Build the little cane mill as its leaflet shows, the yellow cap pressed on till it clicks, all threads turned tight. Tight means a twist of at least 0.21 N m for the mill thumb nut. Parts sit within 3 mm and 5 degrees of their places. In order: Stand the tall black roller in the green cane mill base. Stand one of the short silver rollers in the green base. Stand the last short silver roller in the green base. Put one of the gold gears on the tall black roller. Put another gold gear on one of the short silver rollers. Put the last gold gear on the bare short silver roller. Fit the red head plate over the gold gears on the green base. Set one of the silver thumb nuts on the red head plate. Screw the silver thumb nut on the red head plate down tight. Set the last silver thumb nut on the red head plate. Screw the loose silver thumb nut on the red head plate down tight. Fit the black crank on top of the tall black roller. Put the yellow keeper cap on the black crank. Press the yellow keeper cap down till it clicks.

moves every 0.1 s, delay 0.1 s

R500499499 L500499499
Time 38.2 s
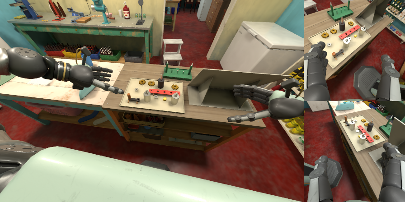C552 R585582307431555548551490585126t500425645i523574647m500574647r477574647e643577206 L461576332570561538556487418126t500576645i523426647m500426647r477426647e368583276 E511552

R500498499 L500498499
R499494499e500494500 L499494499e500495500
R499488499e500488500 L499488499e501490500
R499483498e500483500 L499483499e500484500
R500479498e501480500 L500479498e499479500
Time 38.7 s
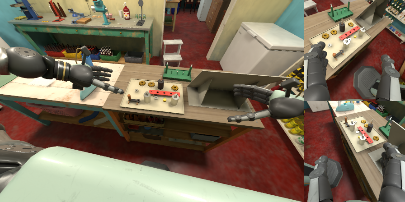C552 R585582307431555548551490585126t500425645i523574647m500574647r477574647e643578206 L461576332570561538556487418126t500576645i523426647m500426647r477426647e368583276 E511552

R500474499e501477502 L500474498e498474501
R500475499e501476501 L500475499e499475500
R500478499e500477500 L499478499e500478500
R499477499e500478500 L499478499e500478500
R499476499e500477501 L500477499e500477500
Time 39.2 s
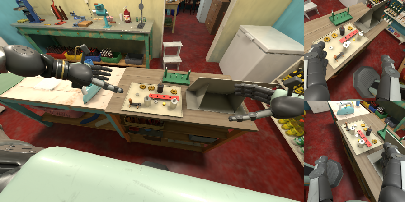C552 R585581306431555547551491585126t500425645i523574647m500574647r477574647e643576206 L461575332570561538556487418126t500576645i523426647m500426647r477426647e367581276 E511552

R500478499e500477500 L500478499e500478500
R500479499e500478500 L499478499e500479500
R500478499e500479500 L499478499e500479500
R499478499e500478500 L500478499e500479500
R499477499e500477500 L500478498e500478500
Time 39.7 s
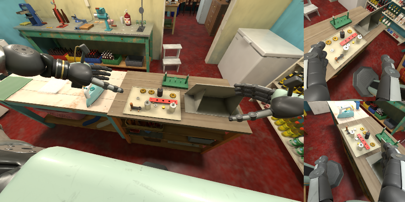C552 R585581307431555548551490585126t500425645i523574647m500574647r477574647e643578206 L461575332570561538556487418126t500576645i523426647m500426647r477426647e367582276 E511552

R500476498e501477500 L500477498e499477500
R500480498e500480500 L499480499e499480500
R500483499e500482500 L499482499e500482500
R500481499e500480500 L500481499e500481500
R499481499e500480500 L500481499e500482500
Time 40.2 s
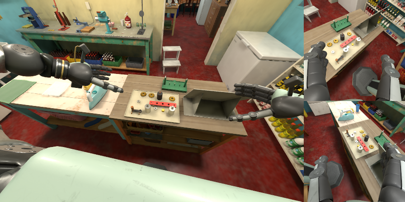C552 R585581307431555547551491585126t500425645i523574647m500574647r477574647e643577206 L461574332570561538556487418126t500576645i523426647m500426647r477426647e367581276 E511552

R499481499e500480500 L499481498e500482500
R500481499e500481500 L499481498e500482500
R500484498e499483500 L500484499e501485499
R499489498e499487499 L500490499e502490499
L499495499
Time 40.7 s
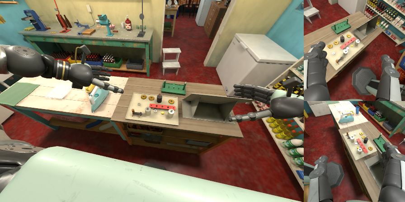C552 R585581306431555547551491585126t500425645i523574647m500574647r477574647e643577206 L461575332570561538555487418126t500576645i523426647m500426647r477426647e368581276 E511552

hold
R500499499
hold
hold
hold
B503501506
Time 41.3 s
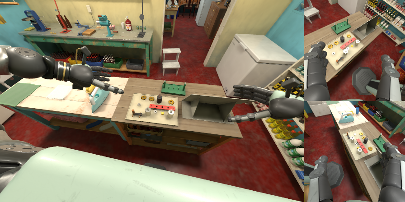C552 R585582306431555547551491585126t500425645i523574647m500574647r477574647e643577206 L461576332570561538556487418126t500576645i523426647m500426647r477426647e368582276 E511552

B509503518
B516506532
B521509545
B526512556
L497501502 B531513563
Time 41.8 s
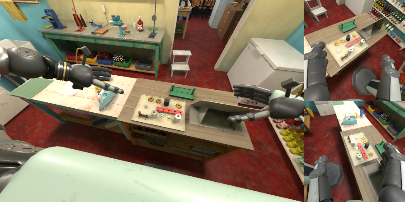C552 R585582307431555548551490585126t500425645i523574647m500574647r477574647e642577202 L461576332569561538556488418126t500576645i523426647m500426647r477426647e369582278 E511552

B533514569
B534515573
B534516574
B533515570
B531514566
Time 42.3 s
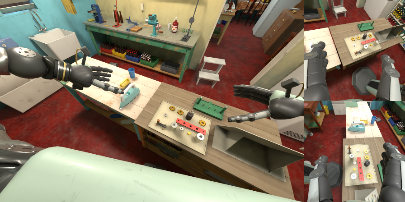C552 R585582306431555547551491585126t500425645i523574647m500574647r477574647e642577199 L461576332570561538556487418126t500576645i523426647m500426647r477426647e369582277 E511552

B526511556
B522510547
B516507534
B510504521
hold
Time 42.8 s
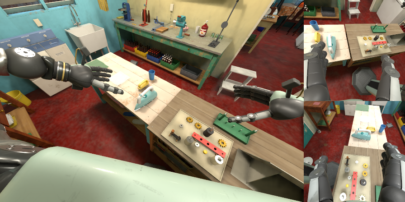C552 R585582306431555547551491585126t500425645i523574647m500574647r477574647e643577203 L461576331570561538555487418126t500576645i523426647m500426647r477426647e369583275 E511552

hold
hold
hold
hold
hold
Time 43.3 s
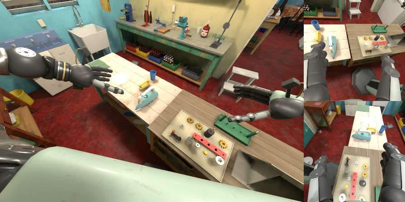C552 R585582306431555548551490585126t500425645i523574647m500574647r477574647e643577206 L461576332570561538556488418126t500576645i523426647m500426647r477426647e368583276 E511552

hold
hold
hold
E497500
E481501
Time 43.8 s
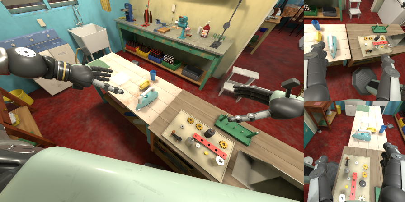C552 R585582306431555547551490585126t500425645i523574647m500574647r477574647e643577206 L461576332570561538556487418126t500576645i523426647m500426647r477426647e368582275 E511552

E453502
E419504
E389505
E369506
E360506
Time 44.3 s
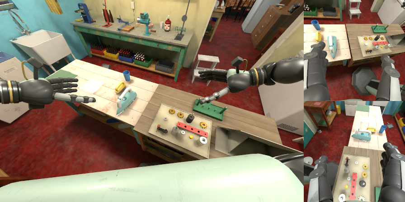C553 R559582327420555526525491596126t500425645i523574647m500574647r477574647e644577247 L434576316556561556577487437126t500576645i523426647m500426647r477426647e361582235 E494553

E367506
E386505
E418503
hold
hold
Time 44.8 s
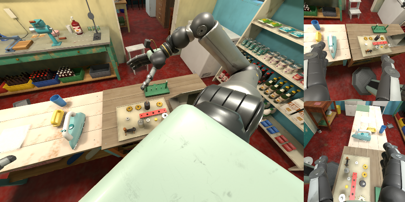C555 R484581342423555468457491590126t500425645i523574647m500574647r477574647e600576335 L395575252507561579599487502126t500576645i523426647m500426647r477426647e391582143 E454555

hold
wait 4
Ri500501500r500501500
Ri500507497r500507497
Ri500516492r500516492
Ri500518490r500518490
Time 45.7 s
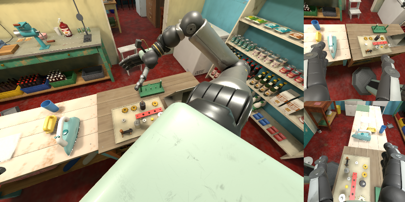C555 R479581341424555465453491588126t500425645i523576646m500574647r477576646e595576339 L394575248503561579599487506126t500576645i523426647m500426647r477426647e395582139 E452555

Ri500520487r500520487
Ri500514490r500514490
Ri500510492r500510492
hold
hold
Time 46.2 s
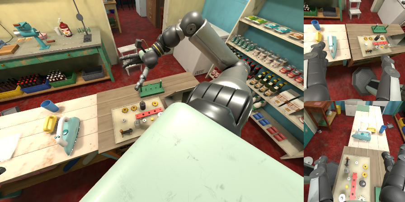C555 R479581341424555465453491588126t500424645i523600631m500574647r477600631e595576339 L394575248503561579599487506126t500576645i523426647m500426647r477426647e395582139 E452555

R501497499t500503500m500498500
R501496499t500506500m500494500
Rt500509500m500491500
Rt500510500m500490500
Rt500510500m500490500
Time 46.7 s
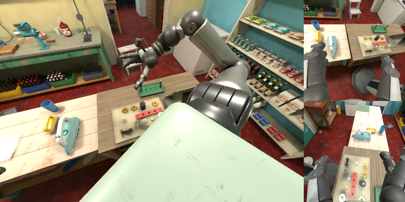C555 R479581341424555465453491588120t500430645i523603629m500567647r477603629e595576340 L394575248503561579599487506126t500576645i523426647m500426647r477426647e395582139 E452555

Rt500508500m500490500
Rt500507499m500489499
Rt500506499m500489499
R501498499t500506500m500489500
R501498498t500507500m500494500
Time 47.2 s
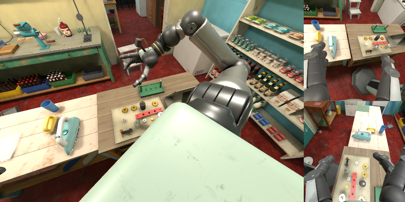C555 R479581341424555465453490588091t500442645i523603629m500551646r477603629e595576340 L394575248503561579599487506126t500576645i523426647m500426647r477426647e395582139 E452555

Rt500508500m500494500
Rt500509500m500495500
Rt500509499
Rt500501500m500494500
Rt500511500i500496504m500478497r500496504
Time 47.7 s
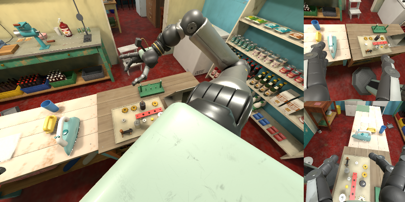C555 R479580341424555465453491588072t500452645i523603629m500542646r477603629e595576340 L394575248503561579599487506126t500576645i523426647m500426647r477426647e395582139 E452555

Rt500499500i500501500m500501500r500501500
Rt500502500m500506501
Rt500503500i500501499m500509501r500501499
R501500499t500502500i500501499m500505500r500501499
R500501499501499501500m500502500
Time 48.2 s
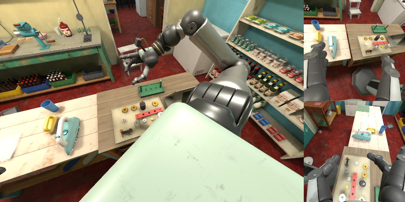C555 R479580341424555465453491588065t500456645i523602630m500538647r477602630e595576340 L394575248503561579599487506126t500576645i523426647m500426647r477426647e395582139 E452555

R499502499502498501500
R498503499503498501500e497502502
R497504498503497502500
R496505498504496503500e495506502
R495506498505496503500e493507503
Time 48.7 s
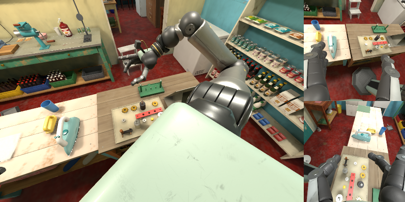C555 R478582341424555465451487586066t500457645i523601630m500541647r477601630e594577340 L394575248503561579599487506126t500576645i523426647m500426647r477426647e395582139 E452555

R494507498505495503500e492506504
R493508497506494503500e492505505
R491509497507493504500e491506505
R490510496508492504500e490507505
R489510494509492504500e488507506
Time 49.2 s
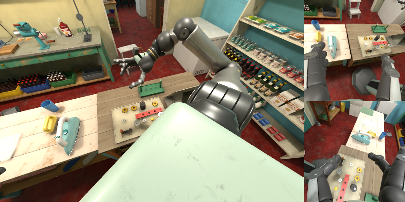C555 R474586340425554462442474578066t500457645i523601630m500541647r477601630e590580342 L394575248503561579599487506126t500576645i523426647m500426647r477426647e395582139 E452555

R488511493509491505500e488507506
R487512492510489505500e486507507
R486513492511489505500e485507507
R485514490512488505500e484506508
R485514488513487505500e483506508
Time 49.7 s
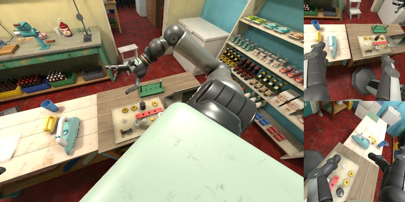C555 R467593337427555459433458562066t500457645i523601630m500541647r477601630e583584346 L394575248503561579599487506126t500576645i523426647m500426647r477426647e395582139 E452555

R485514487513486506500
R484515486514485506500
R484516486515484506500e479501510
R484517485516483505500e477498511
R485517484517482505500e476498511
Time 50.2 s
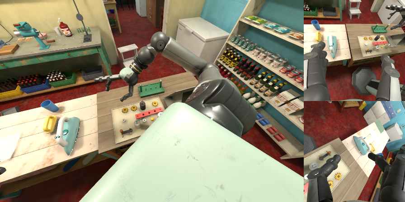C555 R457602330434559454426437525066t500457645i523601630m500541647r477601630e572587351 L394575248503561579599487506126t500576645i523426647m500426647r477426647e395582139 E452555

R486517485517481505500e475496511
R488519485518480505500e475493511
R490519486519480505500e476492510
R492520487519479505500e475490510
R494520490519478504500e474487510
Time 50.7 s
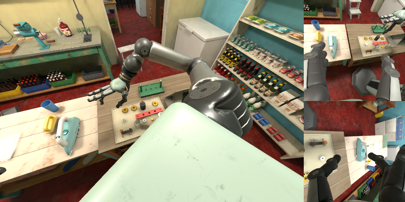C555 R450612323444568453431430481066t500457645i523601630m500541647r477601630e559584357 L394575248503561579599487506126t500576645i523426647m500426647r477426647e395582139 E452555

R496521493520477503500e474486509
R498522495520477502500e475482509
R501522498520477502500e478480508
R504521503520476501500e479479507
R507522504520475500500e476481505
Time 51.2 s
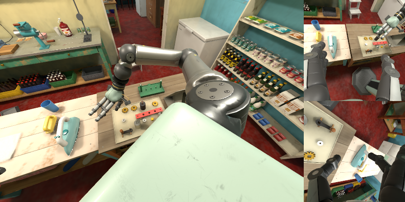C555 R447624319459582460455443431066t500457645i523601630m500541647r477601630e547575362 L394575248503561579599487506126t500576645i523426647m500426647r477426647e395582139 E452555

R509523505519474499500e478482504
R512524506518473498500e478481503
R515523508517473496500e481479503
R518521511516473495500e481477502
R519519515515474495500e482480500
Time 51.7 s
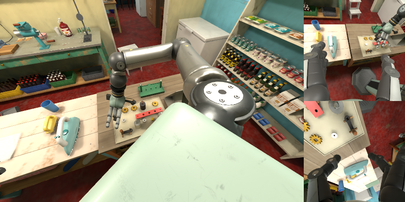C555 R453639322479595477502477403066t500457645i523601630m500541647r477601630e535563364 L394575248503561579599487506126t500576645i523426647m500426647r477426647e395581139 E452555

R520517519515475494500e484480500
R521514522514476493500e484480498
R521511525513477493500e487480498
R520508526512479493500e488478498
R522507527511481492500e489482497
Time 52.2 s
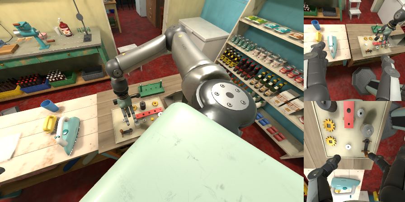C555 R463648334497600498546500411066t500457645i523601630m500541647r477601630e528552364 L394575248503561579599487506126t500576645i523426647m500426647r477426647e395582139 E452555

R521503528511482491500e489481497
R520500528510484491500e491482497
R519498527509485492500e493483497
R518497526508486492500e494484497
R517496524507488492500e494486497
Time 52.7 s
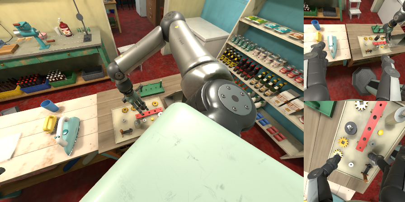C555 R474650350510598518574505432066t500457645i523601630m500541647r477601630e524542363 L394575248503561579599487506126t500576645i523426647m500426647r477426647e395582139 E452555

R515496521506491493500e494488497
R514495519506492494500e495489497
R512495516505493495500e496491497
R510496513503494496500e496493497
R508496509502496497500
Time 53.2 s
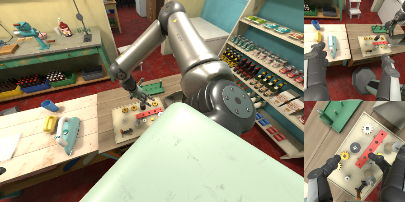C555 R482648361517593531585502448066t500457645i523601630m500541647r477601630e522535361 L394575248503561579599487506126t500576645i523426647m500426647r477426647e395582139 E452555

R506497506502498498500
R504499503502499498500
R501499501
R501499500500500500500
hold
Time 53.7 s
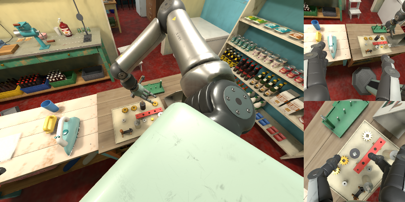C555 R484647365520592535587500452066t500457645i523601630m500541647r477601630e521534361 L394575248503561579599487506126t500576645i523426647m500426647r477426647e395582139 E452555

hold
hold
hold
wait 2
R501510500
R501522499
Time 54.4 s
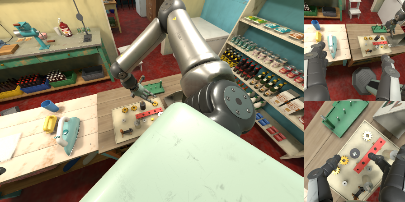C555 R484647365519592535587500451066t500457645i523601630m500541647r477601630e522534361 L394575248503561579599487506126t500576645i523426647m500426647r477426647e395582139 E452555

R500531499
R499537498499500501500
R499536498e494531502
R501534499e497532502
R501528499e498527501
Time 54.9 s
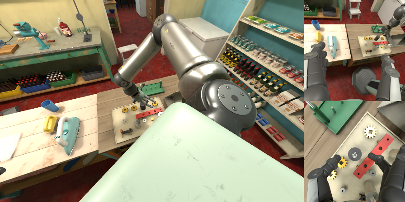C555 R484664364519592534587500451066t500457645i523601630m500541647r477601630e517546362 L394575248503561579599487506126t500576645i523426647m500426647r477426647e395582139 E452555

R501524499e500524501
R501520499e500520500
R501515500e502517500
R501511499e504516500
R501508499e503512500
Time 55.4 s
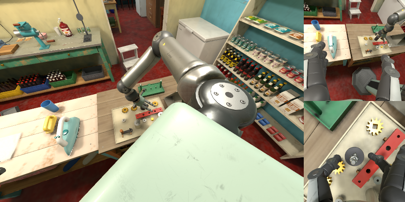C555 R484677364519592534587500451066t500457645i523601630m500541647r477601630e517559362 L394575248503561579599487506126t500576645i523426647m500426647r477426647e395582139 E452555

Re500507499
R501500500
hold
hold
R502499501t500501500m500498500
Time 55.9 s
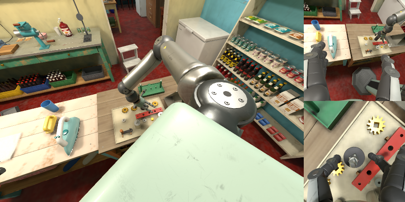C555 R484679364519592534587500451066t500457645i523601630m500541647r477601630e518562362 L394575248503561579599487506126t500576645i523426647m500426647r477426647e395582139 E452555

R503500502t500505500m500495500
hold
Rt500505500m500495500
R501499500t500505500m500495500
Rt500505500m500495500
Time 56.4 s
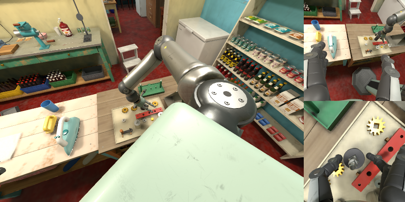C555 R484679365519592534587500451056t500462645i523601630m500536647r477601630e519562362 L394575248503561579599487506126t500576645i523426647m500426647r477426647e395582139 E452555

Rt500505500m500495500
Rt500505500m500495500
Rt500505500m500495500
Rt500506500m500494500
Rt500506499i500501499m500490498r500501499
Rt500518494i500498501m500472490r500498501
Rt500529488i500495504m500458479r500495504
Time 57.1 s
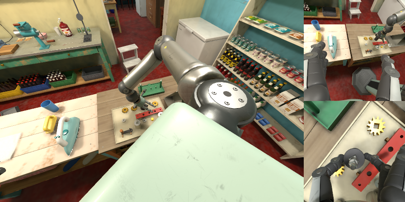C555 R484679365519592534587500451044t500468646i523601630m500529647r477601630e519562362 L394575248503561579599487506126t500576645i523426647m500426647r477426647e395582139 E452555

R501498500t500532487i500493505m500455476r500493505
R503494501t500532487i500495504m500454476r500495504
R505489504500499500500i500497502r500497502
R508485511500496500500i500499501r500499501
R511484517500494500500i500499501r500499501
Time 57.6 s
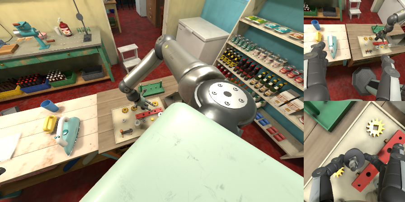C555 R485678366519592534588500452040t500470645i523591639m500528646r477591639e521561362 L395575247503561579599487506126t500576645i523426647m500426647r477426647e395582138 E452555

R516482523501493500500i500498501r500498501e533492506
R519481529501491500500e542494505
R523482535500489500500e550494503
R524482540500488501500e552496499 Le500500500
R524483544500488500500e548496496
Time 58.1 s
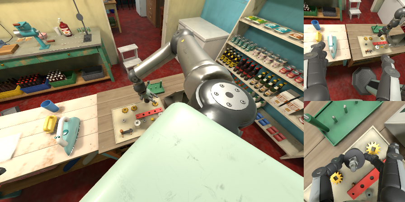C555 R494670380514592537594500466040t500470645i523584643m500528646r477584643e540557364 L395576247503561579599487506126t500576645i523426647m500426647r477426647e395582139 E452555

R519485545500489500500e540500495
R512490545501492500500
R506494543501494500500
R499496536501495500500
R496498528
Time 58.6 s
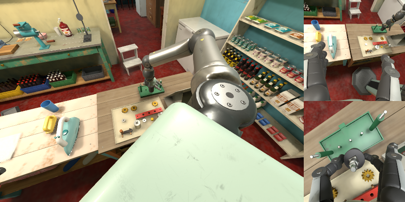C555 R503664405507592539599500483040t500470645i523583643m500528646r477583643e557556362 L394575248503561579599487506126t500576645i523426647m500426647r477426647e395582138 E452555

R496499519
R497498512
R498497504
hold
hold
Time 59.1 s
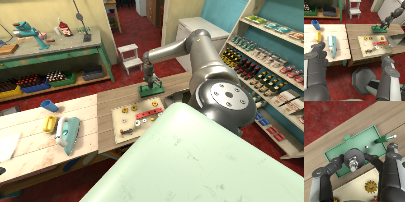C555 R502665416506592539599500485040t500470645i523583643m500528646r477583643e554557363 L394575247503561579599487506126t500576645i523426647m500426647r477426647e395582138 E452555

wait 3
R500496498
hold
hold
R500497498
R501500499499500500500
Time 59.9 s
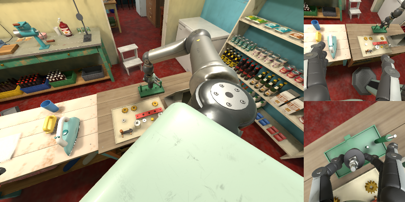C555 R501665416506592539599500485040t500470645i523583643m500528646r477583643e554557363 L394575247503561579599487506126t500576645i523426647m500426647r477426647e395582138 E452555

R502502500
R503502501499500500500
R502501500
R502501499
R501501498
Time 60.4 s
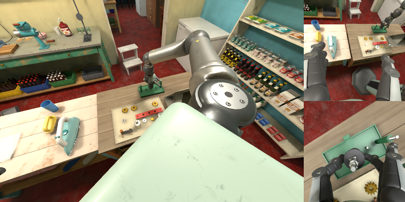C555 R502667416506592538599500485040t500470645i523583643m500528646r477583643e553558363 L394575247503561579599487506126t500576645i523426647m500426647r477426647e395582138 E452555

R500501498
R500501498
R500502498
R500503498
R500502498
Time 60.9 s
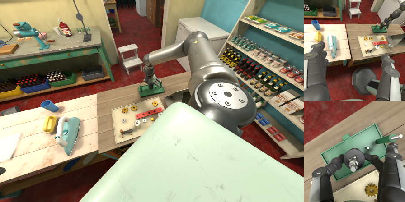C555 R502670417506592538599500485040t500470645i523583643m500528646r477583643e552559363 L394575247503561579599487506126t500576645i523426647m500426647r477426647e395582138 E452555

R500502498
R500502498
R500502498
R500502498
R500502498499500501500
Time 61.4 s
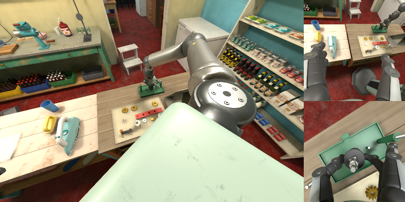C555 R502673417506592538599500485040t500470645i523583643m500528646r477583643e551561363 L394575247503561579599487506126t500576645i523426647m500426647r477426647e395582138 E452555

R500503498
R500503498
R500502498
R500500498
hold
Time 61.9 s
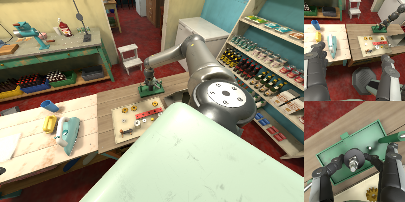C555 R502676417505593537599500485040t500470645i523583643m500528646r477583643e550562363 L394575247503561579599487506126t500576645i523426647m500426647r477426647e395582138 E452555

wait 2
R500501498t500518495i500503498m500472490r500503498
R500500498t500502500i500501500m500497500r500501500
Rt500499500m500500501
Rt500499500
Rt500499500m500499500
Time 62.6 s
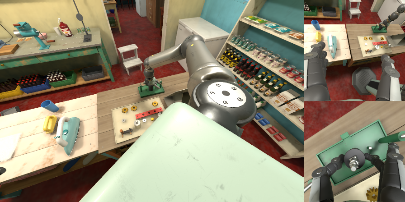C555 R502676417505593537599500485044t500469645i523583644m500531647r477583644e550562363 L394575248503561579599487506126t500576645i523426647m500426647r477426647e395582139 E452555

R501500498t500499500i500499501m500499499r500499501
Rt500495500i500503498m500503499r500503498
R501498498t500490500i500510493m500507499r500510493
R501493499t500488500i500514490m500512499r500514490
R501487498t500492500i500513491m500508500r500513491
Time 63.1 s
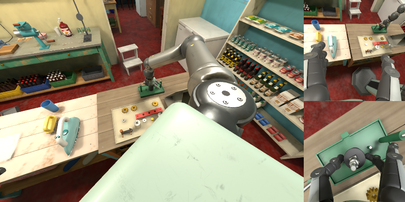C555 R502676417505593537599500485052t500465645i523585643m500534647r477585643e550562363 L394575248503561579599487506126t500576645i523426647m500426647r477426647e395582139 E452555

R500481494501499500500t500496500m500504500
R498477489i500504497r500504497
R495477479500499499500i500504496r500504496
R493479469500499499500i500504496r500504496
R490483459500498500500e502490500
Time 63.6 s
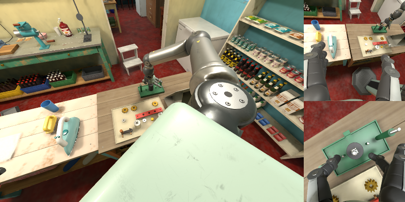C555 R501667412505592538599500487066t500458645i523597634m500542646r477597634e554558363 L394575248503561579599487506126t500576645i523426647m500426647r477426647e395582139 E452555

R488488452500497500500i500503498r500503498
R487492450500497500500
R488496448499497500500i500504497r500504497
R488497449499497500500i500505496r500505496
R488498449500497500500
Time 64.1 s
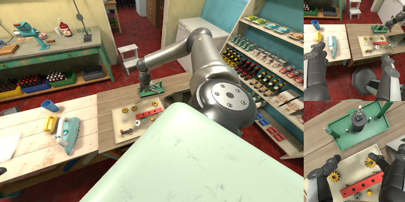C555 R494661386503592538600500492066t500457645i523599632m500542646r477599632e554556363 L394576248503561579599487506126t500576645i523426647m500426647r477426647e395582139 E452555

R488499449500497499500
R487499448499497499500e463502503
R487499447499497500500e455496500
R488499448500497500500e446492497
R487499449500497500500e436487493
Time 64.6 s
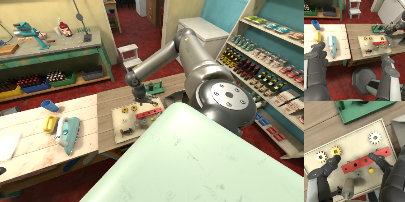C555 R487661361502593538600499497066t500457645i523603629m500542646r477603629e537556364 L394575248503561579599487506126t500576645i523426647m500426647r477426647e395582139 E452555

R488500448e428485485
R489500452500498500500e431486479
R491502456499498500500e438491475
R492504463499498500500e451496476
R494505471e459497476
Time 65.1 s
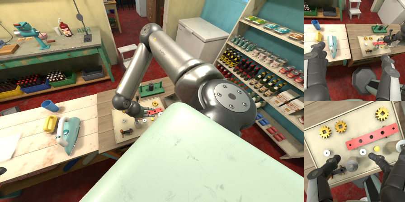C555 R480661334500592538600499502066t500457645i523603629m500542646r477603629e501550356 L394576248503561579599487506126t500576645i523426647m500426647r477426647e396582139 E452555

R497507481500499500500e472501482
R498508489e484505489
hold
hold
R502500500
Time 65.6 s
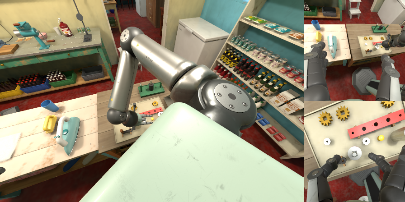C555 R476664322499592538600499504066t500457645i523603629m500542646r477603629e487550348 L395575248503561579599487506126t500576645i523426647m500426647r477426647e395581139 E452555

hold
R501500500500499500500
R501502501500496500500
R502506501499494500500
R503511502499492500500
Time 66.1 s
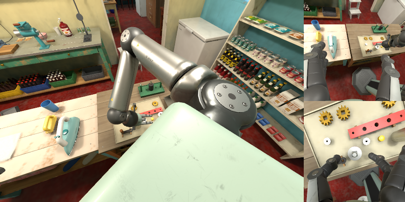C555 R476664322498592538600499507066t500457645i523603629m500542646r477603629e488550348 L394575248503561579599487506126t500576645i523426647m500426647r477426647e395581139 E452555

R503514502500491500500
R503518501500493500500
R501520500
R501519499500499500500e505520504
R501515499e510522506
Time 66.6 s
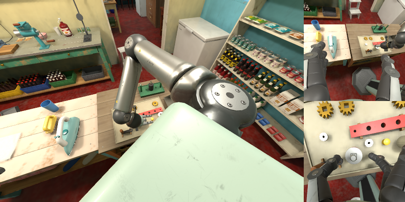C555 R477672323494593537598499519066t500457645i523603629m500542646r477603629e490557349 L394575248503561579599487506126t500576645i523426647m500426647r477426647e395581139 E452555

R502511500
R502508500
hold
hold
hold
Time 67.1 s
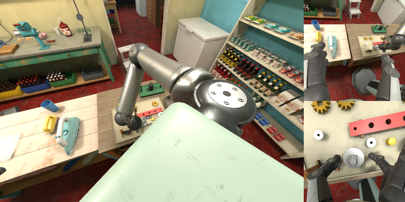C555 R477679323494593537598499519066t500457645i523603629m500542646r477603629e492564350 L394575248503561579599487506126t500576645i523426647m500426647r477426647e395582139 E452555

hold
hold
R503500501
hold
hold
hold
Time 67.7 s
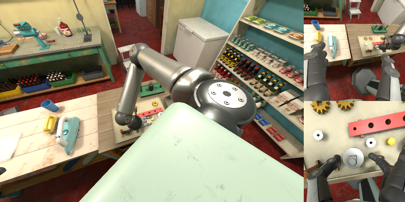C555 R477679323494593537598499519066t500457645i523603629m500542646r477603629e492564351 L394575248503561579599487506126t500576645i523426647m500426647r477426647e395582139 E452555

Rt500503500m500496500
Rt500505500m500495500
Rm500495500
Rt500505500m500495500
Rt500505500m500495500
Rt500505500m500495500
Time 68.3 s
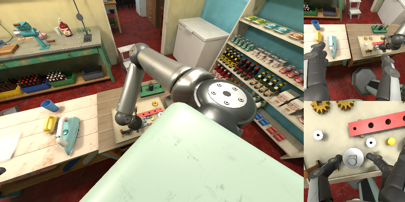C555 R477679323494593537598499519056t500462645i523603629m500536646r477603629e492564351 L394575248503561579599487506126t500576645i523426647m500426647r477426647e395582139 E452555

Rt500505500m500495500
Rt500505500m500495500
Rt500499500m500495500
Rt500499500m500495500
Rt500501500m500499500 L502499500
Rt500514497i500498502m500483495r500498502
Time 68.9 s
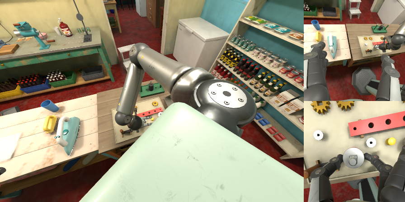C555 R477679323494593537598499519046t500465645i523603629m500529647r477603629e492564351 L394575248503561579599487506126t500576645i523426647m500426647r477426647e395582139 E452555

Rt500526492i500495504m500467486r500495504
Rt500534487i500494505m500456477r500494505
R501497500i500494505m500457478r500494505
R502491501t500533487i500494505m500456477r500494505
R502484502500501501500i500494505r500494505
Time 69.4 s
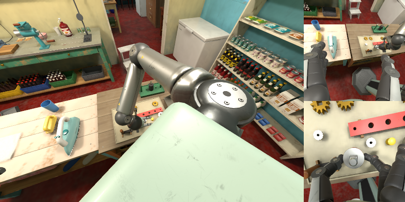C555 R477679323494593537598498519041t500469644i523597634m500527646r477597634e493564351 L394575248503561579599487506126t500576645i523426647m500426647r477426647e395582139 E452555

R503478504500502501500i500493505r500493505
R506472509500504500500
R511472518500507500500
R515476527500510500500i500498501r500498501
R520481536500513500500i500497501r500497501
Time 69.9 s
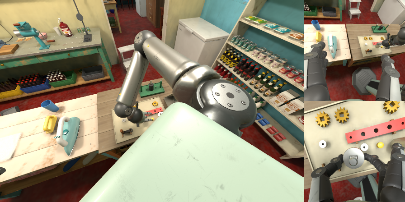C555 R481667329497593537599499511040t500469644i523589640m500527646r477589640e499555355 L394575248503561579599487506126t500576645i523426647m500426647r477426647e396582139 E452555

R523486541500516500500
R523490543500517500500i500496502r500496502
R520493542500516500500i500494503r500494503
R518493544501516500500e545501508
R514493544501517500500i500495502r500495502
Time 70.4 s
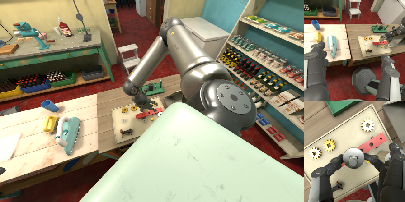C555 R492662352508593536598499481040t500469644i523583643m500527646r477583643e524547363 L394575247503561579599487506126t500576645i523426647m500426647r477426647e395582139 E452555

R511494545500517500500i500496502r500496502
R506494545500517500500
R502493545501517500500
R497493545501516500500
R494493546501516500500
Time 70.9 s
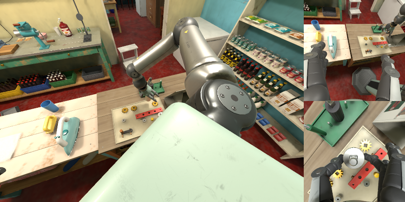C555 R496660374518593532589498454040t500469644i523578645m500527646r477578645e538547364 L394575248503561579599487506126t500576645i523426647m500426647r477426647e395582138 E452555

R491494546501516500500
R488494547501517501500e473502498
R488497545501516501500
R489500542501514500500
R491505534501512500500
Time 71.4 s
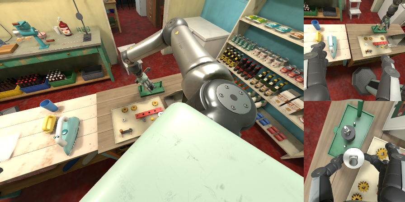C555 R491658403528593524568499427040t500469644i523578645m500527646r477578645e528548363 L394574247503561579599487506126t500576645i523426647m500426647r477426647e395580138 E452555

R494511525501509500500
R497512515501505500500
R499511506
R500506501501501500500
R501501499
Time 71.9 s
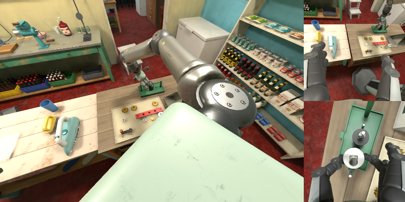C555 R488665413530593521559499419040t500469644i523578645m500527646r477578645e516556361 L395574247503561579599487506126t500576645i523426647m500426647r477426647e395580138 E452555

hold
hold
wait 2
R500496498
hold
hold
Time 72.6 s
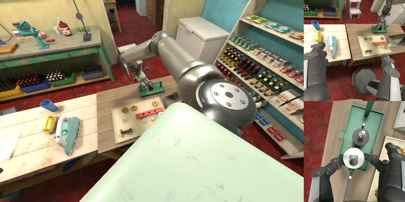C555 R488666413531593521558499419040t500469644i523578645m500527646r477578645e515557361 L395574247503561579599487506126t500576645i523426647m500426647r477426647e395580138 E452555

R501496498
hold
hold
R502498498500499500500
R504499497
R505500497500499500500
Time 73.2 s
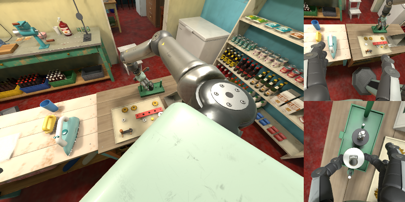C555 R489666413531593521559499419040t500469644i523578645m500527646r477578645e515557361 L395574247503561579599487506126t500576645i523426647m500426647r477426647e395580138 E452555

R504500498
R502501499
R501502498
R500502498
R500502498
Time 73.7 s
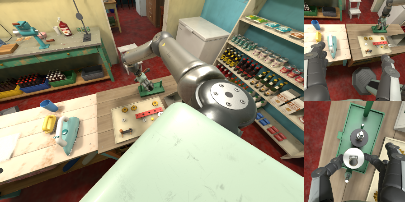C555 R490668412531593521559499420040t500469644i523578645m500527646r477578645e516558361 L395574247503561579599487506126t500576645i523426647m500426647r477426647e395580138 E452555

R501502498
R501502498e496510498 Le500497500
R500502499e497510499
R501503499500500500500e496510499
R500503498e496506498
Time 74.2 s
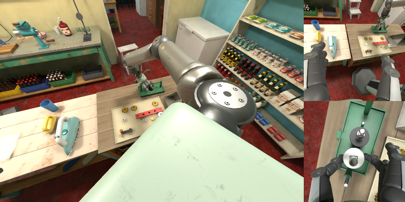C555 R490671412531593521559498419040t500469644i523578645m500527646r477578645e516562361 L395574247503561579599487506126t500576645i523426647m500426647r477426647e395580138 E452555

R500502498
R500502498
R500502498
R500502498
R501502499
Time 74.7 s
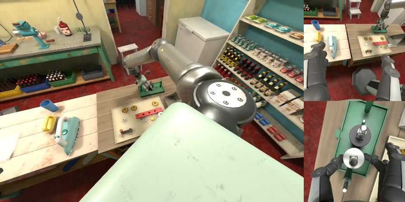C555 R490674412531593521559498420040t500469644i523578645m500527646r477578645e515564360 L395574247503561579599487506126t500576645i523426647m500426647r477426647e395580138 E452555

hold
R500499498
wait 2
R501500498t500517496m500475492
Rt500501500m500499500
Rt500499500m500500501
Rm500501500
Rt500500499
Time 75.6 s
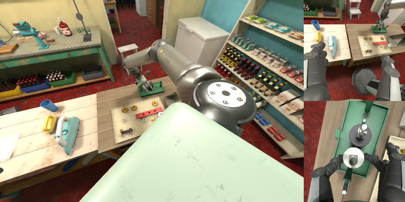C555 R490675413531593521559498420045t500467645i523578645m500529647r477578645e514565360 L394574248503561579599487506126t500576645i523426647m500426647r477426647e395580138 E452555

R501499499t500500499
Rt500496500i500502499m500504500r500502499
R501498499t500491501i500513493m500510500r500513493
R501493499t500489501i500516490m500512500r500517490
R501487499t500493500i500516490m500508500r500516490
R502481498t500497500i500512491r500513491
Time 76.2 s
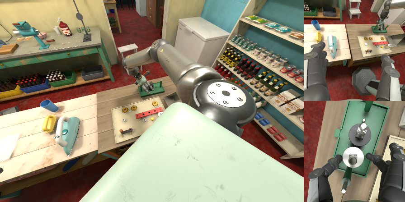C555 R490674412531593521559498420060t500460645i523587640m500537647r477588640e515564360 L394574247503561579599487506126t500576645i523426647m500426647r477426647e395580138 E452555

R503476495i500509494r500509493
R507472487500499500500i500506495
R511471478500498500500i500504497r500502498
R516475467500497500500r500503497
R519481458499497500500t500501500i500501499
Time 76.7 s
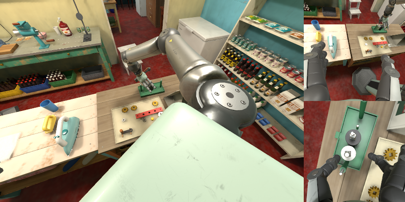C555 R492661407530593522561499421066t500457645i523601630m500541646r477600632e525554363 L395574247503561579599487506126t500576645i523426647m500426647r477426647e395580138 E452555

R521488453499497500500e530488502
R521495453500497500500r500504496
R521499452500497500500
R521501450499496500500
R521503451499496500500
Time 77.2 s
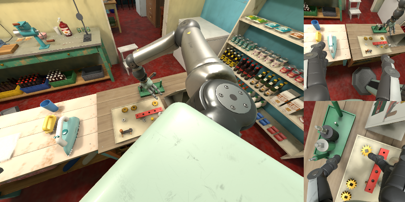C555 R502656382528593524566500425066t500457645i523602629m500541646r477600632e542549364 L394574248503561579599487506126t500576645i523426647m500426647r477426647e395580138 E452555

R522503451499497500500e507502499
R522503451499497500500e501493500
R521503452499496500500e495496500
R519504455500497500500e493502501
R519506459500497500500e489509501
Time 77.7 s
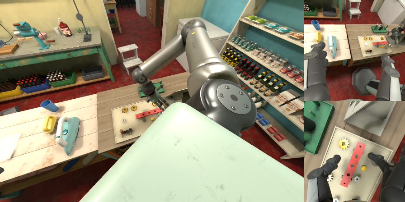C555 R513658356526593526571499430066t500457645i523602629m500541646r477600632e545549364 L394574248503561579599487506126t500576645i523426647m500426647r477426647e395581139 E452555

R515506465
R512508474499498500500
R508508483
R505508489
R503505495
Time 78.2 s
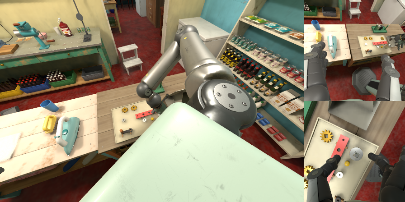C555 R520662339525593527574499433066t500457645i523602629m500541646r477600632e540554365 L394575248503561579599487506126t500576645i523426647m500426647r477426647e395581139 E452555

hold
hold
hold
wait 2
R501501500
hold
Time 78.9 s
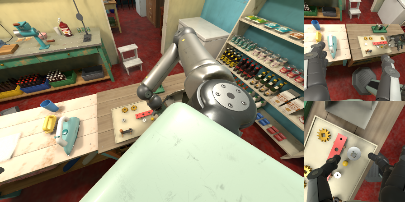C555 R520664338525593526574499433066t500457645i523602629m500541646r477600632e539555365 L394575248503561579599487506126t500576645i523426647m500426647r477426647e395581139 E452555

R501500500
hold
hold
R501509501500499500500
R501518501500498500500
R502522501
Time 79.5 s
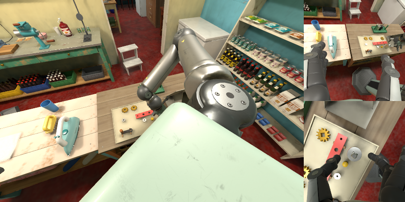C555 R520667339525593527574499433066t500457645i523602629m500541646r477600632e539556365 L394575248503561579599487506126t500576645i523426647m500426647r477426647e395581139 E452555

R501521500
R501518500
R501514499e493507499
R501511499
R501507500
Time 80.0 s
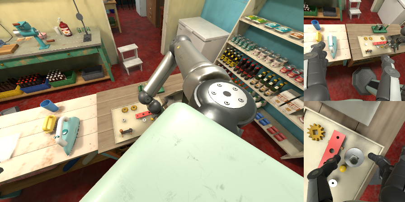C555 R520676339525593527575499434066t500457645i523602629m500541646r477600632e536562364 L394574248503561579599487506126t500576645i523426647m500426647r477426647e395580139 E452555

R501503499
hold
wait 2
Rt500503500m500496500r500503498
Rt500505500m500495500
Rm500495500
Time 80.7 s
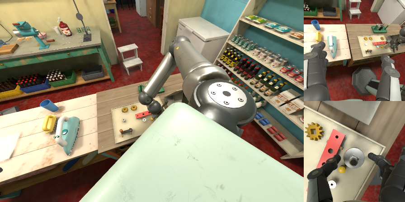C555 R520677339525593527575499434065t500458645i523602629m500540647r477600631e536563364 L394574248503561579599487506126t500576645i523426647m500426647r477426647e395580139 E452555

Rt500505500m500495500
Rt500505500m500495500
Rt500505500m500495500
Rt500505500m500495500
Rt500505500m500495500
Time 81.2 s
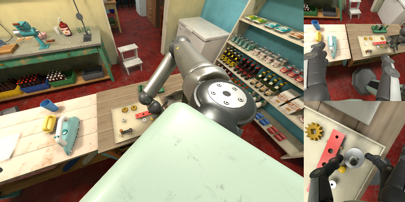C555 R520677339525593527575499434052t500464645i523602629m500533647r477602629e536563364 L394574248503561579599487506126t500576645i523426647m500426647r477426647e395580139 E452555

Rt500505500m500495500
Rt500505500m500499500
Rt500511497i500498502m500483495r500498502
Rt500523492i500494505m500466486r500494505
Rt500532487m500454476
Rt500531488i500494505m500455477r500494505
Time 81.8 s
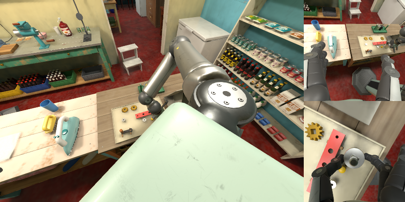C555 R520678339525593527575499434041t500470645i523599632m500528646r477599632e536563364 L394574248503561579599487506126t500576645i523426647m500426647r477426647e395580138 E452555

R501496500t500531488i500494505m500454477r500494505
R501491500i500493505r500493505
R500484503i500493505r500493505
R497479506t500531487i500494504
R493475514501501500500i500494504r500495503
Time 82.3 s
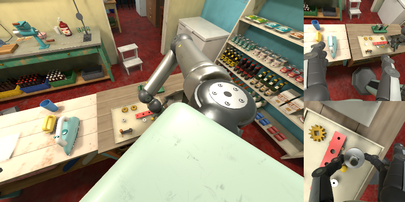C555 R520673340525593527575499434040t500470645i523590639m500528646r477590639e537561364 L394574248503561579599487506126t500576645i523426647m500426647r477426647e395580138 E452555

R489477524501502500500
R486482533500503500500
R483485541500504500500t500531488m500454476r500497502
R482486545500504500500e504487500
R483486546501503500500e500489500
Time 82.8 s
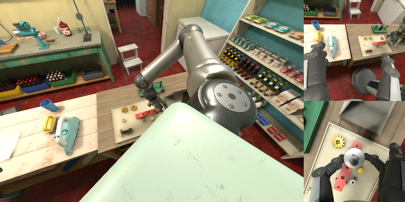C555 R513664357526593525571499430040t500470644i523585642m500528646r477585642e544553364 L394574248503561579599487506126t500576645i523426647m500426647r477426647e394580138 E452555

R486486548501503500500e500491500
R491486548501504500500r500501499e501492499
R495485548501504501500e502492499
R499484548501504501500e501496500
R503483549501504500500r500498501e499494500
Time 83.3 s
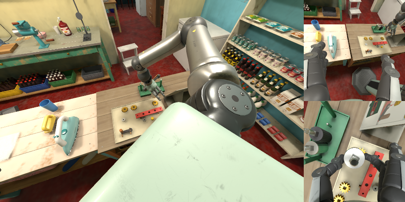C555 R508657384528593524566499425040t500470644i523585642m500528646r477584642e546547364 L394573248503561579599487506126t500576645i523426647m500426647r477426647e394580138 E452555

R509487548500504500500e497496500
R511487547501503500500
R511485548501503500500
R511494543501504500500
R509507536501503501500
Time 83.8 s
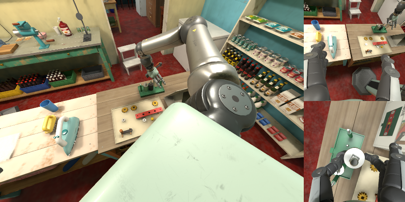C555 R513652411529593521561499420040t500470644i523585642m500528646r477583643e546546364 L394574247503561579599487506126t500576645i523426647m500426647r477426647e395580138 E452555

R506519524e485520502
R503523511501501500500e489523501
R501522501e491520501
R500515497e495515500
R500507497
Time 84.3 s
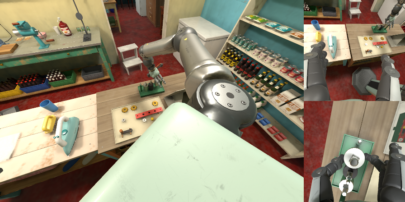C555 R515663420530593521558499419040t500470644i523585643m500528646r477583643e540555364 L394574247503561579599487506126t500576645i523426647m500426647r477426647e395580138 E452555

hold
hold
hold
hold
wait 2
R500495497
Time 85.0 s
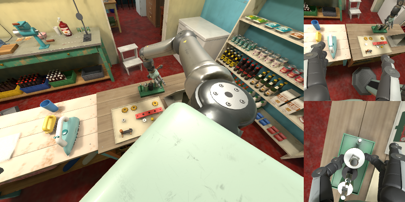C555 R515666420529593521559500419040t500470644i523585642m500528646r477583643e540558364 L394574247503561579599487506126t500576645i523426647m500426647r477426647e395581138 E452555

hold
hold
hold
R499498498
R497499498499500499500
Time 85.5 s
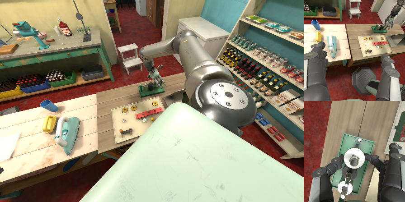C555 R515665420529593521558500419040t500470644i523585642m500528646r477583643e540558364 L394574247503561579599487506126t500576645i523426647m500426647r477426647e395581138 E452555

R495499497
R495499497499501499500
R498500498
R500501498
R501502498
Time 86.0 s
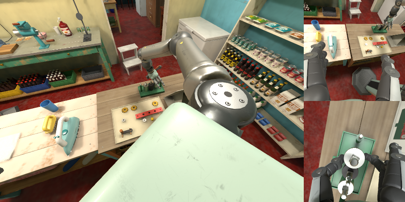C555 R514667420531593519558498418040t500470644i523585642m500528646r477583643e536559364 L394574247503561579599487506126t500576645i523426647m500426647r477426647e395581138 E452555

R500502498
R500502498
R500502498
R500502498
R500502498
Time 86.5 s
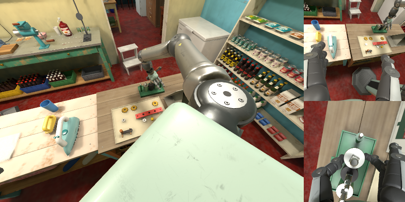C555 R514670419531593519558498418040t500470644i523585642m500528646r477583643e535561364 L394574247503561579599487506126t500576645i523426647m500426647r477426647e395581138 E452555

R500502498
R500502498
R500502498
R500502499
R500502498
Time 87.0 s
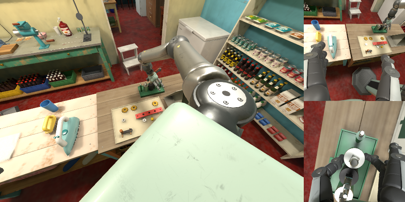C555 R513673419531593519558498418040t500470644i523585643m500528646r477583643e534563363 L394574247503561579599487506126t500576645i523426647m500426647r477426647e395581138 E452555

R500502498e499509499
R500501498
R500500498
hold
hold
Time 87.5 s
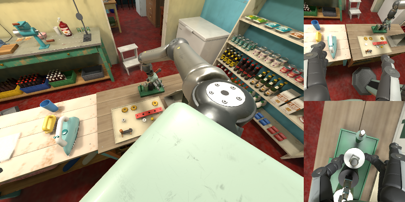C555 R513674420531593520558498418040t500470644i523585642m500528646r477583643e534565364 L394574248503561579599487506126t500576645i523426647m500426647r477426647e394580138 E452555

R500501498t500521493m500468487r500499500
Rt500505499m500492498r500499500
R500500498t500499500m500500501r500501500
Rm500501500r500501500
Rt500499500
hold
Rt500497500m500502500
R501498499t500492500i500507495m500507500r500508495
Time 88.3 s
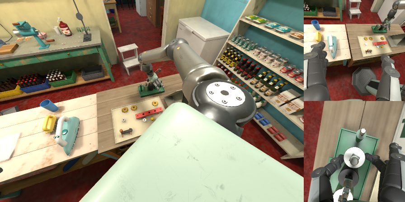C555 R513675420531593519558498418046t500468645i523585642m500531647r477583644e534565363 L394574248503561579599487506126t500576645i523426647m500426647r477426647e395580138 E452555

R501493499t500490500i500512491m500508500r500511493
R501487499t500494500i500513490m500506500r500511492
R500481499t500498500i500511492m500502500r500511492
R498474497500499500500i500507494r500510492
R495469493i500504497
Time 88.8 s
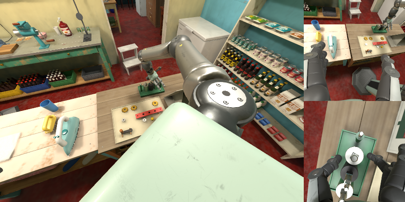C555 R513668419531593520558498419060t500460645i523600632m500538647r477596634e536562364 L394574247503561579599487506126t500576645i523426647m500426647r477426647e395580138 E452555

R490466489500498500500i500501499r500504496
R479468480500495500500i500503497
R471475471501493499500i500502498
R465486466501493499500i500503497r500501499e484487499
R463496464500493500500e475488499 Le500500500
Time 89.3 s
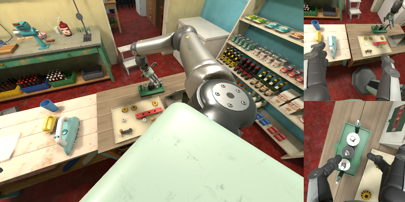C555 R502653409529593523565499424060t500460645i523600631m500538647r477602629e539554364 L394574248503561579599487506126t500576645i523426647m500426647r477426647e394580138 E452555

R462504463500492500500e471495498
R464508464500492499500
R464510464500492500500
R463511464500492500500e463500493
R464510464501492500500e460499491
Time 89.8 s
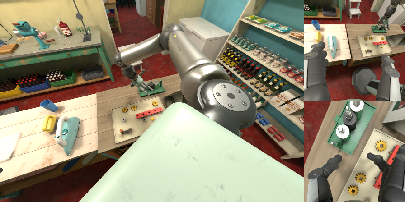C555 R481657390526592528575498434060t500460645i523600631m500538647r477602629e525552363 L394574248503561579599487506126t500576645i523426647m500426647r477426647e395580138 E452555

R464509464501492500500e462504489
R464512464500492500500e462509487
R464513465500492500500
R465516467500492500500
R467520468501492500500
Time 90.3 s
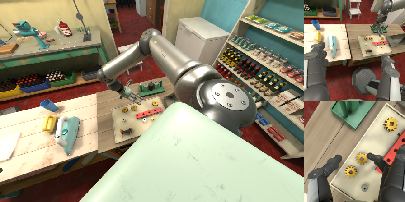C555 R460664371522592533585498447060t500460645i523600631m500538647r477602629e504554357 L394574248503561579599487506126t500576645i523426647m500426647r477426647e395580139 E452555

R472524472501493500500
R477526476500495500500
R485527484500497501500
R491526491500498501500
R498520497
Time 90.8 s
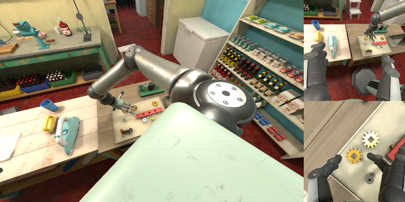C555 R447678359519591535589498455060t500460645i523600631m500538647r477602629e489565348 L395574248503561579599487506126t500576645i523426647m500426647r477426647e395580139 E452555

R501513499
R501507499
hold
R501499500
hold
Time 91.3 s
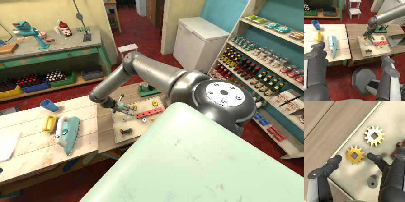C555 R446683358519592535590499456060t500460645i523600631m500538647r477602629e486570345 L395574248503561579599487506126t500576645i523426647m500426647r477426647e395580139 E452555

hold
hold
R502500501
hold
R502500501
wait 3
R502500500
R502502500
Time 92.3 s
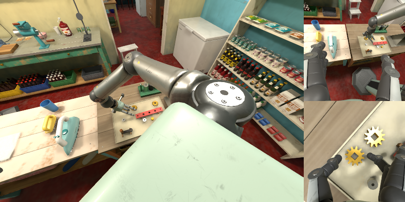C555 R446683359519592535590499456060t500460645i523600631m500538647r477602629e487570345 L395574248503561579599487506126t500576645i523426647m500426647r477426647e395580139 E452555

R502505499
R502505499
R502505500
R501505500
R501505499500501501500
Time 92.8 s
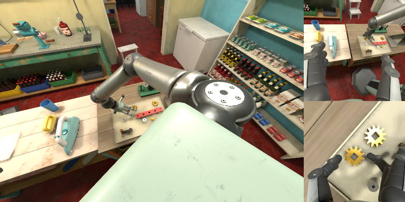C555 R446686358519592535590499456060t500460645i523600631m500538647r477602629e486572345 L395574248503561579599487506126t500576645i523426647m500426647r477426647e395580139 E452555

R501505500
R502505500
R502505500
R502504500
R501503500
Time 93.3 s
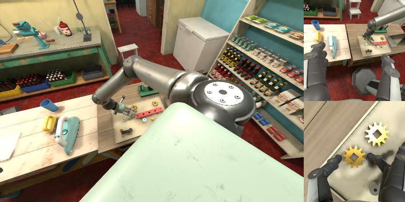C555 R446689358519592535589499455060t500460645i523600631m500538647r477602629e486574344 L395574248503561579599487506126t500576645i523426647m500426647r477426647e395580139 E452555

R501499500
hold
hold
hold
hold
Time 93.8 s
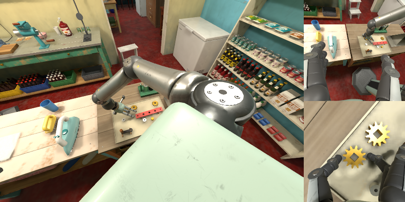C555 R446689358519592535589499455060t500460645i523600631m500538647r477602629e486574344 L395574248503561579599487506126t500576645i523426647m500426647r477426647e395580139 E452555

hold
Rt500503500i500502498m500497500
Rt500505500m500495500
Rm500495500
Rt500505500m500495500
Rt500505500m500495500
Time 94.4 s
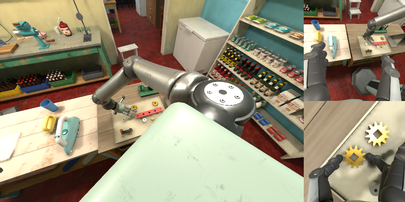C555 R446689358519592535589499455053t500464645i523600632m500535647r477602629e486574344 L395574248503561579599487506126t500576645i523426647m500426647r477426647e395580139 E452555

Rm500495500
Rt500499500m500495500
R502500500t500505499i500502498m500491498r500499501
Rt500512498i500499501m500483495r500497503
Rt500518496i500496503m500476492r500495504
R502497500i500494505m500478493r500494505
R502492500t500518496i500493505m500477493r500494505
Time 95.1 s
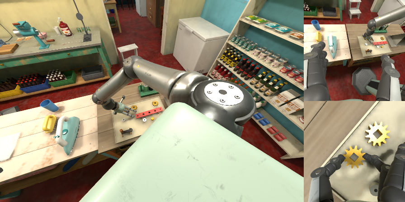C555 R446689358518592535589499455043t500468645i523597634m500528646r477599632e486574344 L395574248503561579599487506126t500576645i523426647m500426647r477426647e395580139 E452555

R502485501i500493505r500494505
R503478502r500493505
R505472505i500495503m500476493r500493504
R510469509t500516496r500493504
R516468515i500496502r500493504
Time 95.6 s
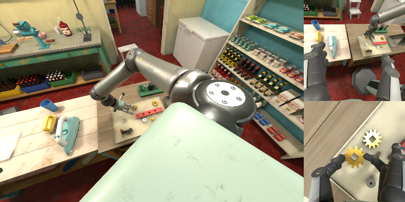C555 R447680359518592535589500455042t500469645i523589640m500529646r477590639e489568347 L395574248503561579599487506126t500576645i523426647m500426647r477426647e395580139 E452555

R522468522i500496502r500493504
R527472528i500496502r500493504
R531476531500501500500i500496502r500494503
R533480533
R533484533500501500500i500497501
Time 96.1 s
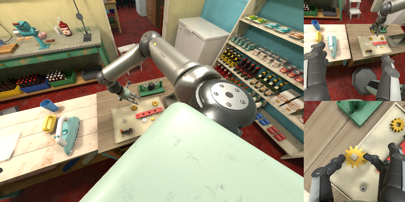C555 R461664373518592535589500454042t500469645i523582643m500529646r477579644e504556357 L395574248503561579599487506126t500576645i523426647m500426647r477426647e395580139 E452555

R533486534e531488511
R533488534500501499500i500497501e530489508
R534488534e530492507
R534488534500501500500e532493506
R533488533e531492504
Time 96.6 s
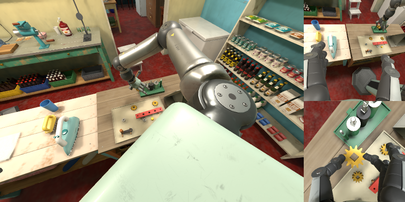C555 R479657392519592535588499453042t500469645i523578645m500528646r477578645e523550363 L394574248503561579599487506126t500576645i523426647m500426647r477426647e395580138 E452555

R534489534501501500500
R532490533
R530492531500501500500
R527494527
R522497522e516506500
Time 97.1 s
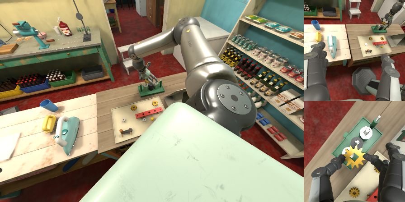C555 R495652409520592535588499452042t500469645i523578645m500528646r477578645e539547364 L394573248503561579599487506126t500576645i523426647m500426647r477426647e394580138 E452555

R516500516e511508500
R510504509
R505503504
hold
R500499499
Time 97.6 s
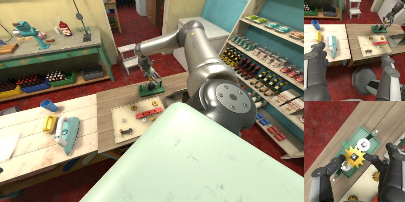C555 R502654417520592535588499452042t500469645i523578645m500528646r477578645e545550364 L394574248503561579599487506126t500576645i523426647m500426647r477426647e395580138 E452555

hold
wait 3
R500498498
hold
R500498498
hold
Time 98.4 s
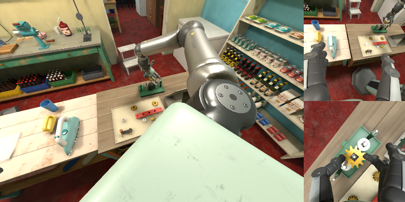C555 R502654417520592535588499452042t500469645i523578645m500528646r477578645e545550364 L394574248503561579599487506126t500576645i523426647m500426647r477426647e395580138 E452555

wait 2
R500500498500501500500
R499501497500502501500
R499502498
R500503499
R501504499
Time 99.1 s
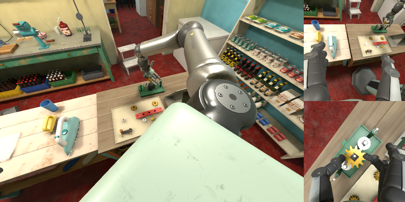C555 R502655416520592534587500450042t500469645i523578645m500528646r477578645e544551364 L394574248503561579599487506126t500576645i523426647m500426647r477426647e395580138 E452555

R501504498
R501504498
R501504499
R500504499
R500504499
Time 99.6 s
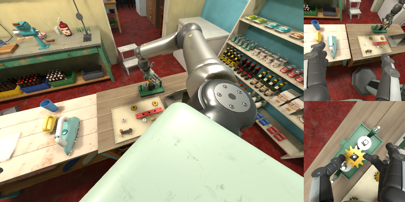C555 R502658416520592534587500450042t500469645i523578645m500528646r477578645e543552364 L394574248503561579599487506126t500576645i523426647m500426647r477426647e395580138 E452555

R501504499
R501504499
R501504499
R501504499
R501504499
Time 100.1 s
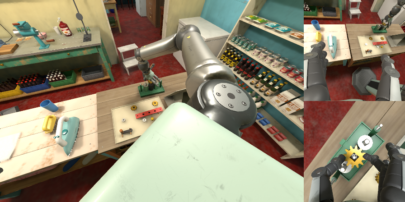C555 R502661416520592534587500450042t500469645i523578645m500528646r477578645e542554364 L394574248503561579599487506126t500576645i523426647m500426647r477426647e395580138 E452555

R500504499e497508499
R500504499
R501505499
R501505499
R501504499
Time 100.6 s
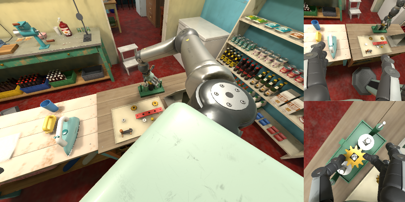C555 R502665416520592534587500450042t500469645i523578645m500528646r477578645e542557364 L394574247503561579599487506126t500576645i523426647m500426647r477426647e395581138 E452555

R501504498
R500504498
R500504499
R500504499
R500504499
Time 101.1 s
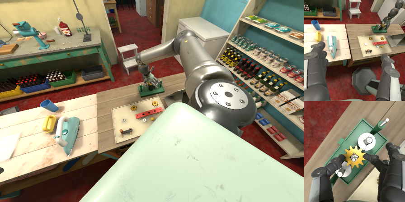C555 R502668416520592534587500450042t500469645i523578645m500528646r477578645e541558364 L394574248503561579599487506126t500576645i523426647m500426647r477426647e395581138 E452555

R500502499
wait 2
Rt500510498m500485497
R501499499t500502500m500497500
Rt500499500m500501500
R501499499t500499500
Rt500499500
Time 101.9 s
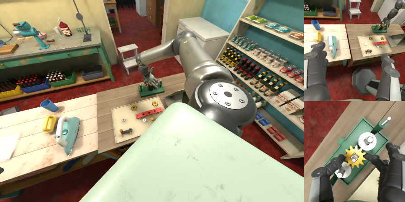C555 R502669416520592534587500450046t500468645i523578645m500531647r477578645e541559364 L394574248503561579599487506126t500576645i523426647m500426647r477426647e395581139 E452555

R501498499t500499500m500500499
R501494499t500496500m500503500
R500488498t500492500i500511494m500508500r500511494
R498482495500498500500t500492500i500514492m500508500r500514492
R495479490500495500500t500496500i500514492m500505500r500514492
R491483484500492500500i500512492m500501500r500513491
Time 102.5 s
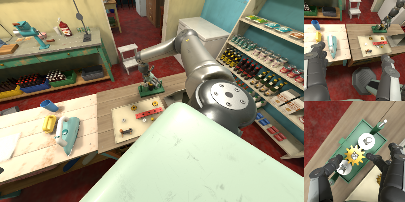C555 R501664415519592535587500451058t500461645i523586641m500537647r477586641e542557364 L394574248503561579599487506126t500576645i523426647m500426647r477426647e395581138 E452555

R487490478500489500500i500510493r500511492
R483498472500486500500i500509493
R481504468500484500500r500504496
R480509467500483500500
R479512466500483500500r500501499
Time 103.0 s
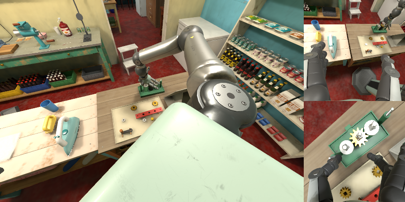C555 R493661403511592538596500472061t500460645i523601630m500538647r477602630e545554364 L394574248503561579599487506126t500576645i523426647m500426647r477426647e395581139 E452555

R480514467500483500500
R480514467500483500500r500503498
R480514467499483500500r500504496
R480515467499483500500r500502498
R480515468500483500500e484507500
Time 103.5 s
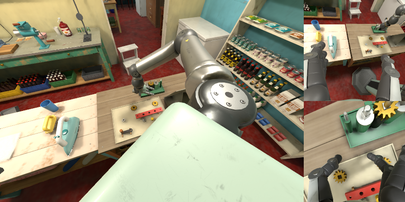C555 R482668387500592540600500501060t500460645i523602629m500538647r477601631e541558364 L394574248503561579599487506126t500576645i523426647m500426647r477426647e395581139 E452555

R481515468500483501500
R481515470500484501500e489514498
R483516472500486500500e491517499
R486515476499488500500
R490514482499490500500
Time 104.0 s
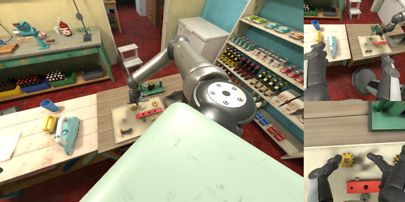C555 R469677369487592538594499535060t500460645i523602629m500538647r477602629e534564364 L394574248503561579599487506126t500576645i523426647m500426647r477426647e395580139 E452555

R493512488500493501500
R497510494500497501500
R500506497
hold
R501499500500500500500
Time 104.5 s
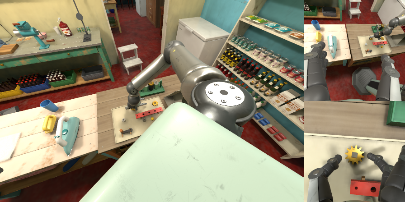C555 R465683363482592535589500545060t500460645i523602629m500538647r477602629e530568363 L394574248503561579599487506126t500576645i523426647m500426647r477426647e395580139 E452555

R501499500
hold
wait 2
R502500500
hold
hold
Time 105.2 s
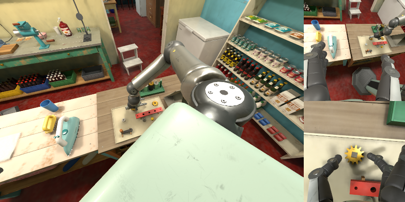C555 R465684363483592535589500545060t500460645i523602629m500538647r477602629e530568363 L394574248503561579599487506126t500576645i523426647m500426647r477426647e395581139 E452555

R501499500
hold
R501500500
R501503500
R500505500500499500500
R500505501
R501504501
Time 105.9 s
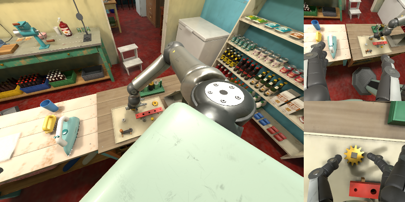C555 R465685363482592535589500545060t500460645i523602629m500538647r477602629e530568363 L394574248503561579599487506126t500576645i523426647m500426647r477426647e395581139 E452555

R501505501
R500505500
R501505499
R501505500
R501505500
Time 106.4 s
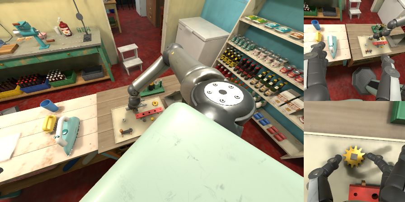C555 R465688364482592535589500545060t500460645i523602629m500538647r477602629e530570363 L394574248503561579599487506126t500576645i523426647m500426647r477426647e395580139 E452555

R501504499
R501499500
hold
hold
hold
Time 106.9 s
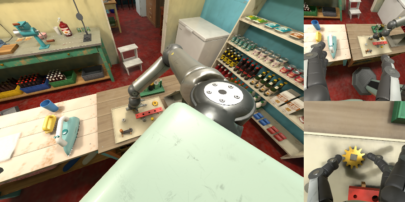C555 R465689364482592535589500545060t500460645i523602629m500538647r477602629e529571362 L394574248503561579599487506126t500576645i523426647m500426647r477426647e395581139 E452555

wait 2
Rt500501500m500499500
R501500499t500504500m500496500
Rt500505500m500495500
Rm500495500
Rt500505500m500495500
Rt500505500m500495500
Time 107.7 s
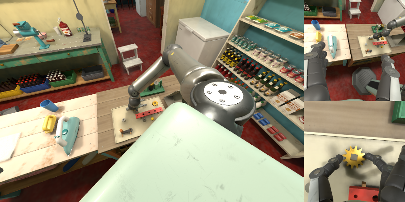C555 R465689364482592535589500545053t500463645i523602629m500534647r477602629e529571362 L394574248503561579599487506126t500576645i523426647m500426647r477426647e395581139 E452555

Rt500505500m500495500
Rt500501500m500495500
Rt500505499i500499501m500493498r500499501
Rt500511498i500495504m500484496r500494505
Rt500518495i500494505m500476492
R502496501i500494505r500494505
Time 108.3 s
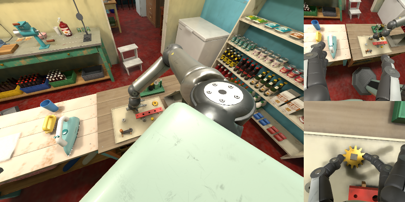C555 R465689364482592535589500545045t500466645i523601631m500529646r477601631e529571362 L394574248503561579599487506126t500576645i523426647m500426647r477426647e395581139 E452555

R504491502500502500500t500519495i500494505m500477492r500494505
R507487504501505500500t500517496i500494505r500494505
R511486506501507500500i500493505r500493505
R515485508500509500500m500476492
R518484510500511500500
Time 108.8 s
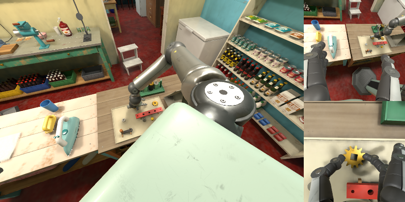C555 R469684366485592537592500538042t500468644i523591639m500528646r477590639e532569363 L394574248503561579599487506126t500576645i523426647m500426647r477426647e395581139 E452555

R521482512500513500500i500497502r500497502
R524482514500515500500i500497502r500497502
R525482516500516500500
R524482517500517500500
R521482518500517500500
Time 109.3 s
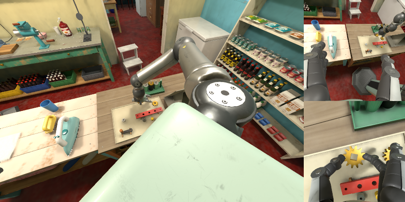C555 R481675374495592539599500512042t500468644i523586642m500528646r477586642e541564364 L394574248503561579599487506126t500576645i523426647m500426647r477426647e395581139 E452555

R519483519500517500500
R515483520500516500500
R513482522500516500500
R510482523501516500500
R507482525501516499500e491492501
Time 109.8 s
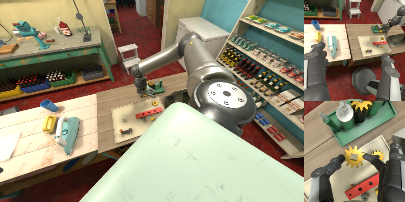C555 R490667384506592538599500483042t500468644i523586642m500528646r477586642e547560364 L394574248503561579599487506126t500576645i523426647m500426647r477426647e395581139 E452555

R503482526500517499500e487491502
R500482528500517500500e485492501
R499483528500516500500e484493501
R498484529500516500500e476489500
R498487529501516499500e475492501
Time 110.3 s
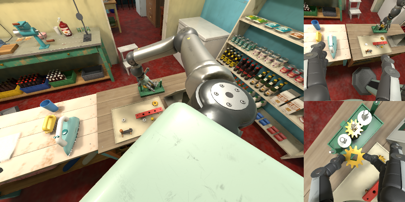C555 R491657398518592534588500453042t500468644i523586642m500528646r477586642e541556364 L394574248503561579599487506126t500576645i523426647m500426647r477426647e395580138 E452555

R497490527501514500500e475497499
R498499522500512500500
R498506518501510500500
R500510510501506500500
R501511503
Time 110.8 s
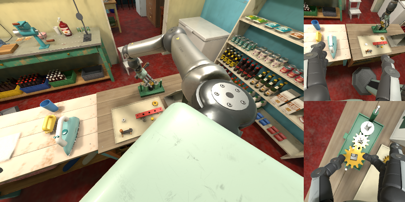C555 R490655412527592529573500432042t500468644i523586642m500528646r477586642e529555364 L394574247503561579599487506126t500576645i523426647m500426647r477426647e395580138 E452555

R501507500
R501502499500500500500
hold
hold
hold
hold
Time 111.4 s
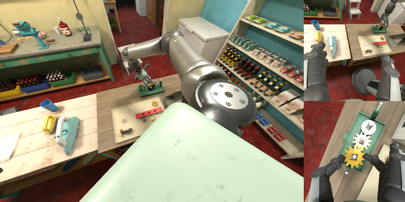C555 R490659413527592528572500431042t500468644i523586642m500528646r477586642e527557363 L394574247503561579599487506126t500576645i523426647m500426647r477426647e395580138 E452555

R501499499
R501501498
R500503497
R500504497
R500503499
R501503499
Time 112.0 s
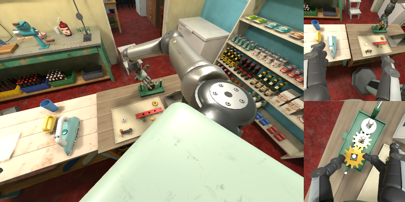C555 R490660412527592528572500431042t500468644i523586642m500528646r477586642e526558363 L394574247503561579599487506126t500576645i523426647m500426647r477426647e395580138 E452555

R501504499
R501505499
R501504499
R501504499
R501504499
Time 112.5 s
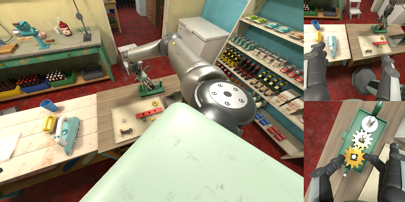C555 R490664412527592528572500431042t500468644i523586642m500528646r477586642e526560363 L394574247503561579599487506126t500576645i523426647m500426647r477426647e395580138 E452555

R501504499
R500504499
R500505499
R501505499
R501504499
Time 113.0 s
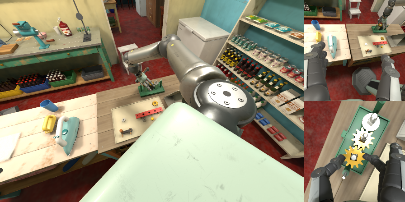C555 R490667412527592528572500431042t500468644i523586642m500528646r477586642e525562363 L394574247503561579599487506126t500576645i523426647m500426647r477426647e395580138 E452555

R501504499
R501504499
hold
hold
R501499499
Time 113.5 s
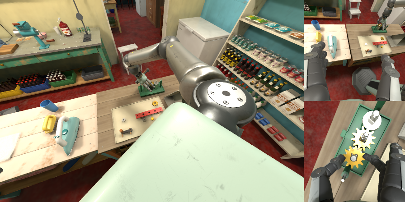C555 R490669413527592529572500431042t500468644i523586642m500528646r477586642e524563363 L394574248503561579599487506126t500576645i523426647m500426647r477426647e395580139 E452555

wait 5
Rt500509498m500487497
Rt500501500m500499500
Rt500499500m500501500
R501499499
Rt500499500
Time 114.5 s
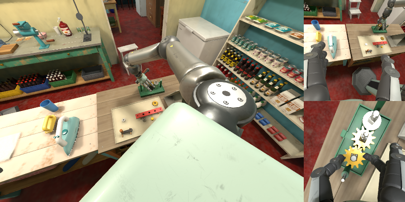C555 R490668413527592528572500431046t500466645i523586642m500530646r477586642e524563363 L394574248503561579599487506126t500576645i523426647m500426647r477426647e395580138 E452555

R501498499t500499500m500501500
R501494499t500496500m500504500
R501488499t500493500i500508494m500509500r500508494
R501482497499500501500t500493500i500512491m500509500r500512491
R501479494t500497500i500513491m500505500r500513491
R501481484497498502500i500510492m500501500r500510492
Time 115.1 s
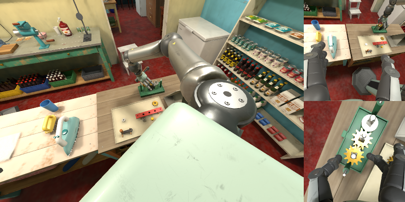C555 R490664412527592528572500431059t500461645i523591638m500537646r477591638e526560363 L394574247503561579599487506126t500576645i523426647m500426647r477426647e395580138 E452555

R500486473495495504500i500506495r500506495
R501499465493494505500
R503512460492493506500i500502498r500502498
R508520459491493506500
R515522462491492506500
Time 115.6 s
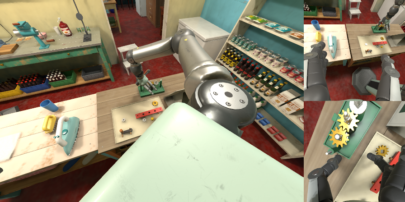C555 R489661397517596521578499438061t500460645i523601630m500538646r477602630e538557364 L394574248503561579599487506126t500576645i523426647m500426647r477426647e395580139 E452555

R524522467490492506500
R532522472490492506500
R533520478491493506500
R532519482492494505500
R526518486494495503500e519501495
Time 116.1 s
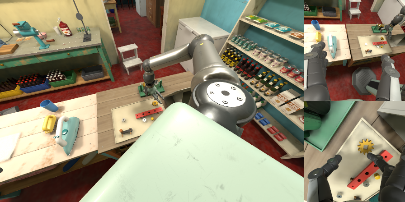C555 R503674379504600504587499451061t500460645i523602629m500538646r477602629e558561362 L394574248503561579599487506126t500576645i523426647m500426647r477426647e394580139 E452555

R519517490496497502500e510501497
R510513494497498502500e505504498
R506511497
R502505499
hold
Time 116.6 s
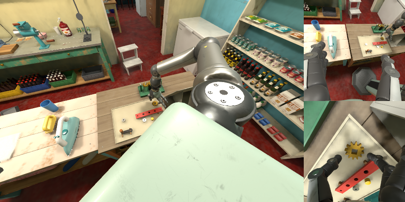C555 R510682375500600499589499455061t500460645i523602629m500538646r477602629e565563360 L394574248503561579599487506126t500576645i523426647m500426647r477426647e394580139 E452555

R501499499
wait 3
R500499499
R499499499
hold
hold
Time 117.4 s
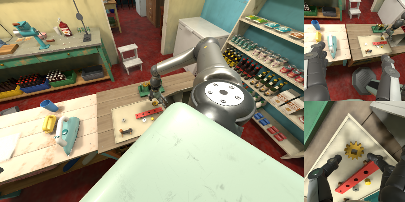C555 R510683375500600499589499455061t500460645i523602629m500538646r477602629e565563360 L394574248503561579599487506126t500576645i523426647m500426647r477426647e394581139 E452555

hold
R501501499
R502503500
R502504500
R501504500
R501505500
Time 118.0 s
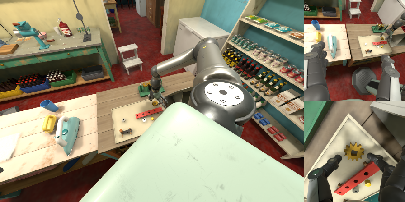C555 R511684375500600499589499455061t500460645i523602629m500538646r477602629e565564360 L394574248503561579599487506126t500576645i523426647m500426647r477426647e394581139 E452555

R502505500
R502505500
R501505499
R500505499
R500504499
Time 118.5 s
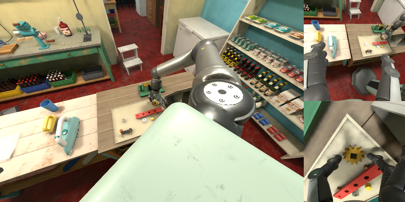C555 R511688376500600499589499455061t500460645i523602629m500538646r477602629e563565360 L394574248503561579599487506126t500576645i523426647m500426647r477426647e394581139 E452555

R500505499
R501504499
R501503499
R501499499
hold
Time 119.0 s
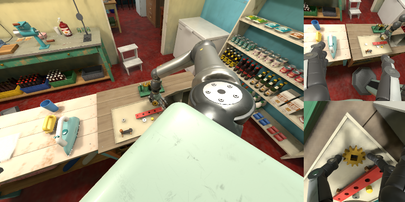C555 R511689376500600499589499455060t500460645i523602629m500538646r477602629e562566360 L394574248503561579599487506126t500576645i523426647m500426647r477426647e394581139 E452555

hold
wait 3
Rt500502500m500498500
Rt500505500m500495500
hold
Rt500505500m500495500
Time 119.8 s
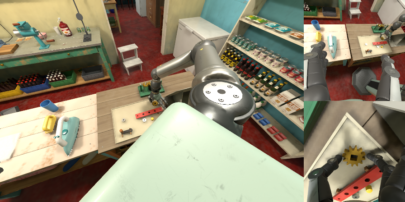C555 R511689376500600499589499455058t500461645i523602629m500536646r477602629e563566360 L394574248503561579599487506126t500576645i523426647m500426647r477426647e394581139 E452555

Rt500505500m500495500
Rt500505500m500495500
Rt500501500m500495500
Rt500504500i500500501m500494499r500500501
R501500500t500510498i500496503m500485496r500496503
Rt500516496i500494505m500477493r500494505
R501498500t500517496i500494505m500477493r500494505
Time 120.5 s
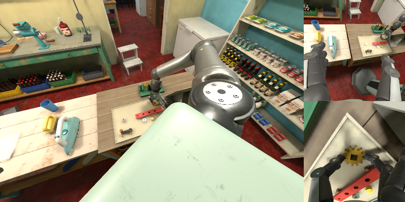C555 R511689376500600499589499455046t500466645i523602630m500529646r477602630e563566360 L394574248503561579599487506126t500576645i523426647m500426647r477426647e394581139 E452555

R500493501t500518496i500494505m500477493r500494505
R497487503500502500500i500494505m500477493r500494505
R493482508500504500500i500493505r500493505
R490478513500507500500i500493504r500493504
R485474519501510500500i500493504m500476492r500493504
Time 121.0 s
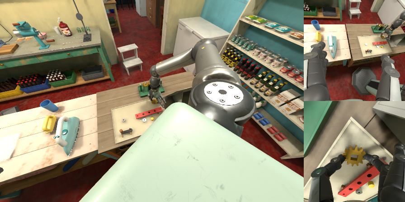C555 R510685378500600499588499453042t500468645i523592637m500528646r477592637e563564360 L394574248503561579599487506126t500576645i523426647m500426647r477426647e394581138 E452555

R483472523500512500500t500516496i500493504r500493504
R485467530500515500500i500493504r500493504
R492464533500517499500i500493504r500493504
R499463533500518500500
R506463532500518500500
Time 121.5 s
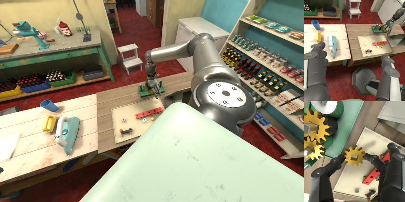C555 R502667394500600499571499430042t500469645i523581644m500529646r477581644e559560362 L394574248503561579599487506126t500576645i523426647m500426647r477426647e395581138 E452555

R511462533501519500500
R515464532501518500500
R518469532500518499500e493489501
R517477531500517499500e488488504
R515495528500515500500e484495502
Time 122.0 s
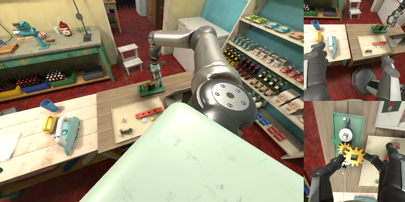C555 R509648412499600498542499409042t500469645i523579645m500528646r477579645e558554362 L394574248503561579599487506126t500576645i523426647m500426647r477426647e394580138 E452555

R512512522501512500500e484503503
R509523513501508499500
R504524505
R502520500500501500500
R500512498
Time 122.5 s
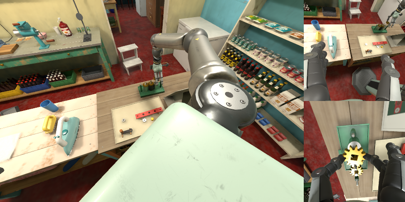C555 R514658421500600498527499404042t500469645i523579645m500528646r477579645e551556363 L394574247503561579599487506126t500576645i523426647m500426647r477426647e395581138 E452555

R500505498
hold
hold
hold
R500499499501500500500
R500499498
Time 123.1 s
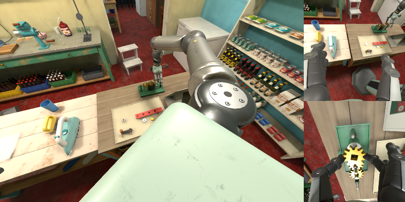C555 R514660421500600499527499404042t500469645i523579645m500528646r477579645e550558363 L394574248503561579599487506126t500576645i523426647m500426647r477426647e395581138 E452555

R500500498
R500502498
R501503498
R501504499
R500504499
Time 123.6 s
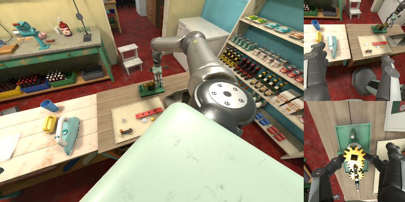C555 R514662420500600499527499404042t500469645i523579645m500528646r477579645e550559363 L394574248503561579599487506126t500576645i523426647m500426647r477426647e395581138 E452555

R500504498
R500504498
R501504499
R501504499
R500504499
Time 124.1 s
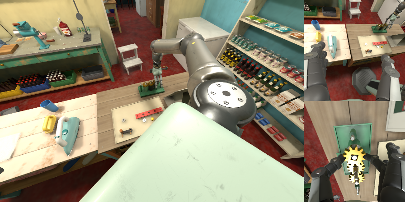C555 R514665420500600499527499404042t500469645i523579645m500529646r477579645e549560363 L394574248503561579599487506126t500576645i523426647m500426647r477426647e395581138 E452555

R500504499
R500504499
R501504499
R501504499
R500503499
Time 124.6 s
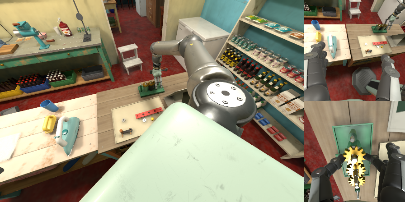C555 R514668420500600499527499404042t500469645i523579645m500529646r477579645e548562363 L394574248503561579599487506126t500576645i523426647m500426647r477426647e395581138 E452555

R500501499
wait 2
R500500499t500513498i500499500m500480496r500499500
Rt500499503i500498500m500495501r500498500
Rt500478506i500497501m500514505r500497501
Rt500463502i500497501m500530504r500497501
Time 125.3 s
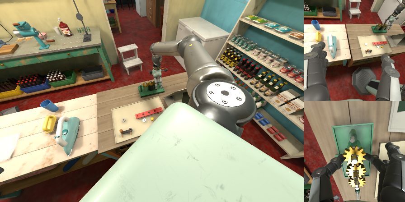C555 R514669421500600499527499404045t500467646i523577645m500530647r477577645e547563364 L394574248503561579599487506126t500576645i523426647m500426647r477426647e395581139 E452555

R501501499t500461497i500497501m500539499r500497501
Rm500530496
Rm500518496
Rt500493498m500509497
Rt500497499
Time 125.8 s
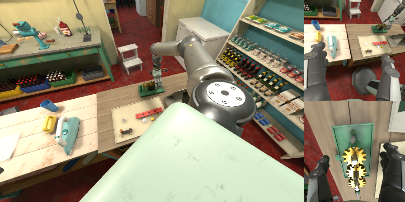C555 R514669420500600499527499404126t500427646i523574646m500571648r477574646e547563363 L394574248503561579599487506126t500576645i523426647m500426647r477426647e395581138 E452555

Rt500498499
R500494499t500503500i500496500m500497500r500496500
R501485498t500507500i500492500m500493500r500492500
R503478491t500510500i500490500m500490500r500490500
R505473480t500511500i500490500m500490500r500490500
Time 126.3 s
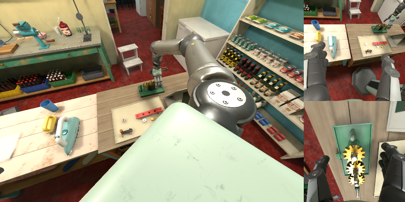C555 R514665420500600499527499404121t500430645i523568647m500568647r477568647e549561363 L394574248503561579599487506126t500576645i523426647m500426647r477426647e395581138 E452555

R508478466500499501500t500509500i500490500m500490500r500490500
R511490455t500507500i500490500m500490500r500490500
R511502450500499500500t500506500i500489500m500489500r500489500
R507509450t500506499i500489500m500489500r500489500
R503513450499499500500t500507499i500488500m500489500r500488500
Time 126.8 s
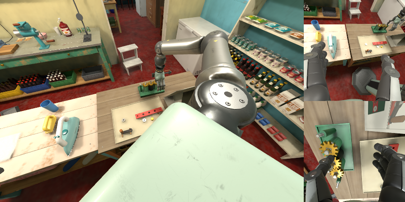C555 R518660399499600500528500404093t500442646i523552647m500552647r477552647e569557359 L394574248503561579599487506126t500576645i523426647m500426647r477426647e394581139 E452555

R498514450t500507499i500488500m500489500r500488500
R492513450499499500500t500508500i500495500m500490500r500495500
R486513452t500509500i500495500m500495500r500495500
R480513454500499501500t500510500m500496500e489503505
R474513457500499501500t500505500i500499500m500499500r500499500e478503509
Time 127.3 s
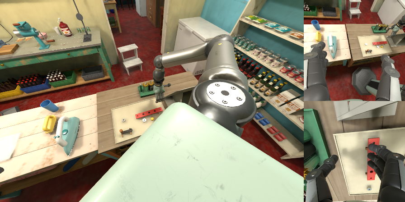C555 R514668373500600500530500405069t500452645i523540647m500539647r477540647e576559356 L394574248503561579599487506126t500576645i523426647m500426647r477426647e394581139 E452555

R472512461i500497500m500496500r500497500
R474513465499499500500i500499500m500499500r500499500
R477513469t500504500i500499500r500499500
R481513475t500505500
R487512483500499501500t500501500i500499500r500499500
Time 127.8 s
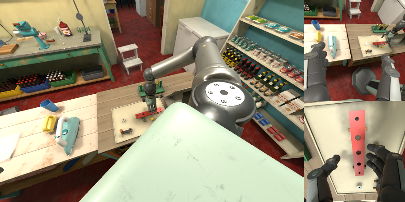C555 R499675354500600499531499405062t500457645i523538647m500537647r477538647e563563361 L394574248503561579599487506126t500576645i523426647m500426647r477426647e395581139 E452555

R494511490t500507499i500496499m500497499r500496499
R498508495t500501500i500499500m500501500r500499500
R500503499500500500500t500502500i500501500m500501500r500501500
R501500500
Ri500501500r500501500
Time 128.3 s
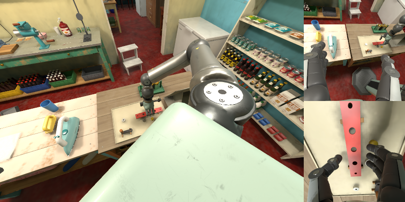C555 R496680350499600499532500405058t500461645i523537646m500537647r477537646e557566362 L394574248503561579599487506126t500576645i523426647m500426647r477426647e395581139 E452555

hold
R501504500t500501500m500499500
R501511501t500505500i500497500m500497500r500497500
R501515501t500501500i500499500m500499500r500499500
R500513500t500504500i500498500m500498500r500498500
R500510500t500500499m500499500
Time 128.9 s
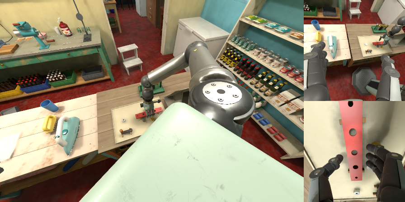C555 R496685351499600499532500405055t500463645i523536647m500536647r477536646e555568362 L394574248503561579599487506126t500576645i523426647m500426647r477426647e395581139 E452555

R501507500t500500499
R501504499t500499500
hold
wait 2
Rt500503500i500497500m500496500r500497500
Rt500505500i500495500m500495500r500495500
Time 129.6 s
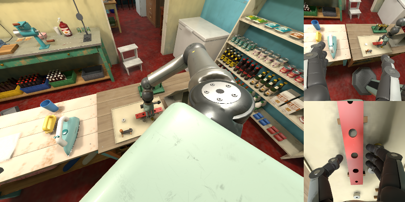C555 R496688351499600499532500405054t500463645i523535647m500535647r477535647e554570362 L394574248503561579599487506126t500576645i523426647m500426647r477426647e395581139 E452555

Ri500495500m500495500r500495500
Rt500505500i500495500m500495500r500495500
Rt500505500i500495500m500495500r500495500
Rt500505500i500495500m500494500r500495500
Rt500505500i500495500m500494500r500495500
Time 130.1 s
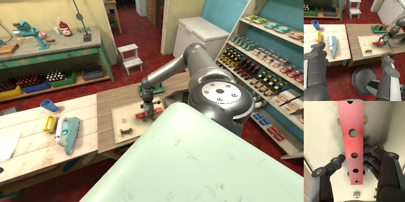C555 R496688351499600499532500405042t500469645i523529647m500528647r477529647e554570362 L394574248503561579599487506126t500576645i523426647m500426647r477426647e395581139 E452555

Rt500505500i500495500m500500499r500495500
Rt500501500i500499500m500499500r500499500
Rt500512496i500495498m500493498r500495498
Rt500524491i500488496m500486496r500489496
Rt500532486i500483495m500482494r500483495
R501496500
R501491500m500482495e499494501
R501484502i500483495
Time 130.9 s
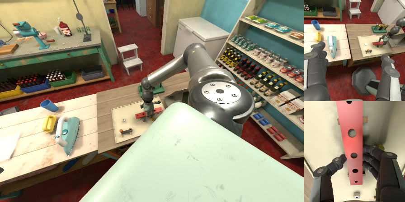C555 R496688351499600499532500405034t500473644i523525646m500525646r477525646e554569362 L394574248503561579599487506126t500576645i523426647m500426647r477426647e395581139 E452555

R501478505
R501472511
R501470519500501500500
R502471529
R503473537
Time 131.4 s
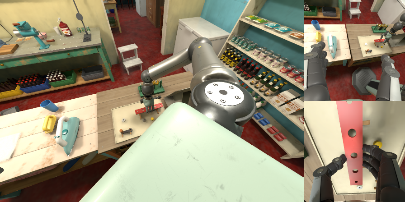C555 R497676356499600499531500405034t500473644i523525646m500525647r477525646e559563362 L394574248503561579599487506126t500576645i523426647m500426647r477426647e395581139 E452555

R503474543
R503477545501501499500
R503480546
R502480548501501500500e493491502
R503482547500501500500e488490503
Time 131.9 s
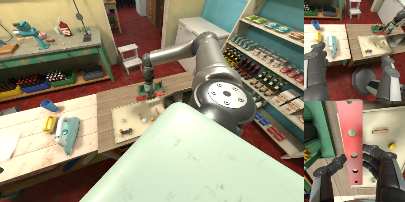C555 R498663379499600500530500405034t500473644i523525646m500525647r477525646e561558361 L394574248503561579599487506126t500576645i523426647m500426647r477426647e394581138 E452555

R504483547
R503484545501501500500
R503486543
R502488538
R502492531
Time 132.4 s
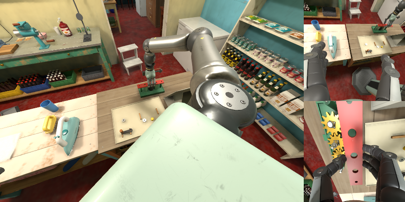C555 R500657403499600499528499404034t500473644i523525646m500525647r477525646e554555363 L394575247503561579599487506126t500576645i523426647m500426647r477426647e395581138 E452555

R502496522501501500500
R502501514
R501502507
R501500501
hold
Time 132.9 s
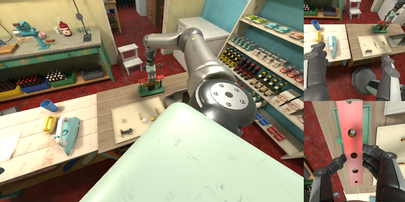C555 R501656416499600500528500404034t500473644i523525646m500525647r477525646e546556364 L394575247503561579599487506126t500576645i523426647m500426647r477426647e395581138 E452555

hold
hold
hold
hold
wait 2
R500498497499500499500
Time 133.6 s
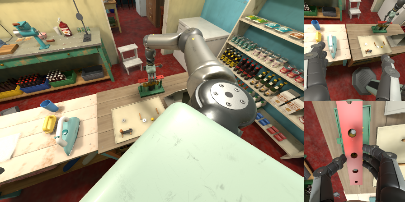C555 R501656417499600500528500404034t500473644i523525646m500525647r477525646e546556364 L394575247503561579599487506126t500576645i523426647m500426647r477426647e395581138 E452555

R499501497497500498500
R498502497496500498500
R498502498
R500501499499500500500
R501501498
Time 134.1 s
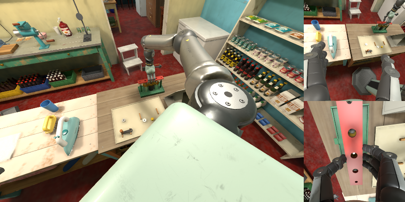C555 R500658416501600495528495404034t500473644i523525646m500525647r477525646e541558364 L394575247503561579599487506126t500576645i523426647m500426647r477426647e395581138 E452555

R502502498
R501503498
R501504499
R500503499
R500503498
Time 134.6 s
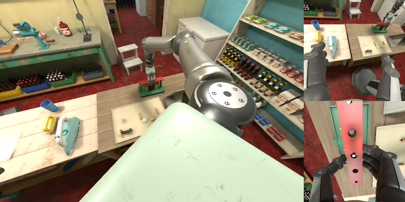C555 R500661416500600495528495404034t500473644i523525646m500525647r477525646e539559364 L394575247503561579599487506126t500576645i523426647m500426647r477426647e395581138 E452555

R500503498
R500503498
R500503498
R500503498
R500503498
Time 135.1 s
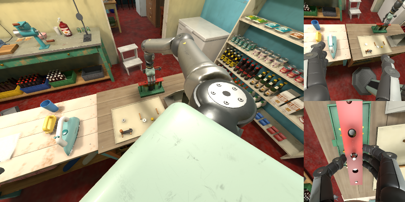C555 R500664416501600495528495404034t500473644i523525646m500525647r477525646e538561364 L394575247503561579599487506126t500576645i523426647m500426647r477426647e395581138 E452555

R500503498
R500503498
R500503498
R500503498
Rt500529488r500483494
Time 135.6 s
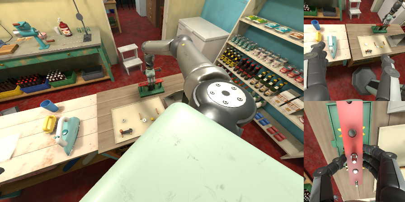C555 R500666416500600495528495404034t500474644i523525647m500525647r477525646e537562364 L394575247503561579599487506126t500576645i523426647m500426647r477426647e395581139 E452555

R500497498
hold
hold
hold
hold
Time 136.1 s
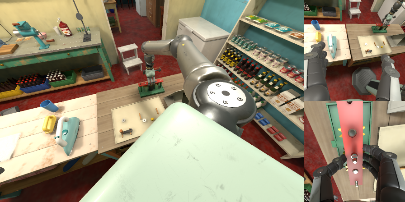C555 R500666416501600495528495404034t500474644i523525647m500525647r477525646e537562363 L394575247503561579599487506126t500576645i523426647m500426647r477426647e395581138 E452555

hold
R500498498t500520493i500495499m500485496r500495499
Rt500508501i500510503m500500502r500510504
Rt500482507i500543501m500521504r500544501
Rt500457503i500569487m500541501r500569487
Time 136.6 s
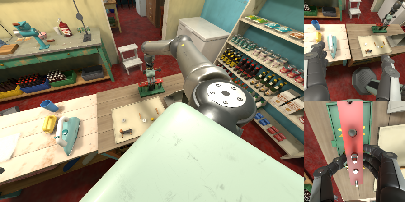C555 R500666416500600495528495404035t500474644i523528648m500527648r477527648e537562364 L394575247503561579599487506126t500576645i523426647m500426647r477426647e395581138 E452555

Rt500454499i500563480m500539498r500563479
Rt500465495m500526496
Ri500514489m500514496r500515489
Rt500493498i500505495r500506495
Rt500495498i500503497
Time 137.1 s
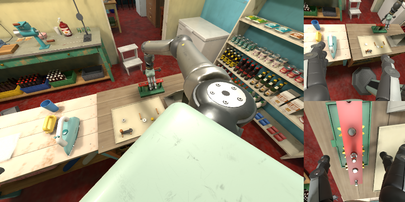C555 R500666416501600495528495404126t500428646i523600632m500571647r477602630e537562364 L394575248503561579599487506126t500576645i523426647m500426647r477426647e395581139 E452555

R500494498t500501499i500503497m500497500
R500486497t500505499m500492500
R496479491501502500500t500509499m500490500
R489476480501506500500t500510499m500490499
R483481470500509500500t500510500m500490500
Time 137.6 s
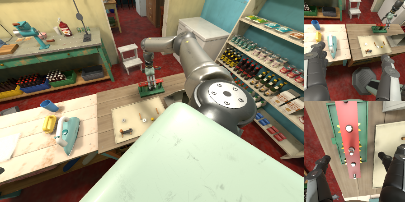C555 R499661414501600495526495404116t500431645i523599633m500565647r477600632e540559364 L394575247503561579599487506126t500576645i523426647m500426647r477426647e395581138 E452555

R477490462500511500500t500508500m500489500
R474499458501512500500t500507500m500489500
R473504456501512500500t500506500m500489500
R473507457500512500500t500507500m500489500
R474509457500512500500t500508500m500488500e488504500
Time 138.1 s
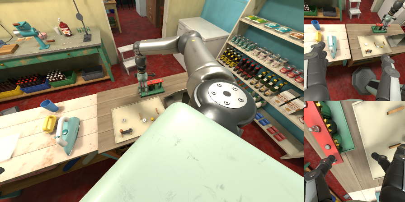C555 R486657395500600497506497400088t500443645i523599633m500549647r477599632e546558364 L394575248503561579599487506126t500576645i523426647m500426647r477426647e395581139 E452555

R475510458500512501500t500509500m500488500
R474510458500512501500t500509500m500495500
R474511457500512500500t500509500m500495500
R474510458500513500500t500509500
R475510458501513500500t500509500m500497500
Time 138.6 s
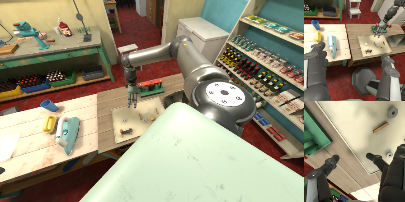C555 R470664370500600498481498402063t500455646i523599633m500536647r477599632e538563364 L394575248503561579599487506126t500576645i523426647m500426647r477426647e395581139 E452555

R475511458501512500500t500509500
R475512459500512501500t500506499i500503497m500487498r500502498
R475513459500512501500t500501500i500504496m500499500r500503497e468511493
R477515461501511500500t500502499i500504496e467512491
R479517465501510500500i500504496
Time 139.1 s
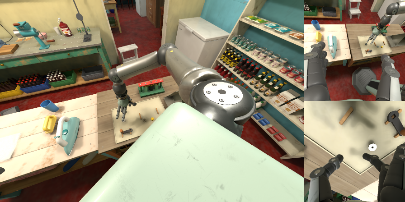C555 R456670349499600499460499408046t500464645i523598633m500528646r477599632e523570362 L394575248503561579599487506126t500576645i523426647m500426647r477426647e395581139 E452555

R483519471500508500500t500502500
R487519479500506501500t500501500
R493517487500504501500
R498515494i500506494
R500510498
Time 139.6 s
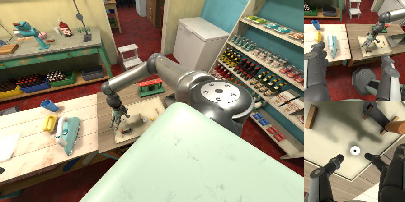C555 R447681335500600500448499415050t500465645i523598633m500532647r477599632e511578356 L394575248503561579599487506126t500576645i523426647m500426647r477426647e395581139 E452555

R502504500500500500500i500504496
Ri500504496
hold
Ri500504496
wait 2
R502499502
Ri500504496
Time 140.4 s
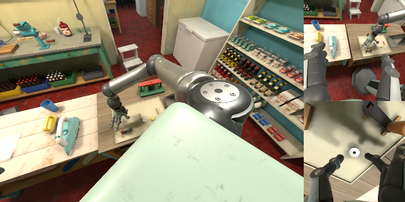C555 R447683335500600500448499415050t500465645i523598633m500532647r477599632e510580356 L394575248503561579599487506126t500576645i523426647m500426647r477426647e395581139 E452555

hold
hold
R501500500t500503500m500497500
R502503500m500495499
R502505499t500513497i500502498m500481495r500501499
R501505499t500502500i500505496m500499500r500504497
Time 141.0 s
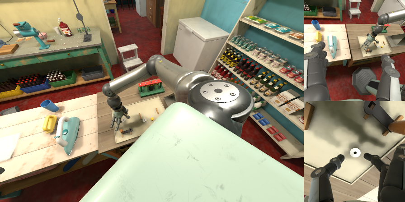C555 R448684336500600500448499415044t500467645i523598633m500529646r477599632e511580356 L394575248503561579599487506126t500576645i523426647m500426647r477426647e395581139 E452555

R501505500500501501500i500504496
R502505500t500497501
R502505500i500504496
R501505499i500504496
R501505499i500504496
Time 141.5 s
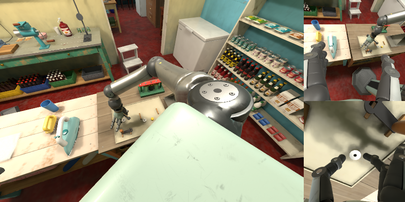C555 R447687336499600500447499415041t500470645i523598633m500529646r477602629e511582355 L394575248503561579599487506126t500576645i523426647m500426647r477426647e395581139 E452555

R501505500
R501505500
R501505500i500507494
R501504500
R502503500i500504496
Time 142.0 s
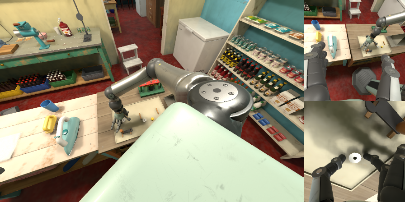C555 R447690336499600500447499415042t500470645i523600632m500529646r477603629e510583354 L394575248503561579599487506126t500576645i523426647m500426647r477426647e395581139 E452555

R502499500
hold
hold
Ri500502498
hold
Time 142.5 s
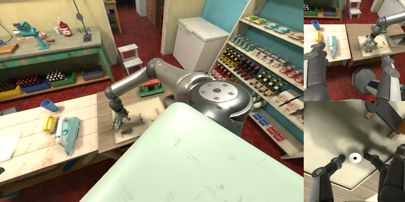C555 R448690336499600500447499415042t500470645i523598633m500529646r477603629e510583354 L394575248503561579599487506126t500576645i523426647m500426647r477426647e395581139 E452555

Ri500502498
Rt500503500i500505496m500497500
Rt500504500m500495500
Rt500504500
Rt500504500m500495500
Rt500504500m500495500
Rt500504500m500495500
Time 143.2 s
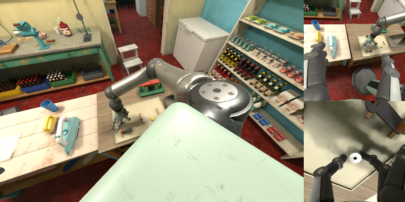C555 R448690336499600500447499415033t500473645i523601630m500524646r477603629e510583354 L394575248503561579599487506126t500576645i523426647m500426647r477426647e395581139 E452555

Rt500504500m500495500
Rt500504500m500495500
Rt500502500i500501499m500496499
R501500500t500506498i500498501m500488496r500496503
Rt500511496i500495504m500482493r500494505
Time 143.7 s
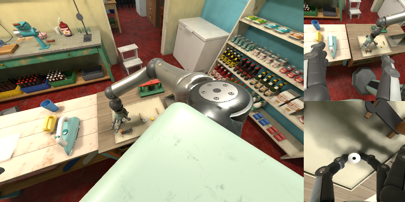C555 R447690336499600500447499415027t500477645i523602630m500521647r477603629e510583354 L394575248503561579599487506126t500576645i523426647m500426647r477426647e395581139 E452555

Rt500512495i500493506m500481492r500494505
R502497501500499500500t500513496i500494504m500481493r500494505
R503493503500498500500i500496503r500494505
R505489509500497500500i500497502r500493505
R507487515500495500500i500495503r500493504
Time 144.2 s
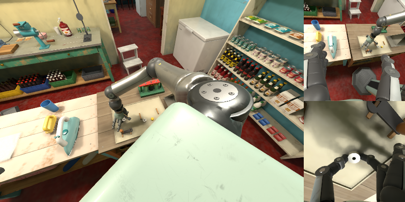C555 R448689336499600500448499415024t500478644i523592638m500519646r477595635e511583355 L394575248503561579599487506126t500576645i523426647m500426647r477426647e395581139 E452555

R510485522500492500500i500497502
R512483527500490500500i500497502r500495503
R515481534500487500500i500497502r500493504
R517481538500485500500i500498501r500493504
R519479543500484500500
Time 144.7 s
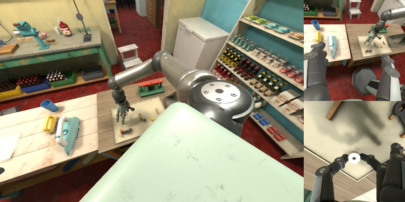C555 R453681349499600500463499407024t500478644i523587641m500519646r477585642e518576359 L394575248503561579599487506126t500576645i523426647m500426647r477426647e395581139 E452555

R519480543500484500500
R518480543500483500500i500498501r500498501e515480506
R518480542500483500500
R518479543501484500500
R519480543501484499500
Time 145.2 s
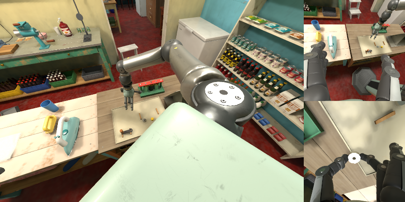C555 R463670372499600499494499400024t500478644i523584642m500519646r477580645e529565363 L394575248503561579599487506126t500576645i523426647m500426647r477426647e395582139 E452555

R518481543500483499500i500498501r500499500
R518481543500483500500
R518482541501484500500
R517484539501485500500
R515487535500486500500
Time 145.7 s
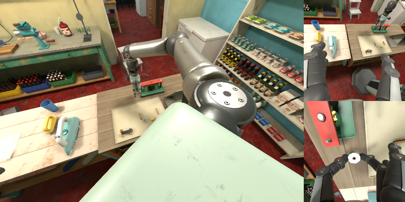C555 R473660396499600499525500403024t500478644i523582643m500519646r477578645e533559364 L394575248503561579599487506126t500576645i523426647m500426647r477426647e395582139 E452555

R512491528500489500500
R509496520501492500500
R506501512501495500500
R504503506501497500500
hold
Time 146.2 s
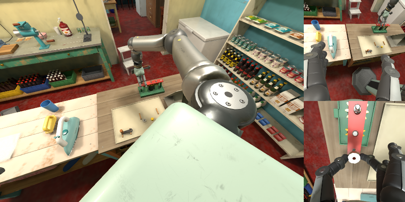C555 R479657410499600499543500410024t500478644i523582643m500519646r477578645e530557364 L394575247503561579599487506126t500576645i523426647m500426647r477426647e395581139 E452555

hold
hold
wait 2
R500499498
hold
R500499498
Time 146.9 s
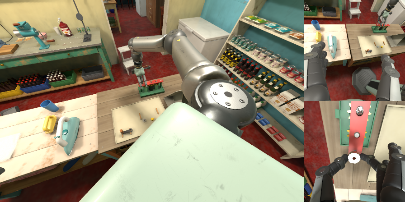C555 R479657411499600500544500410024t500478644i523582643m500519646r477578645e530557364 L394575247503561579599487506126t500576645i523426647m500426647r477426647e395581139 E452555

hold
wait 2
R501501498
R501504497
R502505497
R502503498
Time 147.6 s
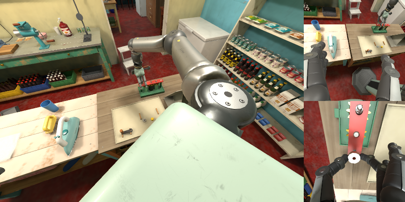C555 R479658410499600500544500410024t500478644i523582643m500519646r477578645e530558364 L394575247503561579599487506126t500576645i523426647m500426647r477426647e395581139 E452555

R501502499
R500503499
R500504499
R501505499
R501505499
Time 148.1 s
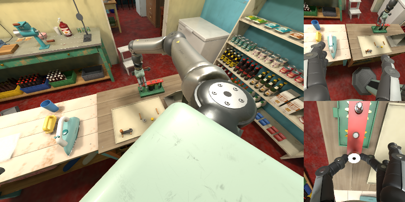C555 R479661410499600500544500410024t500478644i523582643m500519646r477578645e529559364 L394575247503561579599487506126t500576645i523426647m500426647r477426647e395582139 E452555

R501504499
R501503498
R501502498
R501499499
hold
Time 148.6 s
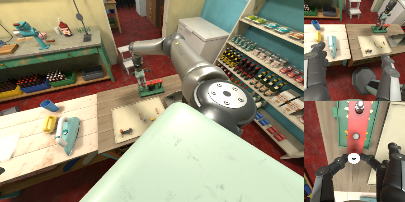C555 R479663410499600500544501410024t500478645i523582643m500519646r477578645e529560364 L394575247503561579599487506126t500576645i523426647m500426647r477426647e395582139 E452555

hold
hold
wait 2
R500499498500514500500t500514495i500499500m500479492r500499500
R500499498499529500500t500516494m500477490
R500499498499540500500i500498501
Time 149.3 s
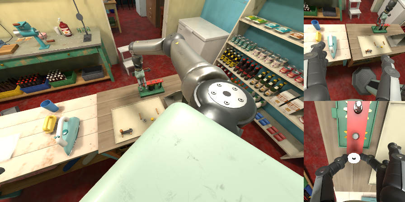C555 R479663410499600500536500407024t500478645i523582644m500519646r477578645e529561364 L394575247503561579599487506126t500576645i523426647m500426647r477426647e395582139 E452555

R500499498500548500500i500497501
R501499498500551500500
R501499498500552500500
R500499498500551500500
R501499498500551500500e498506499
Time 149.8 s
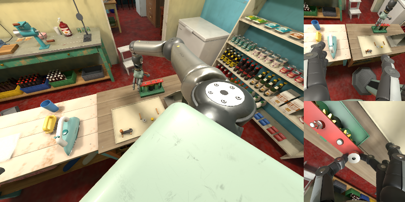C555 R479663410499600499460499408023t500478645i523578645m500518646r477577645e529565363 L394575247503561579599487506126t500576645i523426647m500426647r477426647e395581138 E452555

R501499498500551500500e496500500
R501499498500552500500
R501499498500551500500e495500501
R501499498500551500500
R501498498500551500500e495500501
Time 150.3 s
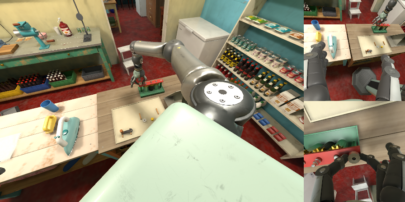C555 R479663410499600500402499481023t500478645i523578645m500519646r477577645e530566363 L394575247503561579599487506126t500576645i523426647m500426647r477426647e395582139 E452555

R501499498500551500500
R501499498500551500500e497500499
R501498497500551500500
R501498497500551500500e496500500
R501499497499550500500
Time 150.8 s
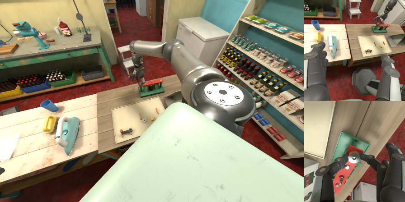C555 R479663410499600500436499577023t500478644i523578645m500519646r477577645e530567363 L394575247503561579599487506126t500576645i523426647m500426647r477426647e395582138 E452555

R501498498500543500500
R501498498500535500500
R501498497500519500500
R501498497500507500500
hold
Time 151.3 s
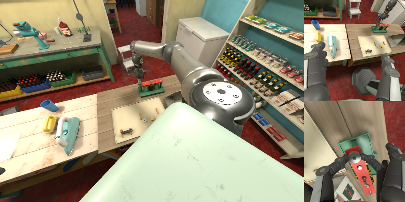C555 R479663410499600500501500600023t500479644i523578645m500520646r477577645e530569362 L395575247503561579599487506126t500576645i523426647m500426647r477426647e395582138 E452555

hold
R501498498500500500500
hold
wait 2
R501498498500499500500t500512496m500479492
R500498498500498500500t500505498m500491497
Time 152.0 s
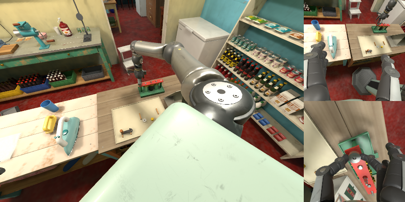C555 R479663410499600500503500600023t500479644i523578645m500520646r477577645e530569362 L395575247503561579599487506126t500576645i523426647m500426647r477426647e395582138 E452555

Rt500499500m500500501
R501498498499496500500m500501500
R501499498499485500500t500499500
R501499498500473500500t500499500m500500499e496492501
R501499499500461500500t500497500i500502499m500501499r500502499
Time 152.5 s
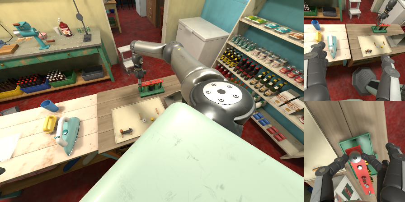C555 R479663410499600499497501600028t500478644i523578645m500523647r477577645e529568363 L394575247503561579599487506126t500576645i523426647m500426647r477426647e395582139 E452555

R501499499500454500500t500497500m500501499
R501499499500452501500m500502500
R501499499500451501500m500501500e496490501
R502499499500451500500t500499500i500508496r500508496
R501499499501451500500t500499500i500515491r500512493
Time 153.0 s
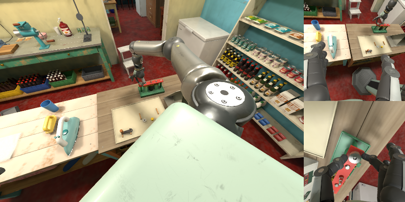C555 R479663410499600499427500568032t500475644i523580644m500525646r477579644e529563363 L394575247503561579599487506126t500576645i523426647m500426647r477426647e395582139 E452555

R501499499500452500500t500499500i500516490r500517490
R501499499500451500500i500514490r500514491
R500499500500450501500t500499500r500511492
R502499499500451500500i500506495r500507495
R501499499500451500500
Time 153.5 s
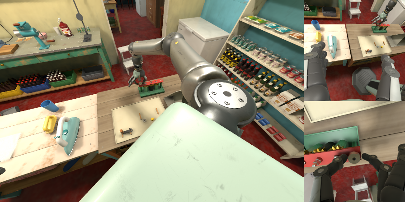C555 R479663410499600499404499472034t500474644i523599632m500525646r477598633e528560364 L394575247503561579599487506126t500576645i523426647m500426647r477426647e395582139 E452555

R501499499500451500500
R501499499500451500500
R501499499500451500500i500501499
R501499499501451501500e499499501
R501499499500450501500
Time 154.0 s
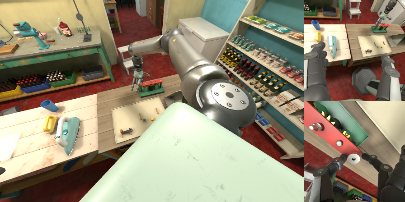C555 R479663410500600499466499406034t500473644i523602629m500525646r477602629e526556364 L394575247503561579599487506126t500576645i523426647m500426647r477426647e395582139 E452555

R502500499500451500500e496501500
R500499499501451500500e498504501
R501499499500451500500
R501499499500451500500e496501500
R500499499500451500500e497504500
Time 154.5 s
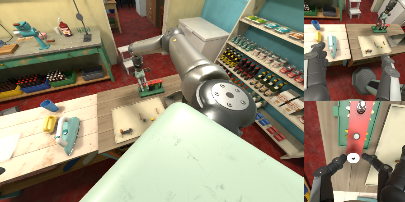C555 R479663410499600499548500412034t500473644i523602629m500525646r477602630e527555364 L394575247503561579599487506126t500576645i523426647m500426647r477426647e395582139 E452555

R502499499500452500500
R501498499500457500500e497501499
R501498500500466501500
R502501499500481500500
hold
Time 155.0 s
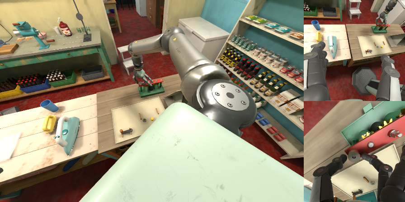C555 R479662410499600499599501485034t500473644i523602629m500525646r477602630e527555364 L394574247503561579599487506126t500576645i523426647m500426647r477426647e395581139 E452555

hold
hold
hold
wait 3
R501499501t500503500m500497500
R501499502t500504500m500495500
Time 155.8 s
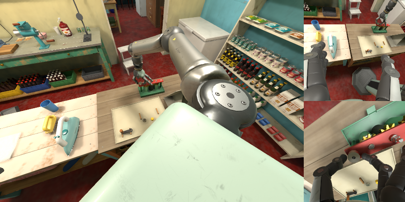C555 R479662410499600499599500490034t500473644i523602629m500525646r477602630e527555364 L394574247503561579599487506126t500576645i523426647m500426647r477426647e395581139 E452555

hold
Rt500504500m500495500
Rt500499500m500495500
R502499499500503500500t500502500i500500501m500496499
R502499499500514500500t500508497i500497502m500487495r500497502
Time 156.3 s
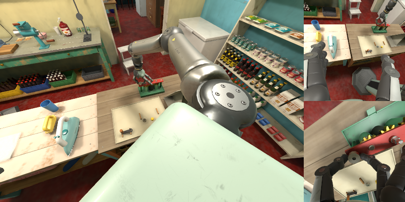C555 R479662410499600499599500490027t500476645i523602629m500521647r477602630e526555363 L394574247503561579599487506126t500576645i523426647m500426647r477426647e395581139 E452555

R501499499500527500500t500515495i500494505m500480491r500494505
R500499499500539500500t500516494i500494505m500478490r500494505
R500499499500546500500t500516495i500494505m500478491r500494505
R500499499501548500500i500494505r500494505
R501498500501549500500i500493505r500493505
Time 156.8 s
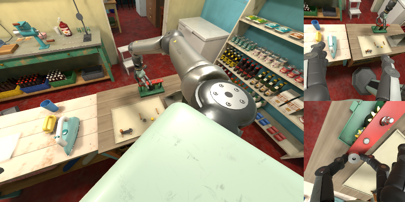C555 R479662410499600499579500438023t500478644i523596634m500519646r477596635e527558363 L394574247503561579599487506126t500576645i523426647m500426647r477426647e395581139 E452555

R501499500500549501500i500493504r500493504
R501499500500550501500i500493504m500477490r500496503
R500498500500550500500i500493504r500495503
R500499500500549500500i500493504r500495503
R500499500500549500500i500493504r500498501
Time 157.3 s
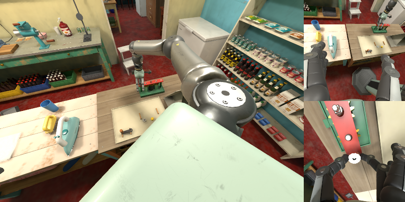C555 R479662410499600499506499400023t500479644i523587640m500519646r477589640e529563363 L394574248503561579599487506126t500576645i523426647m500426647r477426647e395581139 E452555

R501498500500550500500i500493503r500498501
R501498500500549500500
R501498500500550500500e495501500
R501499500500550500500m500476490r500498501
R501498500501549500500e496500501
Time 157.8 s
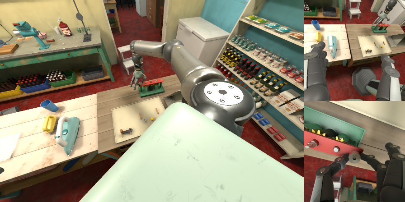C555 R479663410499600499417499444023t500479644i523577645m500520646r477584643e529567363 L394575248503561579599487506126t500576645i523426647m500426647r477426647e395581139 E452555

R501498500501550500500
R501498501500549500500e495497500
R501498501500549500500r500498501
R501498500500549500500e496499500
R502498500500549500500
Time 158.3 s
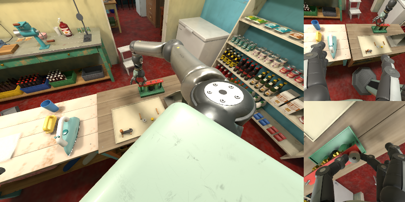C555 R479663410499600499406499534023t500478645i523577645m500519646r477582643e529567363 L394575248503561579599487506126t500576645i523426647m500426647r477426647e395582139 E452555

R502498500500549500500e497499500
R502499500500550500500
R502498500500548500500e496499500
R502498500500542500500
R502498500500534500500
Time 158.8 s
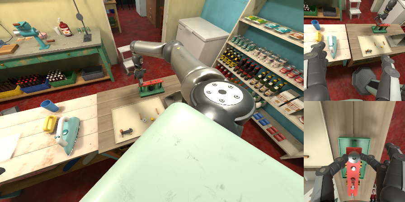C555 R479663410499600499471500596023t500478645i523577645m500519646r477581644e529567363 L394575247503561579599487506126t500576645i523426647m500426647r477426647e395582139 E452555

R502498499500519500500
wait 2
Rt500511496m500483493r500499500
Rt500504499m500494498
Rt500499500m500501500r500501500
R502498499500497500500r500501500
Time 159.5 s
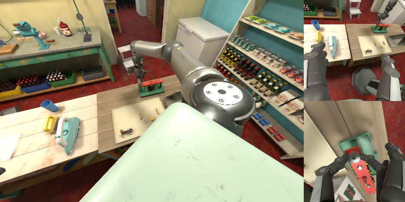C555 R479663410499600499502501600024t500478645i523577645m500519646r477580644e530568363 L395575247503561579599487506126t500576645i523426647m500426647r477426647e395582139 E452555

R502499499500486500500t500499500e496495500
R501499499500473500500m500501500
R500499499500461500500t500497500i500502499m500503500r500501499
R500499499500454500500t500496500m500504500
R500499499501451500500t500497500
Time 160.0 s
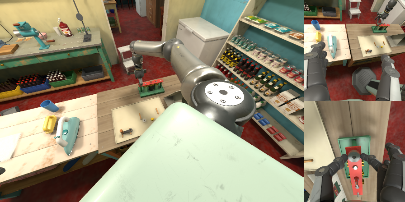C555 R479663410499600499465501594029t500475645i523577645m500522647r477581644e529565363 L394575247503561579599487506126t500576645i523426647m500426647r477426647e395582139 E452555

R501499498500450500500t500499500i500510495m500502500r500510494
R502499499500451500500i500516491r500514492e495491500
R501499499500451500500r500513491
R501499499500452500500i500514491r500511491
R501499499500451500500i500510493r500508493
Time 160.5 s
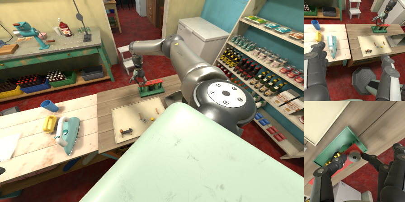C555 R479663410499600500404500527035t500473645i523591637m500525647r477594636e528561363 L394575247503561579599487506126t500576645i523426647m500426647r477426647e395582139 E452555

R501499499500451500500i500507494r500506495
R501499499500451501500e495491501
R501499499500451501500i500502498
R501499499500451500500i500502498
R501499499500451500500e494499500
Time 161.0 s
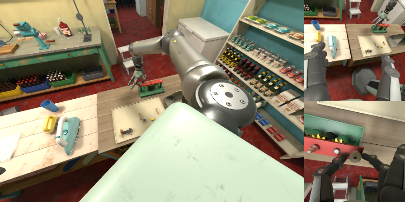C555 R479663410499600499421499439035t500473645i523599632m500525647r477602629e527557364 L394575247503561579599487506126t500576645i523426647m500426647r477426647e395582139 E452555

R500499499500451500500e496502499
R502500499501451500500e499503501
R501499499501450500500i500503498
R502499499500452500500e497501499
R501499499500451500500i500504496
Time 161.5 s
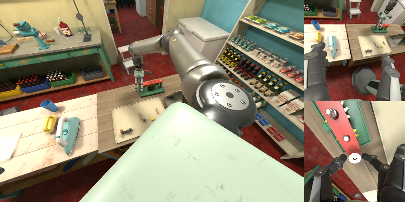C555 R479663410499600500493500400035t500473645i523598633m500525647r477602629e527555364 L394575247503561579599487506126t500576645i523426647m500426647r477426647e395581139 E452555

R501499499500451500500e497503500
R500499499500451500500i500502498
R501500499500451500500e496500499
R500498499500453501500e498502501
R501499499500459500500
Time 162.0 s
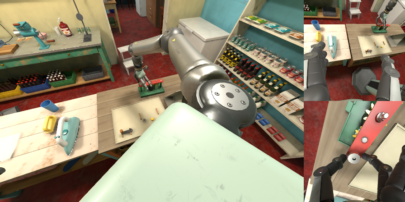C555 R479663410499600500582500443035t500473645i523602629m500525647r477602629e526555363 L394575247503561579599487506126t500576645i523426647m500426647r477426647e395582139 E452555

R502499500500466500500e497503499
R501499499500480500500
hold
hold
hold
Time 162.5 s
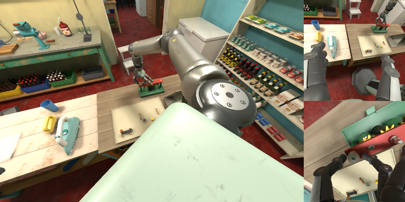C555 R479663410499600499599501489035t500473645i523603629m500525647r477602629e526556363 L394575247503561579599487506126t500576645i523426647m500426647r477426647e395582139 E452555

Rt500504500m500496500
R500499499t500506500m500495500
Rm500495500
Rt500506500m500495500
Rt500503499m500496499
R501499499500503500500t500509497i500496503m500487495r500497503
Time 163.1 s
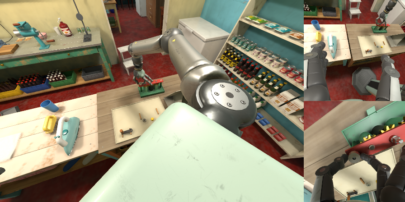C555 R479663410499600499599501489027t500477645i523603629m500521647r477602629e526556363 L394575247503561579599487506126t500576645i523426647m500426647r477426647e395582139 E452555

R501499499500514500500t500514494i500494505m500478491r500495504
R501499499500527500500t500516494i500494505m500476490r500494505
R501499499500539500500t500516494i500494505m500476490r500494505
R501499499500546500500i500494505r500494505
R501498499500548500500i500493505r500493505
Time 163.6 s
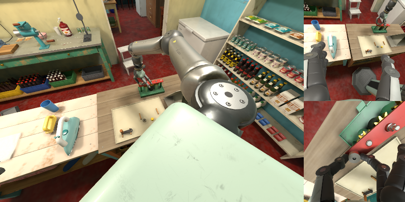C555 R479663410499600499588500453024t500478645i523596634m500520646r477596634e527558363 L394575247503561579599487506126t500576645i523426647m500426647r477426647e395582139 E452555

R501498499501549500500i500493504r500493504
R500499499501550500500i500493504r500493504
R500498499500549500500i500493504r500493504
R500498500500549500500i500493504r500493504
R500498500500549500500i500493504r500493504
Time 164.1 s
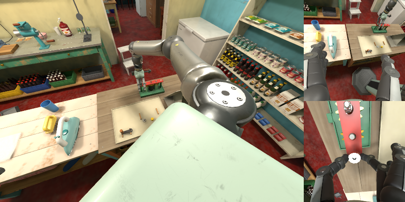C555 R479663410499600499515499401023t500479645i523586641m500520646r477586641e528563363 L394575247503561579599487506126t500576645i523426647m500426647r477426647e395582139 E452555

R500498500500549501500
R500498500500550500500i500496502r500496502
R500498500500549500500e497504498
R500498500501549500500e497500500
R500498500501550500500
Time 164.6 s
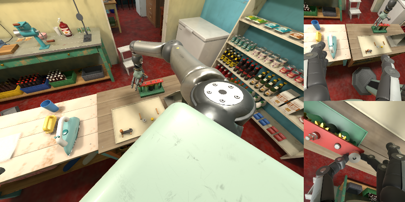C555 R479663410499600499429499429023t500479645i523579645m500520646r477579645e529567363 L394575248503561579599487506126t500576645i523426647m500426647r477426647e395582139 E452555

R500498500500549500500e496498499
R500498500500550500500
R500498500500549500500e497499499
R501498500500548500500
R501498500501550500500e498498500
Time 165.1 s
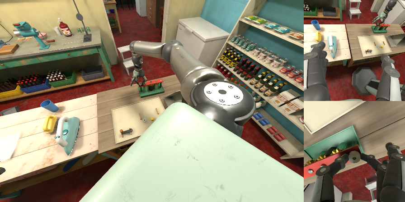C555 R479663410499600499401499515023t500479645i523578645m500520646r477578645e529567363 L394575248503561579599487506126t500576645i523426647m500426647r477426647e395582139 E452555

R501498500501549500500
R501498500500550500500e497499499
R501498500500549500500
R501498500500548500500e495500500
R501498500500543500500
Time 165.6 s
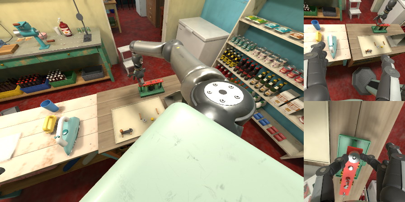C555 R479663410499600499454500589023t500478645i523578645m500519646r477578645e529567363 L394575247503561579599487506126t500576645i523426647m500426647r477426647e395582139 E452555

R501498500500535500500
R501498499500520500500
hold
hold
Rt500513496m500482493
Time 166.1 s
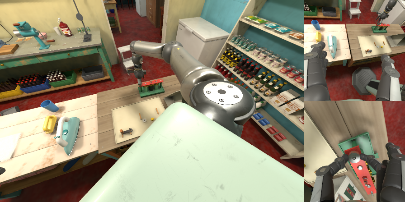C555 R479663410499600499503501600023t500478645i523578645m500519646r477578645e529568363 L394575247503561579599487506126t500576645i523426647m500426647r477426647e395582139 E452555

Rt500504499m500494498
Rt500499500m500501500
R501498499500497500500
R501498499500486500500
R501499499500473500500t500500499m500501500
R501499499500461501500t500497500m500503500e497493501
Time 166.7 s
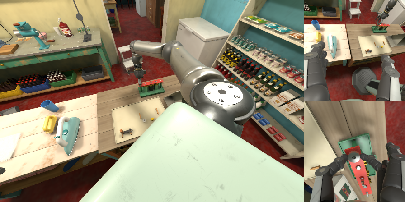C555 R479663410500600499488501599027t500476645i523578645m500521647r477578645e529568363 L394575247503561579599487506126t500576645i523426647m500426647r477426647e395582139 E452555

R501499499500454501500t500496500m500504500
R502499499501452500500t500496500
R501499499500451500500t500498500i500508496r500508496
R501499499500450500500i500514492r500514492
R501499499500451500500t500501500i500515491r500514492e494491500
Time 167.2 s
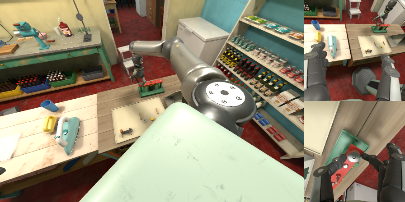C555 R479663410499600499415500553035t500472645i523582643m500525647r477582643e528564363 L394575247503561579599487506126t500576645i523426647m500426647r477426647e395582139 E452555

R502500499500452500500i500513491r500513491
R501499499500451500500i500512491r500511491
R501499499500451500500r500509493
R500499499500452500500
R500499499500451501500i500502498e494491500
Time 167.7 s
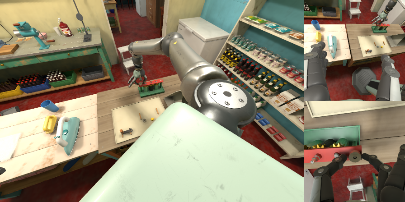C555 R479663410499600499404499472035t500473645i523600631m500525647r477600632e527560363 L394575247503561579599487506126t500576645i523426647m500426647r477426647e395582139 E452555

R501499498500451501500
R502498499501452500500i500501499
R501499499501451500500e497501500
R501499499500451500500
R502500499500450500500e497503500
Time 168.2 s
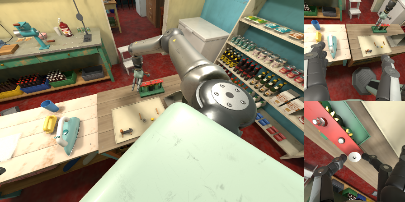C555 R479663410499600500474499403035t500473645i523602629m500525647r477602630e527556364 L394575248503561579599487506126t500576645i523426647m500426647r477426647e395582139 E452555

R500499500500451500500
R502500499500452500500e497502500
R500498499500450500500e498503499
R501498499500451500500
R501498499500451500500e497501498
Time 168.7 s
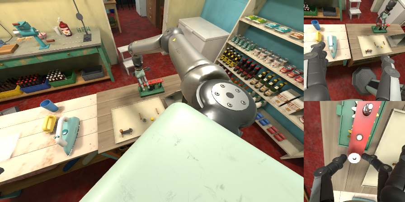C555 R479662410499600499563500422035t500473645i523602629m500525647r477602630e526555363 L394574247503561579599488506126t500576645i523426647m500426647r477426647e395581139 E452555

R501499499500452500500
R502501499500458500500e497502498
R501500499500466501500
R501499499500480501500
hold
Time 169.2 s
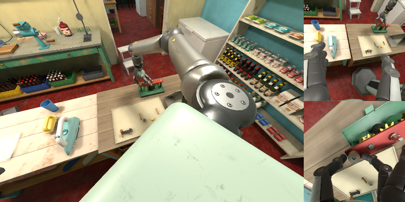C555 R479663410499600499599501487035t500473645i523602629m500525647r477602630e526555363 L394575247503561579599487506126t500576645i523426647m500426647r477426647e395582139 E452555

hold
Rt500502500m500498500
Rt500506500m500495500
hold
Rt500505500m500495500
Rt500501500m500499500
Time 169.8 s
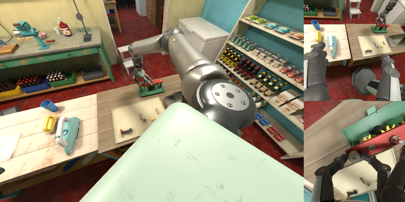C555 R479663410499600499599501489028t500476645i523602629m500522647r477602630e526555363 L394575247503561579599487506126t500576645i523426647m500426647r477426647e395582139 E452555

R502499499500503500500t500507498i500498502m500490497r500499501
R502499499500514500500t500513495i500494505m500481493r500496503
R501500499500527500500t500517493m500476489r500493506
R501499499500539500500i500494505m500477490r500494505
R501499499500546500500t500517494i500494505m500476490r500494505
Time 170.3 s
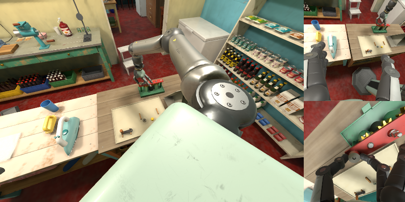C555 R479663410499600499595501468024t500478645i523598633m500520646r477599633e527556363 L394575247503561579599487506126t500576645i523426647m500426647r477426647e395582139 E452555

R501499499500549500500i500493505r500493505
R500498499500549500500i500493505r500494504
R500499499500549500500i500493504
R500499500500550500500i500493504r500496503
R500498500500549500500r500495503
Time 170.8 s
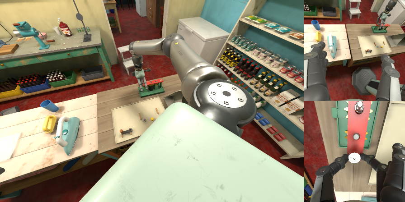C555 R479663410499600499542500409024t500478645i523590639m500520646r477590639e529561363 L394575247503561579599487506126t500576645i523426647m500426647r477426647e395582139 E452555

R500498499500549500500i500494503r500496502
R500499500500549500500r500499500
R500498500500549500500i500496502r500498501
R501498499500549500500i500496502r500496502
R501499500500550500500e498501498
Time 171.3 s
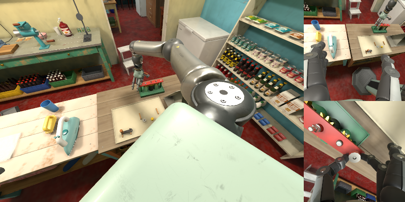C555 R479663410499600499444499417024t500479645i523581644m500520646r477585642e529566363 L394575248503561579599487506126t500576645i523426647m500426647r477426647e395582139 E452555

R500498500500549500500
R500498500500549500500r500498501e495498500
R501498500500550500500
R501498500501550500500e497501501
R501499500501550500500
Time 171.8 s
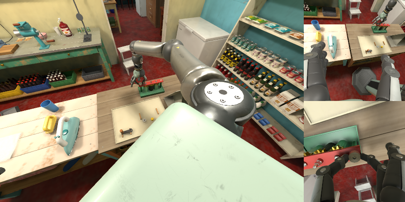C555 R479663410499600499400499496024t500479645i523578645m500520646r477581644e529567363 L394575248503561579599487506126t500576645i523426647m500426647r477426647e395582139 E452555

R501498500500549500500e497499499
R501498500500550500500
R501498500500550500500e496498500
R501498500500549500500
R501498500500547500500e495499500
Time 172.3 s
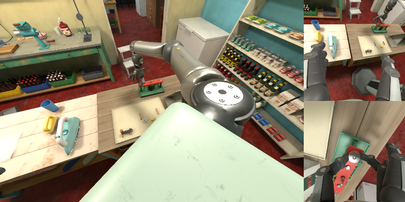C555 R479663410499600499439500579024t500479645i523578645m500520646r477581644e529567363 L394575248503561579599487506126t500576645i523426647m500426647r477426647e395582139 E452555

R501498500500543500500
R501498500500534500500
R501498500500520500500
hold
hold
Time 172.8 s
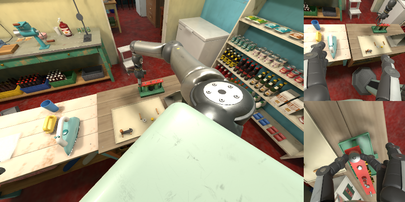C555 R479663410499600499502501600024t500478645i523578645m500520646r477581644e529568363 L394575247503561579599487506126t500576645i523426647m500426647r477426647e395582139 E452555

Rt500513496m500482493r500499500
Rt500504499m500494498
Rt500499500m500501500r500501500
R501499499501497500500r500501500
R501499499500485500500m500501500
R502499499500472500500t500500499m500501500
R501499499500461500500t500498500m500503500e496492500
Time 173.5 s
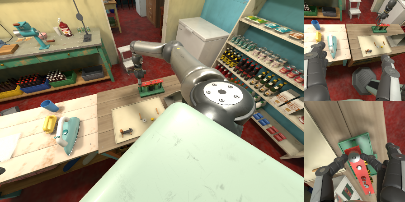C555 R479663410499600499493501600028t500476646i523578645m500521647r477581644e529568363 L394575247503561579599487506126t500576645i523426647m500426647r477426647e395582139 E452555

R501499499500453500500t500496500m500504500
R501499499500450500500t500496500
R502499499500450500500t500498500i500502499r500501499
R501499499500450501500i500513493r500511493
R501499499500451500500i500514492r500513492
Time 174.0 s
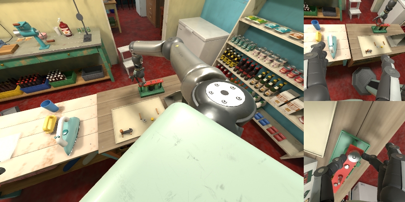C555 R479663411499600500420500560035t500472645i523578645m500525647r477581644e528564363 L394575247503561579599487506126t500576645i523426647m500426647r477426647e395582139 E452555

R501499499500450500500i500514492r500513491e493491500
R501499499500449500500i500512491r500512491
R501499499500450500500i500510492r500510493
R501499498500451500500i500507494
R501499499500450500500
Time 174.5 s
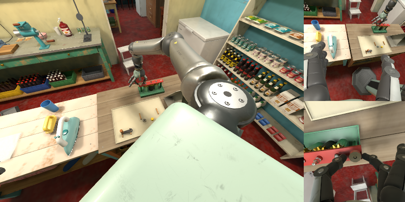C555 R479663411499600499405499470035t500472645i523598633m500525647r477599632e527559363 L394575247503561579599487506126t500576645i523426647m500426647r477426647e395582139 E452555

R501499499500450500500i500502498r500501499
R501499499500450500500
R501499499500450501500i500501499e497499501
R501499499500450501500e500504500
R502500499500449500500
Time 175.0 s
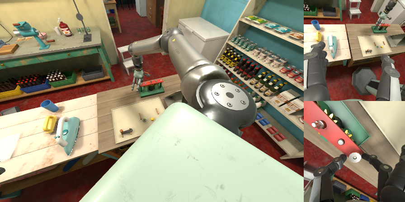C555 R479663410499600499470499405035t500472645i523602629m500525647r477602629e526556364 L394575247503561579599487506126t500576645i523426647m500426647r477426647e395582139 E452555

R501499499500450500500e495500499
R500498499501451500500
R501500499501457500500e498502500
R501499499500467500500
R502499499500481500500
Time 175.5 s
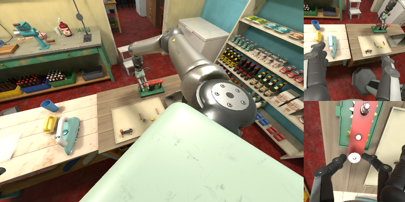C555 R479663410499600500557500418035t500472645i523602629m500525647r477602629e526556364 L394575247503561579599487506126t500576645i523426647m500426647r477426647e395582139 E452555

hold
hold
Rt500503500m500498500
R501500499t500506500m500495500
Rm500495500
Rt500506500m500495500
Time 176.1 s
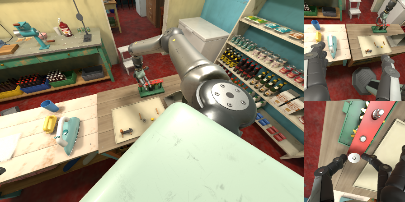C555 R479663410499600500570500429033t500473645i523602629m500524647r477602629e526556364 L394575247503561579599487506126t500576645i523426647m500426647r477426647e395582139 E452555

Rt500501500m500498500
R500499499500503500500t500512496i500498502m500483494r500498502
R501499499500514500500t500523490i500496504m500467483r500494505
R501499499500527500500t500531484i500494505m500456473
R500498499500536500500i500494505m500458474r500494505
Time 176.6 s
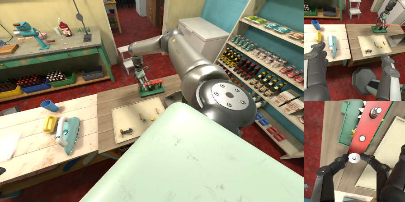C555 R479663410499600500563500422023t500479645i523601630m500520646r477600631e526556363 L394575247503561579599487506126t500576645i523426647m500426647r477426647e395582139 E452555

R500498499500541500500t500530485i500494505m500457474r500494505
R500498499500541501500i500493505r500493505
R500498499500542501500r500493505
R500498499500543500500i500494504r500495504
R500498500500542500500i500493504r500495503
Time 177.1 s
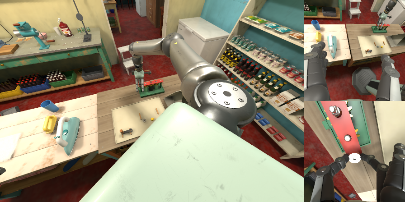C555 R479663410499600499501499400022t500480644i523592638m500519646r477591638e528561363 L394575247503561579599487506126t500576645i523426647m500426647r477426647e395582139 E452555

R500498500500543500500r500498501
R500498500501543500500
R500498500501542500500i500495502r500504497
R500497500500540500500
R500498500500531500500i500495502
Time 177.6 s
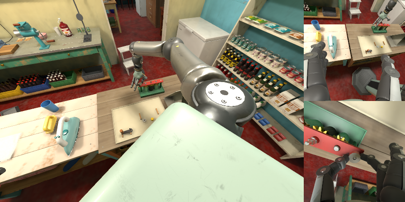C555 R479664410499600499423499436022t500480644i523583643m500519646r477583644e529565363 L394575248503561579599487506126t500576645i523426647m500426647r477426647e395582139 E452555

R500498501500521500500
R500497501501515500500
R500497500501514500500
R500498501500514500500
R500498501500513500500e495498499
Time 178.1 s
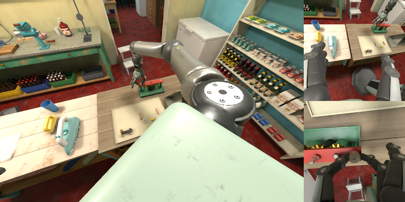C555 R479664410499600499404499473022t500480644i523579644m500519646r477583644e529567363 L394575248503561579599487506126t500576645i523426647m500426647r477426647e395582139 E452555

R500497501501510500500
R500497501501507500500
R500497501500505500500
R500497501500504501500
R501499499500498500500
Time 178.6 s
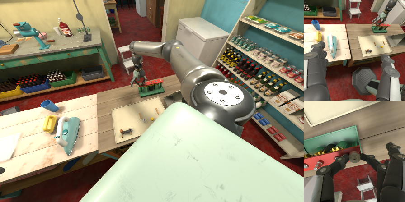C555 R479663410500600499400499491022t500480644i523579644m500519646r477583644e528567363 L394575248503561579599487506126t500576645i523426647m500426647r477426647e395582139 E452555

hold
hold
R501499500501500500500
hold
R501499499500502500500
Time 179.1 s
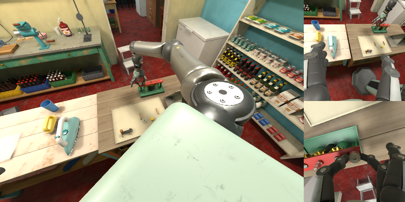C555 R479663410499600499401499490022t500480644i523579644m500519646r477583644e529567363 L394575248503561579599487506126t500576645i523426647m500426647r477426647e395582139 E452555

R501499500500507500500
R501499500500511500500
R501499500500512500500
R501499500500513500500e495498500
R501499500501513500500
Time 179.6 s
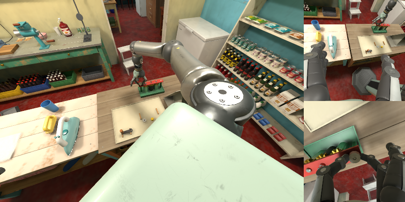C555 R479663410499600499400499503022t500480644i523579644m500519646r477583644e529567363 L394575248503561579599487506126t500576645i523426647m500426647r477426647e395582139 E452555

R501499500501513499500
R501499500500513500500
R501499500500511500500
R501499500500508500500
R501499499500506500500
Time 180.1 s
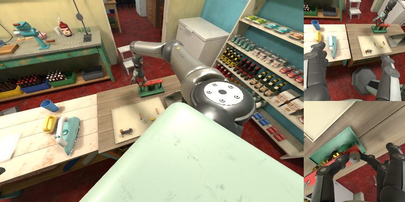C555 R479664410499600499403500526022t500480644i523579644m500519646r477583644e529567363 L394575248503561579599487506126t500576645i523426647m500426647r477426647e395582139 E452555

R501499499500505500500
R501499499500504500500
R501499499500505500500
R501499499500505500500
R501499499500505499500
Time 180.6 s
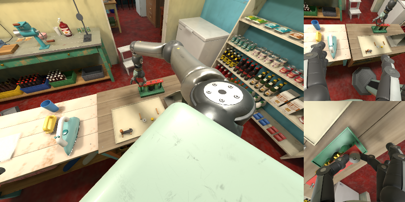C555 R479663410499600499406499533022t500480644i523579644m500519646r477583644e529568363 L394575248503561579599487506126t500576645i523426647m500426647r477426647e395582139 E452555

R501499499500500500500
hold
hold
hold
hold
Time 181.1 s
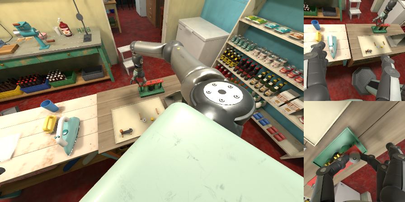C555 R479663410499600499406499535022t500480644i523579644m500519646r477583644e529568363 L394575247503561579599487506126t500576645i523426647m500426647r477426647e395582139 E452555

Rt500528486i500499501m500458475r500505497
Rt500514495i500499500m500478491r500503499
R501498499t500499500i500500499m500499500r500499500
Ri500501500m500501500r500498501
Ri500501500
Rt500500499
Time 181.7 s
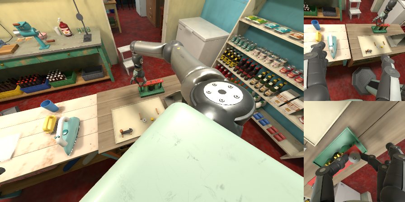C555 R479663410499600499406499535027t500478645i523579644m500522647r477583643e529568363 L394575247503561579599487506126t500576645i523426647m500426647r477426647e395582139 E452555

Rt500499500i500502499m500500499r500502499
Rt500495500i500507497m500504500r500504498
R501498499t500491500i500514492m500508500r500512492
R501493498i500514492r500509494e500493500
R501489495500499500500t500495500i500513491m500504500r500512491e503489501
R503489486500497500500i500510492m500501500e510489503
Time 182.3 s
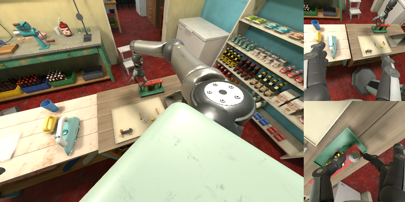C555 R479662410499600499406499535041t500470645i523593637m500529646r477593637e530566363 L394575247503561579599487506126t500576645i523426647m500426647r477426647e395582139 E452555

R504492477500494500500i500505496r500507494e518490502
R506498468500492500500r500504496e521494502
R506503462500491500500i500504496r500503497
R507508455500489500500i500504496r500504496
R507512450500487500500r500503498
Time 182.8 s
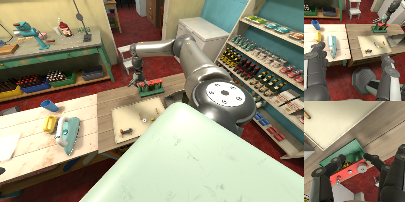C555 R480660396499600499403499524043t500469645i523600632m500529646r477599633e541562364 L394575247503561579599487506126t500576645i523426647m500426647r477426647e395582139 E452555

R507514449500487501500i500502498
R507515449499487501500r500503497
R508515449499487500500
R508516449500487500500i500503498
R507517450500488500500i500505495e500507499
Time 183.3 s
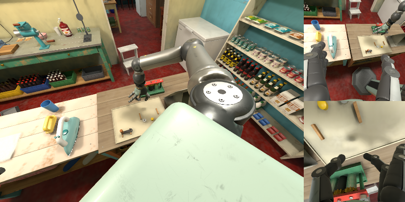C555 R484669366499600500400499497043t500469645i523597634m500529646r477602630e550566363 L394575248503561579599487506126t500576645i523426647m500426647r477426647e395582139 E452555

R507517451499488500500i500504496e495508499
R507517453499488500500i500503497e496513498
R506516458500489500500e495515498
R505515464500491501500
R505514472500493500500
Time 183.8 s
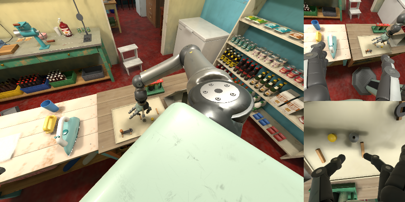C555 R487678344500600500403500477043t500469645i523602630m500529646r477603629e549572362 L394575248503561579599487506126t500576645i523426647m500426647r477426647e395582139 E452555

R503512483500496500500
R501510490500498500500
R502506496
hold
hold
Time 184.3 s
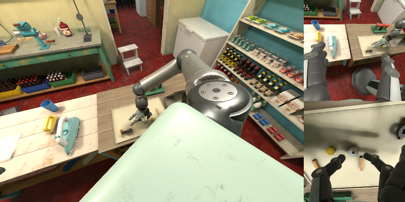C555 R488684335500600500405500470043t500469645i523602629m500529646r477603629e547576361 L394575248503561579599487506126t500576645i523426647m500426647r477426647e395582139 E452555

hold
hold
hold
R500500500
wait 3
R501501500
R502503500
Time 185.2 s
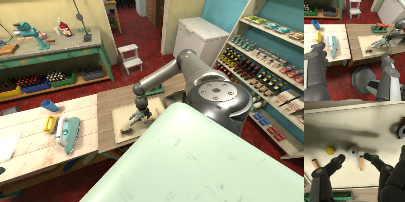C555 R488684335500600500405500470043t500469645i523602629m500529646r477603629e547576361 L394575248503561579599487506126t500576645i523426647m500426647r477426647e395582139 E452555

R502504500500499501500
R502505500
R502505500499500500500
R502505500
R502505500
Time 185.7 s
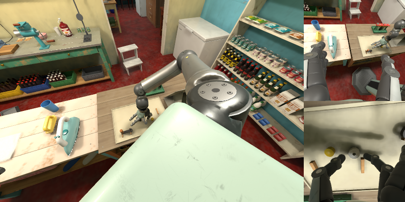C555 R488687335499600499405499469043t500469645i523602629m500529646r477603629e547577361 L394575248503561579599487506126t500576645i523426647m500426647r477426647e395582139 E452555

R502505500
R501505500
R501505500
R501505499
R501505499
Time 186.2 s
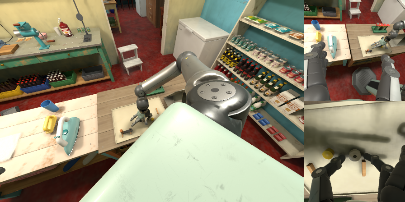C555 R488690336499600499405499469043t500469645i523602629m500529646r477603629e547579361 L394575248503561579599487506126t500576645i523426647m500426647r477426647e395582139 E452555

R501505500
R501499500
R501499500t500501501
hold
hold
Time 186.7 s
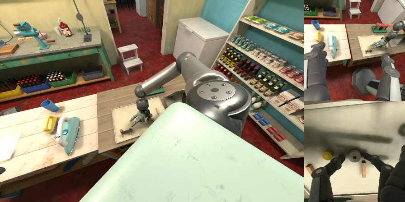C555 R488690335500600499405499469043t500469645i523602629m500529646r477603629e547579360 L394575248503561579599487506126t500576645i523426647m500426647r477426647e395582139 E452555

hold
hold
Rt500503500m500498501
Rt500506499m500496500
Rt500506500m500495500
Rt500506500m500495500
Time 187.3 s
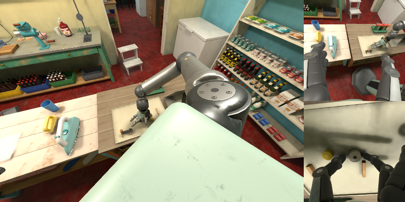C555 R489690336500600499405499469040t500471645i523602629m500528647r477603629e547579360 L394575248503561579599487506126t500576645i523426647m500426647r477426647e395582139 E452555

Rt500505500m500495500
Rt500505500m500495500
Rt500505500m500495500
Rt500505500m500495500
Rt500503499m500495499
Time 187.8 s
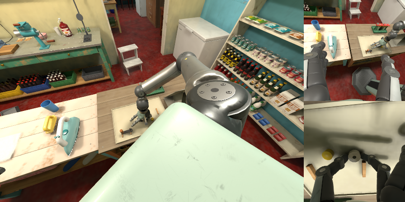C555 R488690336500600499405499469027t500477645i523602629m500521647r477603629e547579360 L394575248503561579599487506126t500576645i523426647m500426647r477426647e395582139 E452555

Rt500508497i500496503m500488496r500496504
Rt500513495i500494505m500481492r500494505
Rt500513495i500494505m500481492r500494505
R501498500t500514495i500494505m500480492r500494505
R501493501500499501500i500493505r500494505
R502488503500498501500i500493504r500493505
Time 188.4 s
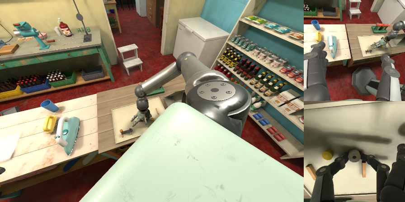C555 R489690335499600499405499469024t500479645i523596635m500520646r477597634e547579360 L394575248503561579599487506126t500576645i523426647m500426647r477426647e395582139 E452555

R505484509500496500500i500493504r500494504
R508481516500494500500i500493504
R511480524500491500500i500494504r500495503
R514480532500488500500i500494503r500495503
R517480540501485500500i500494503r500495503
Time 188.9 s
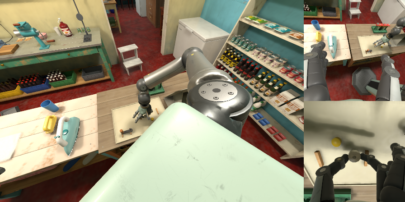C555 R492682343499600499408498460024t500479645i523585641m500520646r477588640e554573361 L394575248503561579599487506126t500576645i523426647m500426647r477426647e395582139 E452555

R519482544501483500500i500494503
R520483546500482500500
R519484545500482500500
R519484546501482500500e511487498
R519485546501482500500
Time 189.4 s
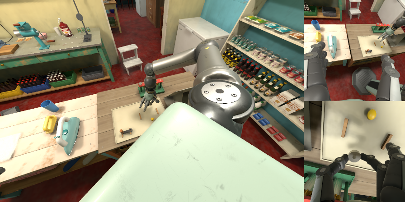C555 R500673364499600499423498436024t500479645i523578645m500520646r477584643e566565359 L394575248503561579599487506126t500576645i523426647m500426647r477426647e395582139 E452555

R519485546501482500500
R520485545501482499500
R519484545501482499500
R519484546501482500500
R518485545501482500500
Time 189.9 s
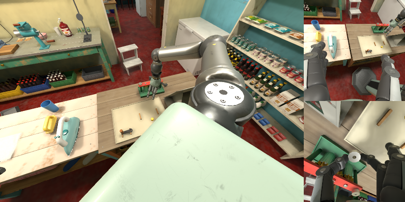C555 R512664392499600499452499412024t500479645i523578645m500520646r477584643e570560358 L394575248503561579599487506126t500576645i523426647m500426647r477426647e395582139 E452555

R518486544501483500500
R517488542501484500500
R516490538501485500500e480494508
R513493531501487499500e479495505
R511496525501490499500
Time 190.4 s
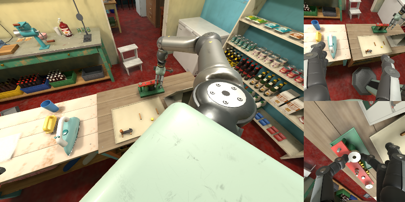C555 R521658414498600499479499402024t500479645i523578645m500520646r477584643e563558361 L394575248503561579599487506126t500576645i523426647m500426647r477426647e395582139 E452555

R507502514501494500500
R504504508501496500500
hold
hold
hold
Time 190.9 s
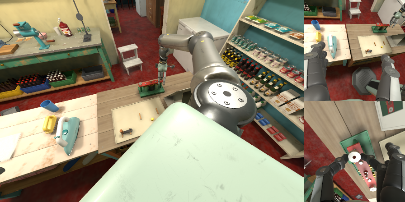C555 R525658424498600500493500400024t500479645i523578645m500520646r477584643e557558362 L394575248503561579599487506126t500576645i523426647m500426647r477426647e395582139 E452555

hold
hold
R500499497
hold
hold
hold
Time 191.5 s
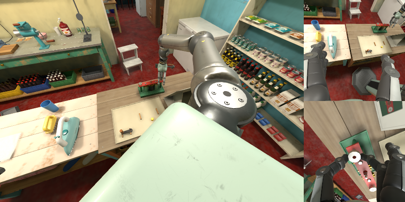C555 R525658423498600500493500400024t500479645i523578645m500520646r477584643e558558362 L394575248503561579599487506126t500576645i523426647m500426647r477426647e395582139 E452555

R501500499
R501501499
R500502499
R500502498
R500502498
R500503499
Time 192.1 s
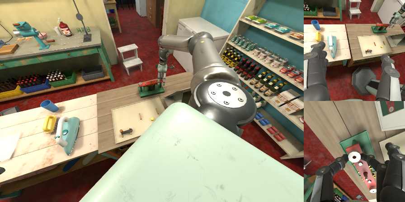C555 R525659423499600500493500400024t500479645i523578645m500520646r477584643e557559362 L394575248503561579599487506126t500576645i523426647m500426647r477426647e395582139 E452555

R500504499
R500504499
R501504499
R501504498
R501502498
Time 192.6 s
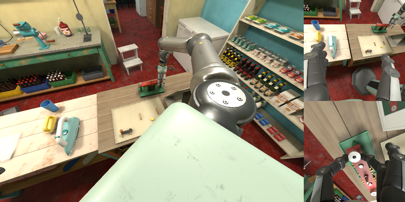C555 R525662424498600500493500400024t500479645i523578645m500520646r477584643e556560362 L394575248503561579599487506126t500576645i523426647m500426647r477426647e395582139 E452555

hold
R501499498
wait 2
R501499498500511500500t500515495m500478492r500499500
R501499498500522500500t500516494m500477490
R501500498500526500500r500498501
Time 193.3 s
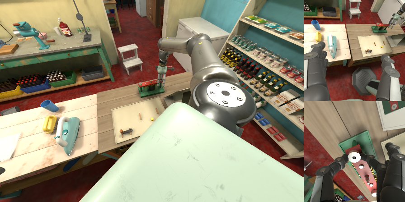C555 R525663424498600500487500401023t500478645i523578645m500519646r477583643e556561362 L394575248503561579599487506126t500576645i523426647m500426647r477426647e395582139 E452555

R501500498500527500500t500517494m500477490r500497501
R501499498499527500500
R501499498499527500500r500497501
R501499498500526500500
R501499497500525500500
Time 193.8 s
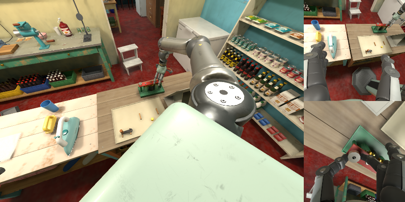C555 R525663424499600500441499419023t500478645i523578645m500519646r477579644e556563362 L394575247503561579599487506126t500576645i523426647m500426647r477426647e395582139 E452555

R501499497500515500500
hold
R500499497500501500500
hold
hold
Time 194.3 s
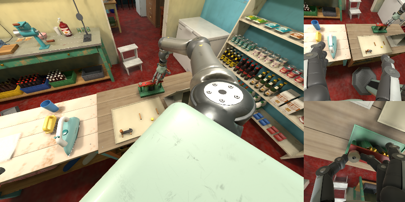C555 R525663424499600500424499435023t500478645i523578645m500519646r477579645e556564362 L394575247503561579599487506126t500576645i523426647m500426647r477426647e395582139 E452555

R500498498
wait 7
Rt500516494m500478491r500499501
R500499498t500508498m500489497r500499500
R500499497500499500500t500499500m500499500r500500499
Rm500501500r500501500
R500500497500497500500r500501500
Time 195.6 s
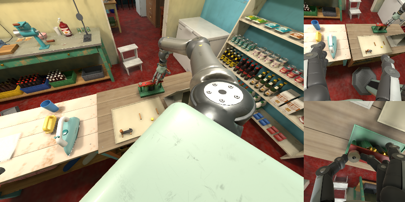C555 R525663424499600500424499436024t500478645i523578645m500519646r477578645e556564362 L394575247503561579599487506126t500576645i523426647m500426647r477426647e395582139 E452555

R501500498500486500500t500500499m500501500
R500499499500472500500t500499500m500502500
R499498499501462500500t500497500m500504500
R500499499501455500500t500497500
R501499499500454500500m500502500
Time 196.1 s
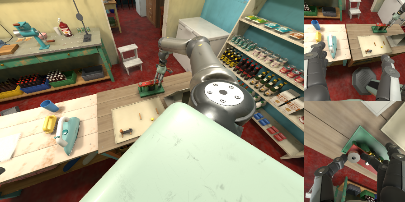C555 R525663424499600500446499416029t500475645i523578645m500522647r477579645e556563362 L394575248503561579599487506126t500576645i523426647m500426647r477426647e394582139 E452555

R501498499500453500500t500499500i500510495m500501500r500510495
R500499499501453500500i500516491m500501500r500514492
R500499499501452500500i500519489r500515491
R501499498500453500500i500514490r500512491
R501498499500452500500i500510493r500510492e495493501
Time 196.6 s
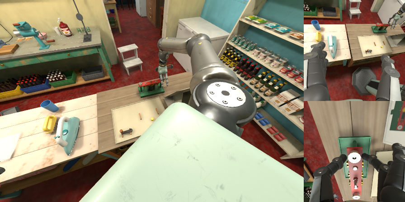C555 R525663424499600500539501408035t500473645i523592638m500525647r477591638e556561362 L394575248503561579599487506126t500576645i523426647m500426647r477426647e395582139 E452555

R501499499501453500500i500506495r500507494
R500499499501453500500r500505496
R501499498500452500500
R500498498500454500500i500501499
R500499499501460500500
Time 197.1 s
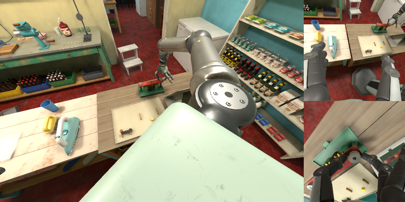C555 R525663424498600500597502475035t500473645i523602630m500525647r477602629e555557363 L394575248503561579599487506126t500576645i523426647m500426647r477426647e395582139 E452555

R500499499501466500500
R501499498500480500500
hold
hold
R501498500t500502500m500498500
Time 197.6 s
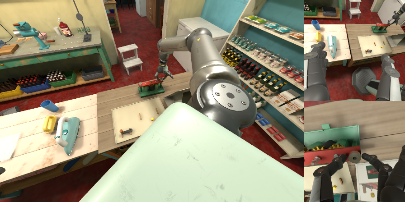C555 R525663423498600500597502523035t500473645i523602629m500525647r477602629e554556363 L394575248503561579599487506126t500576645i523426647m500426647r477426647e395582139 E452555

R502497501t500505500m500495500
Rt500505500
Rt500505500m500495500
R500499499t500501500m500495500
R500499499500503500500t500503499m500495499
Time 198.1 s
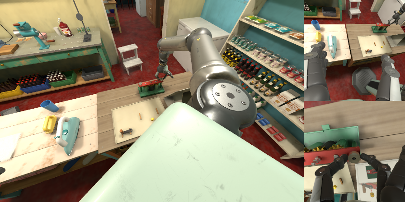C555 R526663424498600500597502523027t500476645i523602629m500521647r477602629e554556363 L394575248503561579599487506126t500576645i523426647m500426647r477426647e395582139 E452555

R501499499500514500500t500509497i500496504m500486495r500496504
R500499499500527500500t500515494i500494505m500478490r500494505
R500499499500538500500t500516494i500494505m500477490r500494505
R500499499500544500500t500517494i500494505m500476490r500494505
R500499499500547500500i500494505r500494505
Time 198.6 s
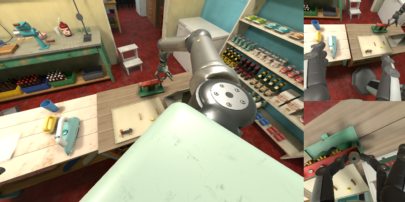C555 R526663424499600500600501494024t500478644i523598633m500519646r477598633e554557363 L394575248503561579599487506126t500576645i523426647m500426647r477426647e395582139 E452555

R500498499500548500500i500493505r500493505
R500498499500548501500t500515495
R500499499500547501500
R499499499500548500500i500496503r500496502
R499498499500547500500i500495503r500495503
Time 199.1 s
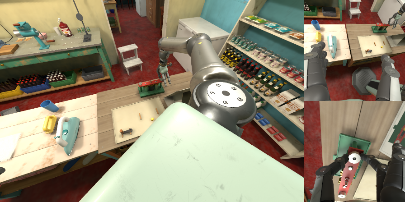C555 R526663424498600500550501413023t500479644i523589639m500520646r477589640e556561362 L394575248503561579599487506126t500576645i523426647m500426647r477426647e394582139 E452555

R499499500500548500500i500496502r500495503
R499499500500547501500i500499500r500495503
R499498500500547501500i500499501
R499498500500546500500i500497502r500498501
R499499500500542500500i500497501
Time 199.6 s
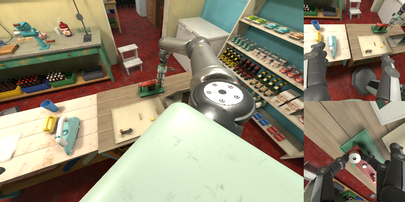C555 R526663424498600500463499407023t500479644i523586642m500520647r477583643e556564362 L394575248503561579599487506126t500576645i523426647m500426647r477426647e394582139 E452555

R499499501500533501500i500502499
R499498501500519500500i500501499r500499500
R499498501501507500500i500499500
Ri500500499m500475489r500499500
Ri500498501r500498501
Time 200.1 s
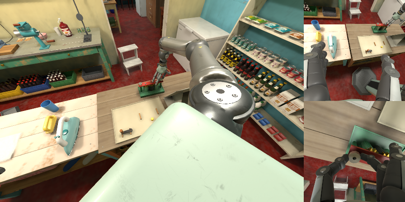C555 R526663424499600500423499436023t500479645i523584643m500520647r477581644e556566362 L394575248503561579599487506126t500576645i523426647m500426647r477426647e394582139 E452555

R501499499500500500500i500496502r500497501
hold
hold
hold
R501499499500500500500
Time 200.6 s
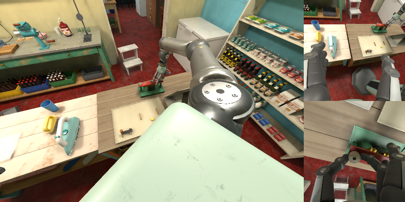C555 R526663424499600500423499437023t500479645i523579645m500520647r477577645e556566362 L394575248503561579599487506126t500576645i523426647m500426647r477426647e395582139 E452555

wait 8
R500499500t500508497i500499500m500486495
R499498501501499500500t500501500i500499500m500498500
Rt500499500i500501500m500501500
R500499501500497501500i500501500
R500499500500485501500t500499500
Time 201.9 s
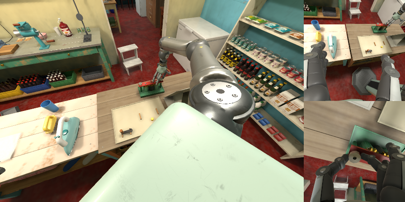C555 R526663424499600500423499436026t500478645i523579645m500522647r477577645e556566362 L394575248503561579599487506126t500576645i523426647m500426647r477426647e394582139 E452555

R500499499501472500500t500498500m500500499
R500499499501462500500t500495500m500503500
R501499498500456500500
R501498498500453500500t500498500m500502500
R500499499501453500500t500499500i500508495r500509495
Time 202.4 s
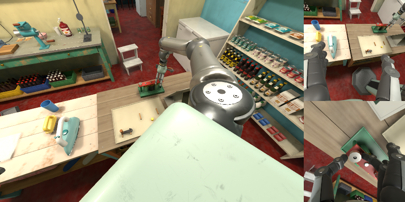C555 R526663424498600500468499405033t500474645i523580645m500525647r477577645e556564362 L394575248503561579599487506126t500576645i523426647m500426647r477426647e395582139 E452555

R501499499501452500500i500513492r500514492
R501499498501452500500i500517489r500514492
R501499498501453500500i500513491r500516490
R500499499501453500500i500510493r500512492
R500499499500453500500i500507495r500508494
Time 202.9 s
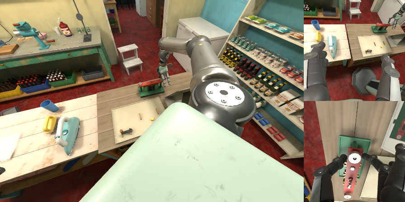C555 R526663424498600500548501412035t500474645i523594636m500526647r477591638e556562362 L394575248503561579599487506126t500576645i523426647m500426647r477426647e395582139 E452555

R500498499500452500500r500503497e493491502
R501499499501453500500t500499500r500502498
R500499499501454500500i500501499
R501499498501459500500i500502498r500504497
R500498498501467500500
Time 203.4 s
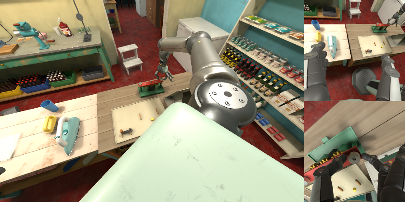C555 R526663424498600500599502483035t500473645i523601631m500526647r477600632e555558363 L394575248503561579599487506126t500576645i523426647m500426647r477426647e395582139 E452555

R501498499500480500500r500502498
hold
hold
R500500498
Rt500502500i500502498m500498500
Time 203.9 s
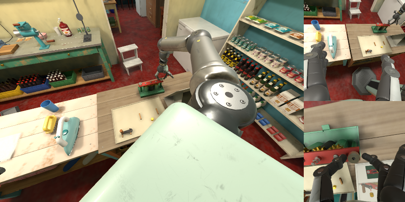C555 R526663424498600500597502523035t500473645i523601631m500526647r477603629e555557363 L394575248503561579599487506126t500576645i523426647m500426647r477426647e395582139 E452555

R500499498t500505500m500494500
R500499498
Rt500505500m500494500
Rt500501500m500494500
Rt500503499i500502498m500494498r500499501
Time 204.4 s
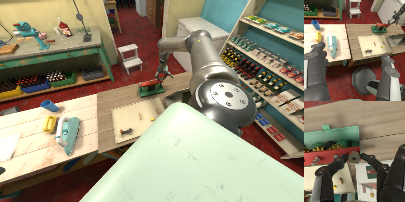C555 R526663424498600500597502523027t500477645i523600631m500521647r477603629e555557363 L394575248503561579599487506126t500576645i523426647m500426647r477426647e395582139 E452555

R501499498500503500500t500509497i500499500m500485494r500495504
R500499498500514500500t500516494i500496503m500477489r500494505
R500499498500527500500t500516494i500494504m500477490r500494505
R500499499500538500500t500516494i500495503m500476490r500494505
R500499499500545500500i500497502r500494505
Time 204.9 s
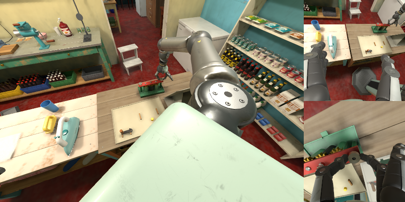C555 R526663424498600500600502495023t500478644i523591638m500519646r477597634e555558362 L394575248503561579599487506126t500576645i523426647m500426647r477426647e395582139 E452555

R500498499500548500500r500493505
R500499499500547500500r500494504
R500499499500547500500
R500498499500548500500i500502499r500496502
R500499499500547501500r500496502
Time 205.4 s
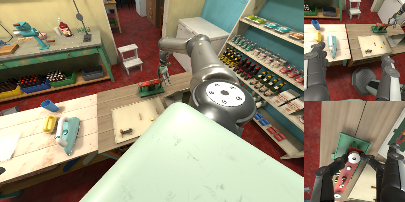C555 R526663424499600500565501424023t500478644i523587642m500519646r477589640e556562362 L394575248503561579599487506126t500576645i523426647m500426647r477426647e394582139 E452555

R500499499500548501500r500496502
R500498499500547500500r500495502
R500499500500548500500
R500499500500547500500r500495502
R500498500500546500500
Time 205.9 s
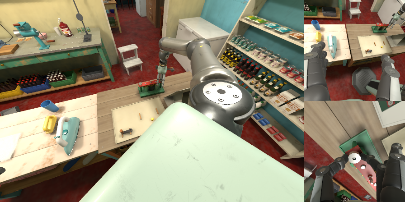C555 R526663424499600500471500404023t500479644i523588640m500519647r477581643e556565362 L394575248503561579599487506126t500576645i523426647m500426647r477426647e395582139 E452555

R500498500500541500500
R500498500500533501500e498500501
R500499500500520501500
R500498500500507500500
hold
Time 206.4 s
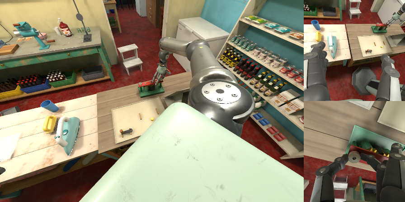C555 R526663424498600500424499435023t500479644i523588640m500519647r477579644e556566362 L394575248503561579599487506126t500576645i523426647m500426647r477426647e395582139 E452555

hold
Rt500511497m500481493r500499501
Rt500504499m500493498r500499500
Rt500499500m500501500r500500499
R500499500501496500500r500501500
R500499499501485500500t500499500r500501500
R501499498500472500500t500499500m500500499
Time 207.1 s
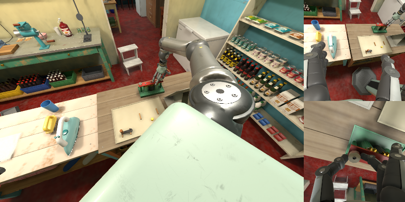C555 R526663424499600500424499435027t500477645i523588640m500522647r477579644e556566362 L394575248503561579599487506126t500576645i523426647m500426647r477426647e395582139 E452555

R501499498500462500500t500497500m500502500
R501498499501455500500t500496500m500503500
R501499499501452500500t500497500
R501499499500452500500t500499500i500507495m500503500r500511494
R500499498500453500500r500513493
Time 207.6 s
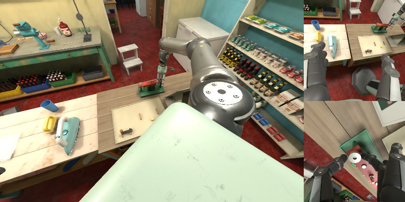C555 R526663424498600500477500403032t500474645i523589640m500524647r477579644e557564362 L394575248503561579599487506126t500576645i523426647m500426647r477426647e395582139 E452555

R500499499501452500500m500501500r500514492
R500499499501453500500i500505496r500512491
R501498498500453500500i500505496r500510492
R501498498500453500500r500508494e495491502
R501499499501453500500i500504497r500505496
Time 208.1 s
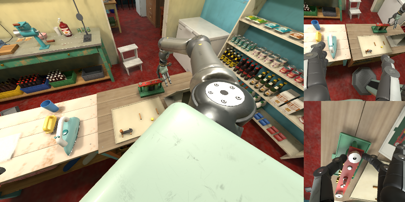C555 R526663424498600500570501428035t500473645i523596635m500526647r477597633e556562362 L394575248503561579599487506126t500576645i523426647m500426647r477426647e395582139 E452555

R500499499501452500500i500504496
R501499499501454500500i500504496
R501499499501458500500
R501499498500467500500
R500499498500481500500
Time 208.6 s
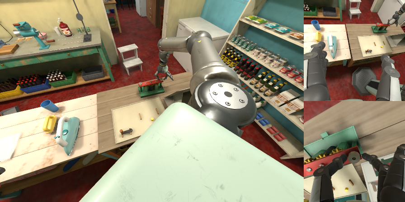C555 R526663424498600500600502506035t500473645i523599633m500526647r477602629e555558363 L394575248503561579599487506126t500576645i523426647m500426647r477426647e395582139 E452555

R500498499
R500499499500499500500
hold
hold
R501498499t500501500m500498500
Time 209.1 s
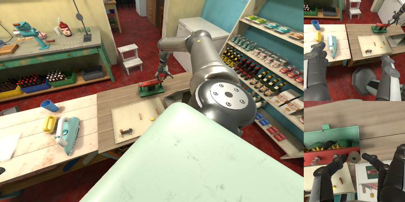C555 R526663424498600500597502524035t500473645i523599633m500526647r477602629e555558363 L394575248503561579599487506126t500576645i523426647m500426647r477426647e395582139 E452555

R501498499500501500500t500505500m500494500
R501498499
Rt500505500m500494500
Rt500499500m500494500
R501499499500502500500t500503499m500495498
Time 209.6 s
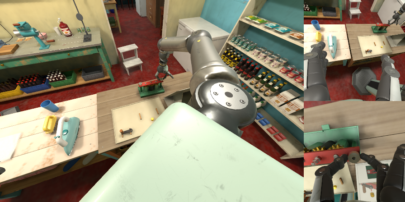C555 R526663424498600500597502523027t500476645i523599633m500521647r477602629e555558363 L394575248503561579599487506126t500576645i523426647m500426647r477426647e395582139 E452555

R501499499500514500500t500509497i500502498m500487495r500497503
R500499498500527500500t500516495i500498501m500479491r500494505
R500499499500538500500t500517494i500496504m500477490
R500498499500545500500t500517494i500495504m500477490r500494505
R500498499500547500500i500496503m500476490r500494505
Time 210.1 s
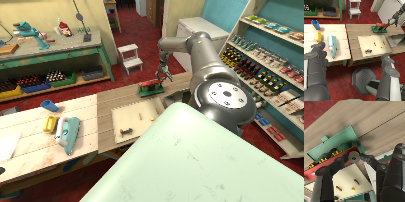C555 R526663424498600500597501477023t500478645i523594636m500519646r477597634e555559363 L394575248503561579599487506126t500576645i523426647m500426647r477426647e395582139 E452555

R500498499500547500500i500496503r500493505
R500498499500547500500
R500498499500548500500
R500498499500547501500i500499501r500495503
R500498499500548501500
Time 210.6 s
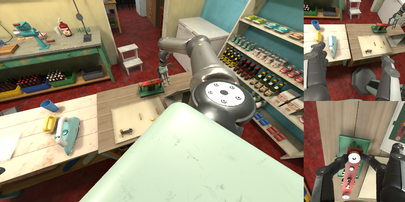C555 R526663424499600500542500409023t500479644i523590640m500519647r477589640e556562362 L394575248503561579599487506126t500576645i523426647m500426647r477426647e394582139 E452555

R500498500500548500500m500475489r500495503
R500498500500547500500
R500498500500548500500
R500498500500547500500r500498501e497501500
R500498500500542500500
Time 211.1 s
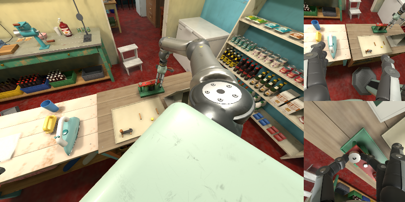C555 R526663424499600500463499407023t500479644i523589640m500520647r477584643e556565362 L394575248503561579599487506126t500576645i523426647m500426647r477426647e395582139 E452555

R500498500500534500500
R500498500500519500500t500514495r500498501
R500498500501506500500
hold
hold
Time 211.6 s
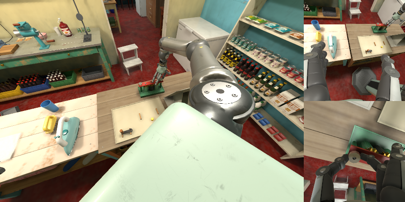C555 R526663424499600500423499436023t500479644i523589640m500519647r477582644e556566362 L394575248503561579599487506126t500576645i523426647m500426647r477426647e395582139 E452555

R501499499500500500500
hold
hold
hold
R501499499500500500500
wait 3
Rm500476490r500499500
R500498500500499500500t500507498m500488496
Rt500499500m500499500r500501500
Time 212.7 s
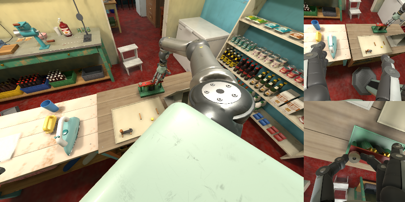C555 R526663424499600500423499436023t500479644i523589640m500519647r477581644e556566362 L394575248503561579599487506126t500576645i523426647m500426647r477426647e395582139 E452555

R500498500501499501500m500501500r500501500
R500498500501497501500t500499500
R501499499500486500500t500499500
R500499499500473500500t500498500m500500499
R500499499501462500500t500496500m500503499
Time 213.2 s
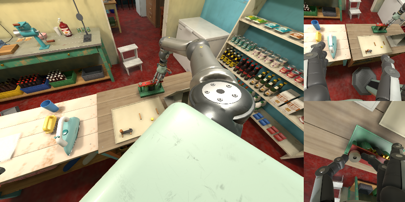C555 R526663424498600500434499425028t500477645i523589640m500523647r477582644e556565362 L394575248503561579599487506126t500576645i523426647m500426647r477426647e394582139 E452555

R501499498501456500500
R502499498500453500500t500498500
R501498499500453500500i500506496r500509494
R500499499501453500500i500510493r500515490
R500499499501453500500t500499500i500510492r500516489
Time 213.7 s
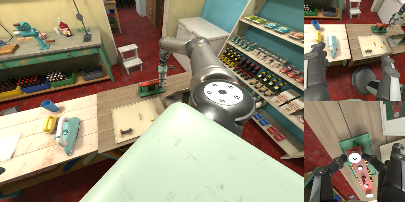C555 R526663424498600500504500400034t500474645i523590639m500525646r477583643e556564362 L394575248503561579599487506126t500576645i523426647m500426647r477426647e394582139 E452555

R501499498501452500500i500508493r500512491
R500499498501452500500i500506494r500507494
R500499499501452500500i500507494r500505496
R500498499501453500500i500505495e495492503
R501498498500453499500
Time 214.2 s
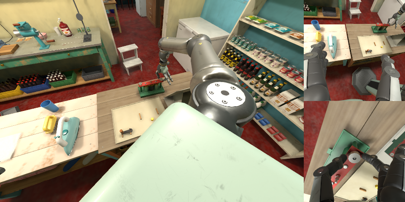C555 R526663424498600500586502449035t500473645i523600632m500525646r477602630e556561362 L394575248503561579599487506126t500576645i523426647m500426647r477426647e394582139 E452555

R500499499500454500500
R500499499501459500500
R501499499501467500500
R501499498500481500500
R500499499500494500500
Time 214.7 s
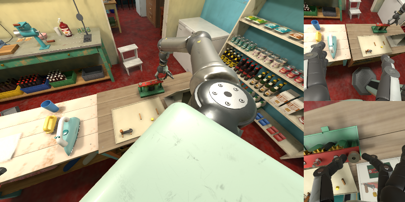C555 R526663424499600500598501521035t500473645i523602629m500525646r477603629e555559363 L394576248503561579599487506126t500576645i523426647m500426647r477426647e395583139 E452555

R500499499500499500500
hold
Rt500502500m500499500
Rt500505500m500495500
R501499498
Rt500505500m500495500
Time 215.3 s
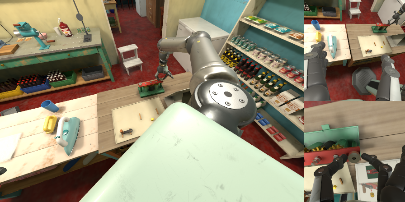C555 R526663424498600500597502523030t500475645i523602629m500523646r477603629e555558363 L394576248503561579599487506126t500576645i523426647m500426647r477426647e395583139 E452555

Rt500499500m500495500
Rt500501500m500499500
R501499499500503500500t500507498i500499501m500491497r500499501
R501499499500514500500t500514495i500497503m500483493r500496504
R501499499500527500500t500518493i500495504m500477490r500493506
R501499499500538500500t500516494i500494505r500493506
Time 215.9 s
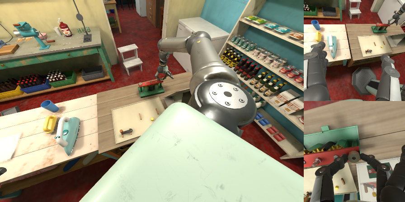C555 R526663424499600500599501514024t500477645i523601630m500519646r477601630e555559363 L394576248503561579599487506126t500576645i523426647m500426647r477426647e395583139 E452555

R501498499500545500500t500516494i500494505r500493505
R500498499500547500500i500494505r500493505
R500499499500548500500i500493505r500494504
R500498499500547501500i500493504r500493504
R501498499500548501500i500493504r500494504
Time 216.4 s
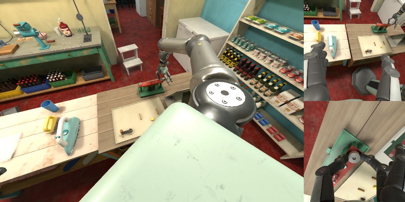C555 R526664424499600500578501437023t500478644i523593637m500519646r477591638e555562362 L394576248503561579599487506126t500576645i523426647m500426647r477426647e395583139 E452555

R500498499500548500500i500493504r500494503
R500498499500547500500i500493504r500495503
R500498499500547500500i500493504m500477491r500497501
R500498500500547500500i500493503r500497501
R500498500499548500500e496502500
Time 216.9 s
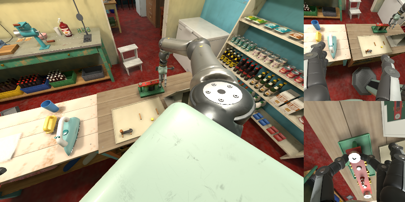C555 R526664424499600500499500400023t500479644i523582643m500519646r477583643e557565362 L394576248503561579599487506126t500576645i523426647m500426647r477426647e395583139 E452555

R501498499500546501500t500515495m500476490r500496502
R501498499500542500500
R500498499500534500500
R500498499500519500500
hold
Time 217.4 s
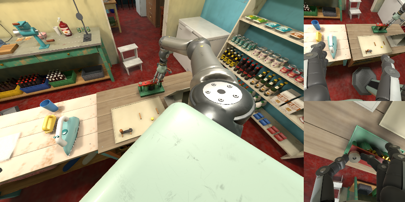C555 R526662424499600500427499432023t500479644i523577645m500520646r477578645e557565362 L394574248503561579599487506126t500576645i523426647m500426647r477426647e394580139 E452555

hold
Rt500511496m500481493
Rt500504499m500493498
Rt500499500m500501500
R500498499500497500500
R500499499500486500500t500499500
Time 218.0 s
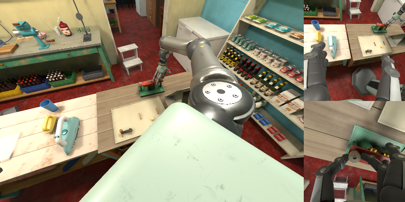C555 R526661424498600500424499435027t500478645i523577645m500522647r477578645e557565362 L394574248503561579599487506126t500576645i523426647m500426647r477426647e394580139 E452555

R500499499501473500500t500499500m500500499
R501499499501462500500t500497500i500503499m500502500r500503498
R501499498500456500500t500496500m500503500
R501499498500453500500t500497500m500503500r500503499
R500499499501453500500i500508496m500502500r500508496
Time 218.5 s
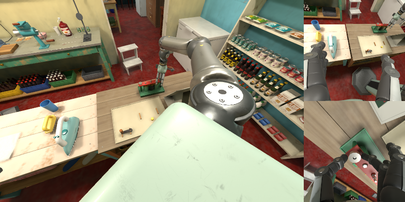C555 R526661424498600500477499403032t500474645i523579644m500524647r477580644e557563362 L394574248503561579599487506126t500576645i523426647m500426647r477426647e394580139 E452555

R500499499501452500500i500514492r500514492
R501499498500452500500i500514492r500513491
R501498499501453500500i500513491r500513491
R501499499501453500500i500510492r500510492
R500499498500453500500i500507494e494492502
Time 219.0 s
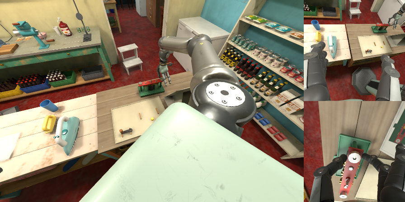C555 R526661424498600500563501422035t500473645i523596634m500526647r477597634e557561362 L394574248503561579599487506126t500576645i523426647m500426647r477426647e394581139 E452555

R500499499500453500500i500505496r500504497
R500498499501453500500
R501499499501454500500
R501499498501458500500
R501498498500466500500
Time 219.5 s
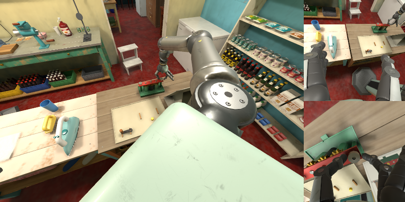C555 R526662424498600500600502499035t500473645i523603629m500526647r477603629e556558363 L394574248503561579599487506126t500576645i523426647m500426647r477426647e394580139 E452555

R501498499500481500500
hold
R500499499
hold
Rt500502500m500498500
Rt500505500m500495500
hold
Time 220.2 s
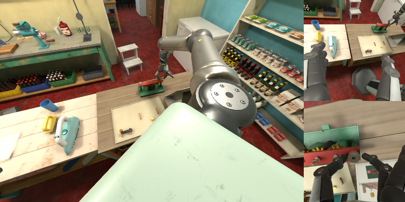C555 R526661424498600500597502523035t500473645i523603629m500526647r477603629e555557363 L394574248503561579599487506126t500576645i523426647m500426647r477426647e394580139 E452555

Rt500505500m500495500
Rt500499500m500495500
Rm500498500
R501499499500502500500t500507498i500498501m500491497r500499501
R500499499500514500500t500514495i500495504m500483493r500496503
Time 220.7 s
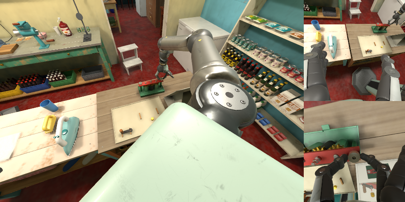C555 R526661424498600500597502522027t500475645i523603629m500520647r477603629e555557363 L394574248503561579599487506126t500576645i523426647m500426647r477426647e394580139 E452555

R500499499500527500500t500519493i500494505m500477490r500494505
R500499499500538500500t500517494i500494505r500494505
R500499499500545500500i500494505r500494505
R501499499500547500500i500493505r500494505
R501498499500547500500i500493504r500493505
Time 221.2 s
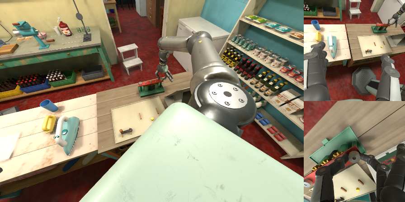C555 R526662424499600500595501468023t500478644i523595635m500519646r477596635e556559363 L394574248503561579599487506126t500576645i523426647m500426647r477426647e394580139 E452555

R500499499500547500500i500493504
R500499499500547501500i500493504m500477490
R500498499500548501500i500493504r500497502
R500498499499547500500i500493504r500497502
R500499499499547500500i500493503r500497502
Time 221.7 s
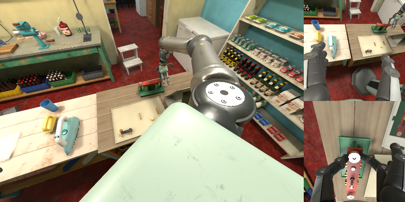C555 R526661424498600500533501406023t500479644i523585642m500519646r477589640e557562362 L394574248503561579599487506126t500576645i523426647m500426647r477426647e394580139 E452555

R500498499500547500500
R500498499500548500500
R500499500500546500500e497501499
R500498500500541500500
R500498500500534500500
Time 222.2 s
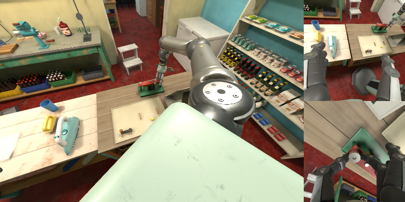C555 R526662424499600500448499415023t500479644i523577645m500520646r477586642e556564362 L394574248503561579599487506126t500576645i523426647m500426647r477426647e394580139 E452555

R500499500500520500500
hold
hold
R501499499500500500500
hold
hold
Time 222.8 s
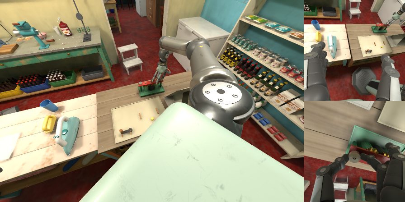C555 R526662424499600499423499436023t500479644i523577645m500520646r477586642e556565362 L394574248503561579599487506126t500576645i523426647m500426647r477426647e394580139 E452555

R500499499
R501499499500500500500
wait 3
Rt500514495r500501499
Rt500507498m500488496
R500498500501499501500t500499500m500500501r500501500
Rm500501500
R500499499501497500500t500499500r500499501
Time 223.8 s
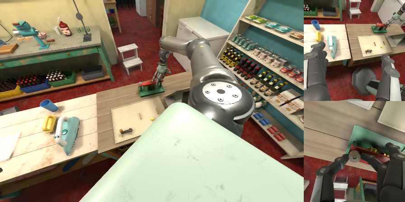C555 R526661424498600500424499435026t500478645i523577645m500522647r477587641e557565362 L394574248503561579599487506126t500576645i523426647m500426647r477426647e394580139 E452555

R500499499500486500500t500499500m500500499
R500499499500473500500t500498500i500502499m500500499r500500499
R500499499501462500500t500496500m500502500
R501499498501455500500t500496500m500503500
R501498498500453500500t500498500r500503498
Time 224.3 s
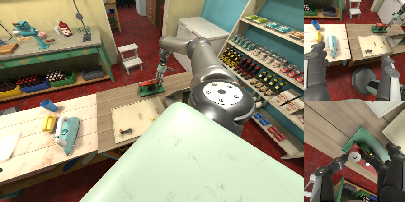C555 R526661424498600500460500408031t500475645i523579644m500524647r477583643e557564362 L394574248503561579599487506126t500576645i523426647m500426647r477426647e394580139 E452555

R501498498500453500500i500507497m500501500r500503498
R500499499501453500500i500515492r500510493
R500500499501452500500t500499500i500516490r500517488
R500499499501453500500i500514490r500515489
R501499499501453500500i500510492
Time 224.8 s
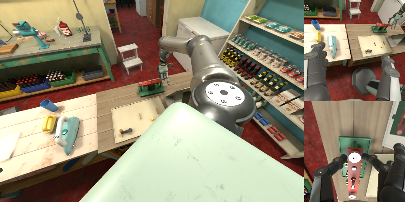C555 R526661424498600500547501412034t500474645i523593636m500525647r477591639e556562362 L394574248503561579599487506126t500576645i523426647m500426647r477426647e394580139 E452555

R501498498500453500500r500505496e496493500
R501498498500453500500i500504497r500505496
R500498499501452500500
R500499499501454500500
R501499499501460500500r500504497
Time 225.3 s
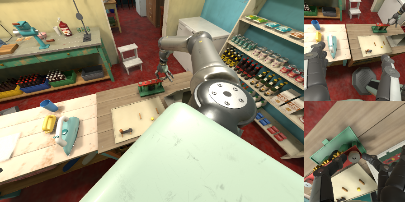C555 R526661424498600500597502475035t500473645i523602629m500525647r477596635e556559362 L394574248503561579599487506126t500576645i523426647m500426647r477426647e394580139 E452555

R501499499501467500500r500504497
R501499498500481500500r500504496
Rr500503497
Rr500504496
R500499499500500500500r500504496
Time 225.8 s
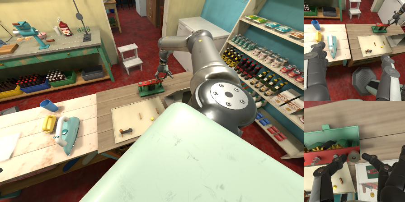C555 R526661424498600500597502523035t500473645i523602629m500525647r477599633e556557363 L394574248503561579599487506126t500576645i523426647m500426647r477426647e394580139 E452555

hold
R501499499t500501500m500498500
Rt500505500m500495500
hold
Rt500505500m500495500
Rt500499500m500495500
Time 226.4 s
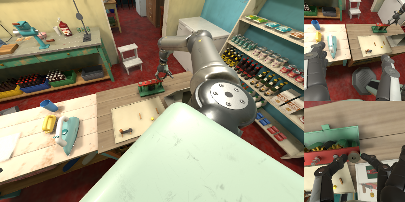C555 R526661424498600500597502523029t500476645i523602629m500522647r477598633e555557363 L394574248503561579599487506126t500576645i523426647m500426647r477426647e394580139 E452555

Rt500499500m500498500
R501499499500503500500t500506498i500499501m500491497r500503497
R500499499500514500500t500514496i500494505m500483494r500501500
R500499499500527500500t500518494m500477490r500497502
R500499499500538500500i500494505r500495504
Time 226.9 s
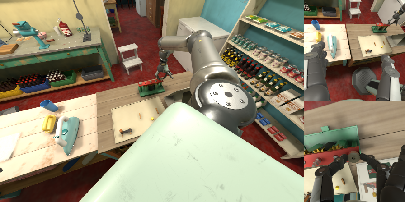C555 R526661424498600500599502514024t500477645i523601631m500519646r477598633e555558363 L394574248503561579599487506126t500576645i523426647m500426647r477426647e394580139 E452555

R500499499500545500500t500517494i500494505m500477490r500494505
R500498499500547500500i500493505r500493505
R500499500500547500500t500516494i500493505m500476490r500495503
R500499500500547500500i500493504r500497502e497501499
R500498500500547500500i500494504r500496503
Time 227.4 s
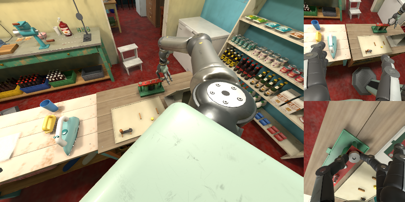C555 R526662424499600500578501437023t500478645i523591639m500519646r477589639e556561362 L394574248503561579599487506126t500576645i523426647m500426647r477426647e394580139 E452555

R500498500500547501500i500494503r500495503
R500499500500548501500i500495503r500498501
R500499500500547500500
R500499500500547500500i500497501r500499500
R500498500500547500500
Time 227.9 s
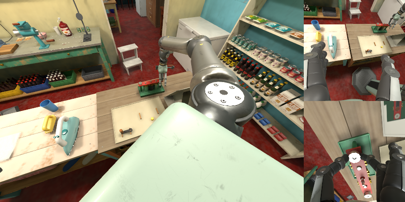C555 R526661424498600500507500400023t500479644i523583643m500519647r477585642e556563362 L394574248503561579599487506126t500576645i523426647m500426647r477426647e394580139 E452555

R500498500500547500500r500496502
R500499500500541500500i500497501m500475489r500496502
R500498500500534500500
R500498500500519500500
R500499501501506500500r500497501
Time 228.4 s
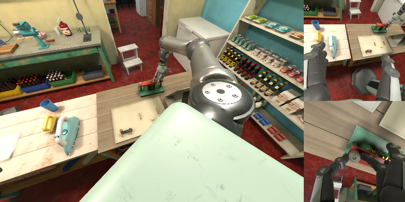C555 R526661424499600500427499432023t500479644i523579645m500520647r477581644e556565362 L394574248503561579599487506126t500576645i523426647m500426647r477426647e394580139 E452555

hold
hold
R501499499500500500500
hold
hold
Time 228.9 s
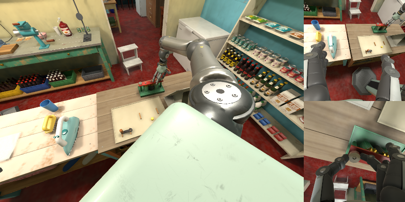C555 R526662424499600500423499436023t500479644i523578645m500520647r477578645e556565362 L394574248503561579599487506126t500576645i523426647m500426647r477426647e394580139 E452555

hold
R501499499500500500500
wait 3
Rt500514495m500476490r500499500
R500498500501499500500t500507498m500488496
Rt500499500m500499500r500501500
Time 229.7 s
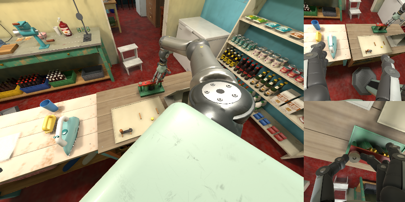C555 R526661424499600499423499436023t500479644i523578645m500520647r477578645e556565362 L394574248503561579599487506126t500576645i523426647m500426647r477426647e394580139 E452555

Rm500501500r500501500
R500499500500497501500t500499500
R500499500500486500500t500499500
R500499500501473500500t500498500m500500499
R500499499501462500500t500496500m500503499
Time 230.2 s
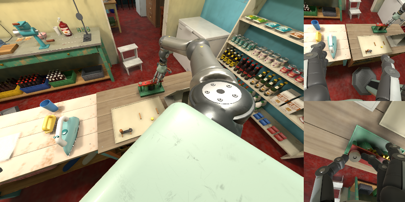C555 R526661424499600500434499425028t500477645i523578645m500523647r477579645e556565362 L394574248503561579599487506126t500576645i523426647m500426647r477426647e394580139 E452555

R502499498500455500500
R502499498500454500500t500498500
R500499499501453500500i500510495r500510495
R500499499501452500500t500499500i500514492r500515491
R500498499500452500500i500514492r500515491
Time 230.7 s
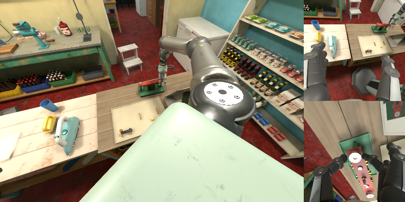C555 R526661424498600500513501401034t500474645i523583643m500526646r477583643e556563362 L394574248503561579599487506126t500576645i523426647m500426647r477426647e394580139 E452555

R500499498500452500500i500513491r500513491
R500499498501452500500i500510493r500510492
R501499498501453500500i500508494r500507494
R501499499501453500500i500506496e497492501
R501499499500452500500r500503498
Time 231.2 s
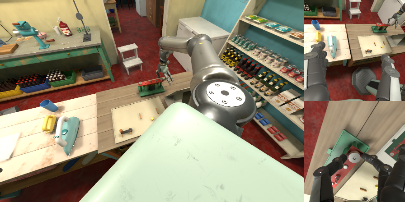C555 R526661424498600500586502449035t500473645i523600631m500526646r477601631e556561362 L394574248503561579599487506126t500576645i523426647m500426647r477426647e394580139 E452555

R500498499500454500500
R500499499501460500500
R501499498501467500500i500502498
R501499498500481500500
R501498499500493500500
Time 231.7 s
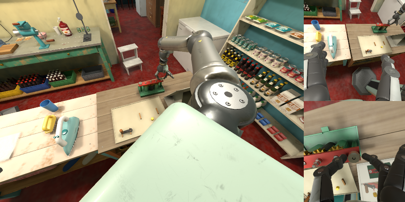C555 R526662424498600500598502521035t500473645i523601631m500526646r477603629e556558363 L394574248503561579599487506126t500576645i523426647m500426647r477426647e394580139 E452555

R500498499
hold
Rt500501500i500502498m500499500
Rt500505500m500496500
R500499498500501500500
Rt500505500i500502498m500496500
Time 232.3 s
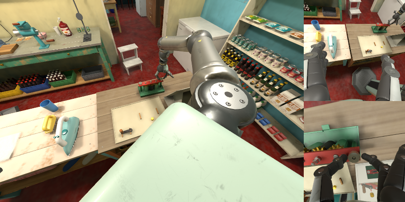C555 R526661424498600500597502523033t500474645i523601631m500525646r477603629e555558363 L394574248503561579599487506126t500576645i523426647m500426647r477426647e394580139 E452555

Rt500499500m500496500
Rt500499500m500496500
R501499499500502500500t500504499m500496499
R501499499500514500500t500510497i500500499m500487495r500497502
R500499498500527500500t500516495i500497503m500480492r500494505
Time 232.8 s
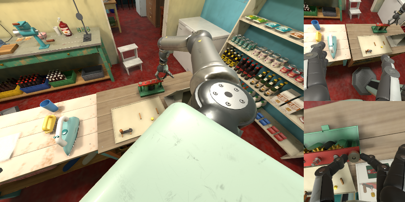C555 R526661424499600500598502518026t500476645i523600632m500520646r477603629e555558363 L394574248503561579599487506126t500576645i523426647m500426647r477426647e394580139 E452555

R500499499500538500500t500517494i500494505m500478491r500494505
R500499499500545500500i500494504m500477490r500494505
R500499499500547500500i500494504r500494505
R500499499500547500500i500495503r500493505
R500499499500548501500i500493504r500493505
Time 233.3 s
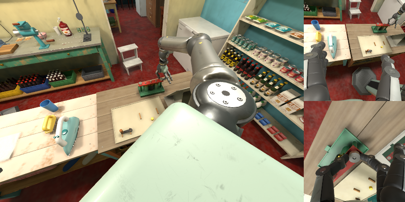C555 R526662424499600500583501444023t500479644i523591638m500520646r477594636e556560362 L394574248503561579599487506126t500576645i523426647m500426647r477426647e394580139 E452555

R500499499500547501500
R500499499500548500500i500493504m500477491r500496503
R500499499500548500500i500494503r500498501
R500499499500548500500
R500498499499548500500i500496502r500501499
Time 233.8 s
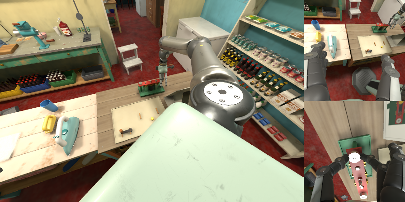C555 R526662424499600500507501400023t500479644i523582643m500520646r477586642e557563362 L394574248503561579599487506126t500576645i523426647m500426647r477426647e394580139 E452555

R500499499499547500500i500496502e495502500
R500499499500546500500
R500498499500541500500
R500499500500533501500
R500499500500519500500
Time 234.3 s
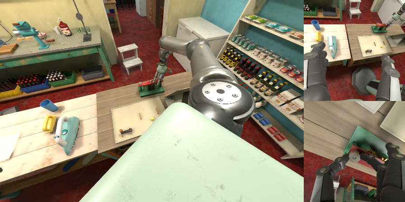C555 R526662424499600500431499428023t500479644i523578645m500520646r477584643e556565362 L394574248503561579599487506126t500576645i523426647m500426647r477426647e394580139 E452555

R500498499501507500500
hold
hold
R500499500500499500500t500511496m500482493r500504498
Rt500504499m500494498r500501499
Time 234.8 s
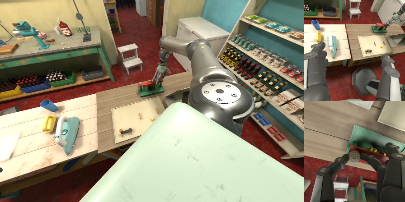C555 R526662424498600500423499436023t500479644i523578645m500520646r477584643e557566361 L394574248503561579599487506126t500576645i523426647m500426647r477426647e394580139 E452555

Rt500499500m500500501r500499500
R500499499500497500500m500501500r500499501
R500499499500485500500t500499500
R500499499500472500500t500499500m500500499
R500499499501463500500t500497500i500505498m500502500r500502499
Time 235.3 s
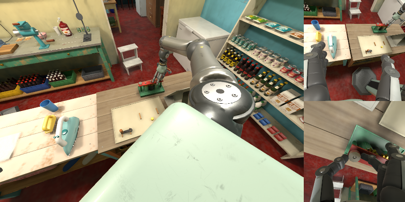C555 R526661424498600500429499429027t500477645i523578645m500522647r477585643e556565362 L394574248503561579599487506126t500576645i523426647m500426647r477426647e394580139 E452555

R500498498501459500500t500496500m500503500r500503498
R502498498500457500500t500497500
R501499499500456500500i500508495r500506496
R500499499501456500500i500511493r500510493
R500499498501457500500t500499500i500512492r500514490
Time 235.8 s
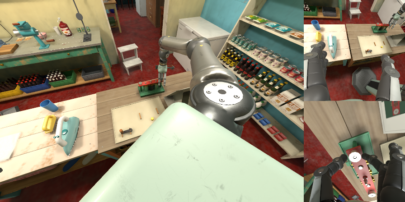C555 R526661424498600500507500400034t500474645i523586642m500525647r477588641e556564362 L394574248503561579599487506126t500576645i523426647m500426647r477426647e394580139 E452555

R501499499501456500500i500513491r500509493e498492501
R501499499500456500500i500510492r500507494
R500498499500456500500i500507494r500505495
R501499498501457500500
R501499499501461500500i500504496
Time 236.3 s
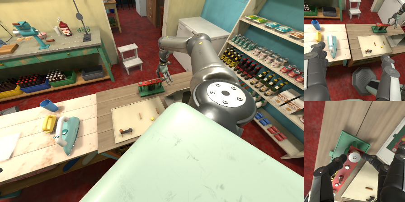C555 R526661424498600500579501438035t500473645i523599632m500526647r477600631e556561362 L394574248503561579599487506126t500576645i523426647m500426647r477426647e394580139 E452555

R501499498500467500500i500504496
R500499499500481500500
hold
hold
hold
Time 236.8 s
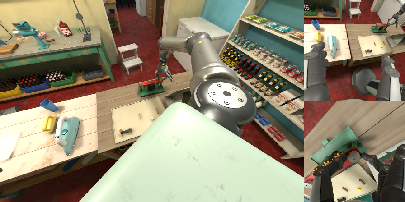C555 R526661424498600500596502473035t500473645i523599632m500526647r477602629e556559362 L394574248503561579599487506126t500576645i523426647m500426647r477426647e394580139 E452555

R501498498t500503500i500504497m500497500
Rt500505500m500495500
R501498499m500495500
Rt500505500m500495500
Rt500499500m500495500
Rt500505498m500491497r500500501
Rt500517494i500497503m500475489r500498502
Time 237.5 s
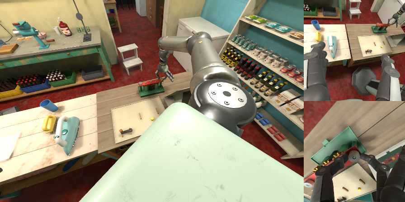C555 R526661424498600500596501473027t500476645i523602629m500521647r477602629e556559362 L394574248503561579599487506126t500576645i523426647m500426647r477426647e394580139 E452555

R500499499500501500500t500528487i500494505m500461478r500494505
R500499499500506500500t500531485i500494505m500459474r500494505
R500498499500512500500i500494505m500458474r500494505
R501498499501514500500i500494505r500494505
R501498499501514500500i500494505r500493505
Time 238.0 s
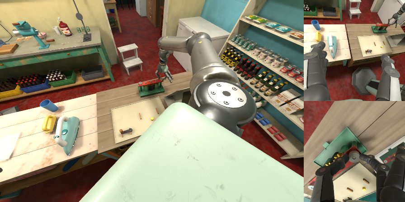C555 R526661424499600500592501462022t500479644i523596635m500519646r477596635e556560362 L394574248503561579599487506126t500576645i523426647m500426647r477426647e394580139 E452555

R500498499500514500500i500494504r500493504
R500498499500515500500r500493504
R500498499500515501500r500493504
R500498499500514501500r500493504
R500498499500514500500i500503498r500493504
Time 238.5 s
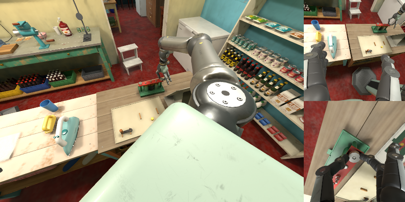C555 R526661424498600500580501440022t500479644i523586642m500519646r477586641e556561362 L394574248503561579599487506126t500576645i523426647m500426647r477426647e394580139 E452555

R500498499500514500500
R500498499500514500500r500496502
R500498499500514500500
R500498499500511500500
R500498499501507500500
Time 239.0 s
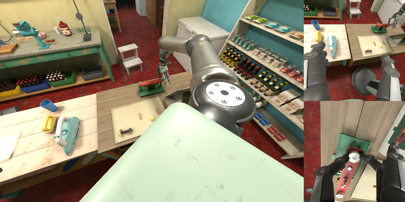C555 R526661424499600500560500420022t500479644i523585642m500519646r477579645e556561362 L394574248503561579599487506126t500576645i523426647m500426647r477426647e394580139 E452555

R500498499501505501500
R500498499500505501500
R500499499500499500500
hold
hold
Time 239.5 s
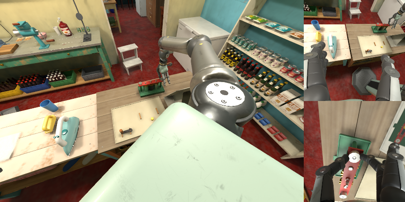C555 R526661424499600500556501417022t500479644i523586642m500519646r477579645e556562362 L394574248503561579599487506126t500576645i523426647m500426647r477426647e394580139 E452555

hold
hold
R500498499500505500500
R500498499500511500500
R500499499501513500500
R500499499501513500500
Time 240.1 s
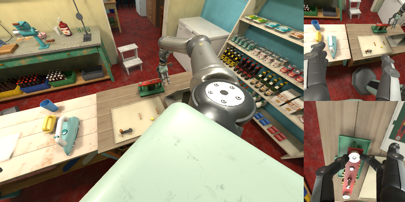C555 R526661424499600500548500412022t500479644i523586642m500519646r477579645e556562362 L394574248503561579599487506126t500576645i523426647m500426647r477426647e394580139 E452555

R500498499500512500500
R500498499500512500500
R500499499500510500500
R500498499500507500500
R500498499500505500500
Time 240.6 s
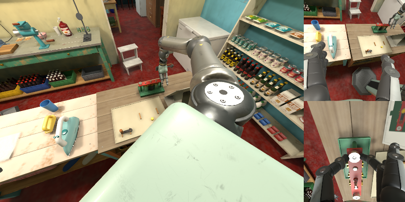C555 R526661424499600500530500405022t500479644i523586642m500519646r477579645e556563362 L394574248503561579599487506126t500576645i523426647m500426647r477426647e394580139 E452555

R500499499501505501500
R500499499501505501500
R501498499500505500500
R500498499500505500500
R500499499500505500500
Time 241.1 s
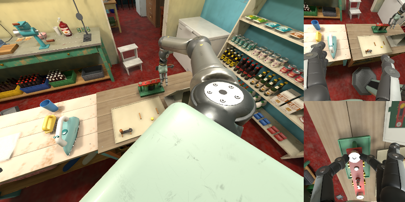C555 R526661424499600500522500403022t500479644i523586642m500519646r477579645e556563362 L394574248503561579599487506126t500576645i523426647m500426647r477426647e394580139 E452555

R500499499500505500500
R500498499501505500500
R500498499501505500500
R501499499500505500500
R501499499500505500500
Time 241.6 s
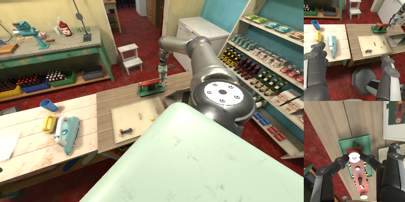C555 R526661424499600500515500401022t500479644i523586642m500519646r477579645e557563362 L394574248503561579599487506126t500576645i523426647m500426647r477426647e394580139 E452555

R500499499500499500500
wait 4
R500498499t500524490m500464481r500499500
Rt500509497i500501499m500485495
Rt500499500i500501500m500500501r500501500
Rm500500499r500501500
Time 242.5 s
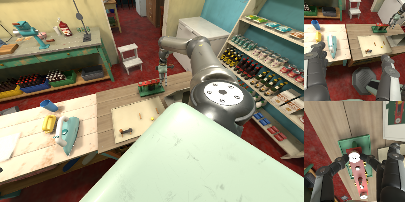C555 R526661424499600500516500401022t500479644i523586642m500519646r477578645e556563362 L394574248503561579599487506126t500576645i523426647m500426647r477426647e394580139 E452555

Rt500499500m500500499
hold
R501498498t500498500m500501500r500501499
Rt500493500i500505497m500506500r500508496
R500493498t500492500i500510493m500507500r500514492
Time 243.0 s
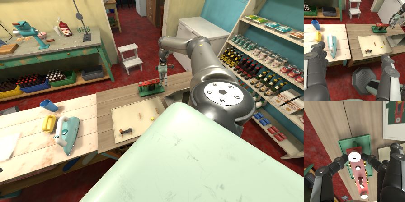C555 R526661424499600500515500401028t500477644i523587641m500522646r477579645e556563362 L394574248503561579599487506126t500576645i523426647m500426647r477426647e394580139 E452555

R499489496501499500500t500494500i500510493m500505500r500515491
R495486490501496500500t500498500i500506496r500513491
R490486483501494499500i500504497r500511492
R485489476502491499500i500505496r500508494
R483494471503488498500i500506495
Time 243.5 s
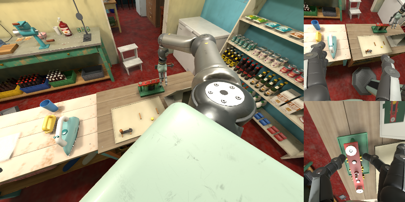C555 R523656420500600501520501402041t500470645i523597634m500528646r477598633e561560361 L394574248503561579599487506126t500576645i523426647m500426647r477426647e394580139 E452555

R479497466503486498500r500502498
R476499463503484498500
R475501461503483498500r500502498
R476502461503484498500r500503497
R476503460504484498500
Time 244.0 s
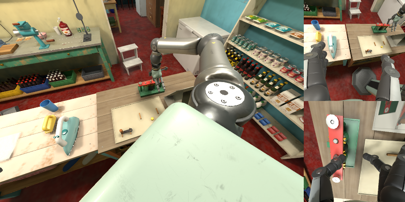C555 R511655402503600508546506412041t500470645i523602630m500528646r477600631e567560359 L394574248503561579599487506126t500576645i523426647m500426647r477426647e394580139 E452555

R475504460504483499500
R475504460503483499500e486501504
R477504462503484498500
R476503462503484498500
R476504462503483498500
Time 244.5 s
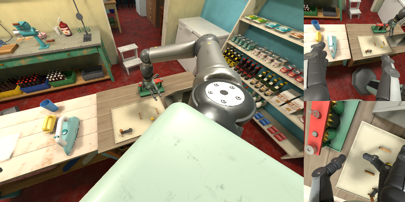C555 R498657383502599515569509429041t500470645i523602630m500528646r477600631e562561361 L394574248503561579599487506126t500576645i523426647m500426647r477426647e394580139 E452555

R475503462504483498500e470501506
R476503461504484498500e464492507
R476503462504484498500e458488506
R476504462503483498500e454489503
R476504461503483498500e451490501
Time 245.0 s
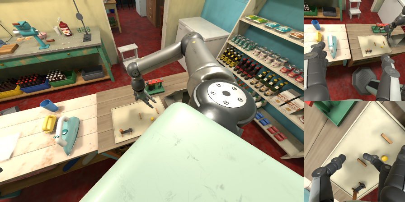C555 R483660361500597524590510458041t500470645i523602630m500528646r477600631e545559364 L394574248503561579599487506126t500576645i523426647m500426647r477426647e394580139 E452555

R477504462504484498500e448493498
R477503462504484498500e447498493
R477503462503484498500e447497489
R476504461503483498500e443494485
R477504463504483498500e445497481
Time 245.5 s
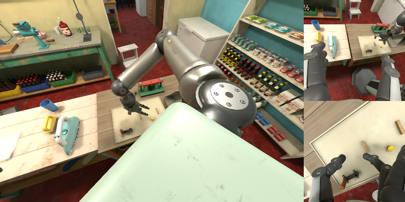C555 R469662340496595530599508489041t500470645i523602630m500528646r477600631e517556362 L394574248503561579599487506126t500576645i523426647m500426647r477426647e394580139 E452555

R477504462504483498500e444496475
R477505462503484498500e448497471
R478506465503485498500
R480506468503486498500
R484507473503488499500e467502474
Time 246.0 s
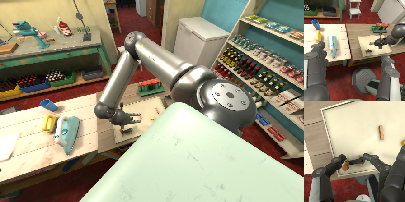C555 R457664322490594534598504517041t500470645i523602630m500528646r477600631e488554348 L394573248503561579599487506126t500576645i523426647m500426647r477426647e394580139 E452555

R488508479502490499500e472496475
R492508486501494500500e483500482
R497509492501497500500e491506491
R500505497500498500500e497503498
R501501500
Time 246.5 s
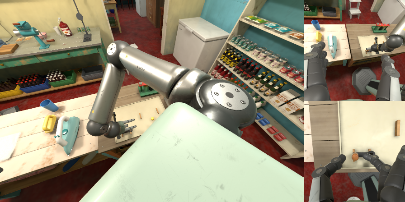C555 R449669310486592536594501535041t500470645i523602630m500528646r477600631e475557337 L395574248503561579599487506126t500576645i523426647m500426647r477426647e395580140 E452555

hold
hold
hold
hold
R502500501
R503500502
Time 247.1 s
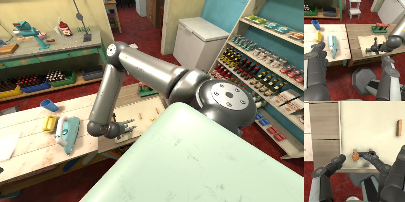C555 R448671310486592535593500536041t500470645i523602630m500528646r477600631e475557337 L395574248503561579599487506126t500576645i523426647m500426647r477426647e395581139 E452555

hold
hold
hold
R502505497500503500500m500499500r500502498
R504511495500505500500t500502500m500497500
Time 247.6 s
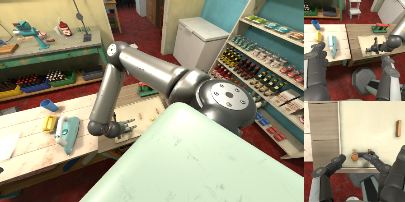C555 R449671310486592535593500536041t500470645i523602630m500528646r477600631e476557337 L395574248503561579599487506126t500576645i523426647m500426647r477426647e395581139 E452555

R503514497t500507499i500498501m500489498r500500499
R502513499t500501500i500500499m500499500r500503497
R502509500i500501499m500502501
R502506500t500498501m500505501r500504496
R501503500500501501500
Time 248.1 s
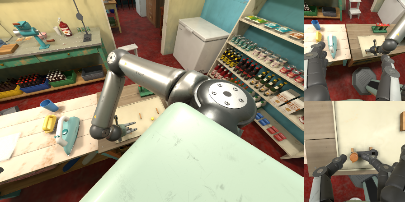C555 R450678309488592536595500532035t500472644i523602629m500525647r477599633e474562335 L395574248503561579599487506126t500576645i523426647m500426647r477426647e395581139 E452555

Rr500504496
Rr500504496
hold
Rt500502500m500498500r500505496
Rt500505500m500495500
Rt500505500
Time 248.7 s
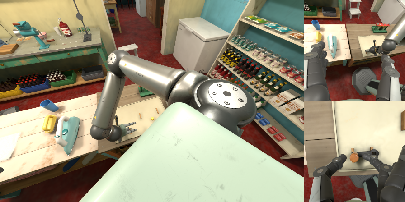C555 R449678309487592536595501531036t500472645i523603629m500526647r477599632e474563335 L395574248503561579599487506126t500576645i523426647m500426647r477426647e395581139 E452555

Rt500505500m500495500
Rt500505500m500495500
Rt500505500m500495500
Rt500505500m500495500
Rt500505500m500495500
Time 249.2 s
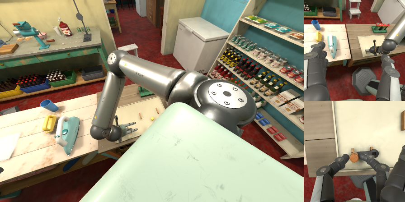C555 R449678309487592536595501531022t500479645i523603629m500518647r477602630e474563335 L395574248503561579599487506126t500576645i523426647m500426647r477426647e395581139 E452555

Rt500505500m500495500
Rt500506498i500499501m500491497
Rt500517492i500495504m500474487r500498502
Rt500527486i500494505m500460475r500495504
Rt500529484i500494505m500458472r500492506
R503495503t500529484i500494505m500457471r500493505
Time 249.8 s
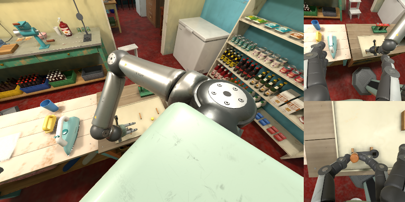C555 R449678309487592536595501531014t500483644i523599632m500515646r477600632e474563335 L395574248503561579599487506126t500576645i523426647m500426647r477426647e395581139 E452555

R504491507i500494505r500493505
R506488514t500528485i500493505r500493504
R509487520i500494504r500493504
R512486527r500493504
R514485533i500496502r500493504
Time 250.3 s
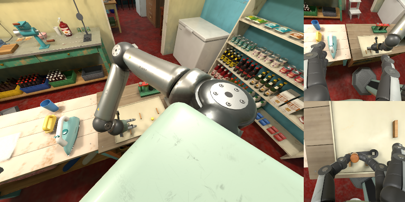C555 R452673316487592536595501531014t500484644i523589640m500515646r477587640e479559341 L395574248503561579599487506126t500576645i523426647m500426647r477426647e395581139 E452555

R516484540500501500500i500496502r500493504e540486530
R517483545i500496502r500494503e549491535
R518484547i500495502e557495533
R519484547500501500500e559497528
R519484548i500495502e558495522
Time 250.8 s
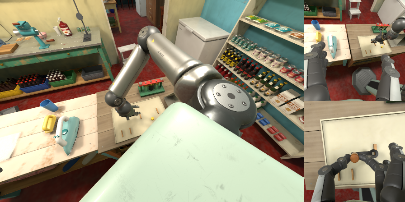C555 R460665337488592536595501530014t500484644i523583643m500515646r477579645e502552357 L395574248503561579599487506126t500576645i523426647m500426647r477426647e395580139 E452555

R518484546e557497516
R518484547e555498512
R519485547501501500500
R518484547
R518484547e541498501
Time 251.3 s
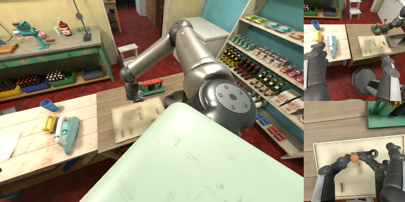C555 R470656363488592537596501529014t500484644i523579644m500515646r477579645e533549364 L394573248503561579599487506126t500576645i523426647m500426647r477426647e394580139 E452555

R517484546500501500500e538504499
R518484547e534502497
R519485547e526498497
R518485547501501500500e521496496
R517487545e515498497
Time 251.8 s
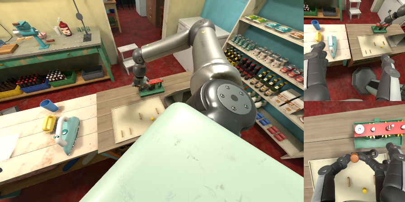C555 R480648392488592537596501528014t500484644i523579644m500515646r477579645e554549363 L394574248503561579599487506126t500576645i523426647m500426647r477426647e394580139 E452555

R515489540e509497498
R513492533e505499499
R511495528
R507500518
R504503510501501500500
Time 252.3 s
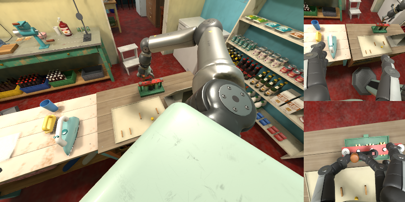C555 R488644411489592537596501527014t500484644i523579644m500515646r477579645e560548361 L394573248503561579599487506126t500576645i523426647m500426647r477426647e394580139 E452555

R502503503
hold
hold
hold
hold
hold
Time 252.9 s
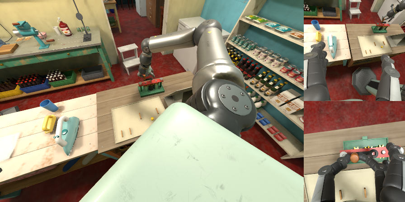C555 R488645413489592538596501526014t500484644i523579644m500515646r477579645e560549362 L394573248503561579599487506126t500576645i523426647m500426647r477426647e394580139 E452555

hold
R500499498
hold
R500498498
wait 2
R500500499
R499501497501500498500
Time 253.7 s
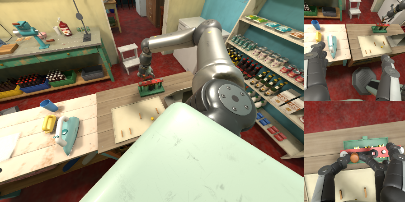C555 R488645413489592538596501526014t500484644i523579644m500515646r477579645e560549362 L394573248503561579599487506126t500576645i523426647m500426647r477426647e394580139 E452555

R499502497502500498500
R500503498
R501504499
R500504499
R500504499500501500500
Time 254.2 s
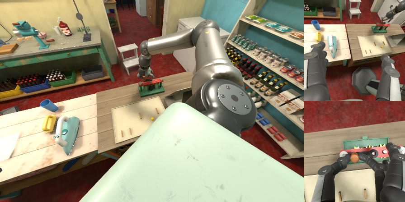C555 R488647412491591539596499526014t500484644i523579644m500515646r477579645e558549362 L394573248503561579599487506126t500576645i523426647m500426647r477426647e394580139 E452555

R500502499500503500500
R501500500500504500500
hold
R502499499
R502500499500498500500
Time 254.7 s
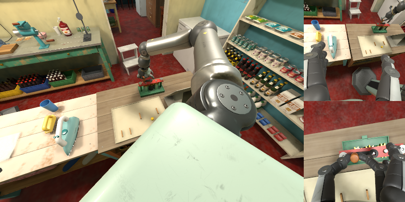C555 R488649412492592539597499522014t500484644i523579644m500515646r477579645e556550362 L394574248503561579599487506126t500576645i523426647m500426647r477426647e394580139 E452555

R502500498500496500500
R501500497500495500500
R500499497500495500500
R500499498
R500499498
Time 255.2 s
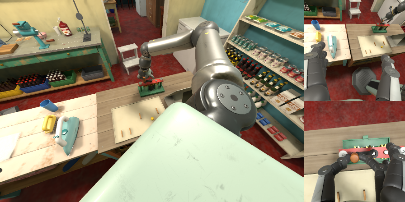C555 R488649412490592539596499529014t500484644i523579644m500515646r477579645e558550362 L394573248503561579599487506126t500576645i523426647m500426647r477426647e394580139 E452555

R500500499500502500500
R500500500500504500500
R501501500
R501503499
R501504499
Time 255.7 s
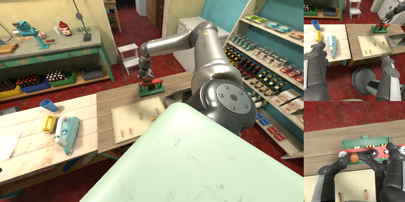C555 R488650412491592539597498526014t500484644i523579644m500515646r477579645e557550362 L394574248503561579599487506126t500576645i523426647m500426647r477426647e394580139 E452555

R500504499
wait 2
Rt500526486i500499501m500458472r500499500
Rt500513495i500499500m500478490
R501498499t500499500i500500499m500499500r500501500
Ri500501500m500501500r500501500
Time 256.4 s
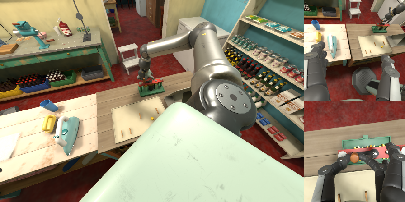C555 R488652412491592539597498526014t500484644i523578645m500515646r477578645e556551363 L394574248503561579599487506126t500576645i523426647m500426647r477426647e394580139 E452555

Ri500501500
Rt500500499
Rt500499500m500500499
Rt500495500i500503499m500505500r500503499
Rt500490500i500513493m500510500r500513493
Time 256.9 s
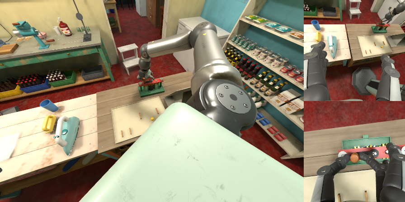C555 R488652412491592539597498526019t500481644i523579645m500518647r477579645e557551363 L394573248503561579599487506126t500576645i523426647m500426647r477426647e394580139 E452555

R502497495t500489500i500515491m500508500r500517490
R503496490t500494500i500513491m500504500r500516489
R505498482500501500500t500498500i500512491r500509493
R507502475i500509493r500504496
R508507469500502500500r500506495
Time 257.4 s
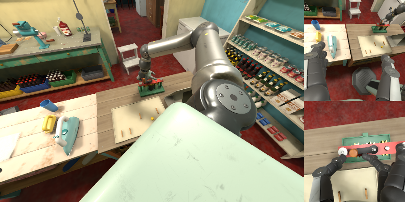C555 R489651408491592539597498525037t500472645i523596634m500526646r477596635e559551362 L394573248503561579599487506126t500576645i523426647m500426647r477426647e394580139 E452555

R509511463499502501500i500503497r500507494e507503499
R511514457499502501500r500507494e506502499
R512516452499502500500
R512517451499502500500e502511499
R512518450499502500500r500501499e501515500
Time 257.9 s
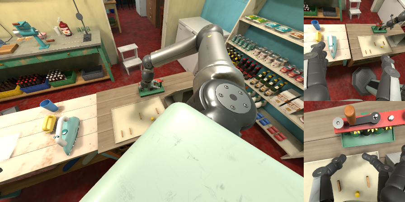C555 R493657390492592539598499522037t500472645i523602629m500526646r477601631e563553361 L394574248503561579599487506126t500576645i523426647m500426647r477426647e394580139 E452555

R512518451499502500500
R512518450499502501500
R513519450499502501500
R513519451499503500500
R511519455499502500500e481521502
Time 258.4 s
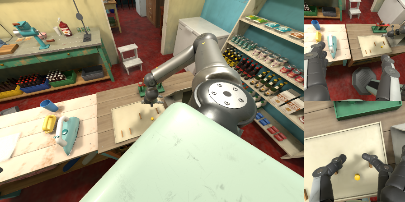C555 R500669359493592538598500518037t500472645i523602629m500526646r477602629e561561361 L394574248503561579599487506126t500576645i523426647m500426647r477426647e394581139 E452555

R509518459499502500500e482524502
R509517466e481521501
R507515474499501501500e482515499
R505513483e488511498
R503511491e493508498
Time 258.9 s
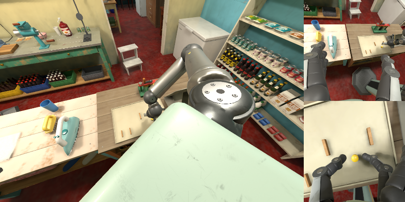C555 R504678339494593537599501514037t500472645i523602629m500526646r477603629e550571362 L394574248503561579599487506126t500576645i523426647m500426647r477426647e394580139 E452555

R502506496e496504498
R502502498500500500500e499502499
Re500500499
R500499500
hold
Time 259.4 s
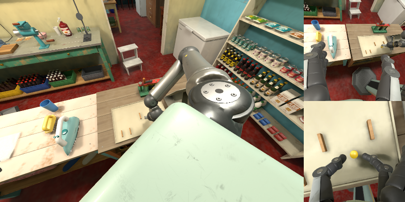C555 R505681337494593537599501514037t500472645i523602629m500526646r477603629e549573362 L394573248503561579599487506126t500576645i523426647m500426647r477426647e394580139 E452555

hold
hold
R501500501
hold
hold
hold
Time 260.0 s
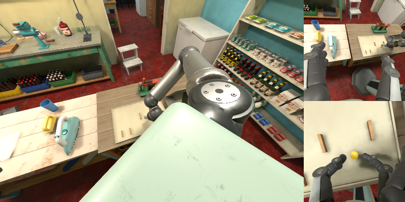C555 R505682337494593536599501514037t500472645i523602629m500526646r477603629e549573362 L394574248503561579599487506126t500576645i523426647m500426647r477426647e394580139 E452555

R501500500
R501503500
R501505500
R501505500500500499500
R501505499
R500505499
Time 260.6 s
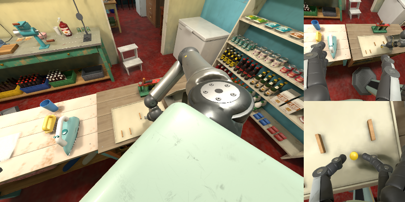C555 R505684337495593536599500514037t500472645i523602629m500526646r477603629e548574362 L394574248503561579599487506126t500576645i523426647m500426647r477426647e394580139 E452555

R501505500
R501505500
R501505499
R501505499
R501505500
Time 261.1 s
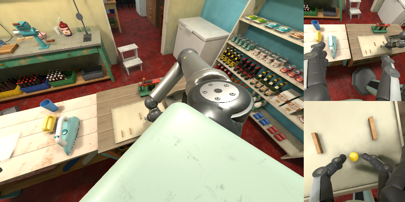C555 R505687337495593536599500514037t500472645i523602629m500526646r477603629e548576361 L394574248503561579599487506126t500576645i523426647m500426647r477426647e394580139 E452555

R500505500
R500504499
R501503499
R501502500
R501499500
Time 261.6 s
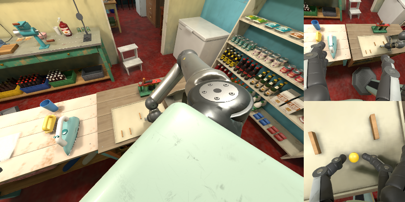C555 R505689337495593536599500514037t500472645i523602629m500526646r477603629e548577361 L394574248503561579599487506126t500576645i523426647m500426647r477426647e394580139 E452555

hold
hold
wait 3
Rt500501500m500498500
Rt500504500m500495500
hold
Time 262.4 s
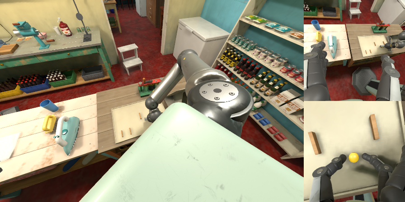C555 R505689337495593536599500514036t500472645i523602629m500526646r477603629e548577361 L394574248503561579599487506126t500576645i523426647m500426647r477426647e394580139 E452555

Rt500504500m500495500
Rt500504500m500495500
Rt500504500m500495500
Rt500504500m500495500
Rt500504500m500495500
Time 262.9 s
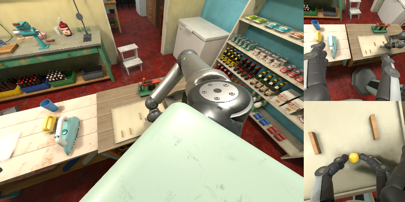C555 R505689337495593536599500514024t500477644i523602629m500518647r477603629e548577361 L394574248503561579599487506126t500576645i523426647m500426647r477426647e394580139 E452555

Rt500502500m500496499
Rt500507498i500498502m500488495r500497503
Rt500512495i500496504m500480490r500494505
Rt500514494i500494505m500479490r500494505
R501499500500501500500t500515494i500494505m500479491r500494505
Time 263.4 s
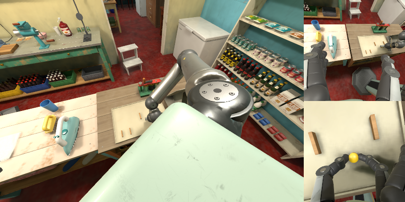C555 R505689337495593536599500514018t500479644i523600631m500515646r477599633e548577361 L394574248503561579599487506126t500576645i523426647m500426647r477426647e394580139 E452555

R501495502i500494505r500494505
R501490506500501500500t500514495i500493505r500494505
R500487513500503500500i500493504r500494504
R500485519500504500500i500493504
R500482526500505500500i500493504r500497502
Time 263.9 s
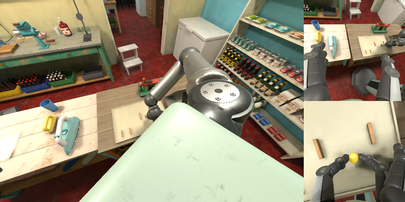C555 R504684342496593536599500510018t500480644i523589639m500515646r477590639e550574362 L394574248503561579599487506126t500576645i523426647m500426647r477426647e394580139 E452555

R500480532500507500500i500493504r500496502
R500478538500508500500i500493504
R499476543500509500500i500493503r500497502
R499476546501509500500r500496502
R499476545501509500500
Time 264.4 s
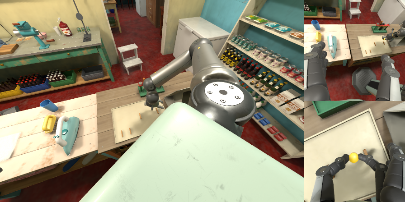C555 R504673362501593536600500496018t500480644i523580644m500515646r477586642e559565361 L394574248503561579599487506126t500576645i523426647m500426647r477426647e394580139 E452555

R499475546500509500500
R499476546500509500500i500500501r500498501
R498476546501509500500e497489501
R498477545501509500500r500498501e494488503
R499478545501509500500
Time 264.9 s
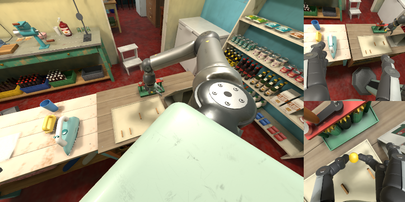C555 R503661385507593536598501481018t500480644i523579645m500515646r477581644e563558361 L394574248503561579599487506126t500576645i523426647m500426647r477426647e394580139 E452555

R499478545501510500500
R499482543501509500500
R499487541501508500500
R499495534500507500500
R500503525500505500500
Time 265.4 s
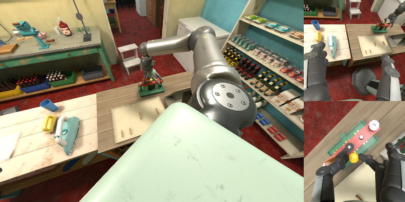C555 R503651411513593534593501463018t500480644i523578645m500515646r477580644e557554362 L394574248503561579599487506126t500576645i523426647m500426647r477426647e394580139 E452555

R500509514501503500500
R500510504
R501506500
hold
hold
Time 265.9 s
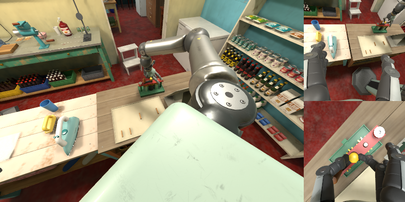C555 R503655417514593534591501459018t500480644i523578645m500515646r477580644e552556363 L394574248503561579599487506126t500576645i523426647m500426647r477426647e394580139 E452555

hold
R501499499
hold
R501499498
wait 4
R500499498
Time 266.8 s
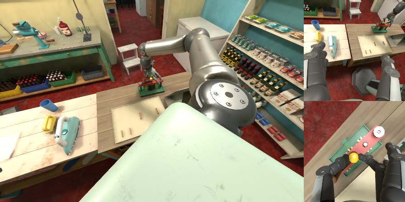C555 R503655416514593534591501459018t500480644i523578645m500515646r477580644e552556363 L394574248503561579599487506126t500576645i523426647m500426647r477426647e394580139 E452555

R499501498
R499502498
R500503499
R501504499
R501505499
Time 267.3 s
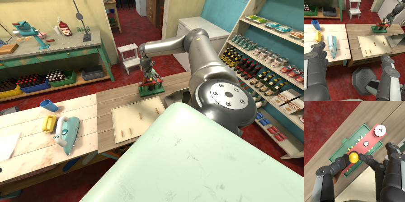C555 R503656416514593534591501459018t500480644i523578645m500515646r477580644e552556363 L394574248503561579599487506126t500576645i523426647m500426647r477426647e394580139 E452555

R501505499
R501504499
R501502499
R501499499
hold
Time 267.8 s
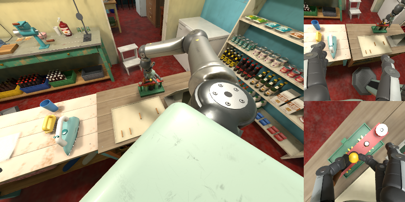C555 R502658416514593535591501459018t500479644i523578645m500515646r477580644e551557364 L394574248503561579599487506126t500576645i523426647m500426647r477426647e394580139 E452555

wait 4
Rt500513495m500483493r500499500
R501499498t500505499m500493498
Rt500499500m500500501r500501500
Rm500501500r500501500
hold
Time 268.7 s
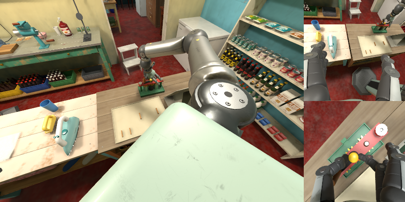C555 R503658416514593534591501459021t500478645i523578645m500516647r477580644e551557363 L394574248503561579599487506126t500576645i523426647m500426647r477426647e394580139 E452555

Rt500500499m500501499
Rt500498500m500502500
Rt500495500i500506497m500506500r500505497
Rt500494500i500514492m500507500r500512493
Rt500496500i500517489m500506500r500517489
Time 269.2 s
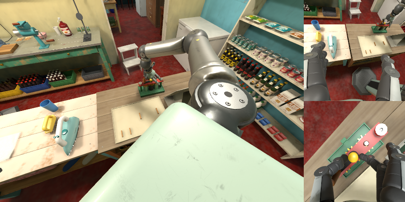C555 R503658416514593534591501459026t500475644i523579645m500519646r477581644e551557363 L394574248503561579599487506126t500576645i523426647m500426647r477426647e394580139 E452555

Rt500499500i500516489r500515489
R500497500t500501500i500512491r500510492
R500494500i500508494r500506495
R500491499r500504497
R500488499
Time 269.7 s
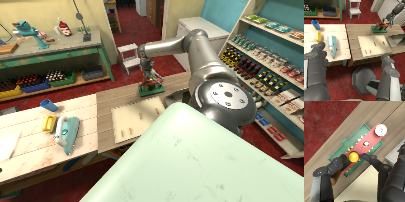C555 R502657416514593534591501459034t500473644i523601631m500525646r477600631e551557363 L394574248503561579599487506126t500576645i523426647m500426647r477426647e394580139 E452555

R501489499r500501499
R500492499
R500495500
Ri500500499r500503497
hold
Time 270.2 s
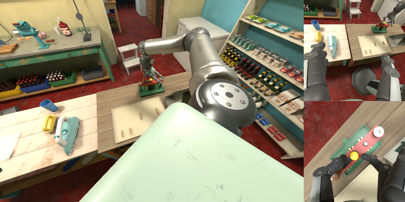C555 R502652416514593534591501459034t500473644i523602630m500525646r477600632e552555363 L394574248503561579599487506126t500576645i523426647m500426647r477426647e394580139 E452555

R501499499i500501499
Rr500502498
Rt500504500m500496500r500502498
hold
Rm500496500
Rt500504500m500496500
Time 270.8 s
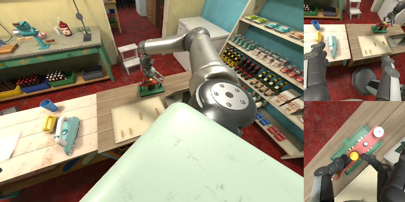C555 R502652416514593534591501459027t500476644i523603629m500521646r477600632e552555363 L394574248503561579599487506126t500576645i523426647m500426647r477426647e394580139 E452555

Rt500504500m500496500
Rm500496500
Rt500504500m500496500
Rm500496500
Rt500504500m500496500
Rm500496500
Rt500504500m500496500
Rm500496500
Rt500504500m500496500
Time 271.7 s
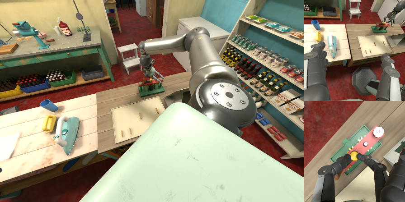C555 R502652416514593534591501459010t500484644i523603629m500512646r477600632e552555363 L394574248503561579599487506126t500576645i523426647m500426647r477426647e394580139 E452555

Rm500496500
Rt500504500m500496500
Rm500496500
Rt500504500m500496500
hold
R501501499t500504500
R500502499
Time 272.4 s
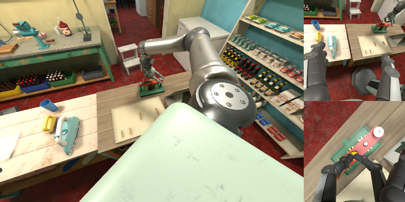C555 R502652416514593534591501459000t500490645i523603629m500505647r477600632e552555363 L394574248503561579599487506126t500576645i523426647m500426647r477426647e394580139 E452555

R500503499t500501500m500497499
R500504499t500503499i500496503m500493498r500501499
R501506499i500494505m500494498r500499501
R501508499i500494505r500498502
R501510499i500495504r500498501
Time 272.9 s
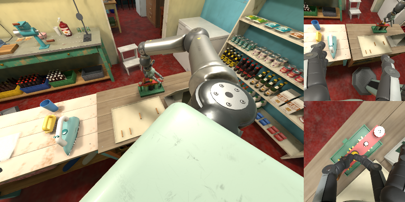C555 R502653417514593535591501459000t500490645i523600631m500504646r477599633e552556364 L394574248503561579599487506126t500576645i523426647m500426647r477426647e394580139 E452555

R501511499t500503498i500494504r500498501
Rt500503498i500495504m500497499r500499501
Rt500503498r500495503
R500510500t500506497m500493498r500496503
Ri500499500m500494499r500498501
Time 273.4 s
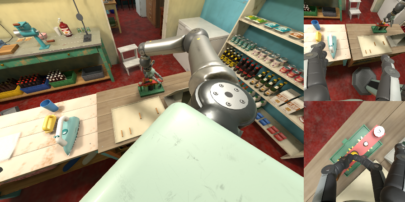C555 R502654417514593535591501459000t500489645i523593637m500503644r477596635e551556365 L394574248503561579599487506126t500576645i523426647m500426647r477426647e394580140 E452555

Ri500501499r500499500
R501511499t500505498r500500499
R501512499t500506499m500493499
R500512499r500501500
R500513499
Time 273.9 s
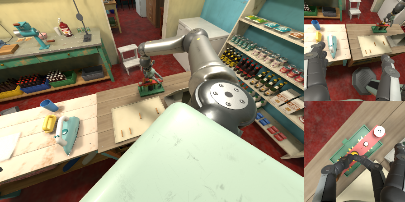C555 R502654417515592535591501459000t500490644i523593637m500503644r477592637e551557365 L394574248503561579599487506126t500576645i523426647m500426647r477426647e394580140 E452555

R500514499t500506498
R500516499
hold
hold
hold
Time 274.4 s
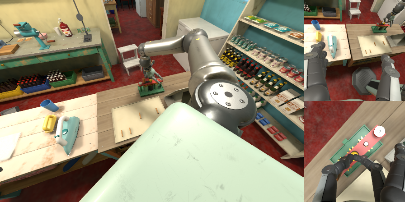C554 R502654418514592536591502459000t500490645i523593637m500503644r477593637e550557365 L394574248503561579599487506126t500576645i523426647m500426647r477426647e394580141 E452555

R501510499t500503498m500495499r500501499
R501504499t500491501i500504497m500510503r500504497
R501494497t500475501i500508494m500530503r500508494
R502483493t500470501i500509493m500539503r500509493
R506473486t500473499m500534500
R508468479m500518499
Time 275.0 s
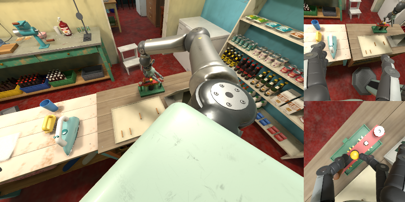C555 R502651415514593534591501459036t500472646i523600632m500526648r477600631e553555362 L394573248503561579599487506126t500576645i523426647m500426647r477426647e394580138 E452555

R509471472t500491499m500507499e514483496
R510475467m500501500e513478496
R511479464e514478495
R511482463e513485495
R510484465e512484495
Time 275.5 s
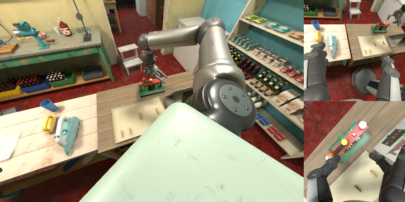C555 R507637400514593535591501459069t500456645i523602630m500543647r477603629e563546361 L394574248503561579599487506126t500576645i523426647m500426647r477426647e394580139 E452555

R510487470e505483496
R507489477e503484497
R505493486e500488498
R503497493e499493499
hold
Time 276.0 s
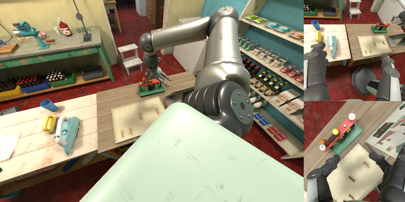C555 R510630386514593535591501459069t500456645i523602630m500543647r477603629e567538359 L394574248503561579599487506126t500576645i523426647m500426647r477426647e394580139 E452555

hold
hold
hold
hold
hold
hold
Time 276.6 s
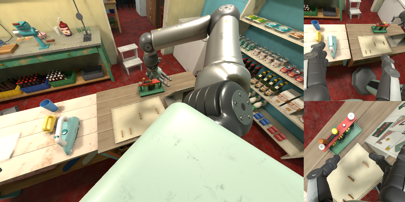C555 R511630386514593534591501459069t500456645i523602630m500543647r477603629e567538358 L394573248503561579599487506126t500576645i523426647m500426647r477426647e394580139 E452555

R500499499
hold
hold
hold
hold
hold
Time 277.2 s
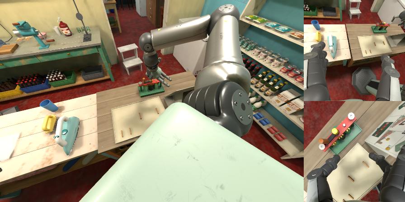C555 R510630386514593534591501459069t500456645i523602630m500543647r477603629e567538358 L394573248503561579599487506126t500576645i523426647m500426647r477426647e394580139 E452555

hold
hold
hold
hold
hold
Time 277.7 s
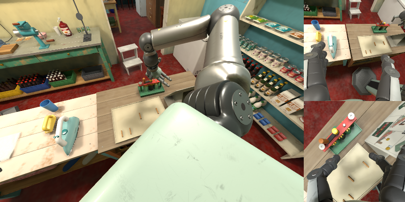C555 R510630386514593534591501459069t500456645i523602630m500543647r477603629e567538358 L394573248503561579599487506126t500576645i523426647m500426647r477426647e394580139 E452555

done
